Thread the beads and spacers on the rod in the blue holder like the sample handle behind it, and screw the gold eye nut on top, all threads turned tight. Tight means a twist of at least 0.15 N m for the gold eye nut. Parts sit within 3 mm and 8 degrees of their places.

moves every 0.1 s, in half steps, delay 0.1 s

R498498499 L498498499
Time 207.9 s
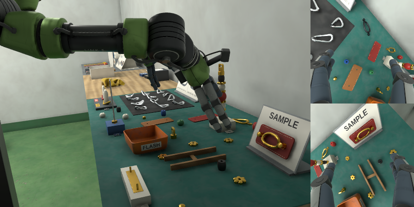C514 R534544410550585516484527405126t500425646i512574647m488574647e418485385 L507544521553585505565463434126t500575645i512426647m488426647e392485490

B497504505
B490514519
B481528536
B473539550
B469545558
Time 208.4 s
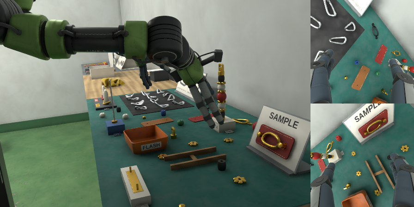C514 R530545424548586520490528405126t500425646i512574647m488574647e416485391 L496544533552585509570464439126t500575645i512426647m488426647e384485494

B468545559
B472539551
B480528537
B490514520
hold
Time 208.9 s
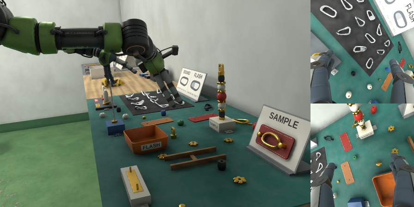C514 R507543466545585527507527404126t500425646i512574647m488574647e404485413 L455544568551585517579462452126t500575645i512426647m488426647e354485508

hold
R506504500
hold
hold
hold
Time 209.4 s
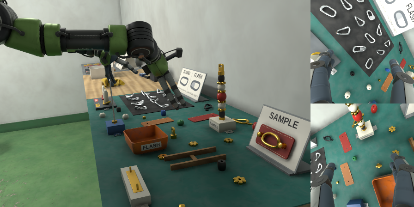C514 R510545465544586528507527404126t500425646i512574647m488574647e404485413 L458544566550585518580463452126t500575645i512426647m488426647e353485508

hold
hold
hold
hold
hold
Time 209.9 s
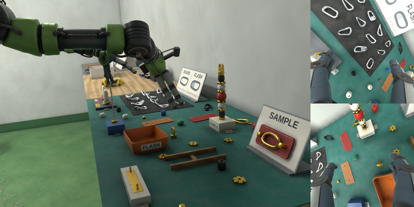C514 R509544465544585528507527404126t500425646i512574647m488574647e403485414 L456544567550585517580463452126t500575645i512426647m488426647e352485508

hold
hold
hold
hold
hold
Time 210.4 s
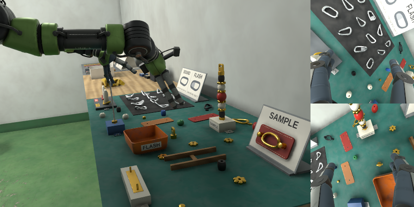C514 R509544465544585528507527404126t500425646i512574647m488574647e403485413 L456544567550585517580463452126t500575645i512426647m488426647e352485508

hold
hold
hold
hold
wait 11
R501502490498504499500t500506500i500494500m500494500 L494506486506506502500t500494500i500506500m500506500
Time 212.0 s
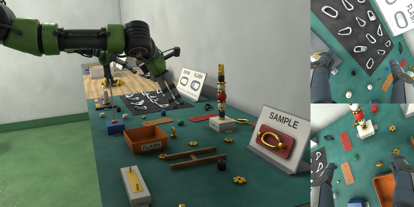C514 R509544465544585528507527404126t500425646i512574647m488574647e403485413 L456544567550585517580463452126t500575645i512426647m488426647e352485508

R506504481496508501500t500512500i500488500m500488500 L488516469512512503500t500488500i500512500m500512500
R511508464491514502500t500511500i500489500m500489500 L482532442521522506500t500488500i500512500m500512500
R515512448489520501500t500511499i500490499m500490499 L475542422529530509500t500489500i500511500m500511500
R521514437487526500500t500511500i500489500m500489500 L468552403536538513500t500489500i500511500m500511500
R523518430485528502500t500511500i500489500m500489500 L464558396540542514500t500489500i500511500m500511500
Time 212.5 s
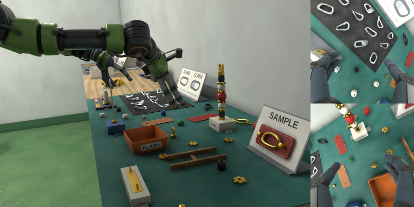C514 R511546460545587520500523403102t500440646i512559647m488559647e403485413 L454549558549584521574472439102t500560646i512441647m488441647e349485506

R524518428485530502500t500512500i500488500m500488500 L457560393540544514500t500489500i500511500m500511500
R524518428483530501500t500511498i500489498m500489498 L452560394540544512500t500489498i500511497m500511497
R525518428483530501500t500511493i500489493m500489493 L440558399540544512500t500489494i500511493m500511493
R525518428483530501500t500512487i500488487m500488487 L431556402540544512500t500488488i500513487m500513487
R523518430485530502500t500512486i500488486m500488486 L418552411538542513500t500488486i500512487m500512487
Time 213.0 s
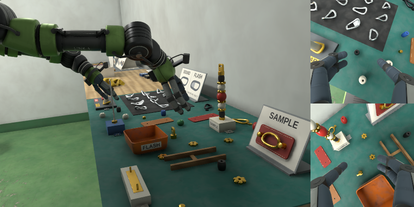C514 R517550445547589502479512403065t500458642i512540642m488540642e403485414 L445561537549582531554500416065t500542642i512460642m488460642e337483503

R524518428485530502500t500511490i500489490m500489490 L411546421534538512500t500489490i500511491m500511491
R525518428483530501500t500511496i500490496m500490496 L410538438522526509500t500499500i500499500m500499500
R525518428483530501500t500500499i500501500m500501500 L418528453t500499499i500500499m500500499
R525518430483530501500t500503500i500497500m500497500 L440518472504506501500t500498498i500502498m500502498
R525518428483530501500t500502499i500498499m500498499 L461510484t500498496i500503497m500503497
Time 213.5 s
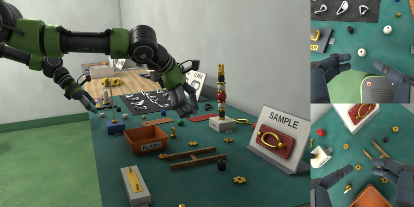C514 R522554430544588482460502408040t500471630i512528631m488528631e406485414 L428570524550579535535519408046t500532632i512469632m488469632e323478505

R525518428483530501500t500506498i500496499m500496499 L481504492t500498498i500503499m500503499
R525520428483530501500t500501500i500499500m500499500 Lt500498499i500501500m500501500
R527520429485530502500t500502499i500498499m500498499 Lt500496499i500502499m500502499
R525522428485530502500t500499500i500500501m500500501 Lt500497500i500502500m500502500
R525524430485530502500t500502500i500498500m500498500 Lt500499500
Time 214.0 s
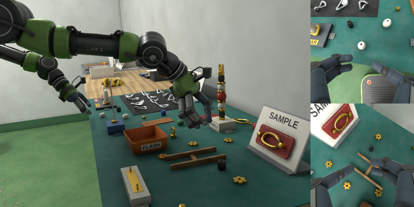C514 R527558415537586464442492419033t500475629i512525630m488525630e412485415 L425571522551579535535519408038t500528629i512473630m488473630e319477506

R524528432483530501500t500503499 Li500500501m500500501
R524534434483530501500i500498499m500498499 Li500501500m500501500
R523538438483530501500t500499501i500499500m500499500
R519540449485526502500i500501500m500501500
R513540464487522500500i500501500m500501500
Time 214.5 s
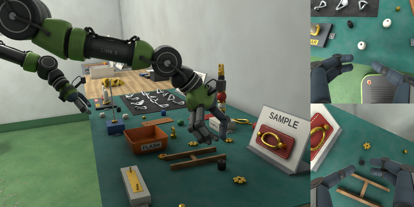C514 R532565401527581448426483435029t500477629i512523630m488523630e423484415 L425571522551579535535519408036t500528629i512474630m488474631e319477506

R506532479491516502500
R503520490
hold
R498502499
hold
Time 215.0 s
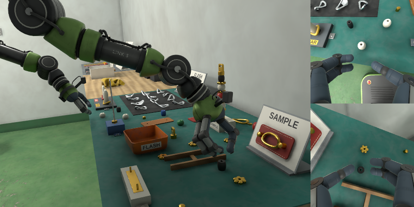C514 R534570398521579442421479442032t500475630i512524630m488524630e431482416 L425571522551579535535519408036t500528629i512474630m488474630e319477506

hold
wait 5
R496496499 L496498499
hold
hold
hold
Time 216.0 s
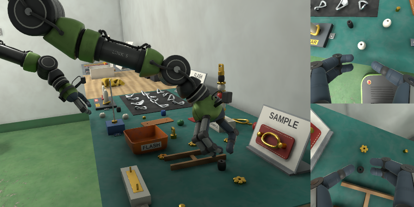C514 R533570398521579442421479442032t500475630i512524630m488524630e431482416 L425571522551579535535519408036t500528629i512474630m488474630e319477506

hold
R498516501t500502499i500499500m500499500
R495532503500502500500t500504498i500498499m500498499
R495544503t500501500i500499500m500499500
R496544501t500502500i500498500m500498500
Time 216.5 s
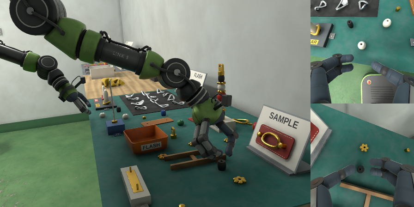C514 R533574398521579442421479443028t500478628i512523630m488523630e433482416 L425570522551579535535519408036t500528629i512474630m488474630e319477506

R498534501501500498500t500504501i500496501m500496501
R498524501
Rt500504500i500495500m500495500
Rt500505500i500495500m500495500
R498500499t500505500i500495500m500495500
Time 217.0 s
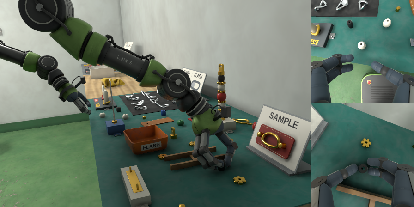C514 R533579398521579442421479443019t500482629i512518631m488518631e437481416 L425570522551579535535519408036t500528629i512474630m488474630e319477506

Rt500505500i500495500m500495500
Rt500499500i500495500m500500499
Ri500495500
Rt500502499i500500499m500498499
Rt500506498i500500499m500496499
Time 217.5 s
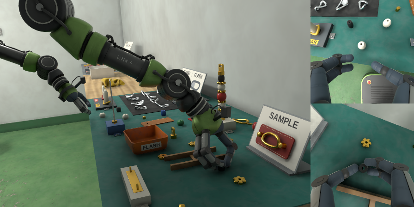C514 R533579398521579442421479443014t500483630i512512631m488516630e437480416 L425570522551579535535519408036t500528629i512474630m488474630e319477506

Rt500505498i500501499m500497500
Rt500503499
R495490503i500498499
R491472508
R479452523500492500500
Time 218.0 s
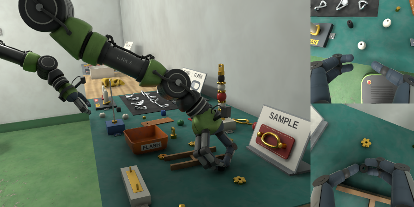C514 R533578398521579442421479443013t500485629i512513630m488516631e437481416 L425571522551579535535519408036t500528629i512474630m488474630e319477506

R462430545498480499500
R440424568498470499500m500496498
R424422588500462500500t500503498
R414430600500458500500
R408436606500456500500
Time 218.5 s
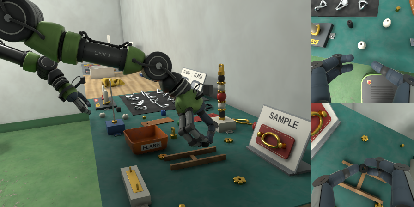C514 R524565410530579446431479431012t500485629i512513630m488516631e418485416 L425570522551579535535519408036t500528629i512474630m488474630e319477506

R407442608500456500500
R407444608500456500500
R407446608500456500500
R407446608500456500500
R407446608500456500500
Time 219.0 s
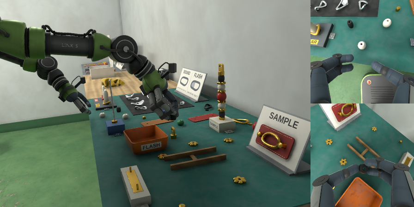C514 R506554431545578457455479413012t500486629i512513630m488516631e397485410 L425570522551579535535519408036t500528629i512474630m488474630e319477506

R407446608500456500500
R407446608499456502500
R407446610501456502500
R409446611501456502500
R409446611502456501500
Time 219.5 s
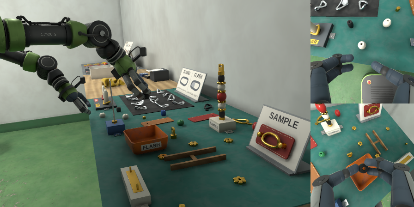C514 R486542456556579474486478403012t500486629i512513630m488516631e388482397 L425570522551579535535519408036t500528629i512474630m488474630e319477506

R409448609500456500500
R409446609500456500500
R414450602500458500500
R423456592501462502500
R441466572501470502500
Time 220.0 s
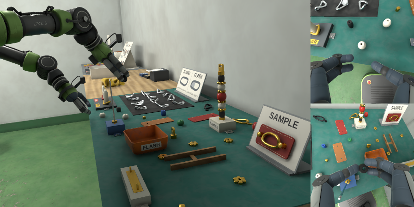C514 R470532475561578490511478403012t500486629i512513630m488516631e392481391 L425570522551579535535519408036t500528629i512474630m488474630e319477506

R461478549501480502500
R477488527
hold
hold
hold
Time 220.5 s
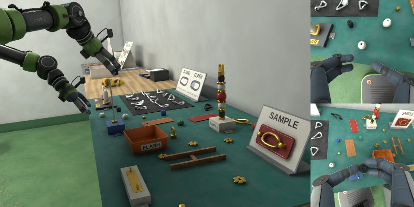C514 R463528483561579497523479405012t500486629i512513630m488516631e396481390 L425570522551579535535519408036t500528629i512474630m488474630e319477506

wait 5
R500500500
hold
R502500501
hold
hold
hold
R484502499501498498500
R470504502
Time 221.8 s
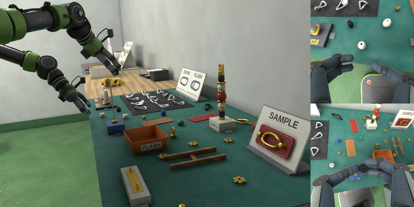C514 R464529483561579497523479405012t500486629i512513630m488516631e396482391 L425570522551579535535519408036t500528629i512474630m488474630e319477506

R464506502
R470508502
R481510501
R490514499
R496516499
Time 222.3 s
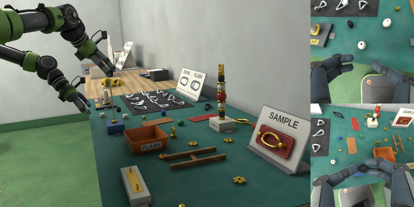C514 R459530484562578498523479405012t500486629i512513630m488516631e398481388 L425570522551579535535519408036t500528629i512474630m488474630e319477506

R498520499
R500526500
R500534500
R500550500
R501566498
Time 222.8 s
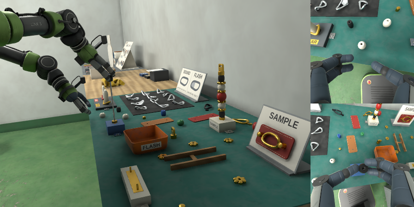C514 R458534484562579497523479405012t500486629i512513630m488516631e398481388 L425570522551579535535519408036t500528629i512474630m488474630e319477506

R499586498
R499600498
R499596498
R500580500
R498554499
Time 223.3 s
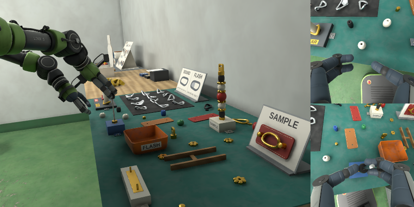C514 R458551484562578497523479405012t500485629i512513630m488516631e399482390 L425570522551579535535519408036t500528629i512474630m488474630e319477506

R498534499t500502500m500497499
Rt500501500i500499500m500499500
Rt500499500i500501500m500501500
R500502500t500498499i500502500m500502500
Rt500497500i500504500m500504500
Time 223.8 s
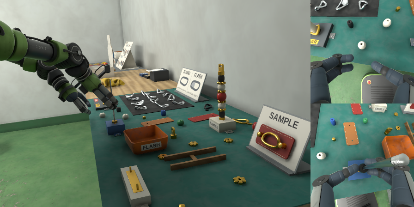C514 R458558484562579498523479405013t500485630i512513631m488517631e399482392 L425570522551579535535519408036t500528629i512474630m488474630e319477506

Rt500496500i500505500m500505500
Rt500492500i500508500m500506500
Ri500507500
hold
hold
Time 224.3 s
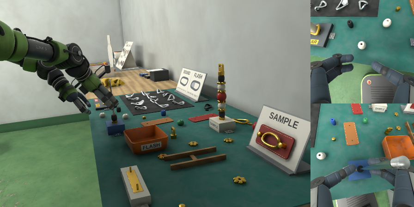C514 R458558484562579498523479405028t500477629i512521631m488523631e399482392 L425570522551579535535519408036t500528629i512474630m488474630e319477506

Rm500500499
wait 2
R501482498t500499500i500502500m500501500
R501460498500502500500
R501428498501508502500t500499500
R504402499505516506500m500501500
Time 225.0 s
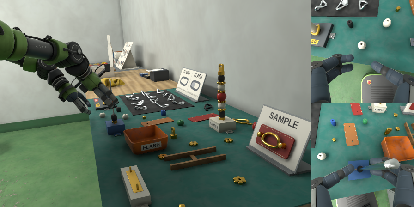C514 R458556484562579497523479405033t500475629i512525631m488524630e399482392 L425570522551579535535519408036t500528629i512474630m488474630e319477506

R516382496511530512500
R533382489514542515500
R559424478518550518500
R583476466520554518500
R596528451519556520500
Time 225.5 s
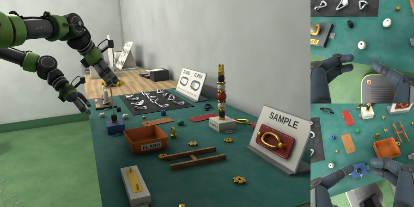C514 R462536482554584492505487401034t500474629i512525631m488525630e397482391 L425570522551579535535519408036t500528629i512474630m488474630e319477506

R596556437520556518500
R585566419520556518500
R574568405520556518500
R562562391520556518500
R554556382520556518500
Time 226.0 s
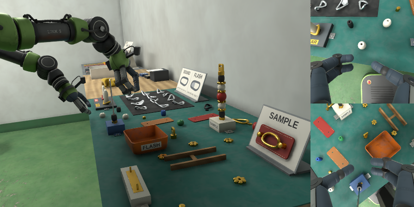C514 R480545469537592486468498405034t500474629i512525631m488525630e393483400 L425570522551579535535519408036t500528629i512474630m488474630e319477506

R547552376520556518500
R544550373520554518500
R541548375520554518500
R539548374519556520500
R539554376519556520500
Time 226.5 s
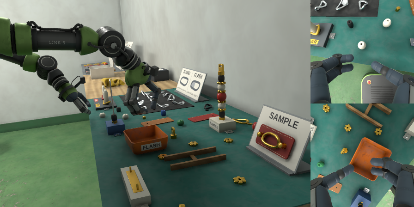C514 R490556445519598489434504425034t500474629i512525631m488525630e390483407 L425570522551579535535519408036t500528629i512474630m488474630e319477506

R538560380517554520500
R530566398516548517500
R523564421512542514500
R514550452509530511500
R505534475505518506500
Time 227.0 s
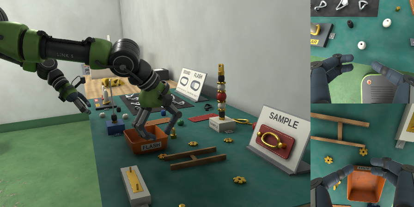C514 R496568424503600498412501453034t500474629i512525631m488525630e398485414 L425570522551579535535519408036t500528629i512474630m488474630e319477506

R501518490501508502500
hold
hold
hold
hold
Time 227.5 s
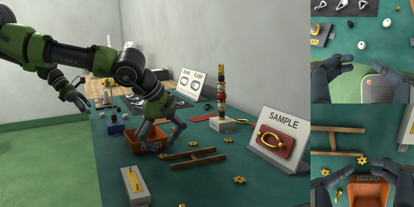C514 R497573420500600500408500460034t500474629i512525631m488525630e401485415 L425570522551579535535519408036t500528629i512474630m488474630e319477506

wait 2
R498512499500502500500
R498524501500504500500
R498534501500506500500
R499534502t500504500i500496500m500496500
R498528499t500505500i500495500m500495500
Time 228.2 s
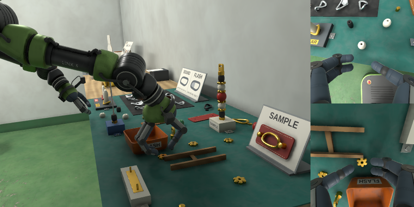C514 R497576421500600500407500462034t500474629i512525631m488525630e402485415 L425570522551579535535519408036t500528629i512474630m488474630e319477506

R500520500t500505500i500495500m500495500
Rt500505500i500495500m500495500
Rt500505500i500495500m500495500
Rt500505500i500495500m500495500
Rt500505500i500495500m500495500
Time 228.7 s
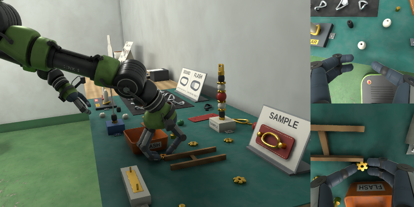C514 R497580421500600500407500463017t500483629i512517631m488517631e404485414 L425570522551579535535519408036t500528629i512474630m488474630e319477506

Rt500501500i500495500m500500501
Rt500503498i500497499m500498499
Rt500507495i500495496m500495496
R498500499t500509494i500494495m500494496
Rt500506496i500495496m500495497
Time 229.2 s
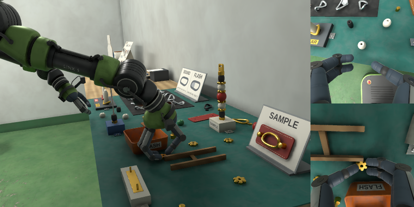C514 R497580421500600500407500463015t500484629i512516631m488515630e404485414 L425570522551579535535519408036t500528629i512474630m488474630e319477506

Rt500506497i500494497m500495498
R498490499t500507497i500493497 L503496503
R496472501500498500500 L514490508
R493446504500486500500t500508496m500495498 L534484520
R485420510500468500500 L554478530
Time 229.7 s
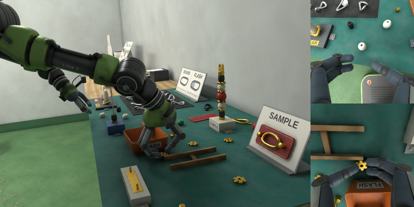C514 R497578421500600500407500462014t500484629i512516630m488515630e403485414 L426570523551579535535519408036t500528629i512474630m488474630e319477505

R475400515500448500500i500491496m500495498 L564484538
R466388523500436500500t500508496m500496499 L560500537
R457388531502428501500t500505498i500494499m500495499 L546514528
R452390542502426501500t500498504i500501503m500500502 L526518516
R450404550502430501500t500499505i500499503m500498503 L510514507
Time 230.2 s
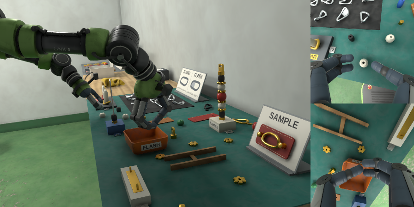C514 R492558425500600500427500431000t500494624i512507627m488507628e395484415 L437569529551579535535519408036t500528629i512474630m488474630e329481505

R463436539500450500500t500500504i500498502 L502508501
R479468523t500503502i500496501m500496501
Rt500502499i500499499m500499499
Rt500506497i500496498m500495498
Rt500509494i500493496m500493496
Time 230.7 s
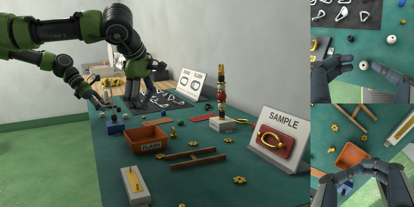C514 R486548431501600500449500414000t500494629i512506630m488506630e391484414 L438570530551579535535519408036t500528629i512474630m488474630e331481505

R501504496t500507495i500495497m500495497
R507516490500502500500t500495499i500505500m500505500
R516532482500504500500t500482502i500517502m500513501
R527554473500508500500t500478503i500516502m500519502
R536574465500510500500t500483502i500516501m500517501
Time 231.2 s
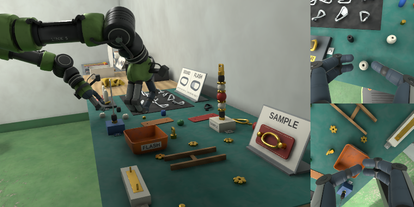C514 R488551429500600500448500415008t500487628i512513630m488511630e392484414 L438570530551579535535519408036t500528629i512474630m488474630e331481505

R539588459500512500500
R536592463500512500500m500505500
R526586468500510500500
R516570480500508500500
R508546488
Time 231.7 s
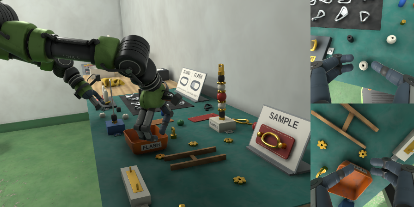C514 R495568422500600500441500419034t500474629i512525630m488525631e402485415 L438571530551579535535519408036t500528629i512474630m488474630e331481505

R504526495
hold
R498504499
hold
hold
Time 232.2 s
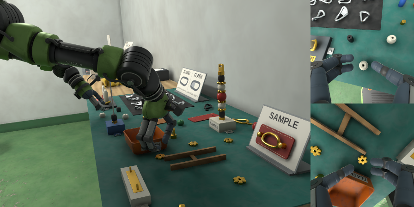C514 R496573421500600500440500420034t500474629i512525630m488525631e405485415 L438571530551579535535519408036t500528629i512474630m488474630e331481505

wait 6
R498498501
hold
hold
hold
R498512499
R496524499501502498500
R496534499
R499532498t500504500i500496500m500496500
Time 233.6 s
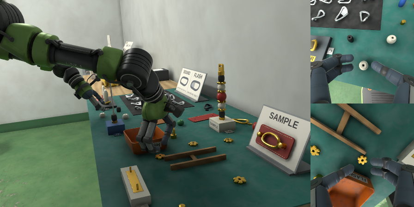C514 R495574421500600500440500420034t500474629i512525630m488525631e405485415 L438571530551579535535519408036t500528629i512474630m488474630e331481505

R498526499t500505500i500495500m500495500
R500518500t500505500m500495500
Rt500505500i500495500m500495500
R498504499t500505500i500495500m500495500
Rt500505500i500495500m500495500
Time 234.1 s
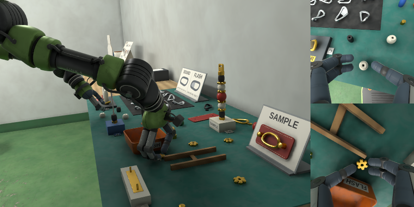C514 R495579421500600500439500420023t500480629i512520630m488519631e407485415 L438571530551579535535519408036t500528629i512474630m488474630e331481505

Rt500505500i500495500m500495500
Rt500505500i500495500m500495500
Rt500501500i500499500m500499500
Rt500504497i500497498m500497498
Rt500508494i500494496m500495496
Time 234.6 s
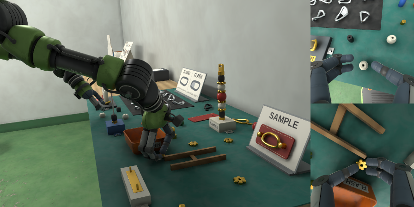C514 R495579421501600500439500420014t500484630i512516631m488514631e407485415 L438570530551579535535519408036t500528629i512474630m488474630e331481505

Rt500510493i500491495m500493496
hold
R500500500500504500500t500506497i500492496m500499500
R498500499500514500500t500503500i500493497m500503502
R498500499500524500500
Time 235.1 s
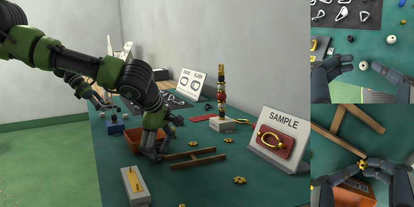C514 R495580421500600500439500421010t500486628i512518631m488508627e407485415 L438571530551579535535519408036t500528629i512474630m488474630e331481505

R498500499500530500500t500503499m500502501
R500500500500526500500t500504498
hold
R498500499t500502499i500497499
Rt500500501i500499500
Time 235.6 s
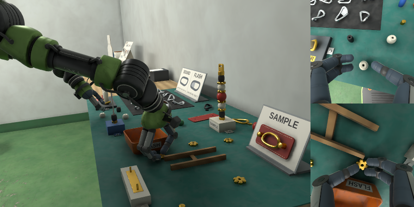C514 R495580421500600500427500431012t500485629i512517631m488511629e405485415 L438570530551579535535519408036t500528629i512474630m488474630e331481505

Rt500498500i500502500m500502500
Rt500497500i500503500m500503500
Rt500495500i500505500m500505500
Rt500492500i500507500m500509501
Ri500504500m500509501
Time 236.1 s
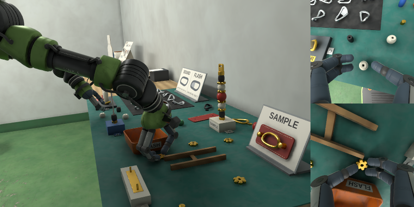C514 R495580421500600500427500432017t500482629i512520631m488513629e405485415 L438571530551579535535519408036t500528629i512474630m488474630e331481505

hold
Ri500500499
hold
R500498500500496500500
R500498500500486500500
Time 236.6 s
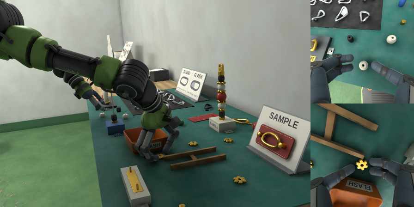C514 R495580421500600500427500432030t500476629i512523630m488522630e405485415 L438570530551579535535519408036t500528629i512474630m488474630e331481505

R501498498502482501500
R501500498
hold
hold
hold
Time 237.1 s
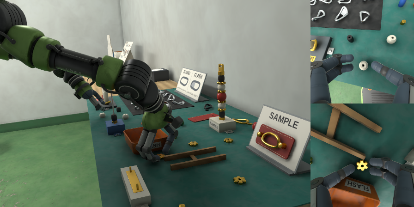C514 R495580421500600501433500426030t500476629i512523630m488522630e407485415 L438571530551579535535519408036t500528629i512474630m488474630e331481505

hold
R498498499498498499500
R501496498
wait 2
R498498499
Rt500505500i500495500m500496500
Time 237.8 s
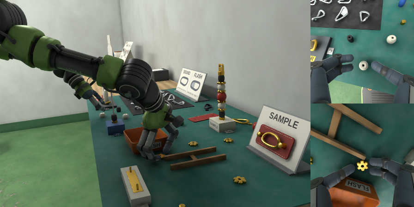C514 R496579421500600500433500426030t500476629i512523630m488522630e407485415 L438571530551579535535519408036t500528629i512474630m488474630e331481505

hold
Rt500505500m500496500
Rt500505500i500495500m500496500
Rt500505500i500495500m500496500
Rt500505500i500495500m500496500
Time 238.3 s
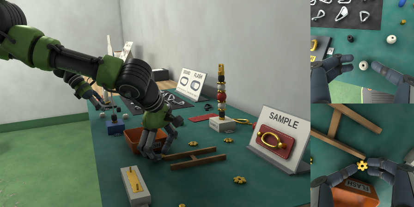C514 R496579421500600500433500426018t500483629i512517630m488517630e407485415 L438571530551579535535519408036t500528629i512474630m488474630e331481505

Rt500505500i500495500m500496500
Rt500499500i500495500m500501500
Rt500500499i500495500
Rt500500499i500495500
Ri500495500
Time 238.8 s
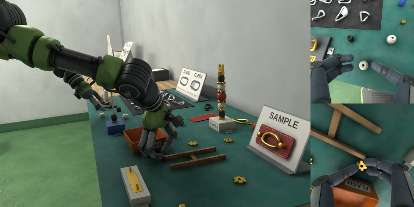C514 R496579421500600500433500426013t500484630i512511631m488516630e407485415 L438571530551579535535519408036t500528629i512474630m488474630e331481505

Ri500500499
Rt500504498i500498498m500497499
Rt500506497i500497498m500496499
Rt500504498i500497499
Rt500505497m500496498
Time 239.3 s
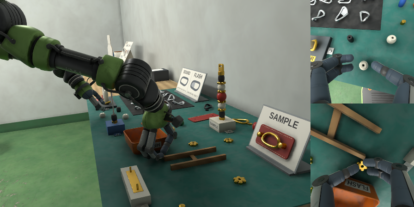C514 R496579421500600500433500426011t500485629i512510630m488517630e407485415 L438570530551579535535519408036t500528629i512474630m488474630e331481505

Rt500506496i500496498m500495498
Rt500507496i500495498m500494498
Rt500500501i500498499m500499500
Rt500501501i500497499m500499500
Rt500502500i500496499m500498500
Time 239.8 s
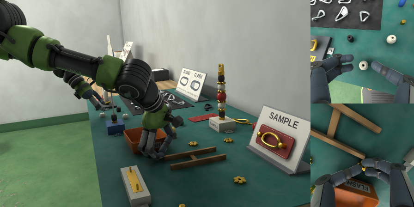C514 R495579421500600500433500426002t500490626i512508629m488512628e407485415 L438570530551579535535519408036t500528629i512474630m488474630e331481505

hold
Rt500498501i500501500m500502501
Rt500489503i500511501m500509502
R500500500500498500500t500484503i500514501m500513502
Rt500485502i500515501m500512501
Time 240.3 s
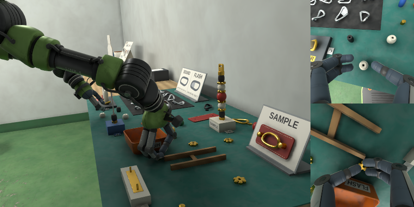C514 R496579421500600500433500426010t500486628i512512630m488515630e407485415 L438570530551579535535519408036t500528629i512474630m488474630e331481505

Rm500509501
R498500499t500497500m500507501
hold
Rm500501501
R496500499500494500500m500498500
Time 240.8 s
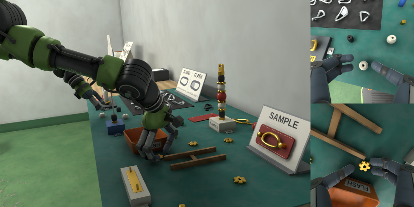C514 R496579421500600500434500425033t500475629i512524631m488526630e407485415 L438571530551579535535519408036t500528629i512474630m488474630e331481505

R494500498500490500500
R494500498500490500500
hold
hold
hold
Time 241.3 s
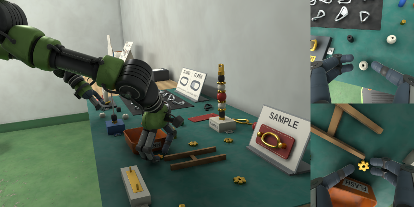C514 R495580421500600500438500422032t500475629i512524631m488524630e407485415 L438570530551579535535519408036t500528629i512474630m488474630e331481505

R498500499
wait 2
R495498496500494500500
R493498496500490500500t500504500i500496500m500496500
R493500496501490498500t500505500i500495500m500495500
Rt500505500i500495500m500495500
R496500499t500505500i500495500m500495500
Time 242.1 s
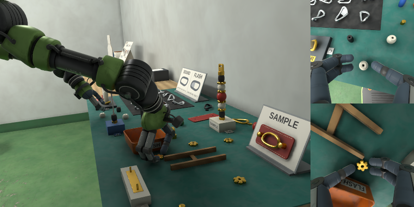C514 R494580420500600500441500420027t500478629i512521631m488521630e407485415 L438571530551579535535519408036t500528629i512474630m488474630e331481505

Rt500505500i500495500m500495500
Rt500505500i500495500m500495500
Rt500505500i500495500m500495500
Rt500501499i500499499m500499499
Rt500505496i500496497m500496497
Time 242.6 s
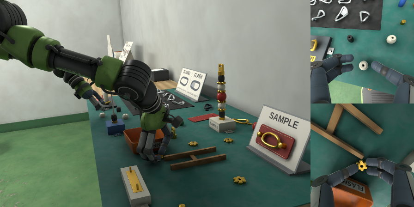C514 R494580420501600500441500419015t500484630i512516631m488516631e407485415 L438570530551579535535519408036t500528629i512474630m488474630e331481505

Rt500508494i500493496m500493496
Rt500509494i500493496
Rt500510495i500492496m500492496
hold
hold
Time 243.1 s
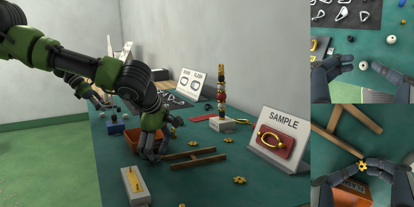C514 R494580420501600500441500419015t500484629i512516631m488516630e407485415 L438571530551579535535519408036t500528629i512474630m488474630e331481505

hold
hold
R498496499
R498492499
R498488499
R498484499
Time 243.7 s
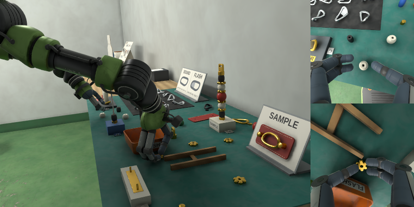C514 R494579420501600500441500419015t500484629i512516631m488516630e407485415 L438571530551579535535519408036t500528629i512474630m488474630e331481505

R498486499
hold
hold
hold
hold
R497482503
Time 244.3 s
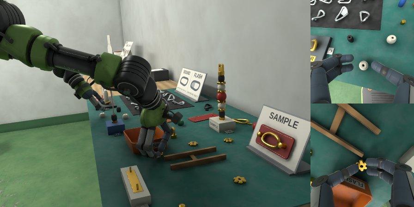C514 R494577420501600500441500419015t500484629i512516631m488516630e406485415 L438571530551579535535519408036t500528629i512474630m488474630e331481505

R494462507499496502500
R486434519500484500500
R478412531500472500500
R469400549500460500500
R458396563499454502500
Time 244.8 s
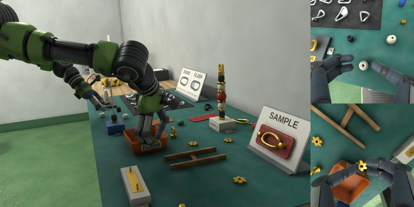C514 R492567423501600500449500414015t500484629i512516631m488516630e402485415 L438571530551579535535519408036t500528629i512474630m488474630e331481505

R453402576501450502500
R446410584501448502500
R442418591502448501500
R436426596502448501500
R434434602502448501500
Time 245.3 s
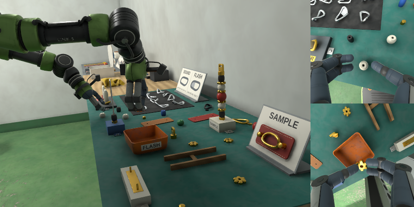C514 R481547441500600500485500401015t500484629i512516631m488516630e393484413 L438571530551579535535519408036t500528629i512474630m488474630e331481505

R431442605502448501500
R433446607502448501500
R431450607501448502500
R432452609501448502500
R433454607501448502500
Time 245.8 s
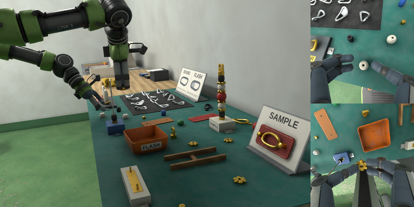C514 R469537460500600500517500402015t500484629i512516631m488516630e393484408 L438570530551579535535519408036t500528629i512474630m488474630e331481505

R439458599502454501500
R446466582502460501500
R462476560502472501500
R477484537501482502500
hold
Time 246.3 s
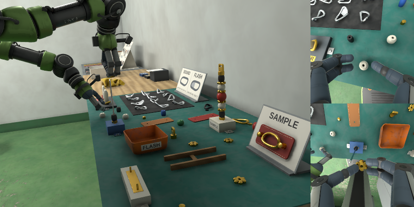C514 R458530477500600500544500410015t500484629i512516631m488516630e399485408 L438571530551579535535519408036t500528629i512474630m488474630e331481505

R494496507
hold
hold
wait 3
R497502512501500498500 L498516499t500499500
R495504524 L498532499t500497499i500502499m500502499
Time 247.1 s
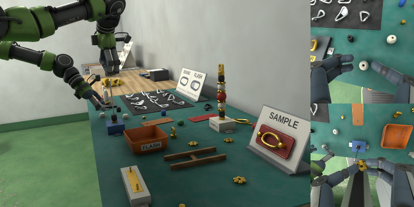C514 R457529478499600500546501411015t500484629i512516631m488516630e400485408 L438571530551579535535519408036t500528629i512474630m488474630e331481505

R494506527 L498542499t500499500i500501500m500501500
R495508524501500498500 L498542499t500498500i500502500m500502500
R496510513 L498534499t500496501i500504501m500504501
R498514506 L498524499
R498516501 Lt500496500i500505500m500505500
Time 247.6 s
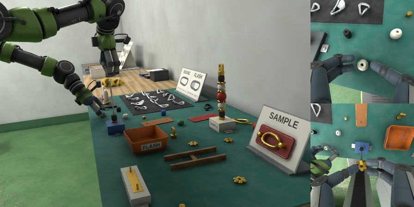C514 R457531483500600500546500411015t500484629i512516631m488516630e402485409 L438578530551579535535519408031t500525629i512476630m488476630e335482506

R498518499 Lt500495500i500505500m500505500
R498524499 Lt500495500i500505500m500505500
R498534499 L498502499t500496500i500505500m500505500
R500550500 Lt500501501i500505500m500501500
R498562499 Lt500501500i500505500
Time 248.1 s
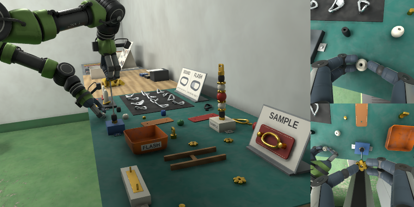C514 R457535483500600500546500411015t500484629i512516631m488516630e402485409 L438579530551579535535519408018t500518629i512484631m488482631e336483506

R499568498 Li500505500
R499566498 Li500505500
R501556498 Li500500499
R500544500 Lt500498499i500501499m500502499
R500530500 Lt500497499m500503499
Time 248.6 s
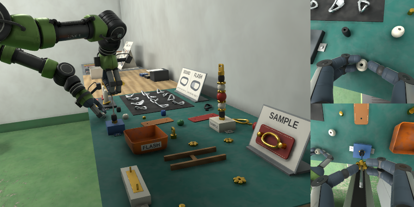C514 R457548483500600500546500411015t500484629i512516631m488516630e402485409 L438579530551579535535519408016t500519629i512489631m488482631e336483506

R498520499t500507497i500494497m500494497 Li500502499
R498512499t500502499i500498499m500498499
Rt500499500i500501500m500501500
Rt500498500i500502500m500502500
Rt500496500i500504500m500504500
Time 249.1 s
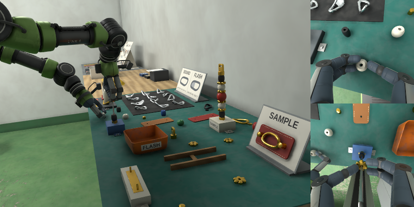C514 R457552483500600500546500411015t500484629i512516631m488516630e402485409 L438579530551579535535519408016t500518629i512488631m488483630e336483506

Rt500491500i500509500m500509500
hold
Rm500505500
hold
hold
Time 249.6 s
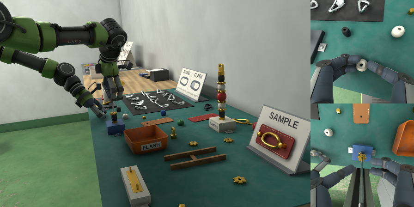C514 R457552483500600500546500411032t500475629i512524631m488524630e402485409 L438579530551579535535519408015t500518629i512488631m488483630e336483506

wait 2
R515494506 L499482496
R536490513 L500460492500502500500
R572478517500504500500 L505426483500510500500
R600470513500508500500 L510400474500518500500t500498499i500501499m500502499
R621460498500514500500 L513378462500526500500
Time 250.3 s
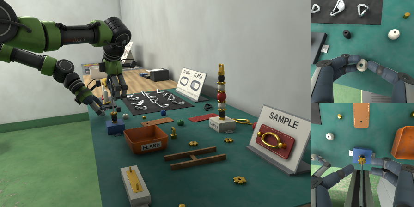C514 R462551485500600500546500411034t500474629i512525631m488525630e405485412 L438574529551579535533519408015t500518629i512488630m488483631e333482506

R629454480498518499500 L516368453500530500500
R631450458498522499500 L518364445500532500500
R628448442498522499500 L521364442500532500500
R624448428500522500500 L521366437500532500500t500497499
R619450421500522500500 L521366437500532500500
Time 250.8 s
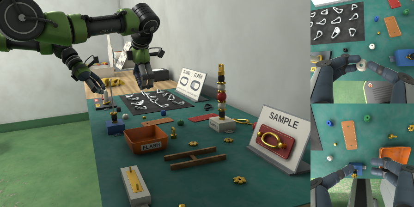C514 R489541479500600500534500406034t500474629i512525631m488525630e421484421 L442546518557579523513519403016t500518629i512488630m488483631e326480507

R616450418501522498500 L521366437500532500500m500503499
R616448418499524498500 L523366438500532500500
R616448418498524499500 L523366438500534500500
R616448418498522499500 L523368438500534500500
R616450418498522499500 L523366438500532500500
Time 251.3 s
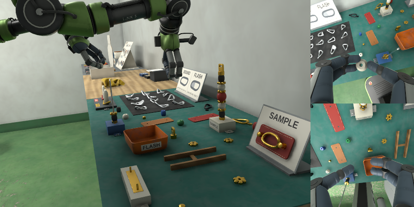C514 R511533465500600500520500402034t500474629i512525631m488525630e432482422 L447522507560579511493519402015t500518629i512488630m488483631e328481510

R616450418498522499500 L523368438500532500500
R619454416498524499500 L523366438500532500500
R616460418501522498500 L520370439500532500500
R603480426501520498500 L518382445500530500500
R585500440501516498500 L516400455500524500500
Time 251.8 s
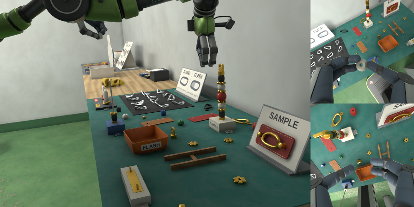C514 R535523449499600500504500400034t500474629i512525631m488525630e450475420 L452496494561579497471519406015t500518629i512488630m488483631e344484513

R554512460498512499500 L510428467500518500500
R527514479498508499500 L504454480t500499499i500501500m500502499
R509510492 L498478491498506499500
L497490497
hold
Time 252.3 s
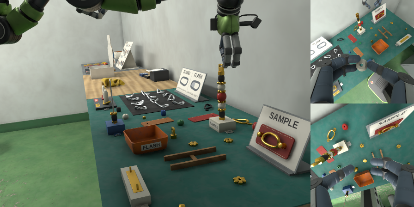C514 R547525440499600500496500400034t500474629i512525631m488525630e460470418 L454482487560579490460519410016t500518629i512488630m488483631e358485512

hold
hold
hold
hold
hold
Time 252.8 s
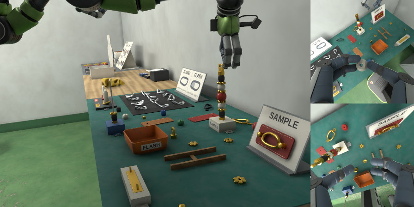C514 R547525440500600500496500400034t500474629i512525631m488525630e460470418 L454481487560579489460519410016t500519629i512488631m488483630e358485512

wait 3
R496496501
L495500503
hold
hold
R498498501
hold
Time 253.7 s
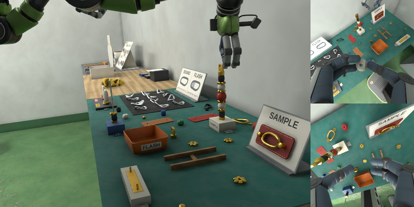C514 R547525440500600500496500400034t500474629i512525631m488525630e459470418 L454481487560579489460519410016t500519629i512488631m488483630e358485513

L498498499
R498500501 L498500499
R498508501e502510501 L498508499e504510499
R498520501e500522500 L498522501e502524501
R496536501e500538500 L496538501e502540499
R496550501e500548500 L498550501e500550500
R498562501e502554501 L498562501e496554501
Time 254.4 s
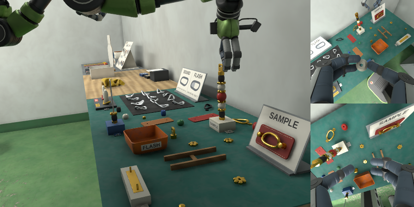C514 R547528440500600500496500400034t500474629i512525631m488525630e460472418 L454484487560579489460519410016t500519629i512488631m488483630e358488513

R498564501e502556501 L498564501e496556501
R498562499e502556501 L498564501e496556501
R498558499e502556501 L496560501e498556499
R498556499e502556501 L496558499e500556500
R498552501e502556501 L496554499e504556499
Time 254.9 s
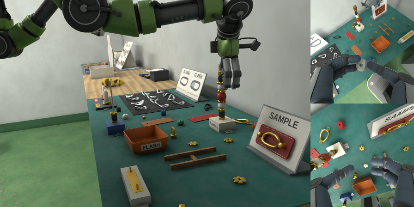C514 R547541440500600500496500400034t500474629i512525631m488525630e459484418 L454497487560579489460519410016t500519629i512488631m488483630e357499513

R498552501e502556501 L498554499e504556499
R498554501e502556501 L498554501e504556499
R498556501e502556501 L498556501e502556501
R498556501e502556501 L498556501e502556501
R498554499e502556501 L498554501e502556501
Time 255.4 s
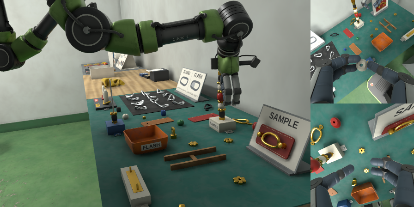C514 R547552440500600500496500400034t500474629i512525631m488525630e460495418 L454508487560579489460519410016t500519629i512488631m488483630e357511513

R498552499e500556500 L498552501e504556499
R498552499e500556500 L498552501e504556499
R498552501e500556500 L498554499e502556499
R498552501e500556500 L498554499e502556501
R498552501e500556500 L496552499e504556499
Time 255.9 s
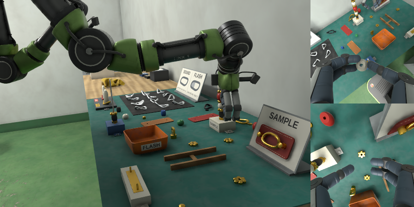C514 R547563440500600500496500400034t500474629i512525631m488525630e460506418 L454519487560579489460519410016t500519629i512488631m488483630e357522513

R498546501e500556500 L496546501e508556500
R498534499e502548501 L498536501e511550499
R498520499 L498522501e509532498
hold
hold
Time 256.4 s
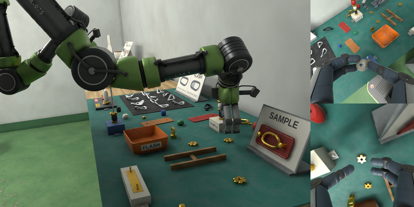C514 R547572440500600500496500400034t500474629i512525631m488525630e460517418 L454528487561579489460519410016t500519629i512488631m488483630e358532513

hold
R498514501500502500500 L508504488
R497526503501506498500 L518508476
R497536503 L523510473
R498536501501506498500t500504500i500496500m500496500 L519510477
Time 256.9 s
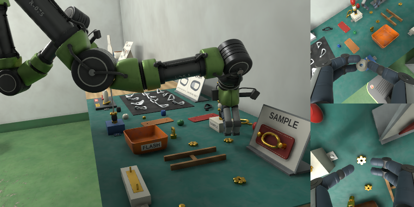C514 R547574441500600500495500400034t500474629i512525631m488525630e460517418 L455529486560579489460519410016t500519629i512488631m488483630e359533512

R498528501i500495500m500495500 L510510486
R498520499t500504500i500495500m500495500 L502514492
Rt500504500i500495500m500495500 L498516499
R498504501500500500500t500504500i500495500m500495500 L496520501
Rt500504500i500495500m500495500 L498526501
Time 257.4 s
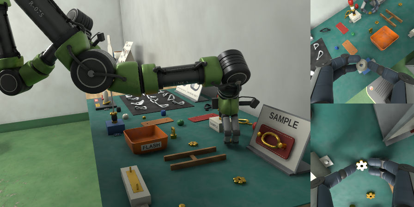C514 R547580441500600500492500400024t500479629i512520631m488519630e459518418 L458532483560579489460519410016t500519629i512488631m488483630e360533512

Rt500504500i500495500m500495500 L498534501
Rt500504500i500495500m500495500 L498548501
Rt500501499i500499499m500499499 L498564501
Rt500505497i500496497m500496497 L498586501
Rt500508495i500493496m500494496 L498600501
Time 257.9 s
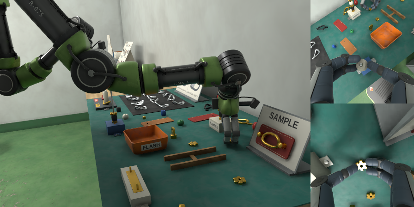C514 R547580441500600500492500400015t500483629i512515631m488515631e459517418 L458539483560579489460519410016t500519629i512488631m488483630e355533513

Rt500509495i500492496m500493496 L496596501
Rt500509495 L496580501
Rm500493497 L498554501
L498534501
L498518501t500499500m500501500
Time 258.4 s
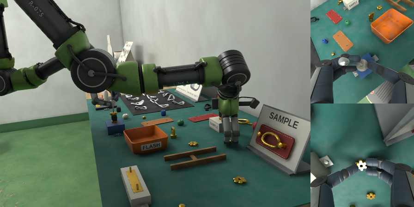C514 R547580441500600500492500400014t500484628i512515631m488514630e459517418 L458557483560579489460519410016t500519629i512488631m488483630e348532514

Lt500501500i500499500m500499500
Lt500502500i500497500m500498500
Lt500504500i500496500m500496500
Lt500505500i500495500m500495500
Lt500507500i500488500m500493500
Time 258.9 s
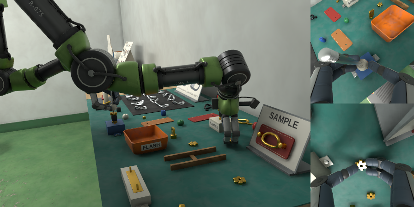C514 R547580441500600500492500400014t500484628i512515631m488514630e459517418 L458559483560579489460519410020t500521629i512486631m488481631e348532514

Lt500504500
hold
Lt500501500
hold
hold
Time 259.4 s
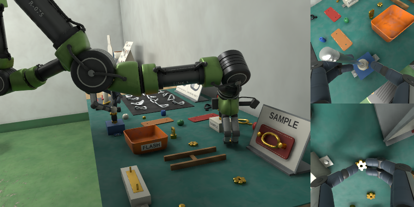C514 R547580441500600500492500400014t500484628i512515631m488514630e459517418 L458559483560579489460519410036t500527629i512474631m488474631e348532514

hold
hold
hold
L500498500
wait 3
R498496499 L480496504
R498490499 L463494514
R493478502 L439494538501496498500
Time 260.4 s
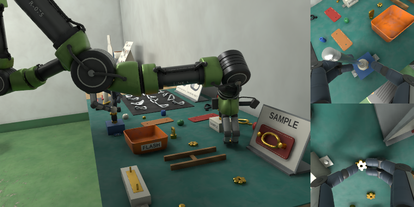C514 R547580441500600500492500400014t500484628i512515631m488514630e459517418 L457559483560579489460519410036t500527629i512474631m488474631e348532514

R481462507 L431498565501490498500
R457442519500496500500 L443508594500482500500
R429426529500492500500 L468520616500474500500
R405420539500490500500 L500530627502470501500
R386422546500488500500 L522538632502466501500
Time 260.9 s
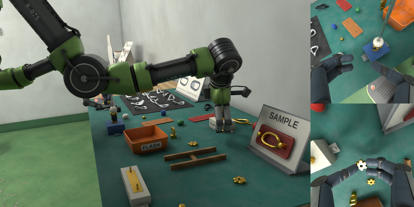C514 R540570444501600500495500400014t500484628i512515631m488514630e454520418 L447560499562579495469519407036t500527629i512474631m488474631e335530511

R375428550499488502500 L535542629502466501500
R370434553499488502500 L540542626502466501500
R365436554499488502500 L537536613502470499500
R365438554499488502500t500509496i500491495 L532530597501474498500
R365438554499488502500 L521520569501482498500
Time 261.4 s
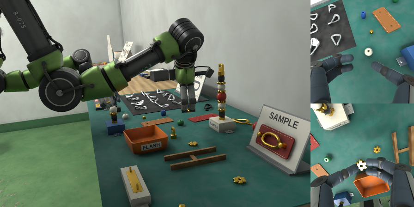C514 R515557454501600500503500400014t500484628i512515631m488514630e437528420 L454568524561579509490519402036t500527629i512474631m488474631e340531507

R366440552501488502500 L512514543500488500500
R366440552501488502500 L506506521
R366440552501488502500
R365438554500488500500i500489495m500497499
R365438554500488500500
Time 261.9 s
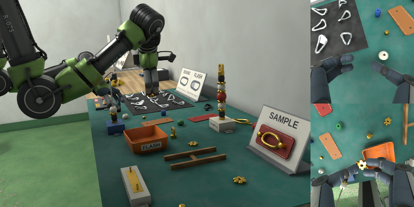C514 R489545464501600500511500401011t500485629i512516631m488508627e422531420 L457571531560579513496519402036t500527629i512474631m488474631e345532507

R365438554499488502500
R370440553501488502500
R381448548501488502500t500508496i500487494
R400456541501490502500
R427468528
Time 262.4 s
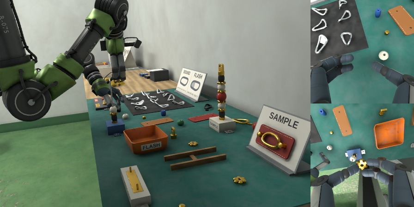C514 R464533475501600500519500402010t500485629i512517632m488506627e414532419 L457571531560579513496519402036t500527629i512474631m488474631e345532507

R455480518501496502500
R477490508t500507497i500488494m500501501
Rt500504499i500490495m500503502
Rt500503499i500491495
hold
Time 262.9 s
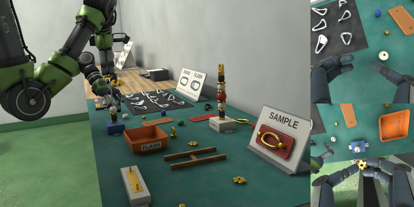C514 R456530478500600500522500402011t500484630i512516631m488508628e412533419 L457571531560579513496519402036t500527629i512474631m488474631e345532507

hold
Ri500493497
hold
hold
hold
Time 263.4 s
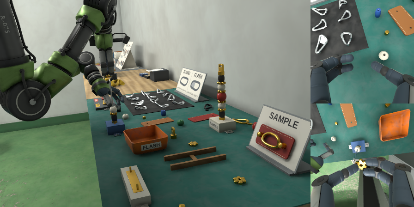C514 R456530478500600500522500402011t500484630i512515631m488509629e412533419 L457571531560579513496519402036t500527629i512474631m488474631e345532507

hold
R499500498
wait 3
R499498512
R497498524498500499500
R498500529
R497504524
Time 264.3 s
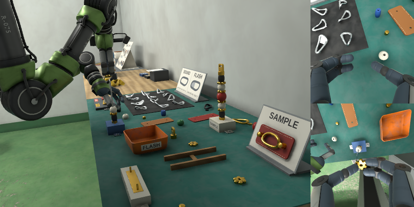C514 R456530480500600500522500402011t500484630i512515631m488509629e413532419 L457570531560579513496519402036t500527629i512474631m488474631e345532507

R498510514
R496514505
R498516501
R498518499
R500524500
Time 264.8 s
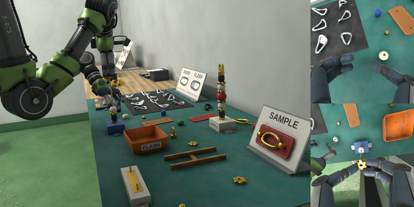C514 R456532482500600499522499402011t500484630i512515631m488509629e413532420 L457570531560579513496519402036t500527629i512474631m488474631e345532507

R499534498
R499550498
R499562498
R498568499
R498566499
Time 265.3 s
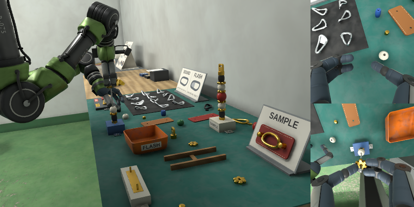C514 R456541482500600499522499402012t500484630i512515631m488509629e409533416 L457571532560579513496519402036t500527629i512474631m488474631e345532507

R498556499
R498544499
R499532498501500498500
R499522498i500495498
Rt500501499i500498499
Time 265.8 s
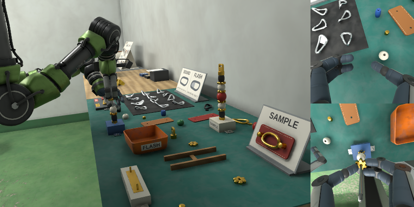C514 R456552483500600499522499402011t500484630i512515631m488509629e404533411 L457571532560579513496519402036t500527629i512474631m488474631e345532507

Rt500499500i500501500m500501500
Rt500497500i500502500m500502500
Rt500496500i500504500m500504500
Rt500491500i500510500m500513501
Ri500508500m500513502
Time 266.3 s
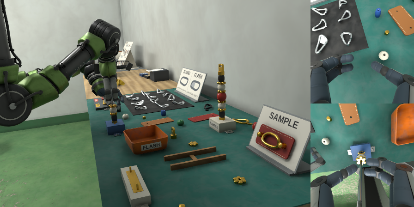C514 R456552482500600500522499402021t500479630i512519631m488514629e404533411 L457571532560579513496519402036t500527629i512474631m488474631e345532507

Rm500511502
Rm500506501
hold
hold
hold
R516494503t500496500i500504500m500504500
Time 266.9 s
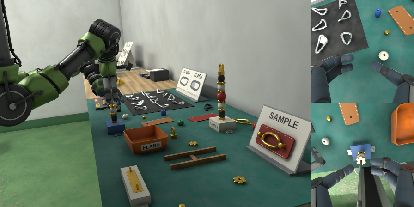C514 R456552482500600500522499402034t500474630i512525631m488525631e404533411 L457571532560579513496519402036t500527629i512474631m488474631e345532507

R538488505
R571478500501498496500
R595468489502496494500
R597460454501494488500
R588456420503492484500
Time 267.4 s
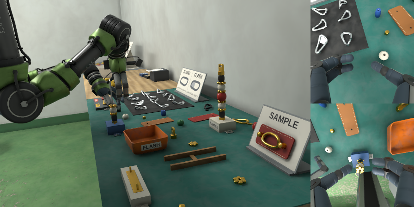C514 R467549482502600500523500403042t500470630i512529631m488529631e409533416 L457571532560579513496519402036t500527629i512474631m488474631e345532507

R589462403502490480500
R601474405502488478500
R619488421502488478500
R632498435502488478500
R641502448502490478500
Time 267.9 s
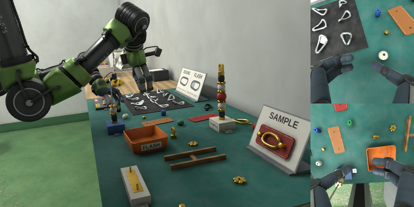C514 R488543465515599503530499405042t500470630i512529631m488529631e416532418 L456570531560579513496519402036t500527629i512474631m488474631e345532507

R643504453502490478500
R642506457502490478500
R642506457500488477500
R642506457500488477500
R644506457502488478500
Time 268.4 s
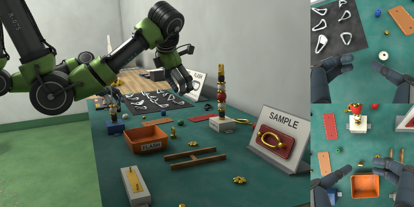C514 R521545456530595507537495407042t500470630i512529631m488529631e434529420 L457570531560579513496519402036t500527629i512474631m488474631e345532507

R644506459502490478500
R643508461502490478500
R643512467502490478500
R643518476502490478500
R639532495502490478500
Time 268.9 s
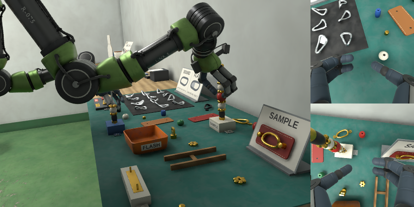C514 R547547449541590511543492410042t500470630i512529631m488529631e448523419 L457570531560579513496519402036t500527629i512474631m488474631e345532507

R631546516502490478500
R612564544503488476500
R589578564503488476500
R562586564502490480500
R538586553501492482500
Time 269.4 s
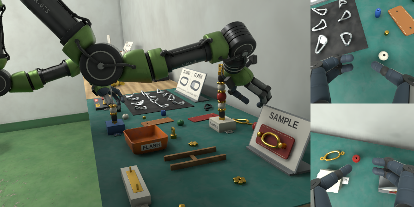C514 R573560456554582517549486414042t500470630i512529631m488529631e465513421 L457571531560579513496519402036t500527629i512474631m488474631e345532507

R519566533
R507546519502496492500
hold
hold
hold
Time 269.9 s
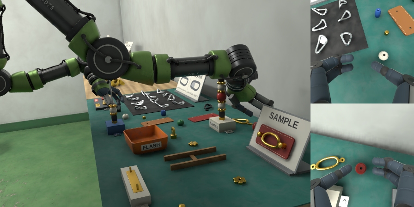C514 R576569460558579520550484415042t500470630i512529631m488529631e468511422 L457570531560579513496519402036t500527629i512474631m488474631e345532507

R496500501
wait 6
R498496501
hold
hold
hold
R498514499499504498500t500501499i500499499
R501532498499506498500t500504498i500497498m500498499
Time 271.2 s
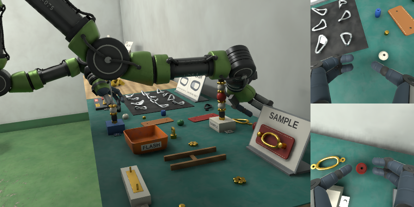C514 R576569460558579520550484415042t500470630i512529631m488529631e467511423 L457570531560579513496519402036t500527629i512474631m488474631e345532507

R498544499499506498500t500501500i500499500m500499500
R500542500498506499500t500502500i500498500m500498500
R498534499t500502500i500497500m500497500
R498524499t500505500i500495500m500495500
Ri500495500m500495500
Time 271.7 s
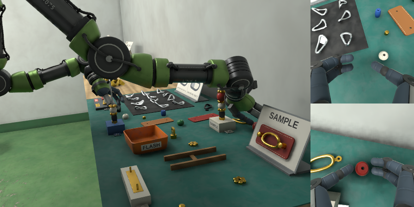C514 R576577460559579516547483413034t500474629i512525630m488525630e468510423 L457571531560579513496519402036t500527629i512474631m488474631e345532507

Rt500504500i500495500m500495500
R498500499t500505500i500495500m500495500
Ri500495500m500495500
Rt500499500i500495500m500501500
Ri500495500m500501500
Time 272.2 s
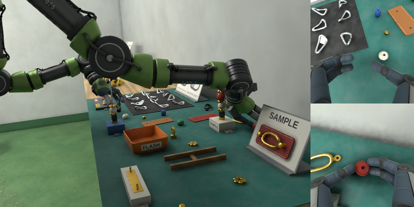C514 R576578460559579516547483413024t500479630i512518630m488521631e468510423 L457570531560579513496519402036t500527629i512474631m488474631e345532507

Rt500502499i500500499m500499499
Rt500505498i500500499m500496499
Rt500504499m500497499
hold
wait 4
R497480497
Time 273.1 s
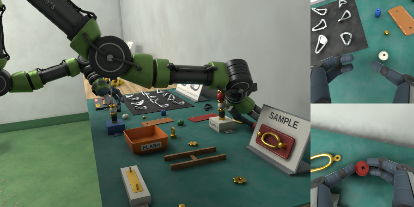C514 R576578460559579516547483413024t500479629i512518630m488521631e468510423 L457570531560579513496519402036t500527629i512474631m488474631e345532507

R495458494
R492424485m500497499
R486398477
R479376465t500503499
R473368457i500498500
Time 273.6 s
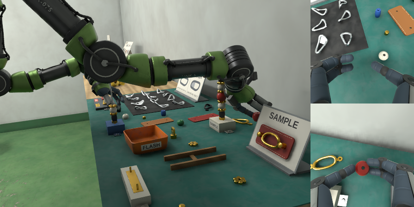C514 R575567458559579516547483413024t500479629i512517630m488521631e465513422 L457571531560579513496519402036t500527629i512474631m488474631e345532507

R467364450
R458368452
R439376461
R416390473
R391412488
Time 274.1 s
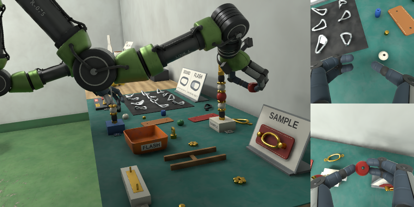C514 R566539448559579516547483413023t500479629i512517631m488521631e458518418 L457571531560579513496519402036t500527629i512474631m488474631e345532507

R373434506500502500500
R362458522500508500500
R357476533500516500500
R355486540502526501500
R353492544502530501500
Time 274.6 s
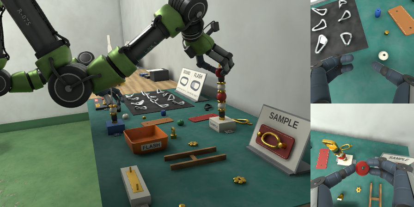C514 R542530451561579513542483411023t500479629i512517631m488521631e444525418 L457570531560579513496519402036t500527629i512474631m488474631e345532507

R353492544502534501500
R356494543500534500500
R356494543500536500500t500502499i500499499
R356494541500536500500
R356494541502536501500
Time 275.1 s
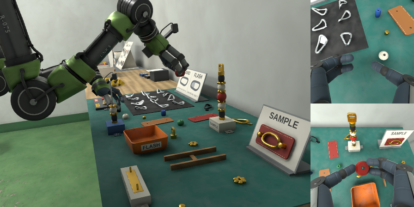C514 R511529460562579497517483403023t500479629i512517630m488521631e415532417 L457571531560579513496519402036t500527629i512474631m488474631e345532507

R356494541502534501500
R358494543502534501500
R359494546502534501500t500503499
R362496551502536501500
R368496557502536499500
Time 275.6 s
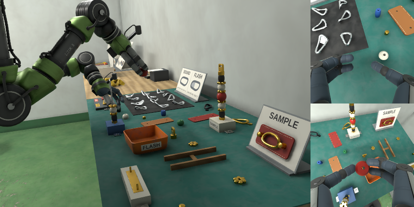C514 R485528468560579484496483401023t500479629i512517630m488521631e403533410 L457571531560579513496519402036t500527629i512474631m488474631e345532507

R386498562501530498500
R409498561500522500500
R438500548
R463500533
hold
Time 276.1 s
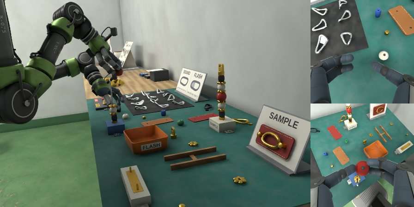C514 R466528479557578474479484404023t500479629i512517630m488521631e406533411 L457571532560579513496519402036t500527629i512474631m488474631e345532507

R492500506
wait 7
R499500498
hold
hold
R482500505500502500500
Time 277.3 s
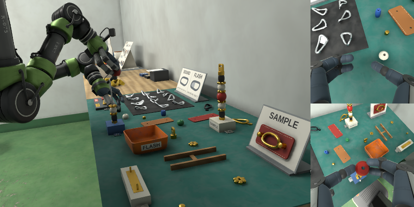C514 R464528480556579474479484404023t500479629i512517630m488521631e407533412 L457571532560579513496519402036t500527629i512474631m488474631e345532507

R466502511
R458504515
R463506512
R477510508
R487514502
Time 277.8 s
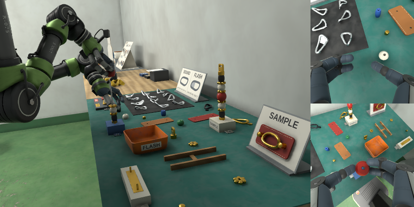C514 R459529482556579474478484404023t500479629i512517630m488521631e407533412 L457571532560579513496519402036t500527629i512474631m488474631e345532507

R496516501
R498518499
R498524499
R498534499
R498548499
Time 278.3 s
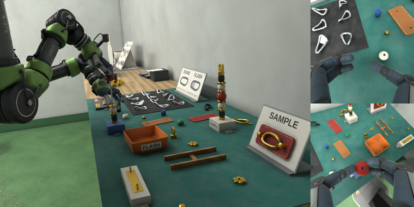C514 R458534483556579474478484404023t500479629i512517630m488521631e407533409 L457571532560579513496519402036t500527629i512474631m488474631e345532507

R499562498
R499574498
R499580498
R499572498
R499558498
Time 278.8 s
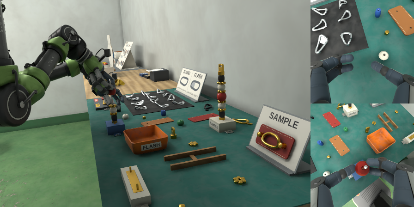C514 R458546483556579473478483404023t500479629i512517630m488521631e405532404 L457571531560579513496519402036t500527629i512474631m488474631e345532507

R498540499
R498526499t500502500
R498514499t500501500m500499500
Rt500499500i500501500m500501500
Rt500498499i500503500m500502500
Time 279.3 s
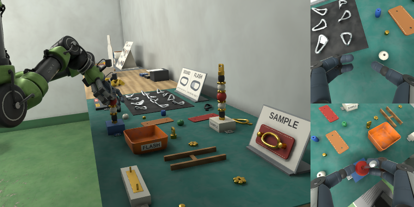C514 R458553483556579474478483404024t500478630i512517630m488521631e404532400 L457571532560579513496519402036t500527629i512474631m488474631e345532507

Rt500497499i500504500m500504500
Rt500496500i500505500m500505500
Rt500493500i500509500m500506500
hold
Ri500506500
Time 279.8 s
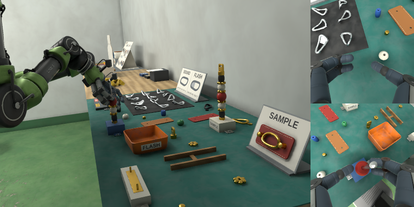C514 R458553483556579474478484404037t500472629i512525630m488527631e404532400 L457571531560579513496519402036t500527629i512474631m488474631e345532507

hold
hold
hold
R499482498t500501500i500499500m500499500
R501460498t500503499i500498500m500497499
R504426493504502501500t500500501i500500501m500499500
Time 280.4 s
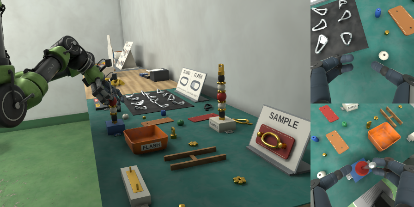C514 R458552483556579474478484404042t500470629i512529630m488528631e404532400 L457571531560579513496519402036t500527629i512474631m488474631e345532507

R511402483505504504500t500502499i500498499m500498499
R531394459508508509500t500503500i500497500m500498500
R548404437509510513500t500502500i500498500m500499500
R567438414510512515500t500503500i500498500m500498500
R578472398511512514500t500501500m500499500
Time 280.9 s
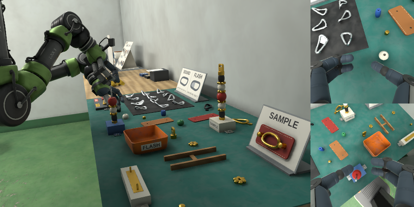C514 R463535476551583475475487404036t500473629i512526630m488526630e404532405 L457571532560579513496519402036t500527629i512474631m488474631e345532507

R585506390511512514500t500503499i500498499m500497499
R587526388511512514500t500500501i500499500m500500501
R587536390512514514500t500499501
R587540390512514514500m500501501
R587540390512514514500
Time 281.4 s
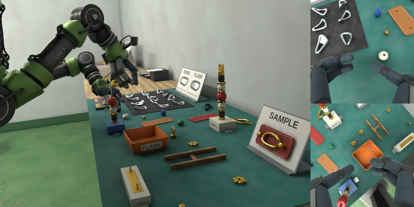C514 R480537455539589479468491406034t500474630i512525630m488525631e397532405 L457570531560579513496519402036t500527629i512474631m488474631e345532507

R587542390511512514500
R587542388511512514500
R587542388511512514500
R585540388512514514500
R587540390512514514500
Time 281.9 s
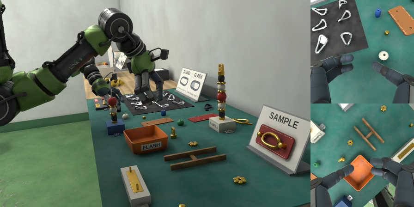C514 R498546434528595483461495408034t500474630i512525630m488525631e399532413 L457571531560579513496519402036t500527629i512474631m488474631e345532507

R585540390511514514500
R587542390510512515500
R585542390510512515500
R587540388510512515500
R585542390511512514500
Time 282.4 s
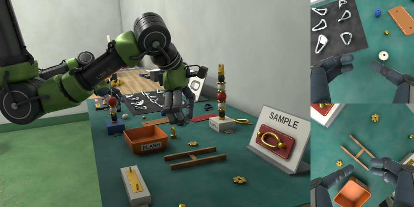C514 R515555412516598490453498412034t500474630i512525630m488525631e417532413 L457571531560579513496519402036t500527629i512474631m488474631e345532507

R585544390511512514500
R584548393512512514500
R580554399512512514500
R567560414511512514500
R548560435507510511500
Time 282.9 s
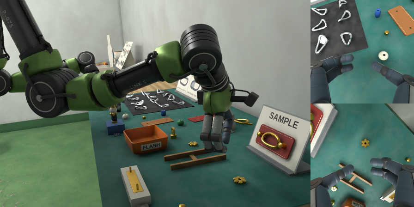C514 R534566389504600498446500416034t500474630i512525630m488525631e442526403 L457570531560579513496519402036t500527629i512474631m488474631e345532507

R529548459504508507500
R514532479
R504516493
hold
hold
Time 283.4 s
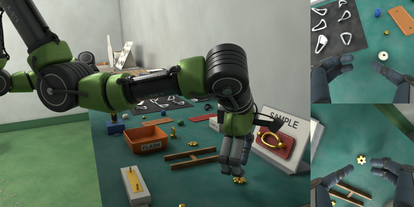C514 R538573384500600500443500418034t500474630i512525630m488525631e447523400 L457570531560579513496519402036t500527629i512474631m488474631e345532507

hold
R498498499
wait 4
R497496503
hold
hold
hold
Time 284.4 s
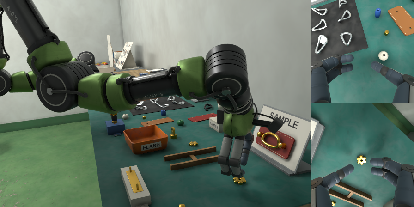C514 R538573384500600500443500418034t500474630i512525630m488525631e447523400 L457570531560579513496519402036t500527629i512474631m488474631e345532507

hold
R499510502502498501500
R499522504
R499532504500496500500
R497532503t500504500i500496501m500495500
R497524503t500505500
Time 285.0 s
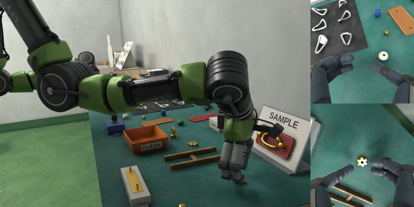C514 R538577384500600500444500417034t500474630i512524630m488525631e447523400 L457570531560579513496519402036t500527629i512474631m488474631e345532507

R498516501t500505500i500495500m500494500
R498508501t500505500i500495500m500494500
Rt500505500i500495500m500495500
Rt500505500i500495500m500494500
Rt500505500i500495500m500494500
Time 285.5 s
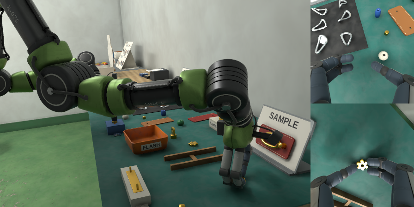C514 R538580384500600500444500417018t500482630i512517631m488516631e447523400 L457570531560579513496519402036t500527629i512474631m488474631e345532507

Rt500503500i500499500m500494500
Rt500500499m500494499
Ri500500499m500493499
Rm500494500
R498498499t500503499i500497499m500499499
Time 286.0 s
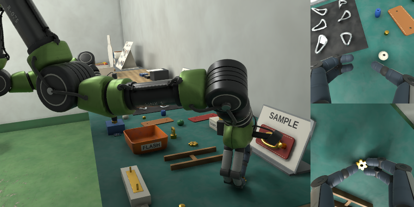C514 R538580384500600500444500417013t500483629i512516631m488509631e447523400 L457571531560579513496519402036t500527629i512474631m488474631e345532507

Rt500507497i500495498m500497497
Rt500503499i500498499m500499499
Rt500499500i500501500m500500501
Rt500497500i500502500m500501501
Rt500496500i500503500m500503500
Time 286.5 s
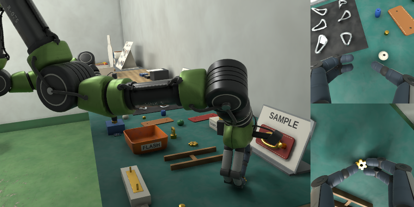C514 R538580384500600500444500417012t500483629i512516631m488509631e447523400 L457571531560579513496519402036t500527629i512474631m488474631e345532507

Rt500495500i500505500m500505500
Rt500492500i500508500m500512500
Rt500495501i500505500m500513500
Rt500497500m500510499
hold
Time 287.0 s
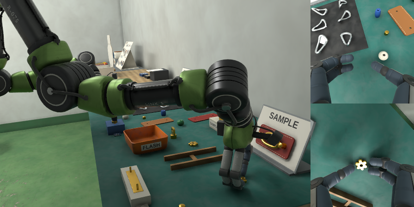C514 R538580384500600500444500417030t500475630i512523631m488521631e447523400 L457570531560579513496519402036t500527629i512474631m488474631e345532507

hold
R499498502501492498500
R500498500501480498500
R500498500501476498500
hold
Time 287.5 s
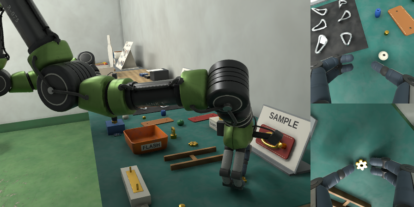C514 R538580384500600500449500414032t500475629i512524631m488524630e448523400 L457570531560579513496519402036t500527629i512474631m488474631e345532507

hold
hold
hold
R500498500499498502500
R502498501499496502500t500504500i500495499m500496500
Rt500505500m500495500
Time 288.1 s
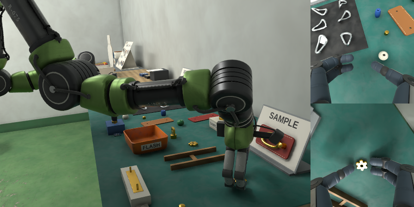C514 R538580384500600500454500411032t500475629i512523631m488524630e450521399 L457570531560579513496519402036t500527629i512474631m488474631e345532507

Ri500495500m500495500
Rt500505500i500495500m500495500
Rt500505500i500495500m500495500
Ri500495500m500495500
Rt500505500i500495500m500495500
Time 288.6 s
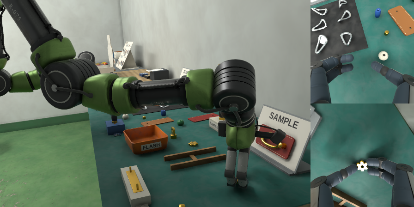C514 R539580384500600500456500410018t500482629i512516631m488517630e450521399 L457570531560579513496519402036t500527629i512474631m488474631e345532507

Rt500501499i500499499m500499499
Rt500505497i500497498m500497498
Rt500509494i500494496m500494496
Ri500493496m500493496
Rt500510495i500492496m500492496
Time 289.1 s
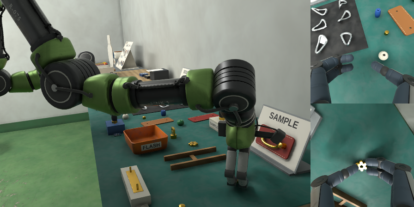C514 R539580384500600500456500410015t500484629i512515631m488516631e450521399 L457571531560579513496519402036t500527629i512474631m488474631e345532507

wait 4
R498496499 L498496501
R498488499e502490499 L498488501e500490500
R498476499e502476499 L498476501e500478500
R498460499e502460499 L498462501e500462500
R498446501e502450501 L498450501e500450500
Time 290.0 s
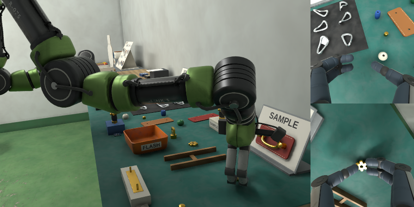C514 R539578384500600500456500410015t500484629i512515631m488516631e450520399 L457568531560579513496519402036t500527629i512474631m488474631e345531507

R498434501e502444501 L498438501e502444501
R498426501e502442501 L498430499e502442501
R498430501e502442501 L498432499e502442501
R498436501e502442501 L498438499e502442501
R498440501e502442501 L498442501e500442500
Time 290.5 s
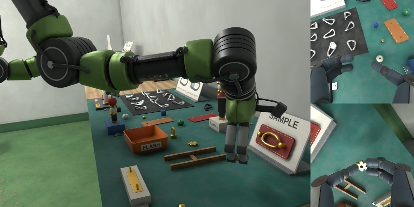C514 R539565384500600500456500410015t500484629i512515631m488516631e450509399 L457556531560579513497519402036t500527629i512474631m488474631e345520507

R496440501e502442499 L498442501e500442500
R498440501e502442499 L498440501e500442500
R498440501e502442499 L498440501e500442500
R498442501e502442499 L498442501e500442500
R498442499e502442499 L498444501e500442500
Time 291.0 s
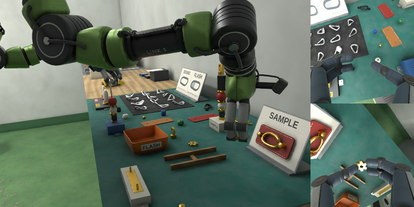C514 R539554384500600500456500410015t500484629i512515631m488516631e450498399 L457544531560579513496519402036t500527629i512474631m488474631e345509507

R498442499e502442499 L498444501e500442500
R498440499e502442499 L498442499e500442500
R498438501e502442501 L498440499e500442500
R496438501e502442501 L498440499e500442500
R496440501e502442501 L498442501e500442500
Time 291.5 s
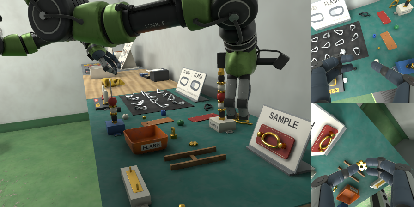C514 R539542384500600500455500410015t500484629i512515631m488516631e450486399 L457533531560579513496519402036t500527629i512474631m488474631e345497507

R496440501e502442501 L498442501e500442500
R498444501e502442499 L498446501e500442500
R498452501e502442499 L498454501e498442499
R498466501e502454499 L498466501e498454499
R498480501500500500500
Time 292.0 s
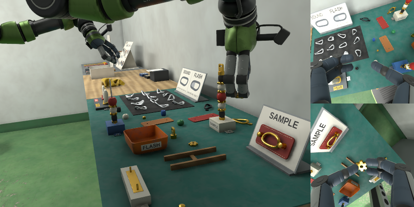C514 R539531384500600500455500410015t500484629i512515631m488516631e450475399 L457522531560579513496519402036t500527629i512474631m488474631e345485507

hold
hold
hold
R485494514500496500500 L496514501
R469496533500490500500 L496536501
R444496561500482500500 L496570501
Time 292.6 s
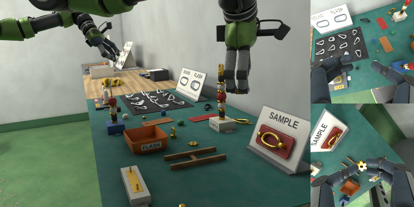C514 R539530385500600500456500410015t500484629i512515631m488516631e450471399 L457521531560579513496519402036t500527629i512474631m488474631e345482507

R426496582500476500500 L496598501
R409496602500472500500 L496620501
R402496611500468500500 L496628501
R399496616500468500500 L498620501
R397498615500466500500 L498602501
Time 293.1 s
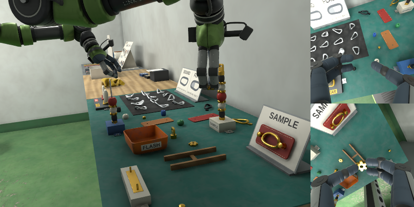C514 R525530400500600500470500404015t500484629i512515631m488516631e436478406 L457540531560579513496519402036t500527629i512474631m488474631e345482507

R397498615502466501500 L498572501
R397498615502466501500 L496544501500498500500
R397498615502466501500 L496522501
R394498617500468500500
R394498617500468500500
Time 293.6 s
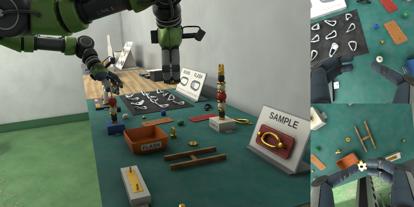C514 R505530424500600500493500400015t500484629i512515631m488516631e418482414 L457555532560579514497519402036t500527629i512474631m488474631e348482509

R397498615502466501500
R397498615501466502500
R399498616501466502500
R397498615502466501500t500509495i500491495
R399498616502466501500
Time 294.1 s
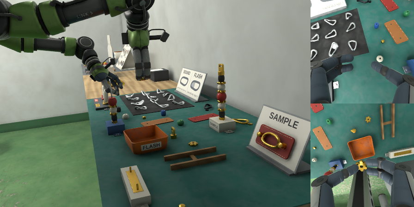C514 R484529447500600499517499401015t500484629i512515631m488516631e403483414 L457555532560579514497519402036t500527629i512474631m488474631e348482509

R397498615502466501500
R399498614502468501500
R409498602502472501500
R424498586502476501500
R446500561502482501500
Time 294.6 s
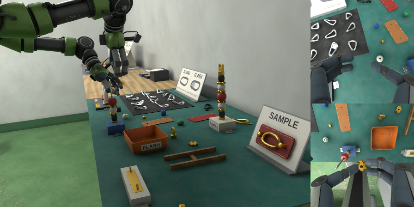C514 R465529470500600499539499408015t500484629i512515631m488516631e398482409 L457555532560579514497519402036t500527629i512474631m488474631e348482509

R466500538
R482500520
R491498508502498501500
hold
hold
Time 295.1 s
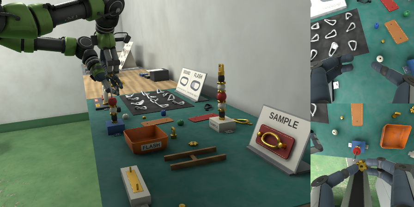C514 R457529478500600499546499411015t500484629i512515631m488516631e400482408 L457555532560579514497519402036t500527629i512474631m488474631e348482509

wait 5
R499500498
hold
hold
R497500497
hold
hold
hold
R497500512
R495502524
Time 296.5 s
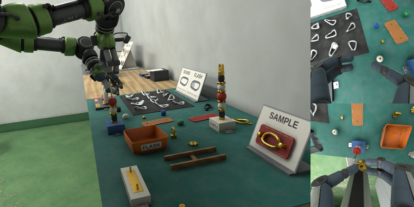C514 R457529478500600500546500411015t500484629i512515631m488516631e399482408 L457555532560579514497519402036t500527629i512474631m488474631e348482509

R494504527
R495506524
R496510513502500501500
R498514506
R498516501
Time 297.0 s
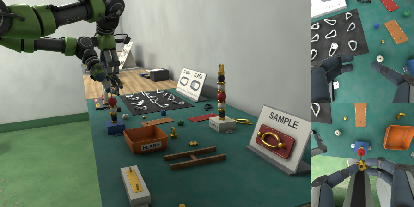C514 R457531483500600500546500411015t500484629i512515631m488516631e401482409 L457555532560579514497519402036t500527629i512474631m488474631e348482509

R498518499
R498524499
R498534499
R498550499
R498562499
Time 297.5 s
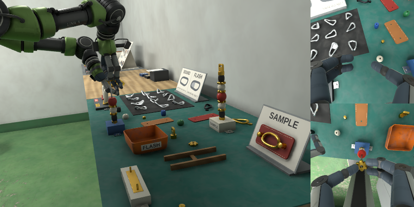C514 R457535483500600500546500411015t500484629i512515631m488516631e401482409 L457555532560579514497519402036t500527629i512474631m488474631e348482509

R499562498
R499556498
R499540498
R496528499t500507497i500493496m500494497
R498514499t500502499i500498499m500498499
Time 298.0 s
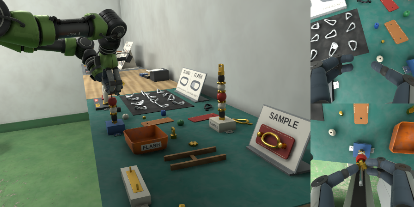C514 R457547483500600500546500411015t500484629i512515631m488516631e402483409 L457555532560579514497519402036t500527629i512474631m488474631e348482509

Rt500499500i500501500m500501500
Rt500498500i500503500m500503500
Rt500496500i500504500m500504500
Rt500492500i500508500m500508500
Rt500492500i500508500m500507500
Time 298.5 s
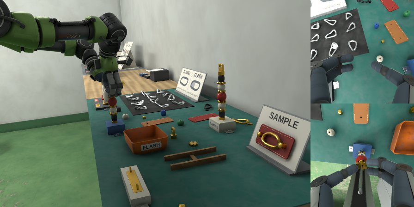C514 R457548483500600500546500411019t500482629i512517631m488518630e402483409 L457555532560579514497519402036t500527629i512474631m488474631e348482509

hold
hold
hold
hold
hold
R513496504 L500500494
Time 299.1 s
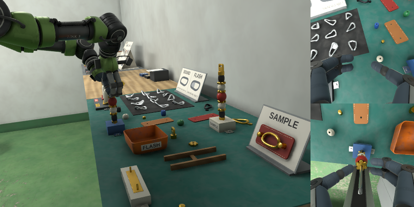C514 R457548483500600500546500411034t500474629i512525631m488525631e402483409 L457555532560579514497519402036t500527629i512474631m488474631e348482509

R533494510 L503504490
R565492513500504500500 L506508485
R594494507500508500500 L510510480
R612500487500518500500 L511512476
R619510464498524499500 L510516474
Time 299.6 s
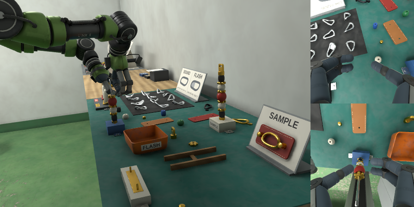C514 R470548484499600500543501410034t500474629i512525631m488525631e409483416 L458557529560579514497519402036t500527629i512474631m488474631e349482509

R614518440498530499500 L510516472
R606526423499532498500 L510516472
R598532410501532498500 L510518472
R593534404501532498500 L510520474
R590536401499532498500 L512520474
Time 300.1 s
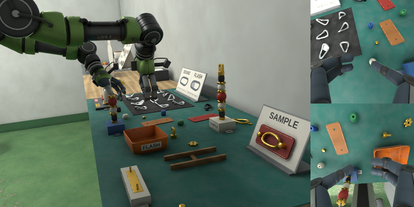C514 R490552472499600500525501403034t500474629i512525631m488525631e416482419 L460560524560579514497519402036t500527629i512474631m488474631e350483510

R588536401498532499500 L511522476
R586538400498532499500 L511522478
R587540403498532499500 L508526479
R585546402499532498500 L506528481
R582552407499532498500 L505528485
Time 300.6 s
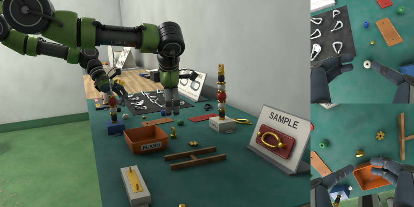C514 R510561450499600500500500400034t500474629i512525631m488525631e429480418 L463566519560579514497519402036t500527629i512474631m488474631e353483512

R567556422499528498500 L503526488500502500500
R551556440498524499500 L502522494
R532546463498516499500 L501516496
R516532480499510498500 L499510498
R504516493 L498504499
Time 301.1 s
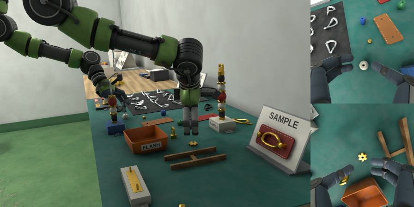C514 R520572439499600500485500401034t500474629i512525631m488525631e441477416 L464570518560579513497519402036t500527629i512474631m488474631e356483512

hold
hold
R498498501500500500500
hold
hold
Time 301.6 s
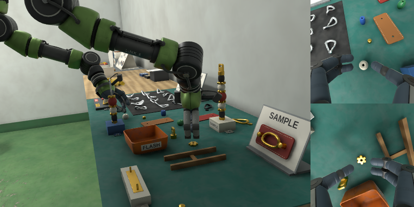C514 R520573438500600500484500401034t500474629i512525631m488525631e441477416 L464570518560579513496519402036t500527629i512474631m488474631e356483512

hold
R498498499
hold
L498508499t500499500i500501500m500501500
L498524501t500497499i500503499m500503499
L498536501t500499500i500501500m500501500
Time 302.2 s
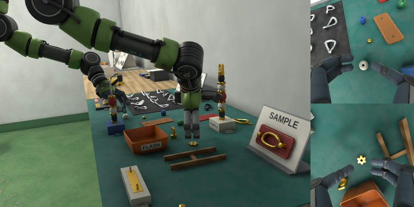C514 R520573438500600500484500401034t500474629i512525631m488525631e441477416 L464571518560579513497519402035t500527629i512474631m488474631e356483512

L498542501t500497499i500502499m500503499
L498538501t500496501i500505500m500505500
L498530499
L498518499t500496501m500504501
L498508499498498499500t500495500i500504500m500505500
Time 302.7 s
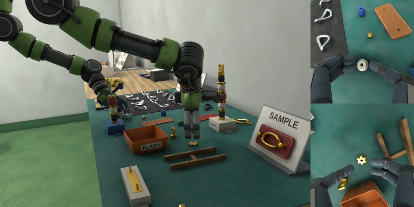C514 R520573438500600500484500401034t500474629i512525631m488525631e441477416 L464579518560579513497519402025t500522629i512480630m488480630e360483513

Lt500495500i500504500m500505500
Lt500495500i500504500m500505500
Lt500501500i500504500m500500499
Li500504501
Li500504501
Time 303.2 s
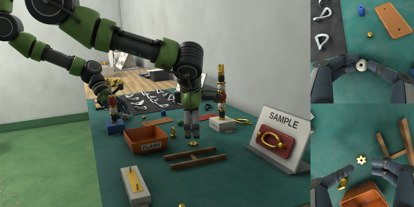C514 R520573438500600500484500401034t500474629i512525631m488525631e441477416 L464579518560579513497518402018t500518629i512485630m488482631e361483513

Li500505500
Li500505500
Li500503500m500500501
Lt500499500i500501499m500501500
Lt500497499i500501498m500502499
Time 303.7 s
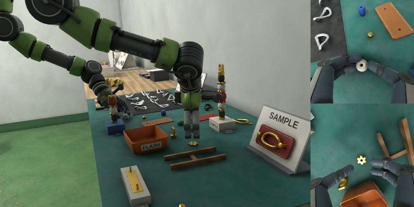C514 R520573438500600500484500401034t500474629i512525631m488525631e441477416 L464579518560579513497518402016t500519629i512489631m488481631e361483513

hold
Li500502499
Lm500502500
hold
hold
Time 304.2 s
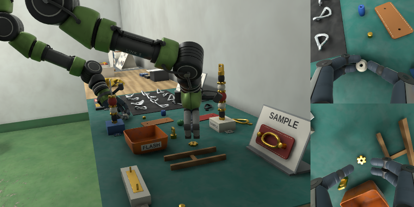C514 R520573438500600500484500401034t500474629i512525631m488525631e441477416 L464579518560579513497518402015t500518629i512489631m488482630e361483513

L496482499
L495460494500502500500
L491426481501506498500
L487398467501512498500m500501499
L479380452502516499500
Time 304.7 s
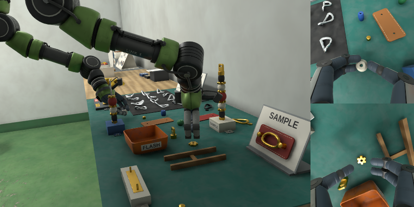C514 R520573438500600500484500401034t500474629i512525631m488525631e441477416 L463572516560579512496519402015t500518629i512489631m488482631e357483513

L474372440502520501500
L470372431500520500500m500502499
L470374424500520500500
L469376420500520500500
L471382416500520500500
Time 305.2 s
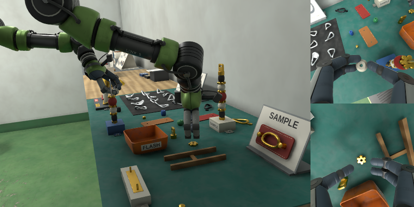C514 R520573438500600500484500401034t500474629i512525631m488525631e441477416 L458548503561579505483519403015t500518629i512489631m488482630e344482511

L474398419500520500500
L478418427500516500500
L483444445500512500500
L490466464
Lm500501500
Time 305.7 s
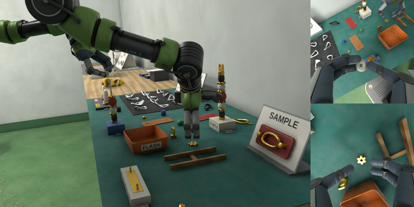C514 R520573438500600500484500401034t500474629i512525631m488525631e441477416 L454529488561579498472520406015t500518629i512489631m488482630e338481514

hold
hold
L498498499i500501500
hold
hold
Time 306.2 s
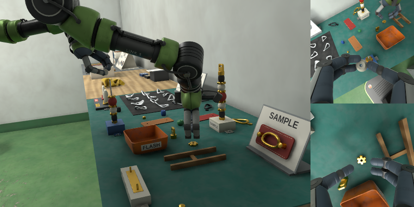C514 R520573438500600500484500401034t500474629i512525631m488525631e441477416 L454529487561579498472520406015t500518629i512489631m488482630e338481515

hold
R498512501 L510500486498500499500
R498526501500498500500 L520504475
R497534503 L526506470
R499534502t500504500i500496500m500496500 L522508475
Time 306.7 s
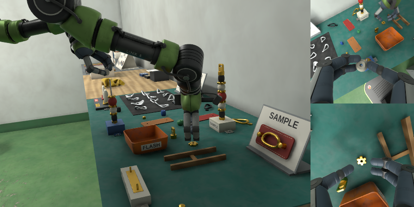C514 R520575439500600500485500401034t500474629i512525631m488525631e442476417 L456529485562579497472519406015t500518629i512489631m488482630e340481515

R498526501500498500500t500505500i500495500m500495500 L513510485
R498518499i500495500m500495500 L504512493
Rt500505500i500495500m500495500 L499516498
Rt500505500i500495500m500495500 L496518499
Rt500505500i500495500m500495500 L496526501
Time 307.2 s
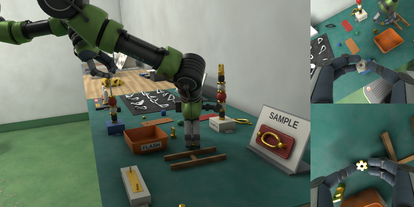C514 R520580439500600500486500401022t500480629i512519631m488519631e447474417 L458532483561579497472519406015t500518629i512489631m488482630e344482515

Rt500505500i500495500m500495500 L498534501
Rt500505500i500495500m500495500 L498546501
Rt500502499i500498499m500499499 L498554499
Rt500505496i500496497m500496497 L498552499
R498500501t500509493i500493495m500493495 L498544499
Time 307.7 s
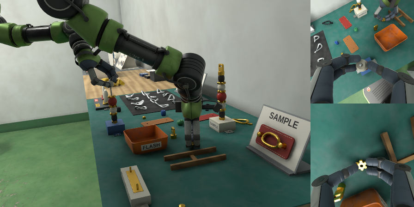C514 R520580439500600500486500401015t500484630i512516631m488515631e447474417 L458540483561579497472519406015t500518629i512489631m488482630e344482515

Ri500492495 L498532501
Rt500510495m500492496 L498522501t500499500
Li500501500m500501500
Lt500501500i500499500m500499500
Lt500502500i500498500m500498500
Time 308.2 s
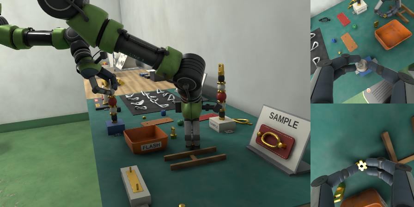C514 R520580439500600500486500401015t500484629i512516631m488515631e447474417 L458546483562579497472519406016t500518629i512489631m488482631e345482515

L498500499t500504500i500496500m500496500
Lt500505500i500495500m500495500
Lt500507500i500487500m500493500
Lt500505500m500496500
Li500492499
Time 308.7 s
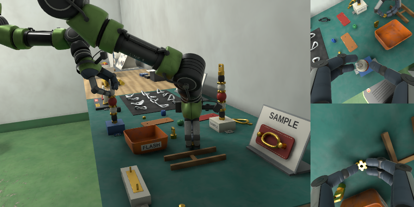C514 R520580439500600500486500401015t500484629i512516631m488515631e447474417 L458546483561579497472519406030t500525629i512480631m488475631e345482515

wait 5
R498498501
hold
hold
R498494501 L480496503t500499500i500501500m500501500
R498488501 L462494510t500497499i500502499m500503499
R493478502 L435494531t500499500i500501500m500501500
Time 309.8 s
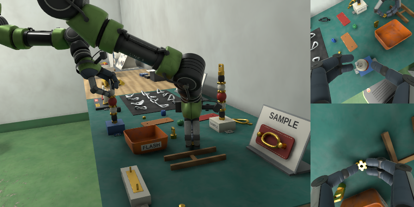C514 R520580439500600500486500401015t500484629i512516631m488515631e447474417 L457546483561579497472519406035t500526629i512475630m488475631e345482515

R488466507500496500500 L421496556t500497499i500502499m500502499
R469444520500484500500 L431506586501496498500t500500501i500500501m500501500
R450426533500470500500 L451518611t500498500i500502500m500502500
R428416545500458500500 L480530625502494501500t500500501i500501501m500500501
R415416554500452500500 L501538632502494501500
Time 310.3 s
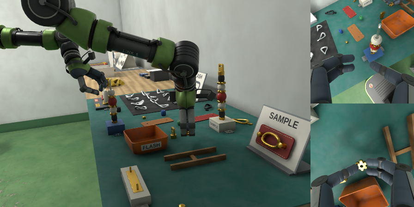C514 R515570442500600500495500400015t500484629i512516631m488515631e438478417 L445547497562578498473519406030t500524629i512476630m488477630e332479513

R407420562500448500500 L515542634502494501500m500499500
R402424565502446501500 L523542634502492501500
R399428566502446501500 L525542635504492501500
R397428567501446502500 L525544635504492501500
R397430567499446502500 L523550632
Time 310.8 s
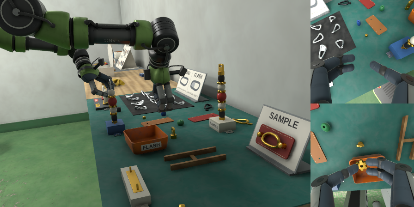C514 R497555455501600500531500405015t500484629i512516631m488515631e421482418 L449555524562579501477520405030t500524630i512477631m488476630e341481506

R397430567499446502500 L521556625502494501500
R397430567500446500500 L517560603502494501500
R397430567502446501500 L514560579502494501500
R397430567501446502500 L509550548
R397432565501446502500 L503534526
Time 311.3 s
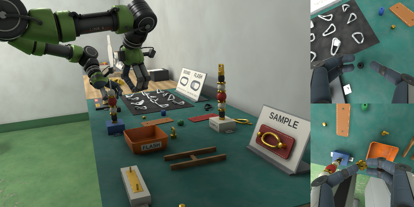C514 R477541468501600500563499422015t500484629i512516631m488515631e411483416 L453567545562579504480520404031t500524630i512477631m488476630e357483513

R408438558501452502500 L500518508502498501500
R423448550501458502500
R446462536501470502500
R466476523
R482488511500492500500
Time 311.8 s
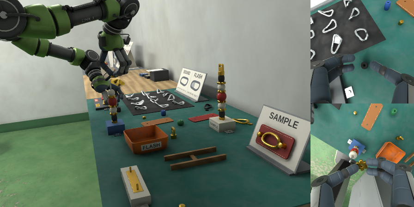C514 R461530479500600500583500444015t500484629i512516631m488515631e408483415 L453570548562579505481521404031t500524630i512477631m488476630e361483515

R491496503500496500500
R496498499
L498498499
hold
hold
hold
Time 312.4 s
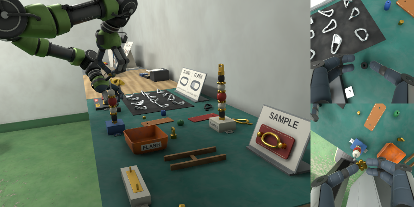C514 R460529480500600500584500446015t500484629i512516631m488515631e408483415 L453570548561579505481521404031t500524630i512477631m488476630e361483515

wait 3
R499500498
hold
hold
R489502507 L499516498t500498499i500501499m500501499
R482502518 L499532498t500496498i500503499m500502499
R479506521 L499542498t500499500i500501500m500501500
R482506518t500509495m500491495 L499542498t500498499i500502499m500502500
R488510511 L497534497t500496501i500504500m500504501
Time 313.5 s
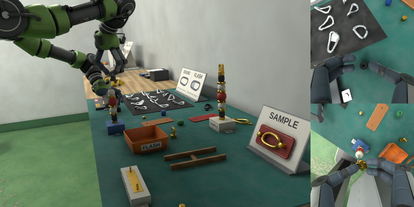C514 R458530482500600500584500446015t500484629i512516631m488515631e408483415 L453575548561579505481521404027t500522629i512478630m488478630e363483517

R493512504 L498524499
R496516499 L498512499t500496501i500504501m500504501
R497520497 Lt500495500i500504500m500505500
R499526498 Lt500495500i500505500m500505500
R499532498 Lt500495500i500505500m500505500
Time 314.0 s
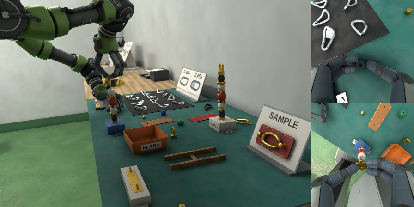C514 R457534483500600500584500446015t500484629i512516631m488515631e408483415 L453579547562579505481521404014t500515629i512485630m488483631e365482519

R498536499 Lt500501500i500505500m500500499
R498538499 Lt500499499i500500499m500502499
R498532499 Lt500496498i500501499m500503498
R499524498t500507497i500493497m500493497 Lt500495498i500500499
R499512498t500502499i500498499m500498499 Lt500496498
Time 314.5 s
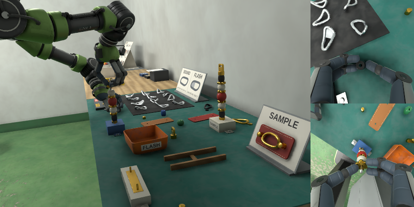C514 R457540483500600500584500446015t500484629i512516631m488515631e408483415 L453579547561579505481521404012t500515629i512486630m488484631e365482519

Rt500499500i500501500m500501500 Li500501499
Rt500498500i500503500m500503500
R498500499t500496500i500504500m500504500
Rt500491500i500508500m500509500
Ri500507500
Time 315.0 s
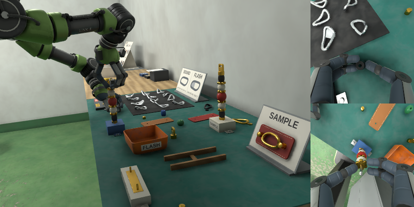C514 R457542483500600500584500446021t500481629i512519631m488518631e408483415 L453579547561579505481521404012t500514629i512486630m488484631e365482519

hold
hold
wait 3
R501480498t500504500i500495500m500495500 L499492498
R506460495 L499486498
R519444487506492493500t500504500i500495500m500495500 L498474491
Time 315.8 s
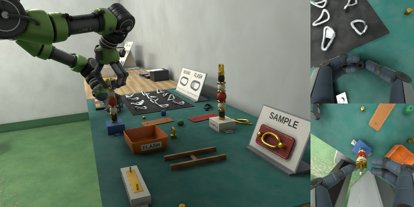C514 R457541483500600500584500446032t500475629i512524631m488524631e408483415 L453579547561579505481521404012t500514629i512486630m488484631e365482519

R529440479513482483500t500504500i500496500m500496500 L500466487500502500500
R535452473523470471500t500502499i500498499m500498499 L499460481500504500500
R536468471530460463500t500502500i500498500m500498500 L500458477500506500500
R536486469531452457500t500503499i500498499m500498499 L498458470500506500500
R538498470531448453500t500501501i500499501m500499501 L499458468501506498500
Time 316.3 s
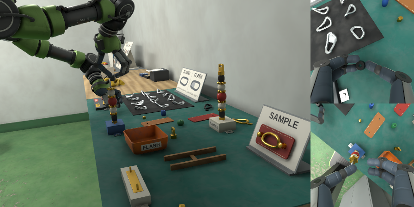C514 R462531480512599512590494458021t500480629i512518630m488518630e404483412 L453573545561579504480521404012t500514629i512486630m488484631e361483516

R538506472529446452500t500502499i500498499m500498499 L500462465501508498500
R537510473527444452500t500500501i500500501m500500501 L500464465500508500500
R537512473524442453500 L501466463500508500500
R537516473522442452500 L501466463500508500500
R535518473521440452500 L501466463500508500500
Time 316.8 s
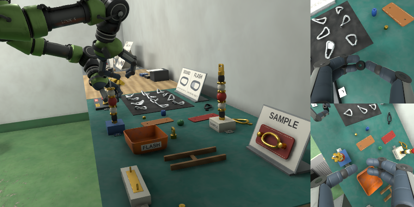C514 R471532475532586539595470489019t500482629i512517631m488517631e395482407 L453565538561579501475521406012t500514629i512486630m488484631e356483512

R535518473518440453500 L499468460500508500500
R535518475514438452500 L499468460500508500500
R535520475512438453500 L500470458500508500500
R535520475510438453500 L500470458500508500500
R537522475507436454500 L498470458
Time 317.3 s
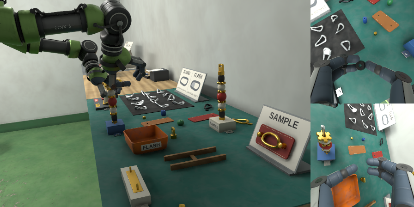C514 R479535470535568564578440521019t500482629i512517631m488517631e392481409 L454559531561579498470521407012t500514629i512486630m488484631e352483510

R536522477505436456500 L500470458501506498500
R536522477502434457500 L500470458501508498500
R533522479500434456500 L500472458500508500500
R535522479498434458500 L500472458498508499500
R533524479495434459500 L500470458498508499500
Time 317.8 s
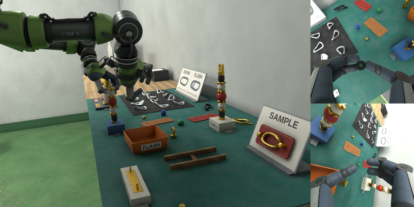C514 R487540466520555581536419546019t500482629i512517631m488517631e399482413 L454553521561579495465522409012t500514629i512486630m488484631e348482509

R535524481493434460500 L498470458498508499500
R533524481493432460500 L500470458500508500500
R532524482490432462500 L497472460500508500500
R530526482488432463500 L500472458500508500500
R530526484486432464500 L498472458500508500500
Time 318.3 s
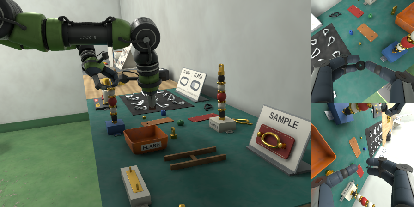C514 R493545462499556583494417556019t500482629i512517631m488517631e408483415 L454548514561579492461521411012t500514629i512486630m488484631e346482509

R529528486483432466500 L500470458500508500500
R527528487483432466500 L500470458500508500500
R526530489481432467500 L500470458501508498500
R524530488480432469500 L500470458499508498500
R524530490478432468500 L498470458498508499500
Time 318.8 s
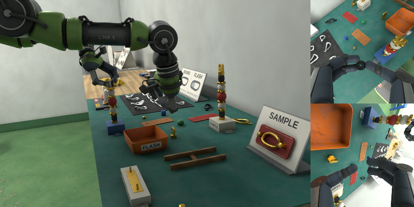C514 R498551459476567570449430550019t500482629i512517631m488517631e419482416 L454542505560579489456522413012t500514629i512486630m488484631e345482510

R521530492476432470500 L497470460498508499500
R521532494475432472500 L499472460500508500500
R518532495473432473500 L499472460500508500500
R516534494472432475500 L500472458
R514534496470432474500 L500470458500508500500
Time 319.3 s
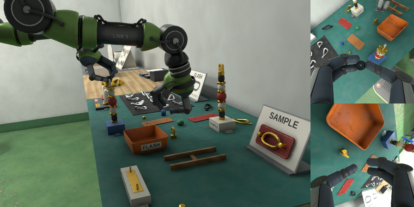C514 R503559457463584540416452525019t500482629i512517631m488517631e428480420 L455536496560579486451522416012t500514629i512486630m488484631e344482512

R511536497469432476500 L500470458500508500500
R509536498469434476500 L499470460500508500500
R506532502472440481500 L499474462500506500500
R502528501475450484500 L499478468498506499500
R499518502483464489500 L498484479
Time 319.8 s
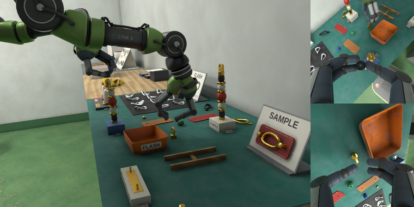C514 R506566456466594508406466494019t500482629i512517631m488517631e431480423 L455531489559579483447522418012t500514629i512486630m488484631e345482513

R498512499488478492500 L498490487
hold
R498502499
hold
hold
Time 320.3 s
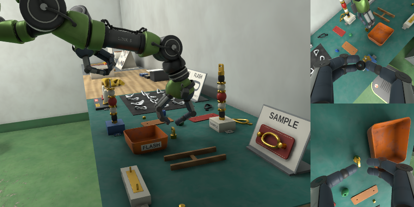C514 R506569456471595494406470481019t500482629i512517631m488517631e431479424 L455529486559579482446521419012t500514629i512486630m488484631e345482513

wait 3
R498512501501498498500t500502499i500498499m500498499 L505500489
R498524501t500503498i500497498m500497498 L513502479
R498534501t500501499i500499499m500499499 L518506474
R499534502t500502499i500498499m500498499 L515508477
R499528502t500503501i500496501m500496501 L508510486
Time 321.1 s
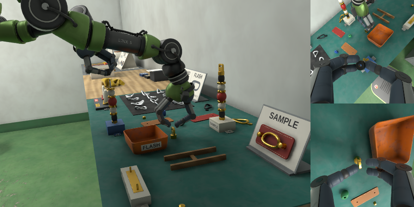C514 R506572456471596494406471481015t500484628i512515630m488515630e432479425 L457529484559579482446521419012t500514629i512486630m488484631e347482513

R498518501 L502512494
R498508499501498498500t500503502i500496501m500496501 L499516498
Rt500504501i500495500m500495500 L496520499
R498500499t500505500i500495500m500495500 L496526499
Rt500501500i500495500m500495500 L498530499
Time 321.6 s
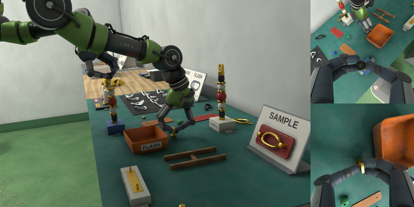C514 R506576456472596494406471480006t500487630i512511631m488511631e434478426 L458532482559579482446521419012t500514629i512486630m488484631e349482513

Rt500502499i500499499m500499499 L498530501
Rt500503497i500498498m500498498 L498524501
Rt500504497 L498520501
Rt500504498 L498514499t500498499i500501500
Rm500497499 L498510499t500499500m500501500
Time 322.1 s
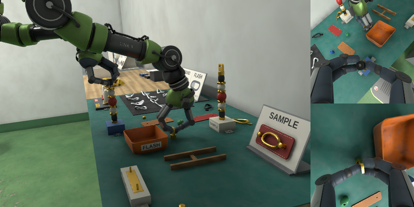C514 R506576456472596494406471480003t500489629i512509631m488509631e434478426 L458538482559579482446521419012t500514629i512486630m488484631e349483513

Lt500501500i500499500m500499500
Lt500502500i500498500m500498500
Lt500503500i500496500m500497500
Lt500504500i500495500m500495500
Lt500508500i500493500m500494500
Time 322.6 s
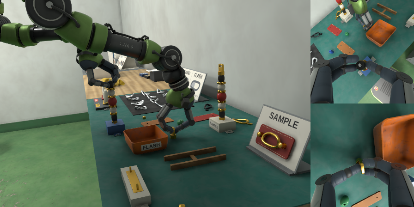C514 R506576456472596494406471480003t500489629i512509630m488509631e434478426 L458539482559579482446521419016t500516629i512484630m488482631e349483513

Lm500496500
Li500496500
hold
Lt500501500
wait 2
R495482503 L499480504m500500499
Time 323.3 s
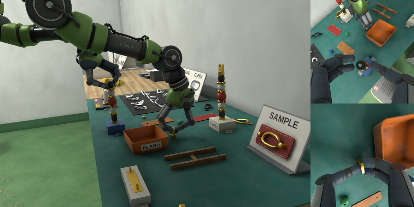C514 R506576456472596494406471480003t500489629i512509630m488509631e434478426 L458539482559579482446521419031t500524630i512477630m488476631e349483513

R489460507 L503462511
R474432517500496500500 L514446536501496498500
R458412529500492500500 L527444564501492498500
R439400543499488502500 L539458595501486498500
R428394554499486502500 L548478614499480498500
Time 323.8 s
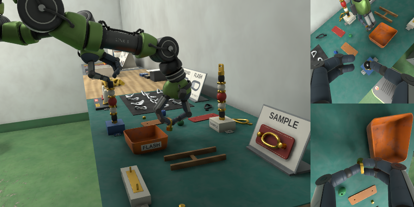C514 R503567458472596494407472478002t500489629i512509630m488508631e428480424 L460532486559579482447521418031t500525630i512477630m488477630e350483513

R419396562499486502500 L552500626499476498500
R416400565499486502500 L554514629499474498500
R414402566501486502500 L556520629499472498500
R412404566501486502500 L556524629499472498500
R408406564501486502500 L554524629499472498500
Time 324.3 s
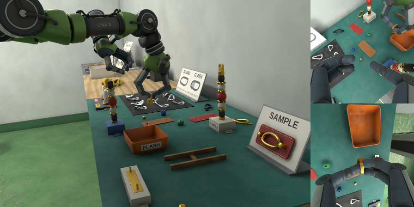C514 R488547470473596491409471469002t500489629i512509630m488508631e416482421 L470531511562578490461521410031t500525630i512477630m488477630e358483513

R402410563499486502500 L552524626499474498500
R395418559499486502500 L548520612501476498500
R389428551499486502500 L541518595501480498500
R391446537499488502500 L528512567501484498500
R401464523501490502500 L517506542
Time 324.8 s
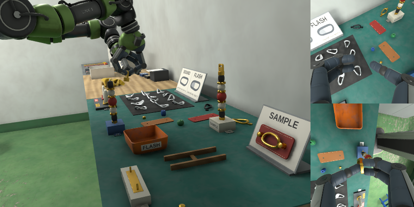C514 R469530482474596488413471461002t500489629i512509630m488508631e411483418 L481536535564577500477520405031t500525630i512477630m488477630e370482518

R426480511501492502500
R451492504
hold
hold
R498498499500500500500
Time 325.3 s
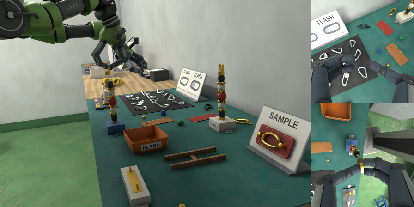C514 R455525486474596487415471456002t500489629i512509630m488508631e407483414 L483537541565576503481520404031t500525630i512477630m488477630e373481520

R498498499
hold
hold
hold
hold
hold
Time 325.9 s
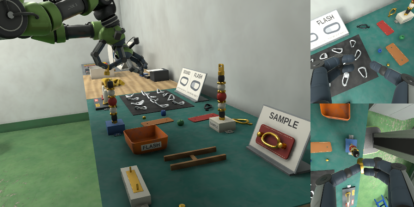C514 R454525486474596487415471456002t500489629i512509630m488508631e407483414 L483537541565576503481520404031t500525630i512477630m488477630e373481520

hold
R500502492506500481500
R503504484513500464500
R503506482513500462500
R503506484
R503508490
R504512495
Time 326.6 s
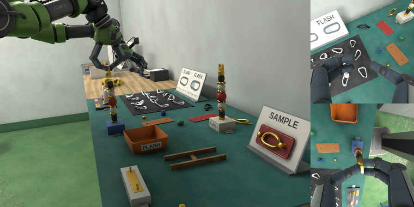C514 R455526484490599492412488455002t500489629i512509630m488508631e403482406 L483537541565576503481520404031t500525630i512477630m488477630e373481520

R502516499
R500518500
R498514499
R496510499500502500500
R497504497500520500500
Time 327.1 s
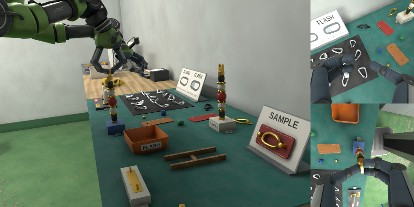C514 R456529483491599493411489455002t500489629i512509630m488508631e402482405 L484537541565576503481520404031t500525630i512477630m488477630e373481520

R499502498500546500500
R498500499500582500500
R500500500500608500500
R499500502498608499500t500502499m500497497
R500500500498592499500m500498498
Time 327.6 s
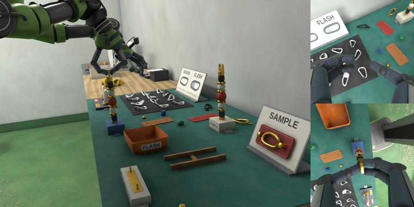C514 R456530483489599497401488489002t500490629i512509630m488509631e404483408 L483537541565576503481520404031t500525630i512477630m488477630e373481520

R500500500498560499500t500501500i500499500m500499500
Rt500499500i500501500m500501501
Rt500498500i500502500m500502500
Rt500496500i500504500m500503500
Rt500495500i500505500m500504500
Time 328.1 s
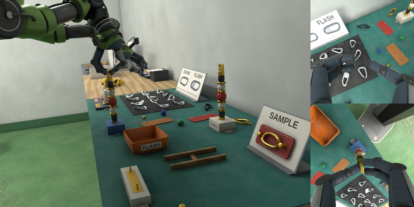C514 R456530484488599501405489530005t500488629i512509630m488510631e406483412 L483537541565576503481520404031t500525630i512477630m488477630e373481520

Rt500488500i500512500m500512500
Rt500485500i500516500m500516500
Ri500514500
Rt500493500m500508500
hold
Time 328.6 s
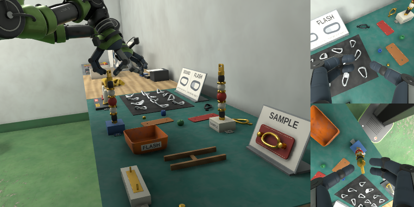C514 R456530484488599501405489530035t500473629i512525630m488525631e407483412 L483537541565576503481520404031t500525630i512477630m488477630e373481520

hold
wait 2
R501502498504500499500
R503502497508498502500
R504504495512496514500
R503502497512494529500t500504500i500496500m500496500
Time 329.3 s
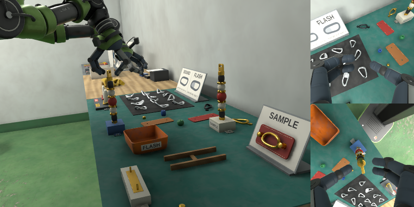C514 R456530483488599503405487529041t500470629i512529630m488528631e406483411 L483537541565576503481520404031t500525630i512477630m488477630e373481520

R501500498513492539500t500505500i500495500m500495500
R500500500512492543500t500505500i500495500m500495500
R498500499512492545500t500505500i500495500m500495500
R498498499512492543500t500505500i500495500m500495500
R498498499509496532500t500505500i500495500m500495500
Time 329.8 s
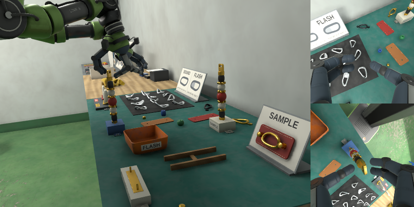C514 R456531483464593509410463523030t500476629i512523630m488523631e408483415 L483537541565576503481520404031t500525630i512477630m488477630e373481520

Rt500505500i500495500m500495500
Rt500505500i500495500m500495500
R499498498t500505500i500495500m500495500
Rt500505500i500495500m500495500
Rt500505500i500495500m500495500
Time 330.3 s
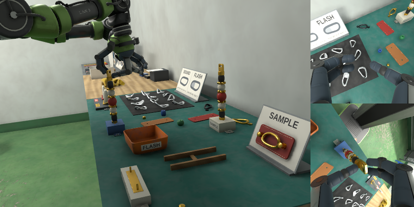C514 R456530484451587512416450520015t500484629i512516630m488516631e410483417 L483537541565576503481520404031t500525630i512477630m488477630e373481520

Rt500501499i500500499m500499499
R498500499500504500500t500503497i500498498m500497497
R498500499500530500500t500506495i500496497m500495496
R496500499500560500500t500507496i500495498
R497498497500596500500
R495498496500620500500
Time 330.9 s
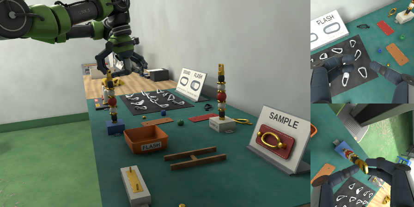C514 R456531484453587518419450530012t500485629i512514630m488514630e409483416 L484537541565576503481520404031t500525630i512477630m488477630e373481520

R497498497502634501500
R497498497502640501500
R499498498502642501500
R499498498500644500500
R498498499500644500500
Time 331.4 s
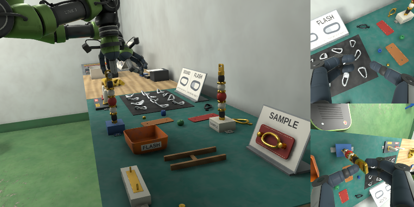C514 R456530484489586549480450584012t500485629i512514630m488514631e401482407 L483537540565576503481520404031t500525630i512477630m488477630e373481520

R498498499500644500500
R496498499502644501500
R499498498502642501500
R499498498502630501500
R499498498502612501500t500505497i500497498m500496498
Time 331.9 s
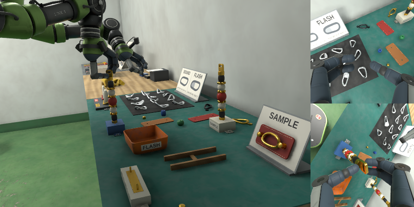C514 R457530484532586539553450568012t500485629i512514630m488515631e400482403 L483537541565576503481520404031t500525630i512477630m488477630e373481520

R496498499502582501500t500502499i500499499m500499499
R496498499502556501500t500499500i500501500m500501500
Rt500498500i500502500m500502500
Rt500496500i500504500m500503500
R499500498500504500500t500495500i500505500m500504500
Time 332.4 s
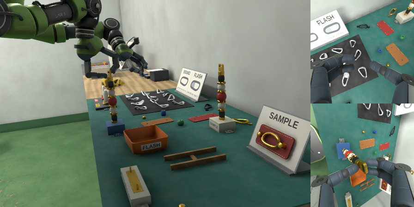C514 R457530484547586517581450529015t500484629i512515630m488516631e402482405 L483537541565576503481520404031t500525630i512477630m488477630e373481520

R499500498t500488500i500512500m500511500
Ri500511500m500511499
hold
Rt500497500m500504500
R499500498500482500500
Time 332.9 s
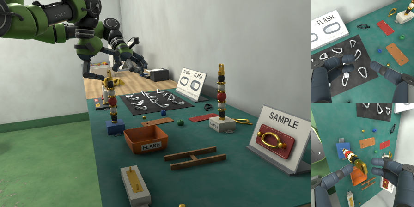C514 R457530484548586516582450527039t500472629i512527630m488527630e402482405 L483537541565576503481520404031t500525630i512477630m488477630e373481520

R499500496500450500500
R500498494500412500500
R500498494500382500500
R501498496500362500500
R499500498498350499500
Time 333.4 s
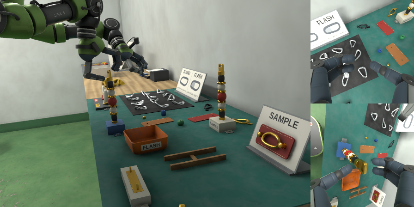C514 R457530484535586536560449562041t500471629i512528630m488529631e400482403 L483537541565576503481520404031t500525630i512477630m488477630e373481520

R499500498498344499500
R499500498498342499500
R499498498498340499500
R499498498498340499500
R499498498500340500500t500504500i500495500m500495500
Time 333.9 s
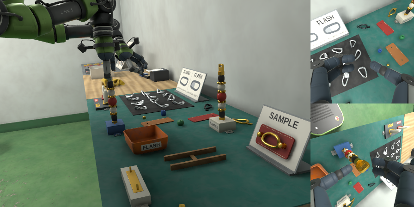C514 R457530484491586550484450585041t500471629i512528630m488529631e401482408 L483537541565576503481520404031t500525630i512477630m488477630e373481520

R499500498500340500500
R499500498500340500500t500504500i500495500m500495500
R501498498501340498500t500504500i500495500m500495500
R500498500501348498500t500504500i500495500m500495500
R500498500501364498500t500504500i500495500m500495500
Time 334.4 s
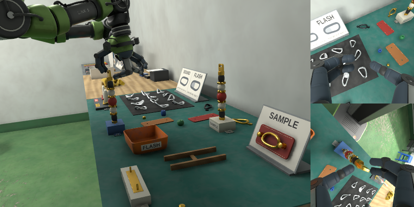C514 R456530483450586509415449514029t500476629i512522630m488522631e411483418 L483537541565576503481520404031t500525630i512477630m488477630e373481520

R500500500501392498500t500504500i500495500m500495500
R498498499501432498500t500504500i500495500m500495500
R499498498t500504500i500495500m500495500
R499498498t500504501i500495500m500495500
Rt500504501i500495500m500495500
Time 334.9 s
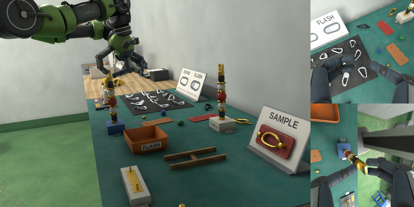C514 R456530483455587480421450465016t500482629i512515630m488515631e413482421 L483537541565576503481520404031t500525630i512477630m488477630e373481520

Rt500505500i500495500m500495500
R499500498500516500500t500501499i500499499m500499499
R499500498499546502500t500504497i500498498m500497497
R497500497499584502500t500506496i500496497m500495497
R497500497500616500500t500507496m500494497
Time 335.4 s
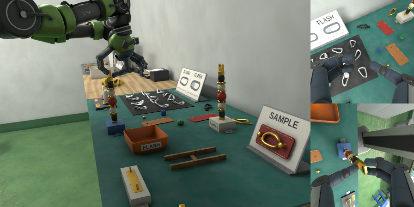C514 R456530483453587483418450470013t500484630i512512631m488514631e413483421 L483537541565576503481520404031t500525630i512477630m488477630e373481520

R497498495500638500500i500495498
R497498495500650500500
R499498496500654500500
R499498498500656500500
R498498499500656500500
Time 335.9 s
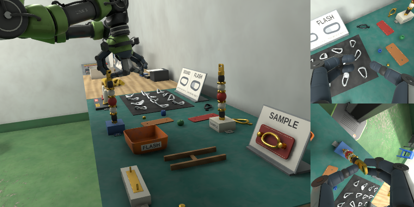C514 R456530483461586531432450553012t500484629i512512630m488513631e405483412 L483537541565576503481520404031t500525630i512477630m488477630e373481520

R498498499499656502500
R498498499499656502500
R499500498499656502500
R499498498500656500500
R499500498500656500500
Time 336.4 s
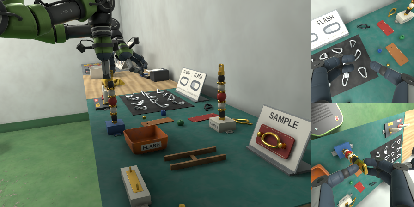C514 R456530484503587550505450586012t500484629i512512630m488513631e400482406 L483537541565576503481520404031t500525630i512477630m488477630e373481520

R499498498500650500500
R499498498500636500500
R497498497500610500500t500504498i500498499m500496498
R497498497500576500500t500501500i500499500m500499500
R497500497502546501500t500499500i500501500m500501500
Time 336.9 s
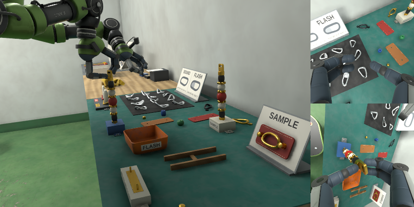C514 R457531484543587525575450544012t500484629i512512630m488513631e401482404 L483537541565576503481520404031t500525630i512477630m488477630e373481520

R497500497t500497500i500503500m500503500
Rt500496500i500505500m500504500
R499500498500504500500t500492500i500510500m500508499
Rt500488500i500514500m500513499
Rt500491500
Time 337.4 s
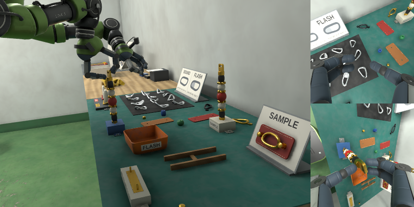C514 R457531483547587516582450528022t500479629i512517631m488518631e402482405 L483537541565576503481520404031t500525630i512477630m488477630e373481520

Rt500495500m500507500
R498498499500496500500
R498498499501468498500
R498498499501434498500i500501500
R499498498501396498500
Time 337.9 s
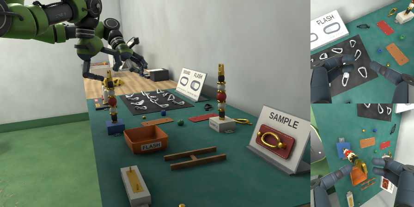C514 R457530483546587519580450534041t500470629i512528631m488529631e402482404 L483537541565576503481520404031t500525630i512477630m488477630e373481520

R501498498500370500500
R501498496500356500500
R499500498498348499500
R499500498498344499500
R499500498498342499500
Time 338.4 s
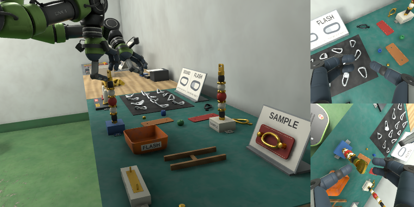C514 R457530484519586547531449580041t500470629i512528631m488529631e400482404 L483537540565576503481520404031t500525630i512477630m488477630e373481520

R499498498498340499500
R499500498498338499500t500502500i500498500m500498500
R499498498498338499500t500505500i500495500m500495500
R499500498498338499500m500495500
R499498498498338499500t500505500i500495500m500495500
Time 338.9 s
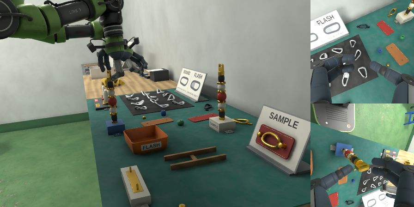C514 R456530484467586538442450564038t500472629i512527631m488527631e405483412 L483537541565576503481520404031t500525630i512477630m488477630e373481520

R498498499501338498500t500505500i500495500m500495500
R500498500501348498500t500505500i500495500m500495500
R500500500501366498500t500505500i500495500m500495500
R500500500500402500500t500505500i500495500m500495500
R499500498500444500500t500505500i500495500m500495500
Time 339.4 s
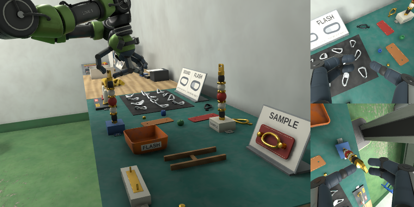C514 R456530483451587489416450480023t500480629i512519631m488519631e412483420 L483537541565576503481520404031t500525630i512477630m488477630e373481520

R499498498t500505500i500495500m500495500
Rt500505500i500495500m500495500
Rt500503500i500495500m500498500
Rt500502499i500499499m500498499
R499500498500524500500t500505496i500497497m500496497
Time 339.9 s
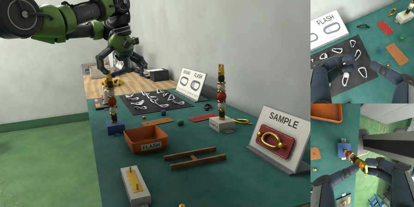C514 R456530483456587477423450460013t500485630i512514632m488515632e413482421 L483537541565576503481520404031t500525630i512477630m488477630e373481520

R499500498500556500500t500507495i500495496m500494496
R499498498500596500500
R499498496500628500500t500507496i500495498
R497498495500646500500
R497498495500654500500
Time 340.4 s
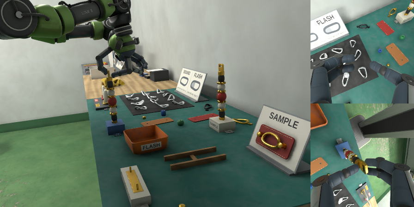C514 R456531483450587503413450504012t500485629i512513630m488514631e411483419 L484537541565576503481520404031t500525630i512477630m488477630e373481520

R497498497500656500500
R499498498500658500500
R498498499500658500500
R498498499500658500500
R498498499502658501500
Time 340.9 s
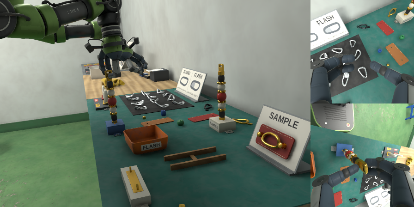C514 R456531484479587545463450578012t500485629i512513630m488514631e404483410 L483537541565576503481520404031t500525630i512477630m488477630e373481520

R499500498502658501500
R499498498502660501500
R499498498502658501500
R499498498502648501500
R498498499502632501500t500507497i500496498m500495497
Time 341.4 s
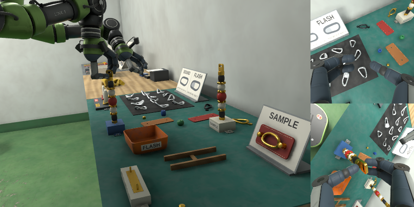C514 R457531484531586540552450569012t500485629i512513631m488514631e400482404 L483537540565576503481520404031t500525630i512477630m488477630e373481520

R497498497500602500500t500503499i500498499m500497499
R497498497500570500500t500499500i500501500m500501500
R497500497500540500500t500498500i500502500m500502500
R499500498t500497500i500503500m500503500
R499500498t500496500i500505500m500504500
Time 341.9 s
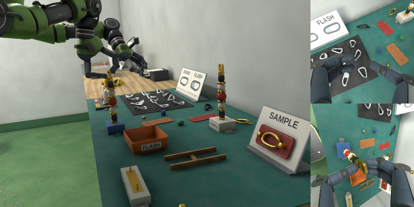C514 R457531484548586516581450529015t500483629i512514631m488516631e402482405 L483537541565576503481520404031t500525630i512477630m488477630e373481520

Rt500490500i500510500m500509500
Rt500488500i500512500m500511499
Rt500491500
hold
R498500499500498500500m500502500
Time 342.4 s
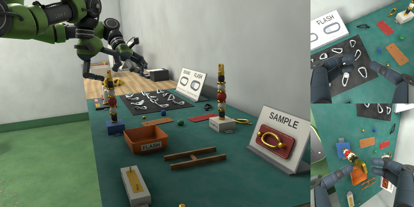C514 R457531483548586516582450528039t500471629i512527631m488527631e402482405 L483537541565576503481520404031t500525630i512477630m488477630e373481520

R499498498500476500500
R499498496502442501500
R499498496502404501500
R499500496500374500500
R501498498500358500500
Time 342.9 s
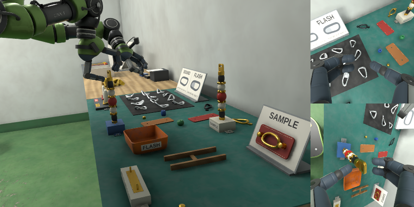C514 R457531484540586531569450552041t500470629i512528631m488528631e401482404 L483537541565576503481520404031t500525630i512477630m488477630e373481520

R499500498498350499500
R499500498500346500500
R499500498500342500500
R499498498498340499500
R499498498499340498500
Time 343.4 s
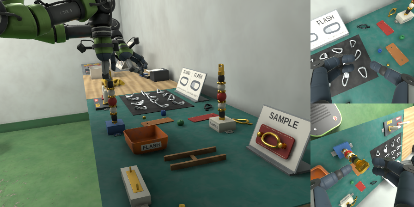C514 R457531484493586551489449585041t500470629i512528631m488528631e401482406 L483537541565576503481520404031t500525630i512477630m488477630e373481520

R499498498499338498500t500505500i500495500m500495500
R499500498501338498500
R499500498500338500500t500505500i500495500m500495500
R501498498500338500500t500505500i500495500m500495500
R500498500501348498500t500505500i500495500m500495500
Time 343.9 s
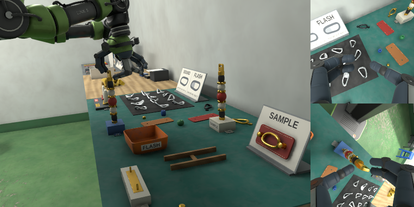C514 R456531483450586511416449519030t500476629i512523631m488523630e410483417 L483537541565576503481520404031t500525630i512477630m488477630e373481520

R500498500501362498500t500505500i500495500m500495500
R500498500501396498500t500505500i500495500m500495500
R499498498501436498500t500505500i500495500m500495500
Rt500505500i500495500m500495500
Rt500505500i500495500m500495500
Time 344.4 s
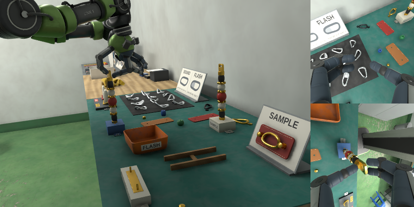C514 R456530483455587478422450463016t500483629i512516631m488516631e413482421 L483537541565576503481520404031t500525630i512477630m488477630e373481520

R499500498t500505500i500495500m500495500
Rt500501499i500499499m500499499
R499500498500518500500t500503498i500497498m500497498
R499500498500550500500t500506496i500495497m500495497
R497500497499588502500t500507496i500495497m500495497
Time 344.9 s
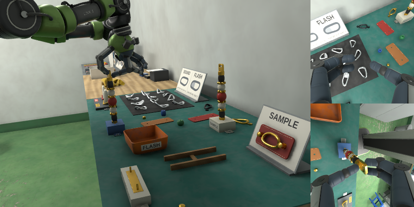C514 R456531483454587482420450467012t500485630i512513631m488514631e413483421 L483537541565576503481520404031t500525630i512477630m488477630e373481520

R497500495499620502500t500508496m500494497
R497500495499642502500
R497498495500652500500t500507496
R499498498500656500500
R498498499500658500500
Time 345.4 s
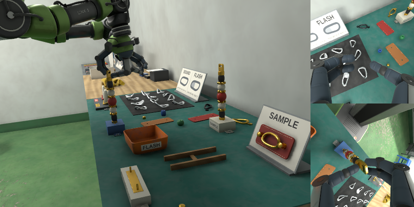C514 R456531483455586522421450536012t500485629i512513631m488514631e409483416 L483537541565576503481520404031t500525630i512477630m488477630e373481520

R498500499499658502500
R499500498499658502500
R499500498499658502500
R499498498499658502500
R498498499500658500500
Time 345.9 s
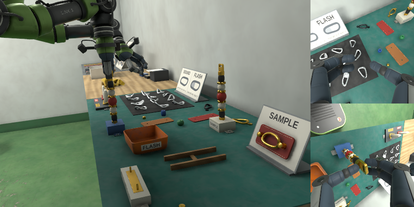C514 R456531484498586550496450586012t500485629i512513630m488515631e401482407 L483537541565576503481520404031t500525630i512477630m488477630e373481520

R498500499500658500500
R498500499500650500500
R499500498502636501500
R497498497502608501500t500503498i500498499m500496498
R497498497502576501500t500500501i500499500m500499500
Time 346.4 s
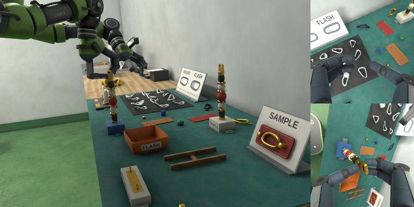C514 R457531484542587528572450549012t500485629i512513630m488515631e401482404 L483537541565576503481520404031t500525630i512477630m488477630e373481520

R497498497500544500500t500498500i500501500m500502500
R499500498500522500500t500497500i500503500m500503500
Rt500496500i500505500m500504500
Rt500492500i500509500m500508500
Rt500488500i500513500m500512499
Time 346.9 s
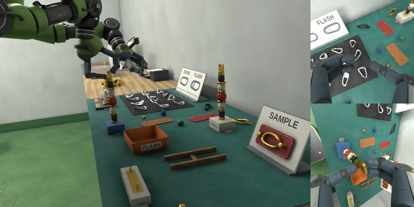C514 R457531483547587516582450528019t500481629i512517631m488518631e402482405 L483537541565576503481520404031t500525630i512477630m488477630e373481520

Rt500491500m500509499
hold
Rt500498500
R499498498500482500500
R499498498500450500500
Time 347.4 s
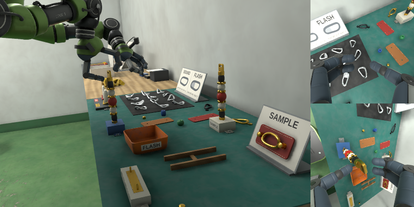C514 R457531483547587516582450528041t500471629i512528631m488528631e402482405 L483537541565576503481520404031t500525630i512477630m488477630e373481520

R499498498500412500500
R499498498502380501500
R499498498500360500500
R499500498500350500500
R499500498500346500500
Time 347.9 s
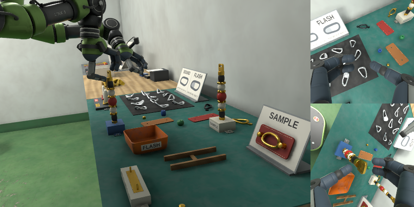C514 R457531484522586545538450577041t500470629i512528631m488528631e400482404 L483537540565576503481520404031t500525630i512477630m488477630e373481520

R499500498500344500500
R499498498500342500500
R499500498499340498500
R499498498501338498500t500505500i500495500m500495500
R499500498501338498500
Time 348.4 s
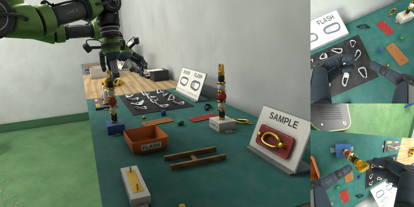C514 R456531484475586544457449575041t500470629i512528631m488528631e403483409 L483537541565576503481520404031t500525630i512477630m488477630e373481520

R499498498501338498500t500505500i500495500m500495500
R501498498499338498500t500505500i500495500m500495500
R500498500499344498500t500505500i500495500m500495500
R500498500501360498500t500505500i500495500m500495500
R498500499501386498500t500505500i500495500m500495500
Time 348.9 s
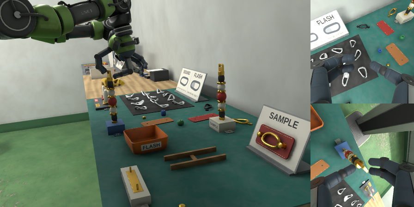C514 R456531483450586497414450495025t500479629i512520631m488520631e411483418 L483537541565576503481520404031t500525630i512477630m488477630e373481520

R499500498500428500500t500505500i500495500m500495500
Rt500505500i500495500m500495500
R499498498500488500500t500505500i500495500m500495500
R499498498t500505500i500495500m500495500
Rt500501499i500499499m500499499
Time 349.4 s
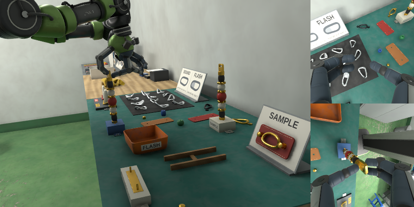C514 R456531483455587478423450461013t500485630i512514631m488515631e413482421 L483537541565576503481520404031t500525630i512477630m488477630e373481520

R499500498500512500500t500504497i500498498m500497498
R499500498500544500500t500506496i500496497m500495497
R499498498500580500500t500507496m500495497
R497498495500616500500t500507496i500495498m500494497
R497498495500638500500
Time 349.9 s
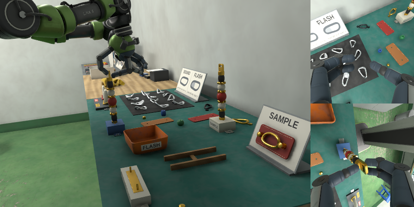C514 R456531483451587490415450482012t500485629i512514630m488514631e413483420 L483537541565576503481520404031t500525630i512477630m488477630e373481520

R497498495500650500500
R499498498500656500500
R499498498500658500500
R499500498500658500500
R498500499499658502500
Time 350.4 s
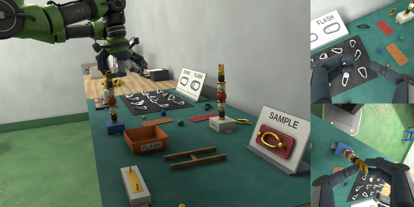C514 R456531484471587541449450570012t500485629i512513631m488514631e404483411 L483537540565576503481520404031t500525630i512477630m488477630e373481520

R498498499499658502500
R498498499499658502500
R499498498500658500500
R499500498500658500500
R499498498500652500500
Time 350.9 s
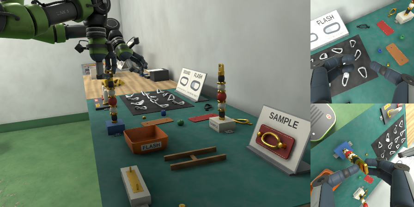C514 R457531484517587547530450581012t500485629i512513631m488515631e400482405 L483537541565576503481520404031t500525630i512477630m488477630e373481520

R499498498502638501500
R497498497502614501500t500504498i500498499m500496498
R497498497502582501500t500501500i500499500m500499500
R497500497500550500500t500499500i500501500m500501500
R499500498500526500500t500497500i500503500m500503500
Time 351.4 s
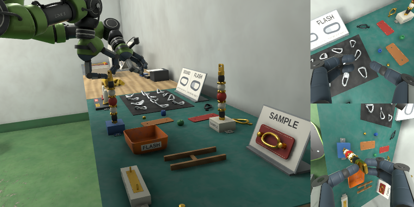C514 R457531483546587519580450534013t500484629i512513631m488515632e402482404 L483537541565576503481520404031t500525630i512477630m488477630e373481520

Rt500496500i500504500m500504500
Rt500493500i500508500m500506499
Rt500488500i500513500m500512499
Rm500510499
hold
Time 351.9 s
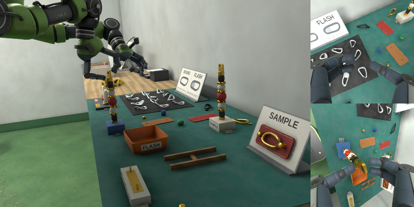C514 R457531483547587516582450527033t500474629i512523631m488524631e402482405 L483537541565576503481520404031t500525630i512477630m488477630e373481520

hold
R498498499500466500500
R499498498500430500500
R499498498501390498500
R499498498501368498500
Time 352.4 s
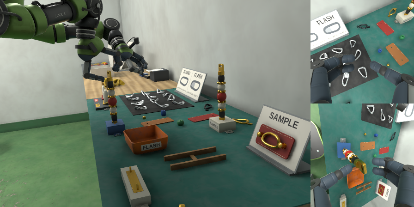C514 R457531484541587529571450550041t500470629i512528631m488529630e401482404 L483537541565576503481520404031t500525630i512477630m488477630e373481520

R499498498500354500500
R499500498500348500500
R499500498498344499500
R499500498498342499500
R499498498498340499500
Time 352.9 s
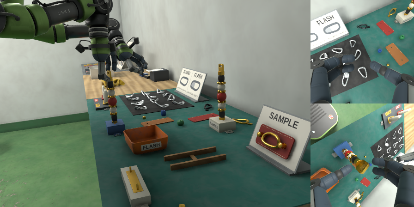C514 R457531484496586551493449586041t500470629i512528631m488529630e401482407 L483537541565576503481520404031t500525630i512477630m488477630e373481520

R497500497498338499500t500502500i500497500m500498500
R499498498498338499500t500505500i500495500m500495500
R499498498501338498500i500495500
R501498498501338498500t500505500i500495500m500495500
R498498499501340498500t500505500i500495500m500495500
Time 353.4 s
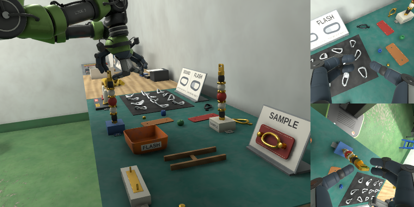C514 R456531484455586524424450540033t500475629i512524631m488525630e407483414 L483537541565576503481520404031t500525630i512477630m488477630e373481520

R500498500501350498500t500505500i500495500m500495500
R500500500501368498500t500505500i500495500m500495500
R500500500501406498500t500505500i500495500m500495500
Rt500505500i500495500m500495500
R499498498t500505500i500495500m500495500
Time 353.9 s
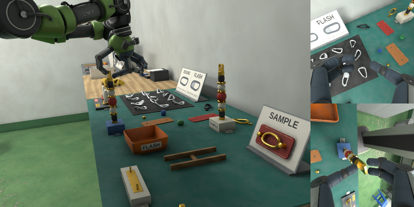C514 R456531483455587479422450462017t500483629i512516631m488517630e413482421 L483537541565576503481520404031t500525630i512477630m488477630e373481520

R499498498500494500500t500505500i500495500m500495500
R499498498t500500501i500495500m500498500
R499498498500502500500t500502499i500498499m500499499
R499500498500528500500t500505496i500497497m500497497
R497500497500560500500t500508495i500496496m500495497
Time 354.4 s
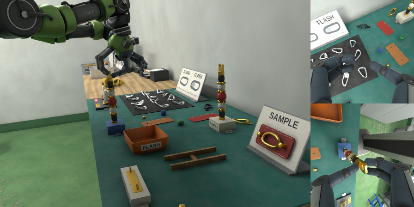C514 R456531483456587478422451461013t500484630i512513632m488515631e413482421 L483537541565576503481520404031t500525630i512477630m488477630e373481520

R497500495499600502500
R497498495499628502500
R499498496500646500500i500495498
R499498498500654500500m500494497
R499498498500658500500
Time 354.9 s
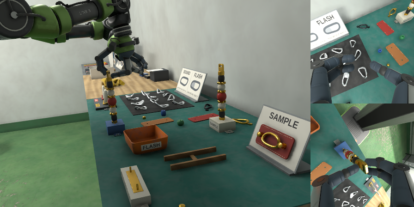C514 R456531483452587514417450524012t500485629i512513631m488515631e410483417 L483537541565576503481520404031t500525630i512477630m488477630e373481520

R499498498500658500500
R499498498500658500500
R499498498500658500500
R498498499500658500500
R498498499502658501500
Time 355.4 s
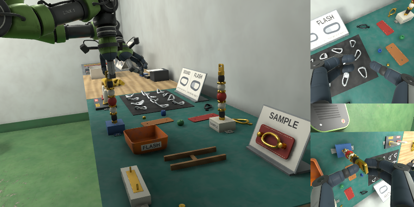C514 R456531484491587549482450585012t500485629i512513631m488515631e402482408 L483537541565576503481520404031t500525630i512477630m488477630e373481520

R498498499502658501500
R497500497502658501500
R497500497501648502500
R497500497501630502500t500506497i500496498m500495497
R499498498502598501500t500502499i500498499m500498499
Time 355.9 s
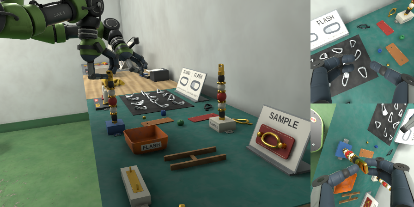C514 R457531484541587529570450551012t500485629i512513631m488515631e401482404 L483537541565576503481520404031t500525630i512477630m488477630e373481520

R499498498500566500500t500499500i500501500m500501500
R499498498500536500500t500498500i500502500m500502500
Rt500497500i500504500m500503500
Rt500496500i500505500m500504500
Rt500490500i500511500m500510500
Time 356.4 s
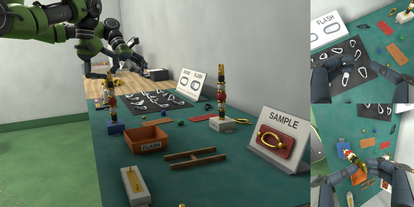C514 R457531483547587516582450528019t500482629i512516631m488518631e402482405 L483537541565576503481520404031t500525630i512477630m488477630e373481520

Rt500489500i500512500m500511500
hold
hold
R499500498500472500500
R499500498500440500500
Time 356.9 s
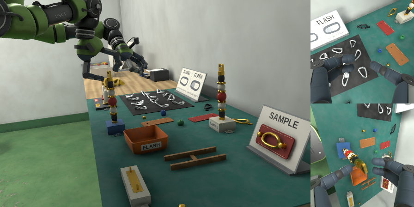C514 R457531483547587516582450528040t500471629i512528631m488529631e402482405 L483537541565576503481520404031t500525630i512477630m488477630e373481520

R499500496500402500500
R499498496501378498500
R499498496500366500500
R499498498500360500500
R499500498500358500500
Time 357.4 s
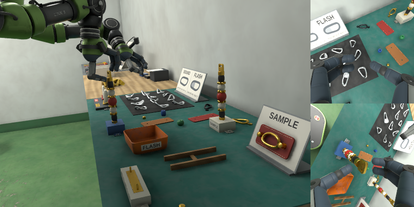C514 R457531484525586544544450574041t500471629i512528631m488529631e400482403 L483537541565576503481520404031t500525630i512477630m488477630e373481520

R498500499500356500500
R499500498498356499500
R499500498499356498500
R499498498499356498500
R499498498499356498500t500504501i500495500m500495500
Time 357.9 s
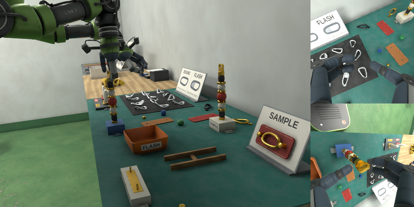C514 R456531484478586545462449577041t500471629i512528631m488529631e402483409 L483537541565576503481520404031t500525630i512477630m488477630e373481520

R501498498498356499500
R500500500500358500500t500505500i500495499m500494499
R500500500500358500500t500505500i500495500m500494500
R500498500501360498500t500506500i500495500m500495500
R500498500501370498500t500505500i500495500m500495500
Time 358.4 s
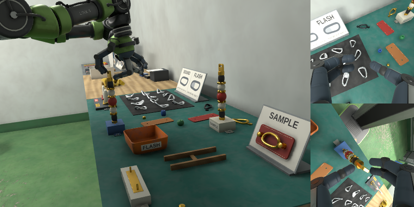C514 R456531483450586506414450511028t500477630i512522631m488522631e410483417 L483537541565576503481520404031t500525630i512477630m488477630e373481520

R500498500501388498500t500505500i500495500m500495500
R499498498500426500500t500505500i500495500m500495500
R499498498500460500500t500505500i500495500m500495500
R499498498t500505500i500495500m500495500
Rt500505500i500495500m500495500
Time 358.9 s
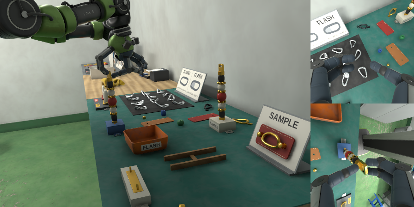C514 R456531483456587477423450460014t500484630i512515631m488515631e413482421 L483537541565576503481520404031t500525630i512477630m488477630e373481520

Rt500502499i500499499m500499499
R499500498500506500500t500504496i500497497m500497497
R497500497500534500500t500507495i500495496m500495496
R497500497500568500500
R497498497500608500500
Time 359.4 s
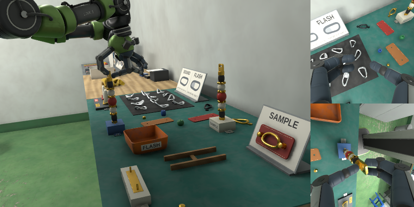C514 R456531483454587480420450466012t500485629i512514630m488515631e413482421 L483537541565576503481520404031t500525630i512477630m488477630e373481520

R499498498500634500500i500496498m500494497
R499498496500650500500
R499498496500656500500
R497498495500658500500
R499500498500658500500
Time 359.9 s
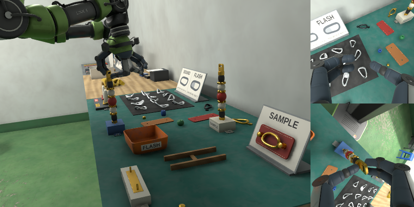C514 R456531483457587526425450544012t500485629i512513630m488515631e408483415 L483537541565576503481520404031t500525630i512477630m488477630e373481520

R498500499500658500500
R498498499502660501500
R498498499502660501500
R499498498502660501500
R499500498500656500500
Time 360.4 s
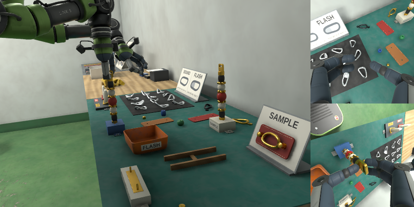C514 R456531484504586550505450586012t500485629i512513630m488515631e400482406 L483537541565576503481520404031t500525630i512477630m488477630e373481520

R499498498500654500500
R499500498502642501500
R498498499502626501500t500506497i500497499m500495497
R497498497502594501500t500502499i500499500m500498499
R496498499502562501500t500499500i500501500m500501500
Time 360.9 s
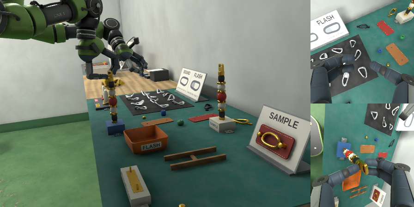C514 R457531484544586525575450544012t500485629i512514630m488515631e401482404 L483537541565576503481520404031t500525630i512477630m488477630e373481520

R497500497502534501500t500498500i500502500m500502500
Rt500497500i500504500m500503500
Rt500495500i500505500m500504500
R499500498t500488500i500511500m500510499
Rt500489500i500511500m500511499
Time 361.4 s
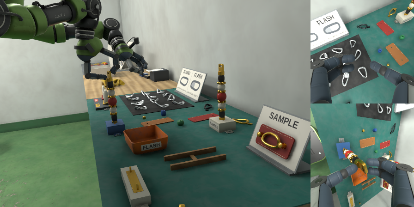C514 R457531483548586516582450527021t500480629i512518630m488519631e402482405 L483537541565576503481520404031t500525630i512477630m488477630e373481520

Rt500492500i500509500
Rm500504500
R498498499500494500500
R498498499498470499500
R501498498498438499500
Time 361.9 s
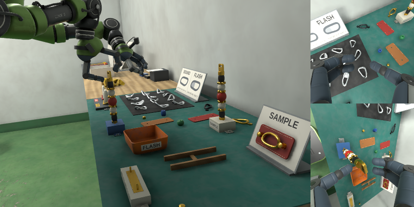C514 R457531483547586517582450528041t500471629i512528630m488528631e402482405 L483537541565576503481520404031t500525630i512477630m488477630e373481520

R501498498498402499500
R501498498500378500500
R499498498499366502500
R499498498499360502500
R499498498500358500500
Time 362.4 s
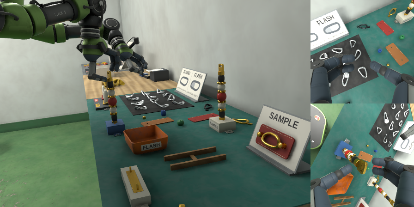C514 R457531484525587543544450575041t500471629i512528630m488528631e400482404 L483537541565576503481520404031t500525630i512477630m488477630e373481520

R499498498500356500500
R499500498498356499500
R499500498498356499500
R499500498498358499500
R499498498500358500500t500504500i500496500m500496500
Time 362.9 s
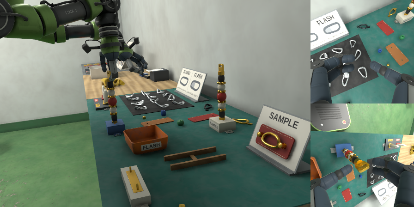C514 R456531484477587545462450578041t500471629i512528630m488528631e403483409 L483537541565576503481520404031t500525630i512477630m488477630e373481520

R499498498500358500500t500505500i500495500m500495500
R501498498500356500500t500505500i500495500m500495500
R500500500500356500500t500505500i500495500m500495500
R500500500500358500500t500505500i500495500m500495500
R498498499500370500500t500505500i500495500m500495500
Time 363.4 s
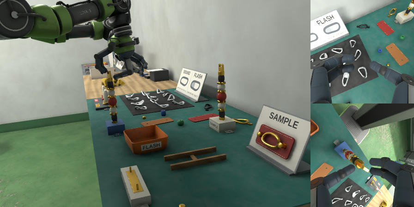C514 R456531483450586506414449511028t500477629i512522630m488522631e410483417 L483537541565576503481520404031t500525630i512477630m488477630e373481520

R498498499501390498500t500505500i500495500m500495500
R499498498501426498500t500505500i500495500m500495500
Rt500505500i500495500m500495500
Rt500505500i500495500m500495500
Rt500505500i500495500m500495500
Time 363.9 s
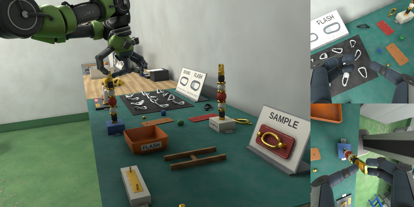C514 R456531483456587476423450460014t500484629i512515630m488515631e413482422 L483537541565576503481520404031t500525630i512477630m488477630e373481520

Rt500501499i500499499m500499499
R498500499500506500500t500503497i500498498m500497498
R499500498500532500500t500506496i500496497m500495497
R499500498500568500500t500507495i500495497m500495497
R497498495500606500500t500507496
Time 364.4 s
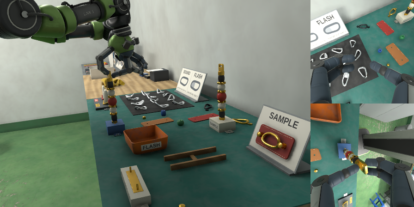C514 R456531483455587480420450466012t500485629i512514630m488514631e413482421 L483537541565576503481520404031t500525630i512477630m488477630e373481520

R497498495500634500500i500496498
R497498495500650500500
R499498498500656500500
R499498498500658500500
R499498498500658500500
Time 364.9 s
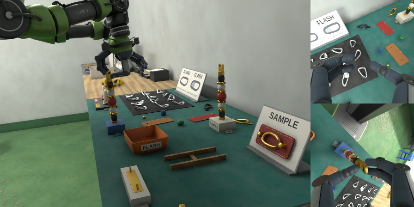C514 R456531483457587525425450544012t500485629i512513630m488515631e408483415 L483537541565576503481520404031t500525630i512477630m488477630e373481520

R498498499500658500500
R498498499500658500500
R498500499500660500500
R499500498500660500500
R499498498500660500500
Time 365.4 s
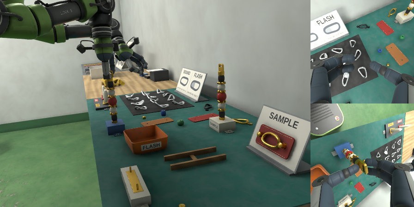C514 R457531484508587549514450586012t500485629i512513630m488515631e400482405 L483537541565576503481520404031t500525630i512477630m488477630e373481520

R499498498500656500500
R499498498500644500500
R499498498500626500500t500505498i500497499
R497498497500592500500t500502499i500499499m500498499
R496498499502560501500t500499500i500501500m500501500
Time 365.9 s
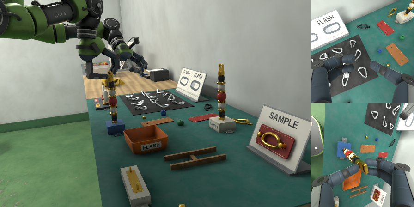C514 R457531484543587524575450544012t500485629i512513630m488515631e401482404 L483537541565576503481520404031t500525630i512477630m488477630e373481520

R497500497502532501500t500498500i500502500m500502500
Rt500497500i500504500m500503500
Rt500495500i500505500m500504499
Rt500488500i500513500m500511499
Ri500512501
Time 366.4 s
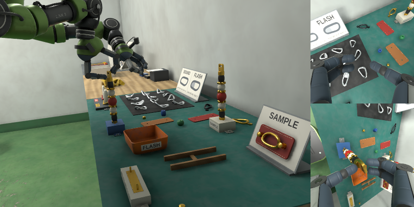C514 R457531483547587516582450528021t500480629i512518630m488519631e402482405 L483537541565576503481520404031t500525630i512477630m488477630e373481520

hold
Rt500497500
R498498499499482498500
R498498499499454498500
R496498499501418498500
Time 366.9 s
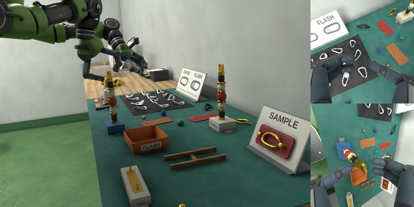C514 R457531483547587518581450531040t500471629i512528631m488528630e402482405 L483537541565576503481520404031t500525630i512477630m488477630e373481520

R497498497500388500500
R497498497500370500500
R497498497498360499500
R497498497498356499500
R497498497498354499500
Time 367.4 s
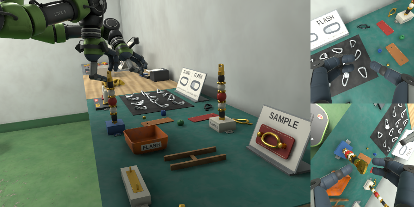C514 R457531484521586546534450579040t500471629i512528631m488528630e400482403 L483537540565576503481520404031t500525630i512477630m488477630e373481520

R497498495498352501500
R497498495498352501500
R498498493498354501500
R500498494498354499500
R502498494500354500500t500504501i500495500m500495501
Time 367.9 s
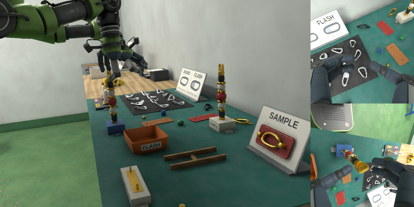C514 R456531484472587541451450572040t500471629i512528631m488528630e403483410 L483537541565576503481520404031t500525630i512477630m488477630e373481520

R501498496500354500500
R503498497500354500500t500505500i500495500m500495500
R503498497498354499500t500505500i500495500m500494500
R505498497500360500500t500505500i500495500m500494500
R504496499500374500500t500505500i500495500m500495500
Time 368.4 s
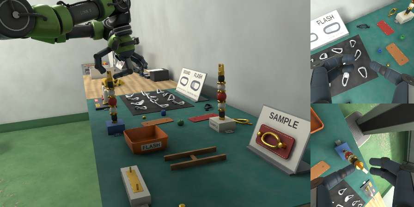C514 R456531482450587498414450497028t500477630i512522631m488521631e411483418 L483537541565576503481520404031t500525630i512477630m488477630e373481520

R504496501501404498500t500505500i500495500m500494500
R501498498501442498500t500505500i500495500m500494500
Rt500505500i500495500m500495500
Rt500505500i500495500m500494500
Rt500505500i500495500m500494500
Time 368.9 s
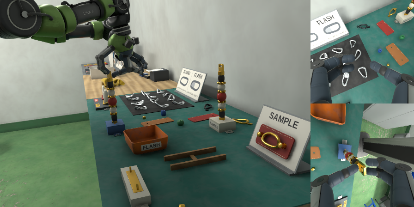C514 R456530482459587473426450454011t500486630i512514631m488513631e413482421 L483537541565576503481520404031t500525630i512477630m488477630e373481520

Rt500505500i500495500m500494500
Rt500503500i500495500m500499499
Rt500499500i500495500
Rt500501499i500499499m500497498
Rt500509494i500495496m500492496
R498498499500518500500t500516489i500491493m500487493
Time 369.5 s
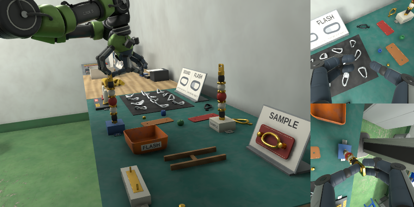C514 R457530482458587473426450454005t500488630i512509631m488510631e413482421 L483537541565576503481520404031t500525630i512477630m488477630e373481520

R497498497500550500500t500519486i500487492m500484491
R495496496500588500500
R493498494500620500500t500515489i500492495m500483489
R493498496500640500500i500497499m500480487
R493498496500650500500t500512493i500495498m500480487
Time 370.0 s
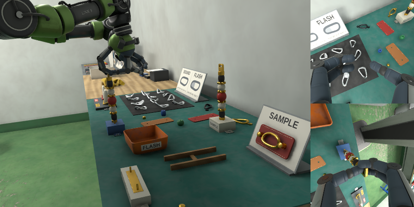C514 R456530482451587495413451493000t500494626i512500625m488510632e412483419 L483537541565576503481520404031t500525630i512477630m488477630e373481520

R492498500500654500500
R491498502501656498500
R493500502501656498500t500513492i500495497m500479485
R494500505502656499500
R496500505502656501500
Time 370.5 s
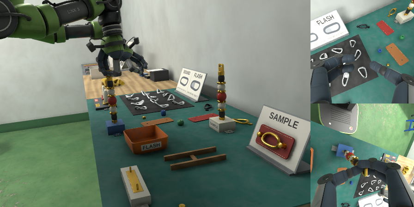C514 R455530483477587544459451577000t500494626i512499626m488511633e402483409 L483537541565576503481520404031t500525630i512477630m488477630e373481520

R496498505502658501500
R499498504502658501500
R501498504502658501500t500513493m500478483
R503498503502650501500
R501500502502636501500
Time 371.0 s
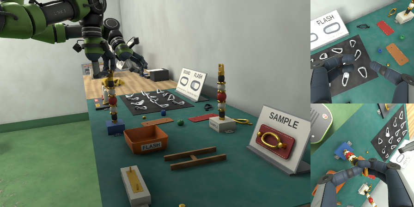C514 R456530485528587542547450573000t500494627i512499626m488511633e400482403 L483537541565576503481520404031t500525630i512477630m488477630e373481520

R502500501500608500500
R502500501500576500500t500512494m500477482
R502500499502546499500
R502500499502524499500
R502500499502512499500m500475479
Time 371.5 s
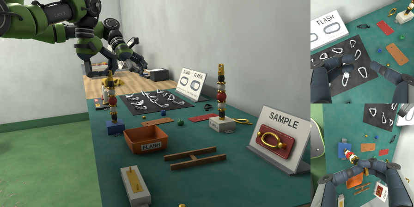C514 R456530484544587523576450542000t500494627i512499626m488512634e402482405 L483537541565576503481520404031t500525630i512477630m488477630e373481520

Rm500476480
hold
Rt500511495
R502500501502508499500
R506500502503530497500
R510500503505556497500
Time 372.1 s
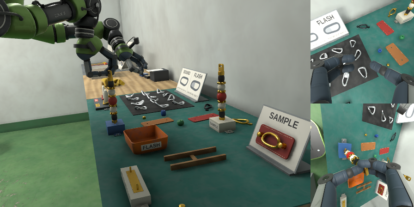C514 R456530484545587520579451537000t500494627i512499626m488512634e402482405 L483537541565576503481520404031t500525630i512477630m488477630e373481520

R510500503505576497500t500511496m500475478
R508498502502578499500
R506498502502560499500
Rt500510496i500495496m500473476
Rm500474477
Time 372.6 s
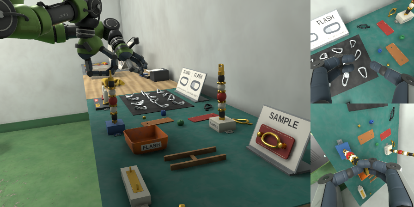C514 R457530484549587502587451504000t500494627i512499626m488513635e404483408 L483537541565576503481520404031t500525630i512477630m488477630e373481520

hold
hold
Rt500510497m500474476
R506500500501522496500
R509500498502554494500
R511500499500586494500
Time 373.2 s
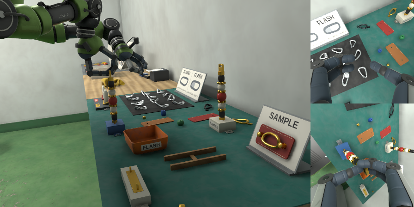C514 R457530484549587500587451500000t500494627i512499626m488513635e404483409 L483537541565576503481520404031t500525630i512477630m488477630e373481520

R511500499502608494500t500509498m500473475
R509500498501618496500
R509498497501624496500
R510498495501626496500t500508499m500471473
R509498492501626496500t500507500i500498498m500471476
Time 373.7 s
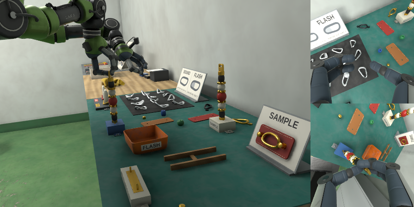C514 R458530484537587467564450442000t500493628i512498626m488518637e409483417 L483537541565576503481520404031t500525630i512477630m488477630e373481520

R507498492501624496500t500506500i500500499m500473479
R502498492501618498500t500511492i500497498m500492498
R499498496501594498500t500511491i500495497m500492498
R498498499501560498500t500508494i500497499m500494499
Rt500506496i500498499m500495498
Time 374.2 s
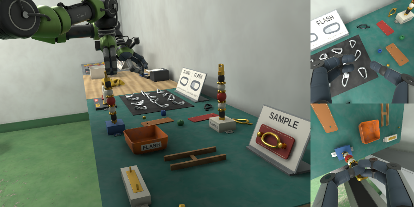C514 R459530482506587451509450414000t500497627i512500627m488502628e412482421 L484537540565576503481520404031t500525630i512477630m488477630e373481520

R498500499m500495498
Ri500497499
Ri500497499
R498498499500500500500t500503497i500499500m500498499
Rt500501499i500501501m500500501
Rt500499500i500503502m500502501
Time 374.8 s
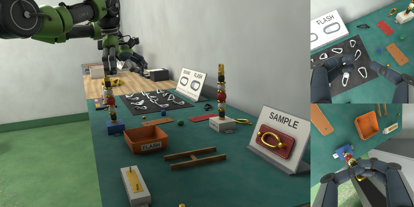C514 R458530483500587450498450413000t500496628i512501628m488502629e413482422 L483537541565576503481520404031t500525630i512477630m488477630e373481520

R499500498t500499500i500504502m500502501
Ri500503502
Rm500501501
Ri500501501
R499500496
R501500496
R506500495m500500501
R510500495i500499500
R512500493
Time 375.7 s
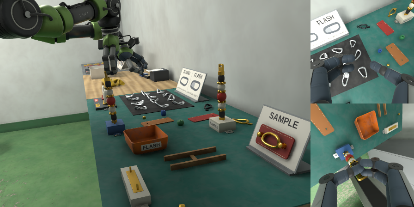C514 R459530483499587450498450413000t500494629i512504630m488503629e413482423 L483537541565576503481520404031t500525630i512477630m488477630e373481520

R514500494t500501499
R518500495t500500499i500501500m500502500
R520500496t500492500i500508501m500509501
R518498495t500483501i500513501m500517502
R511498497t500480501i500518500m500521501
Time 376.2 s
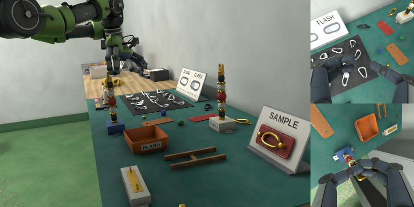C514 R462530482500587450498450413000t500490629i512507630m488507630e414482424 L483537541565576503481520404031t500525630i512477630m488477630e373481520

Ri500516500m500516500
hold
hold
Rm500501500
hold
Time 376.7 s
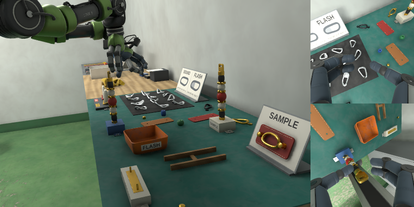C514 R464530482500587450498450413036t500473629i512525631m488526631e414482424 L483537541565576503481520404031t500525630i512477630m488477630e373481520

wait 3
R510490495
R526480491
R548468479
R567462465
R582460449
R591462439
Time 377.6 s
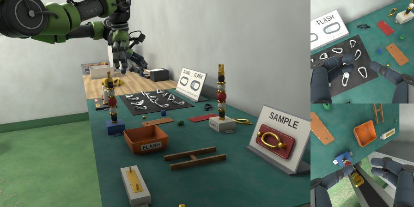C514 R470526479500587450498450413036t500473629i512526631m488526631e416482425 L483537541565576503481520404031t500525630i512477630m488477630e373481520

R594468430
R591474425
R579480430
R566484438
R545490455
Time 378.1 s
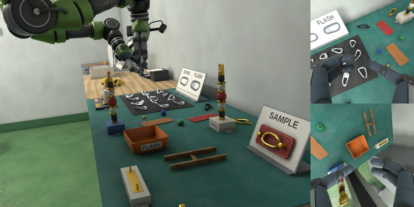C514 R488520466500587451498451413036t500473629i512526631m488526631e422481426 L483537541565576503481520404031t500525630i512477630m488477630e373481520

R527492473
R512496487
hold
hold
hold
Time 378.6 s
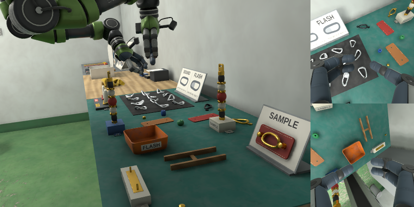C514 R494519461500587450498450413036t500473629i512526631m488526631e424481426 L483537541565576503481520404031t500525630i512477630m488477630e373481520

hold
hold
hold
hold
hold
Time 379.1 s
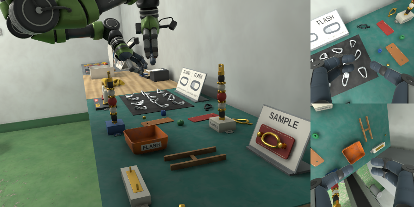C514 R495519461500587450498450413036t500473629i512526631m488526631e424481426 L483537541565576503481520404031t500525630i512477630m488477630e373481520

hold
hold
hold
hold
hold
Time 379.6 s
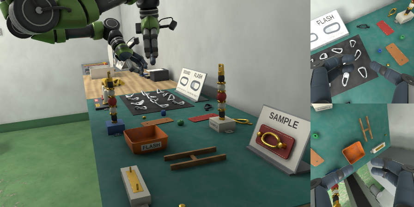C514 R495519461500587450498450413036t500473629i512526631m488526631e424481426 L483537541565576503481520404031t500525630i512477630m488477630e373481520

done
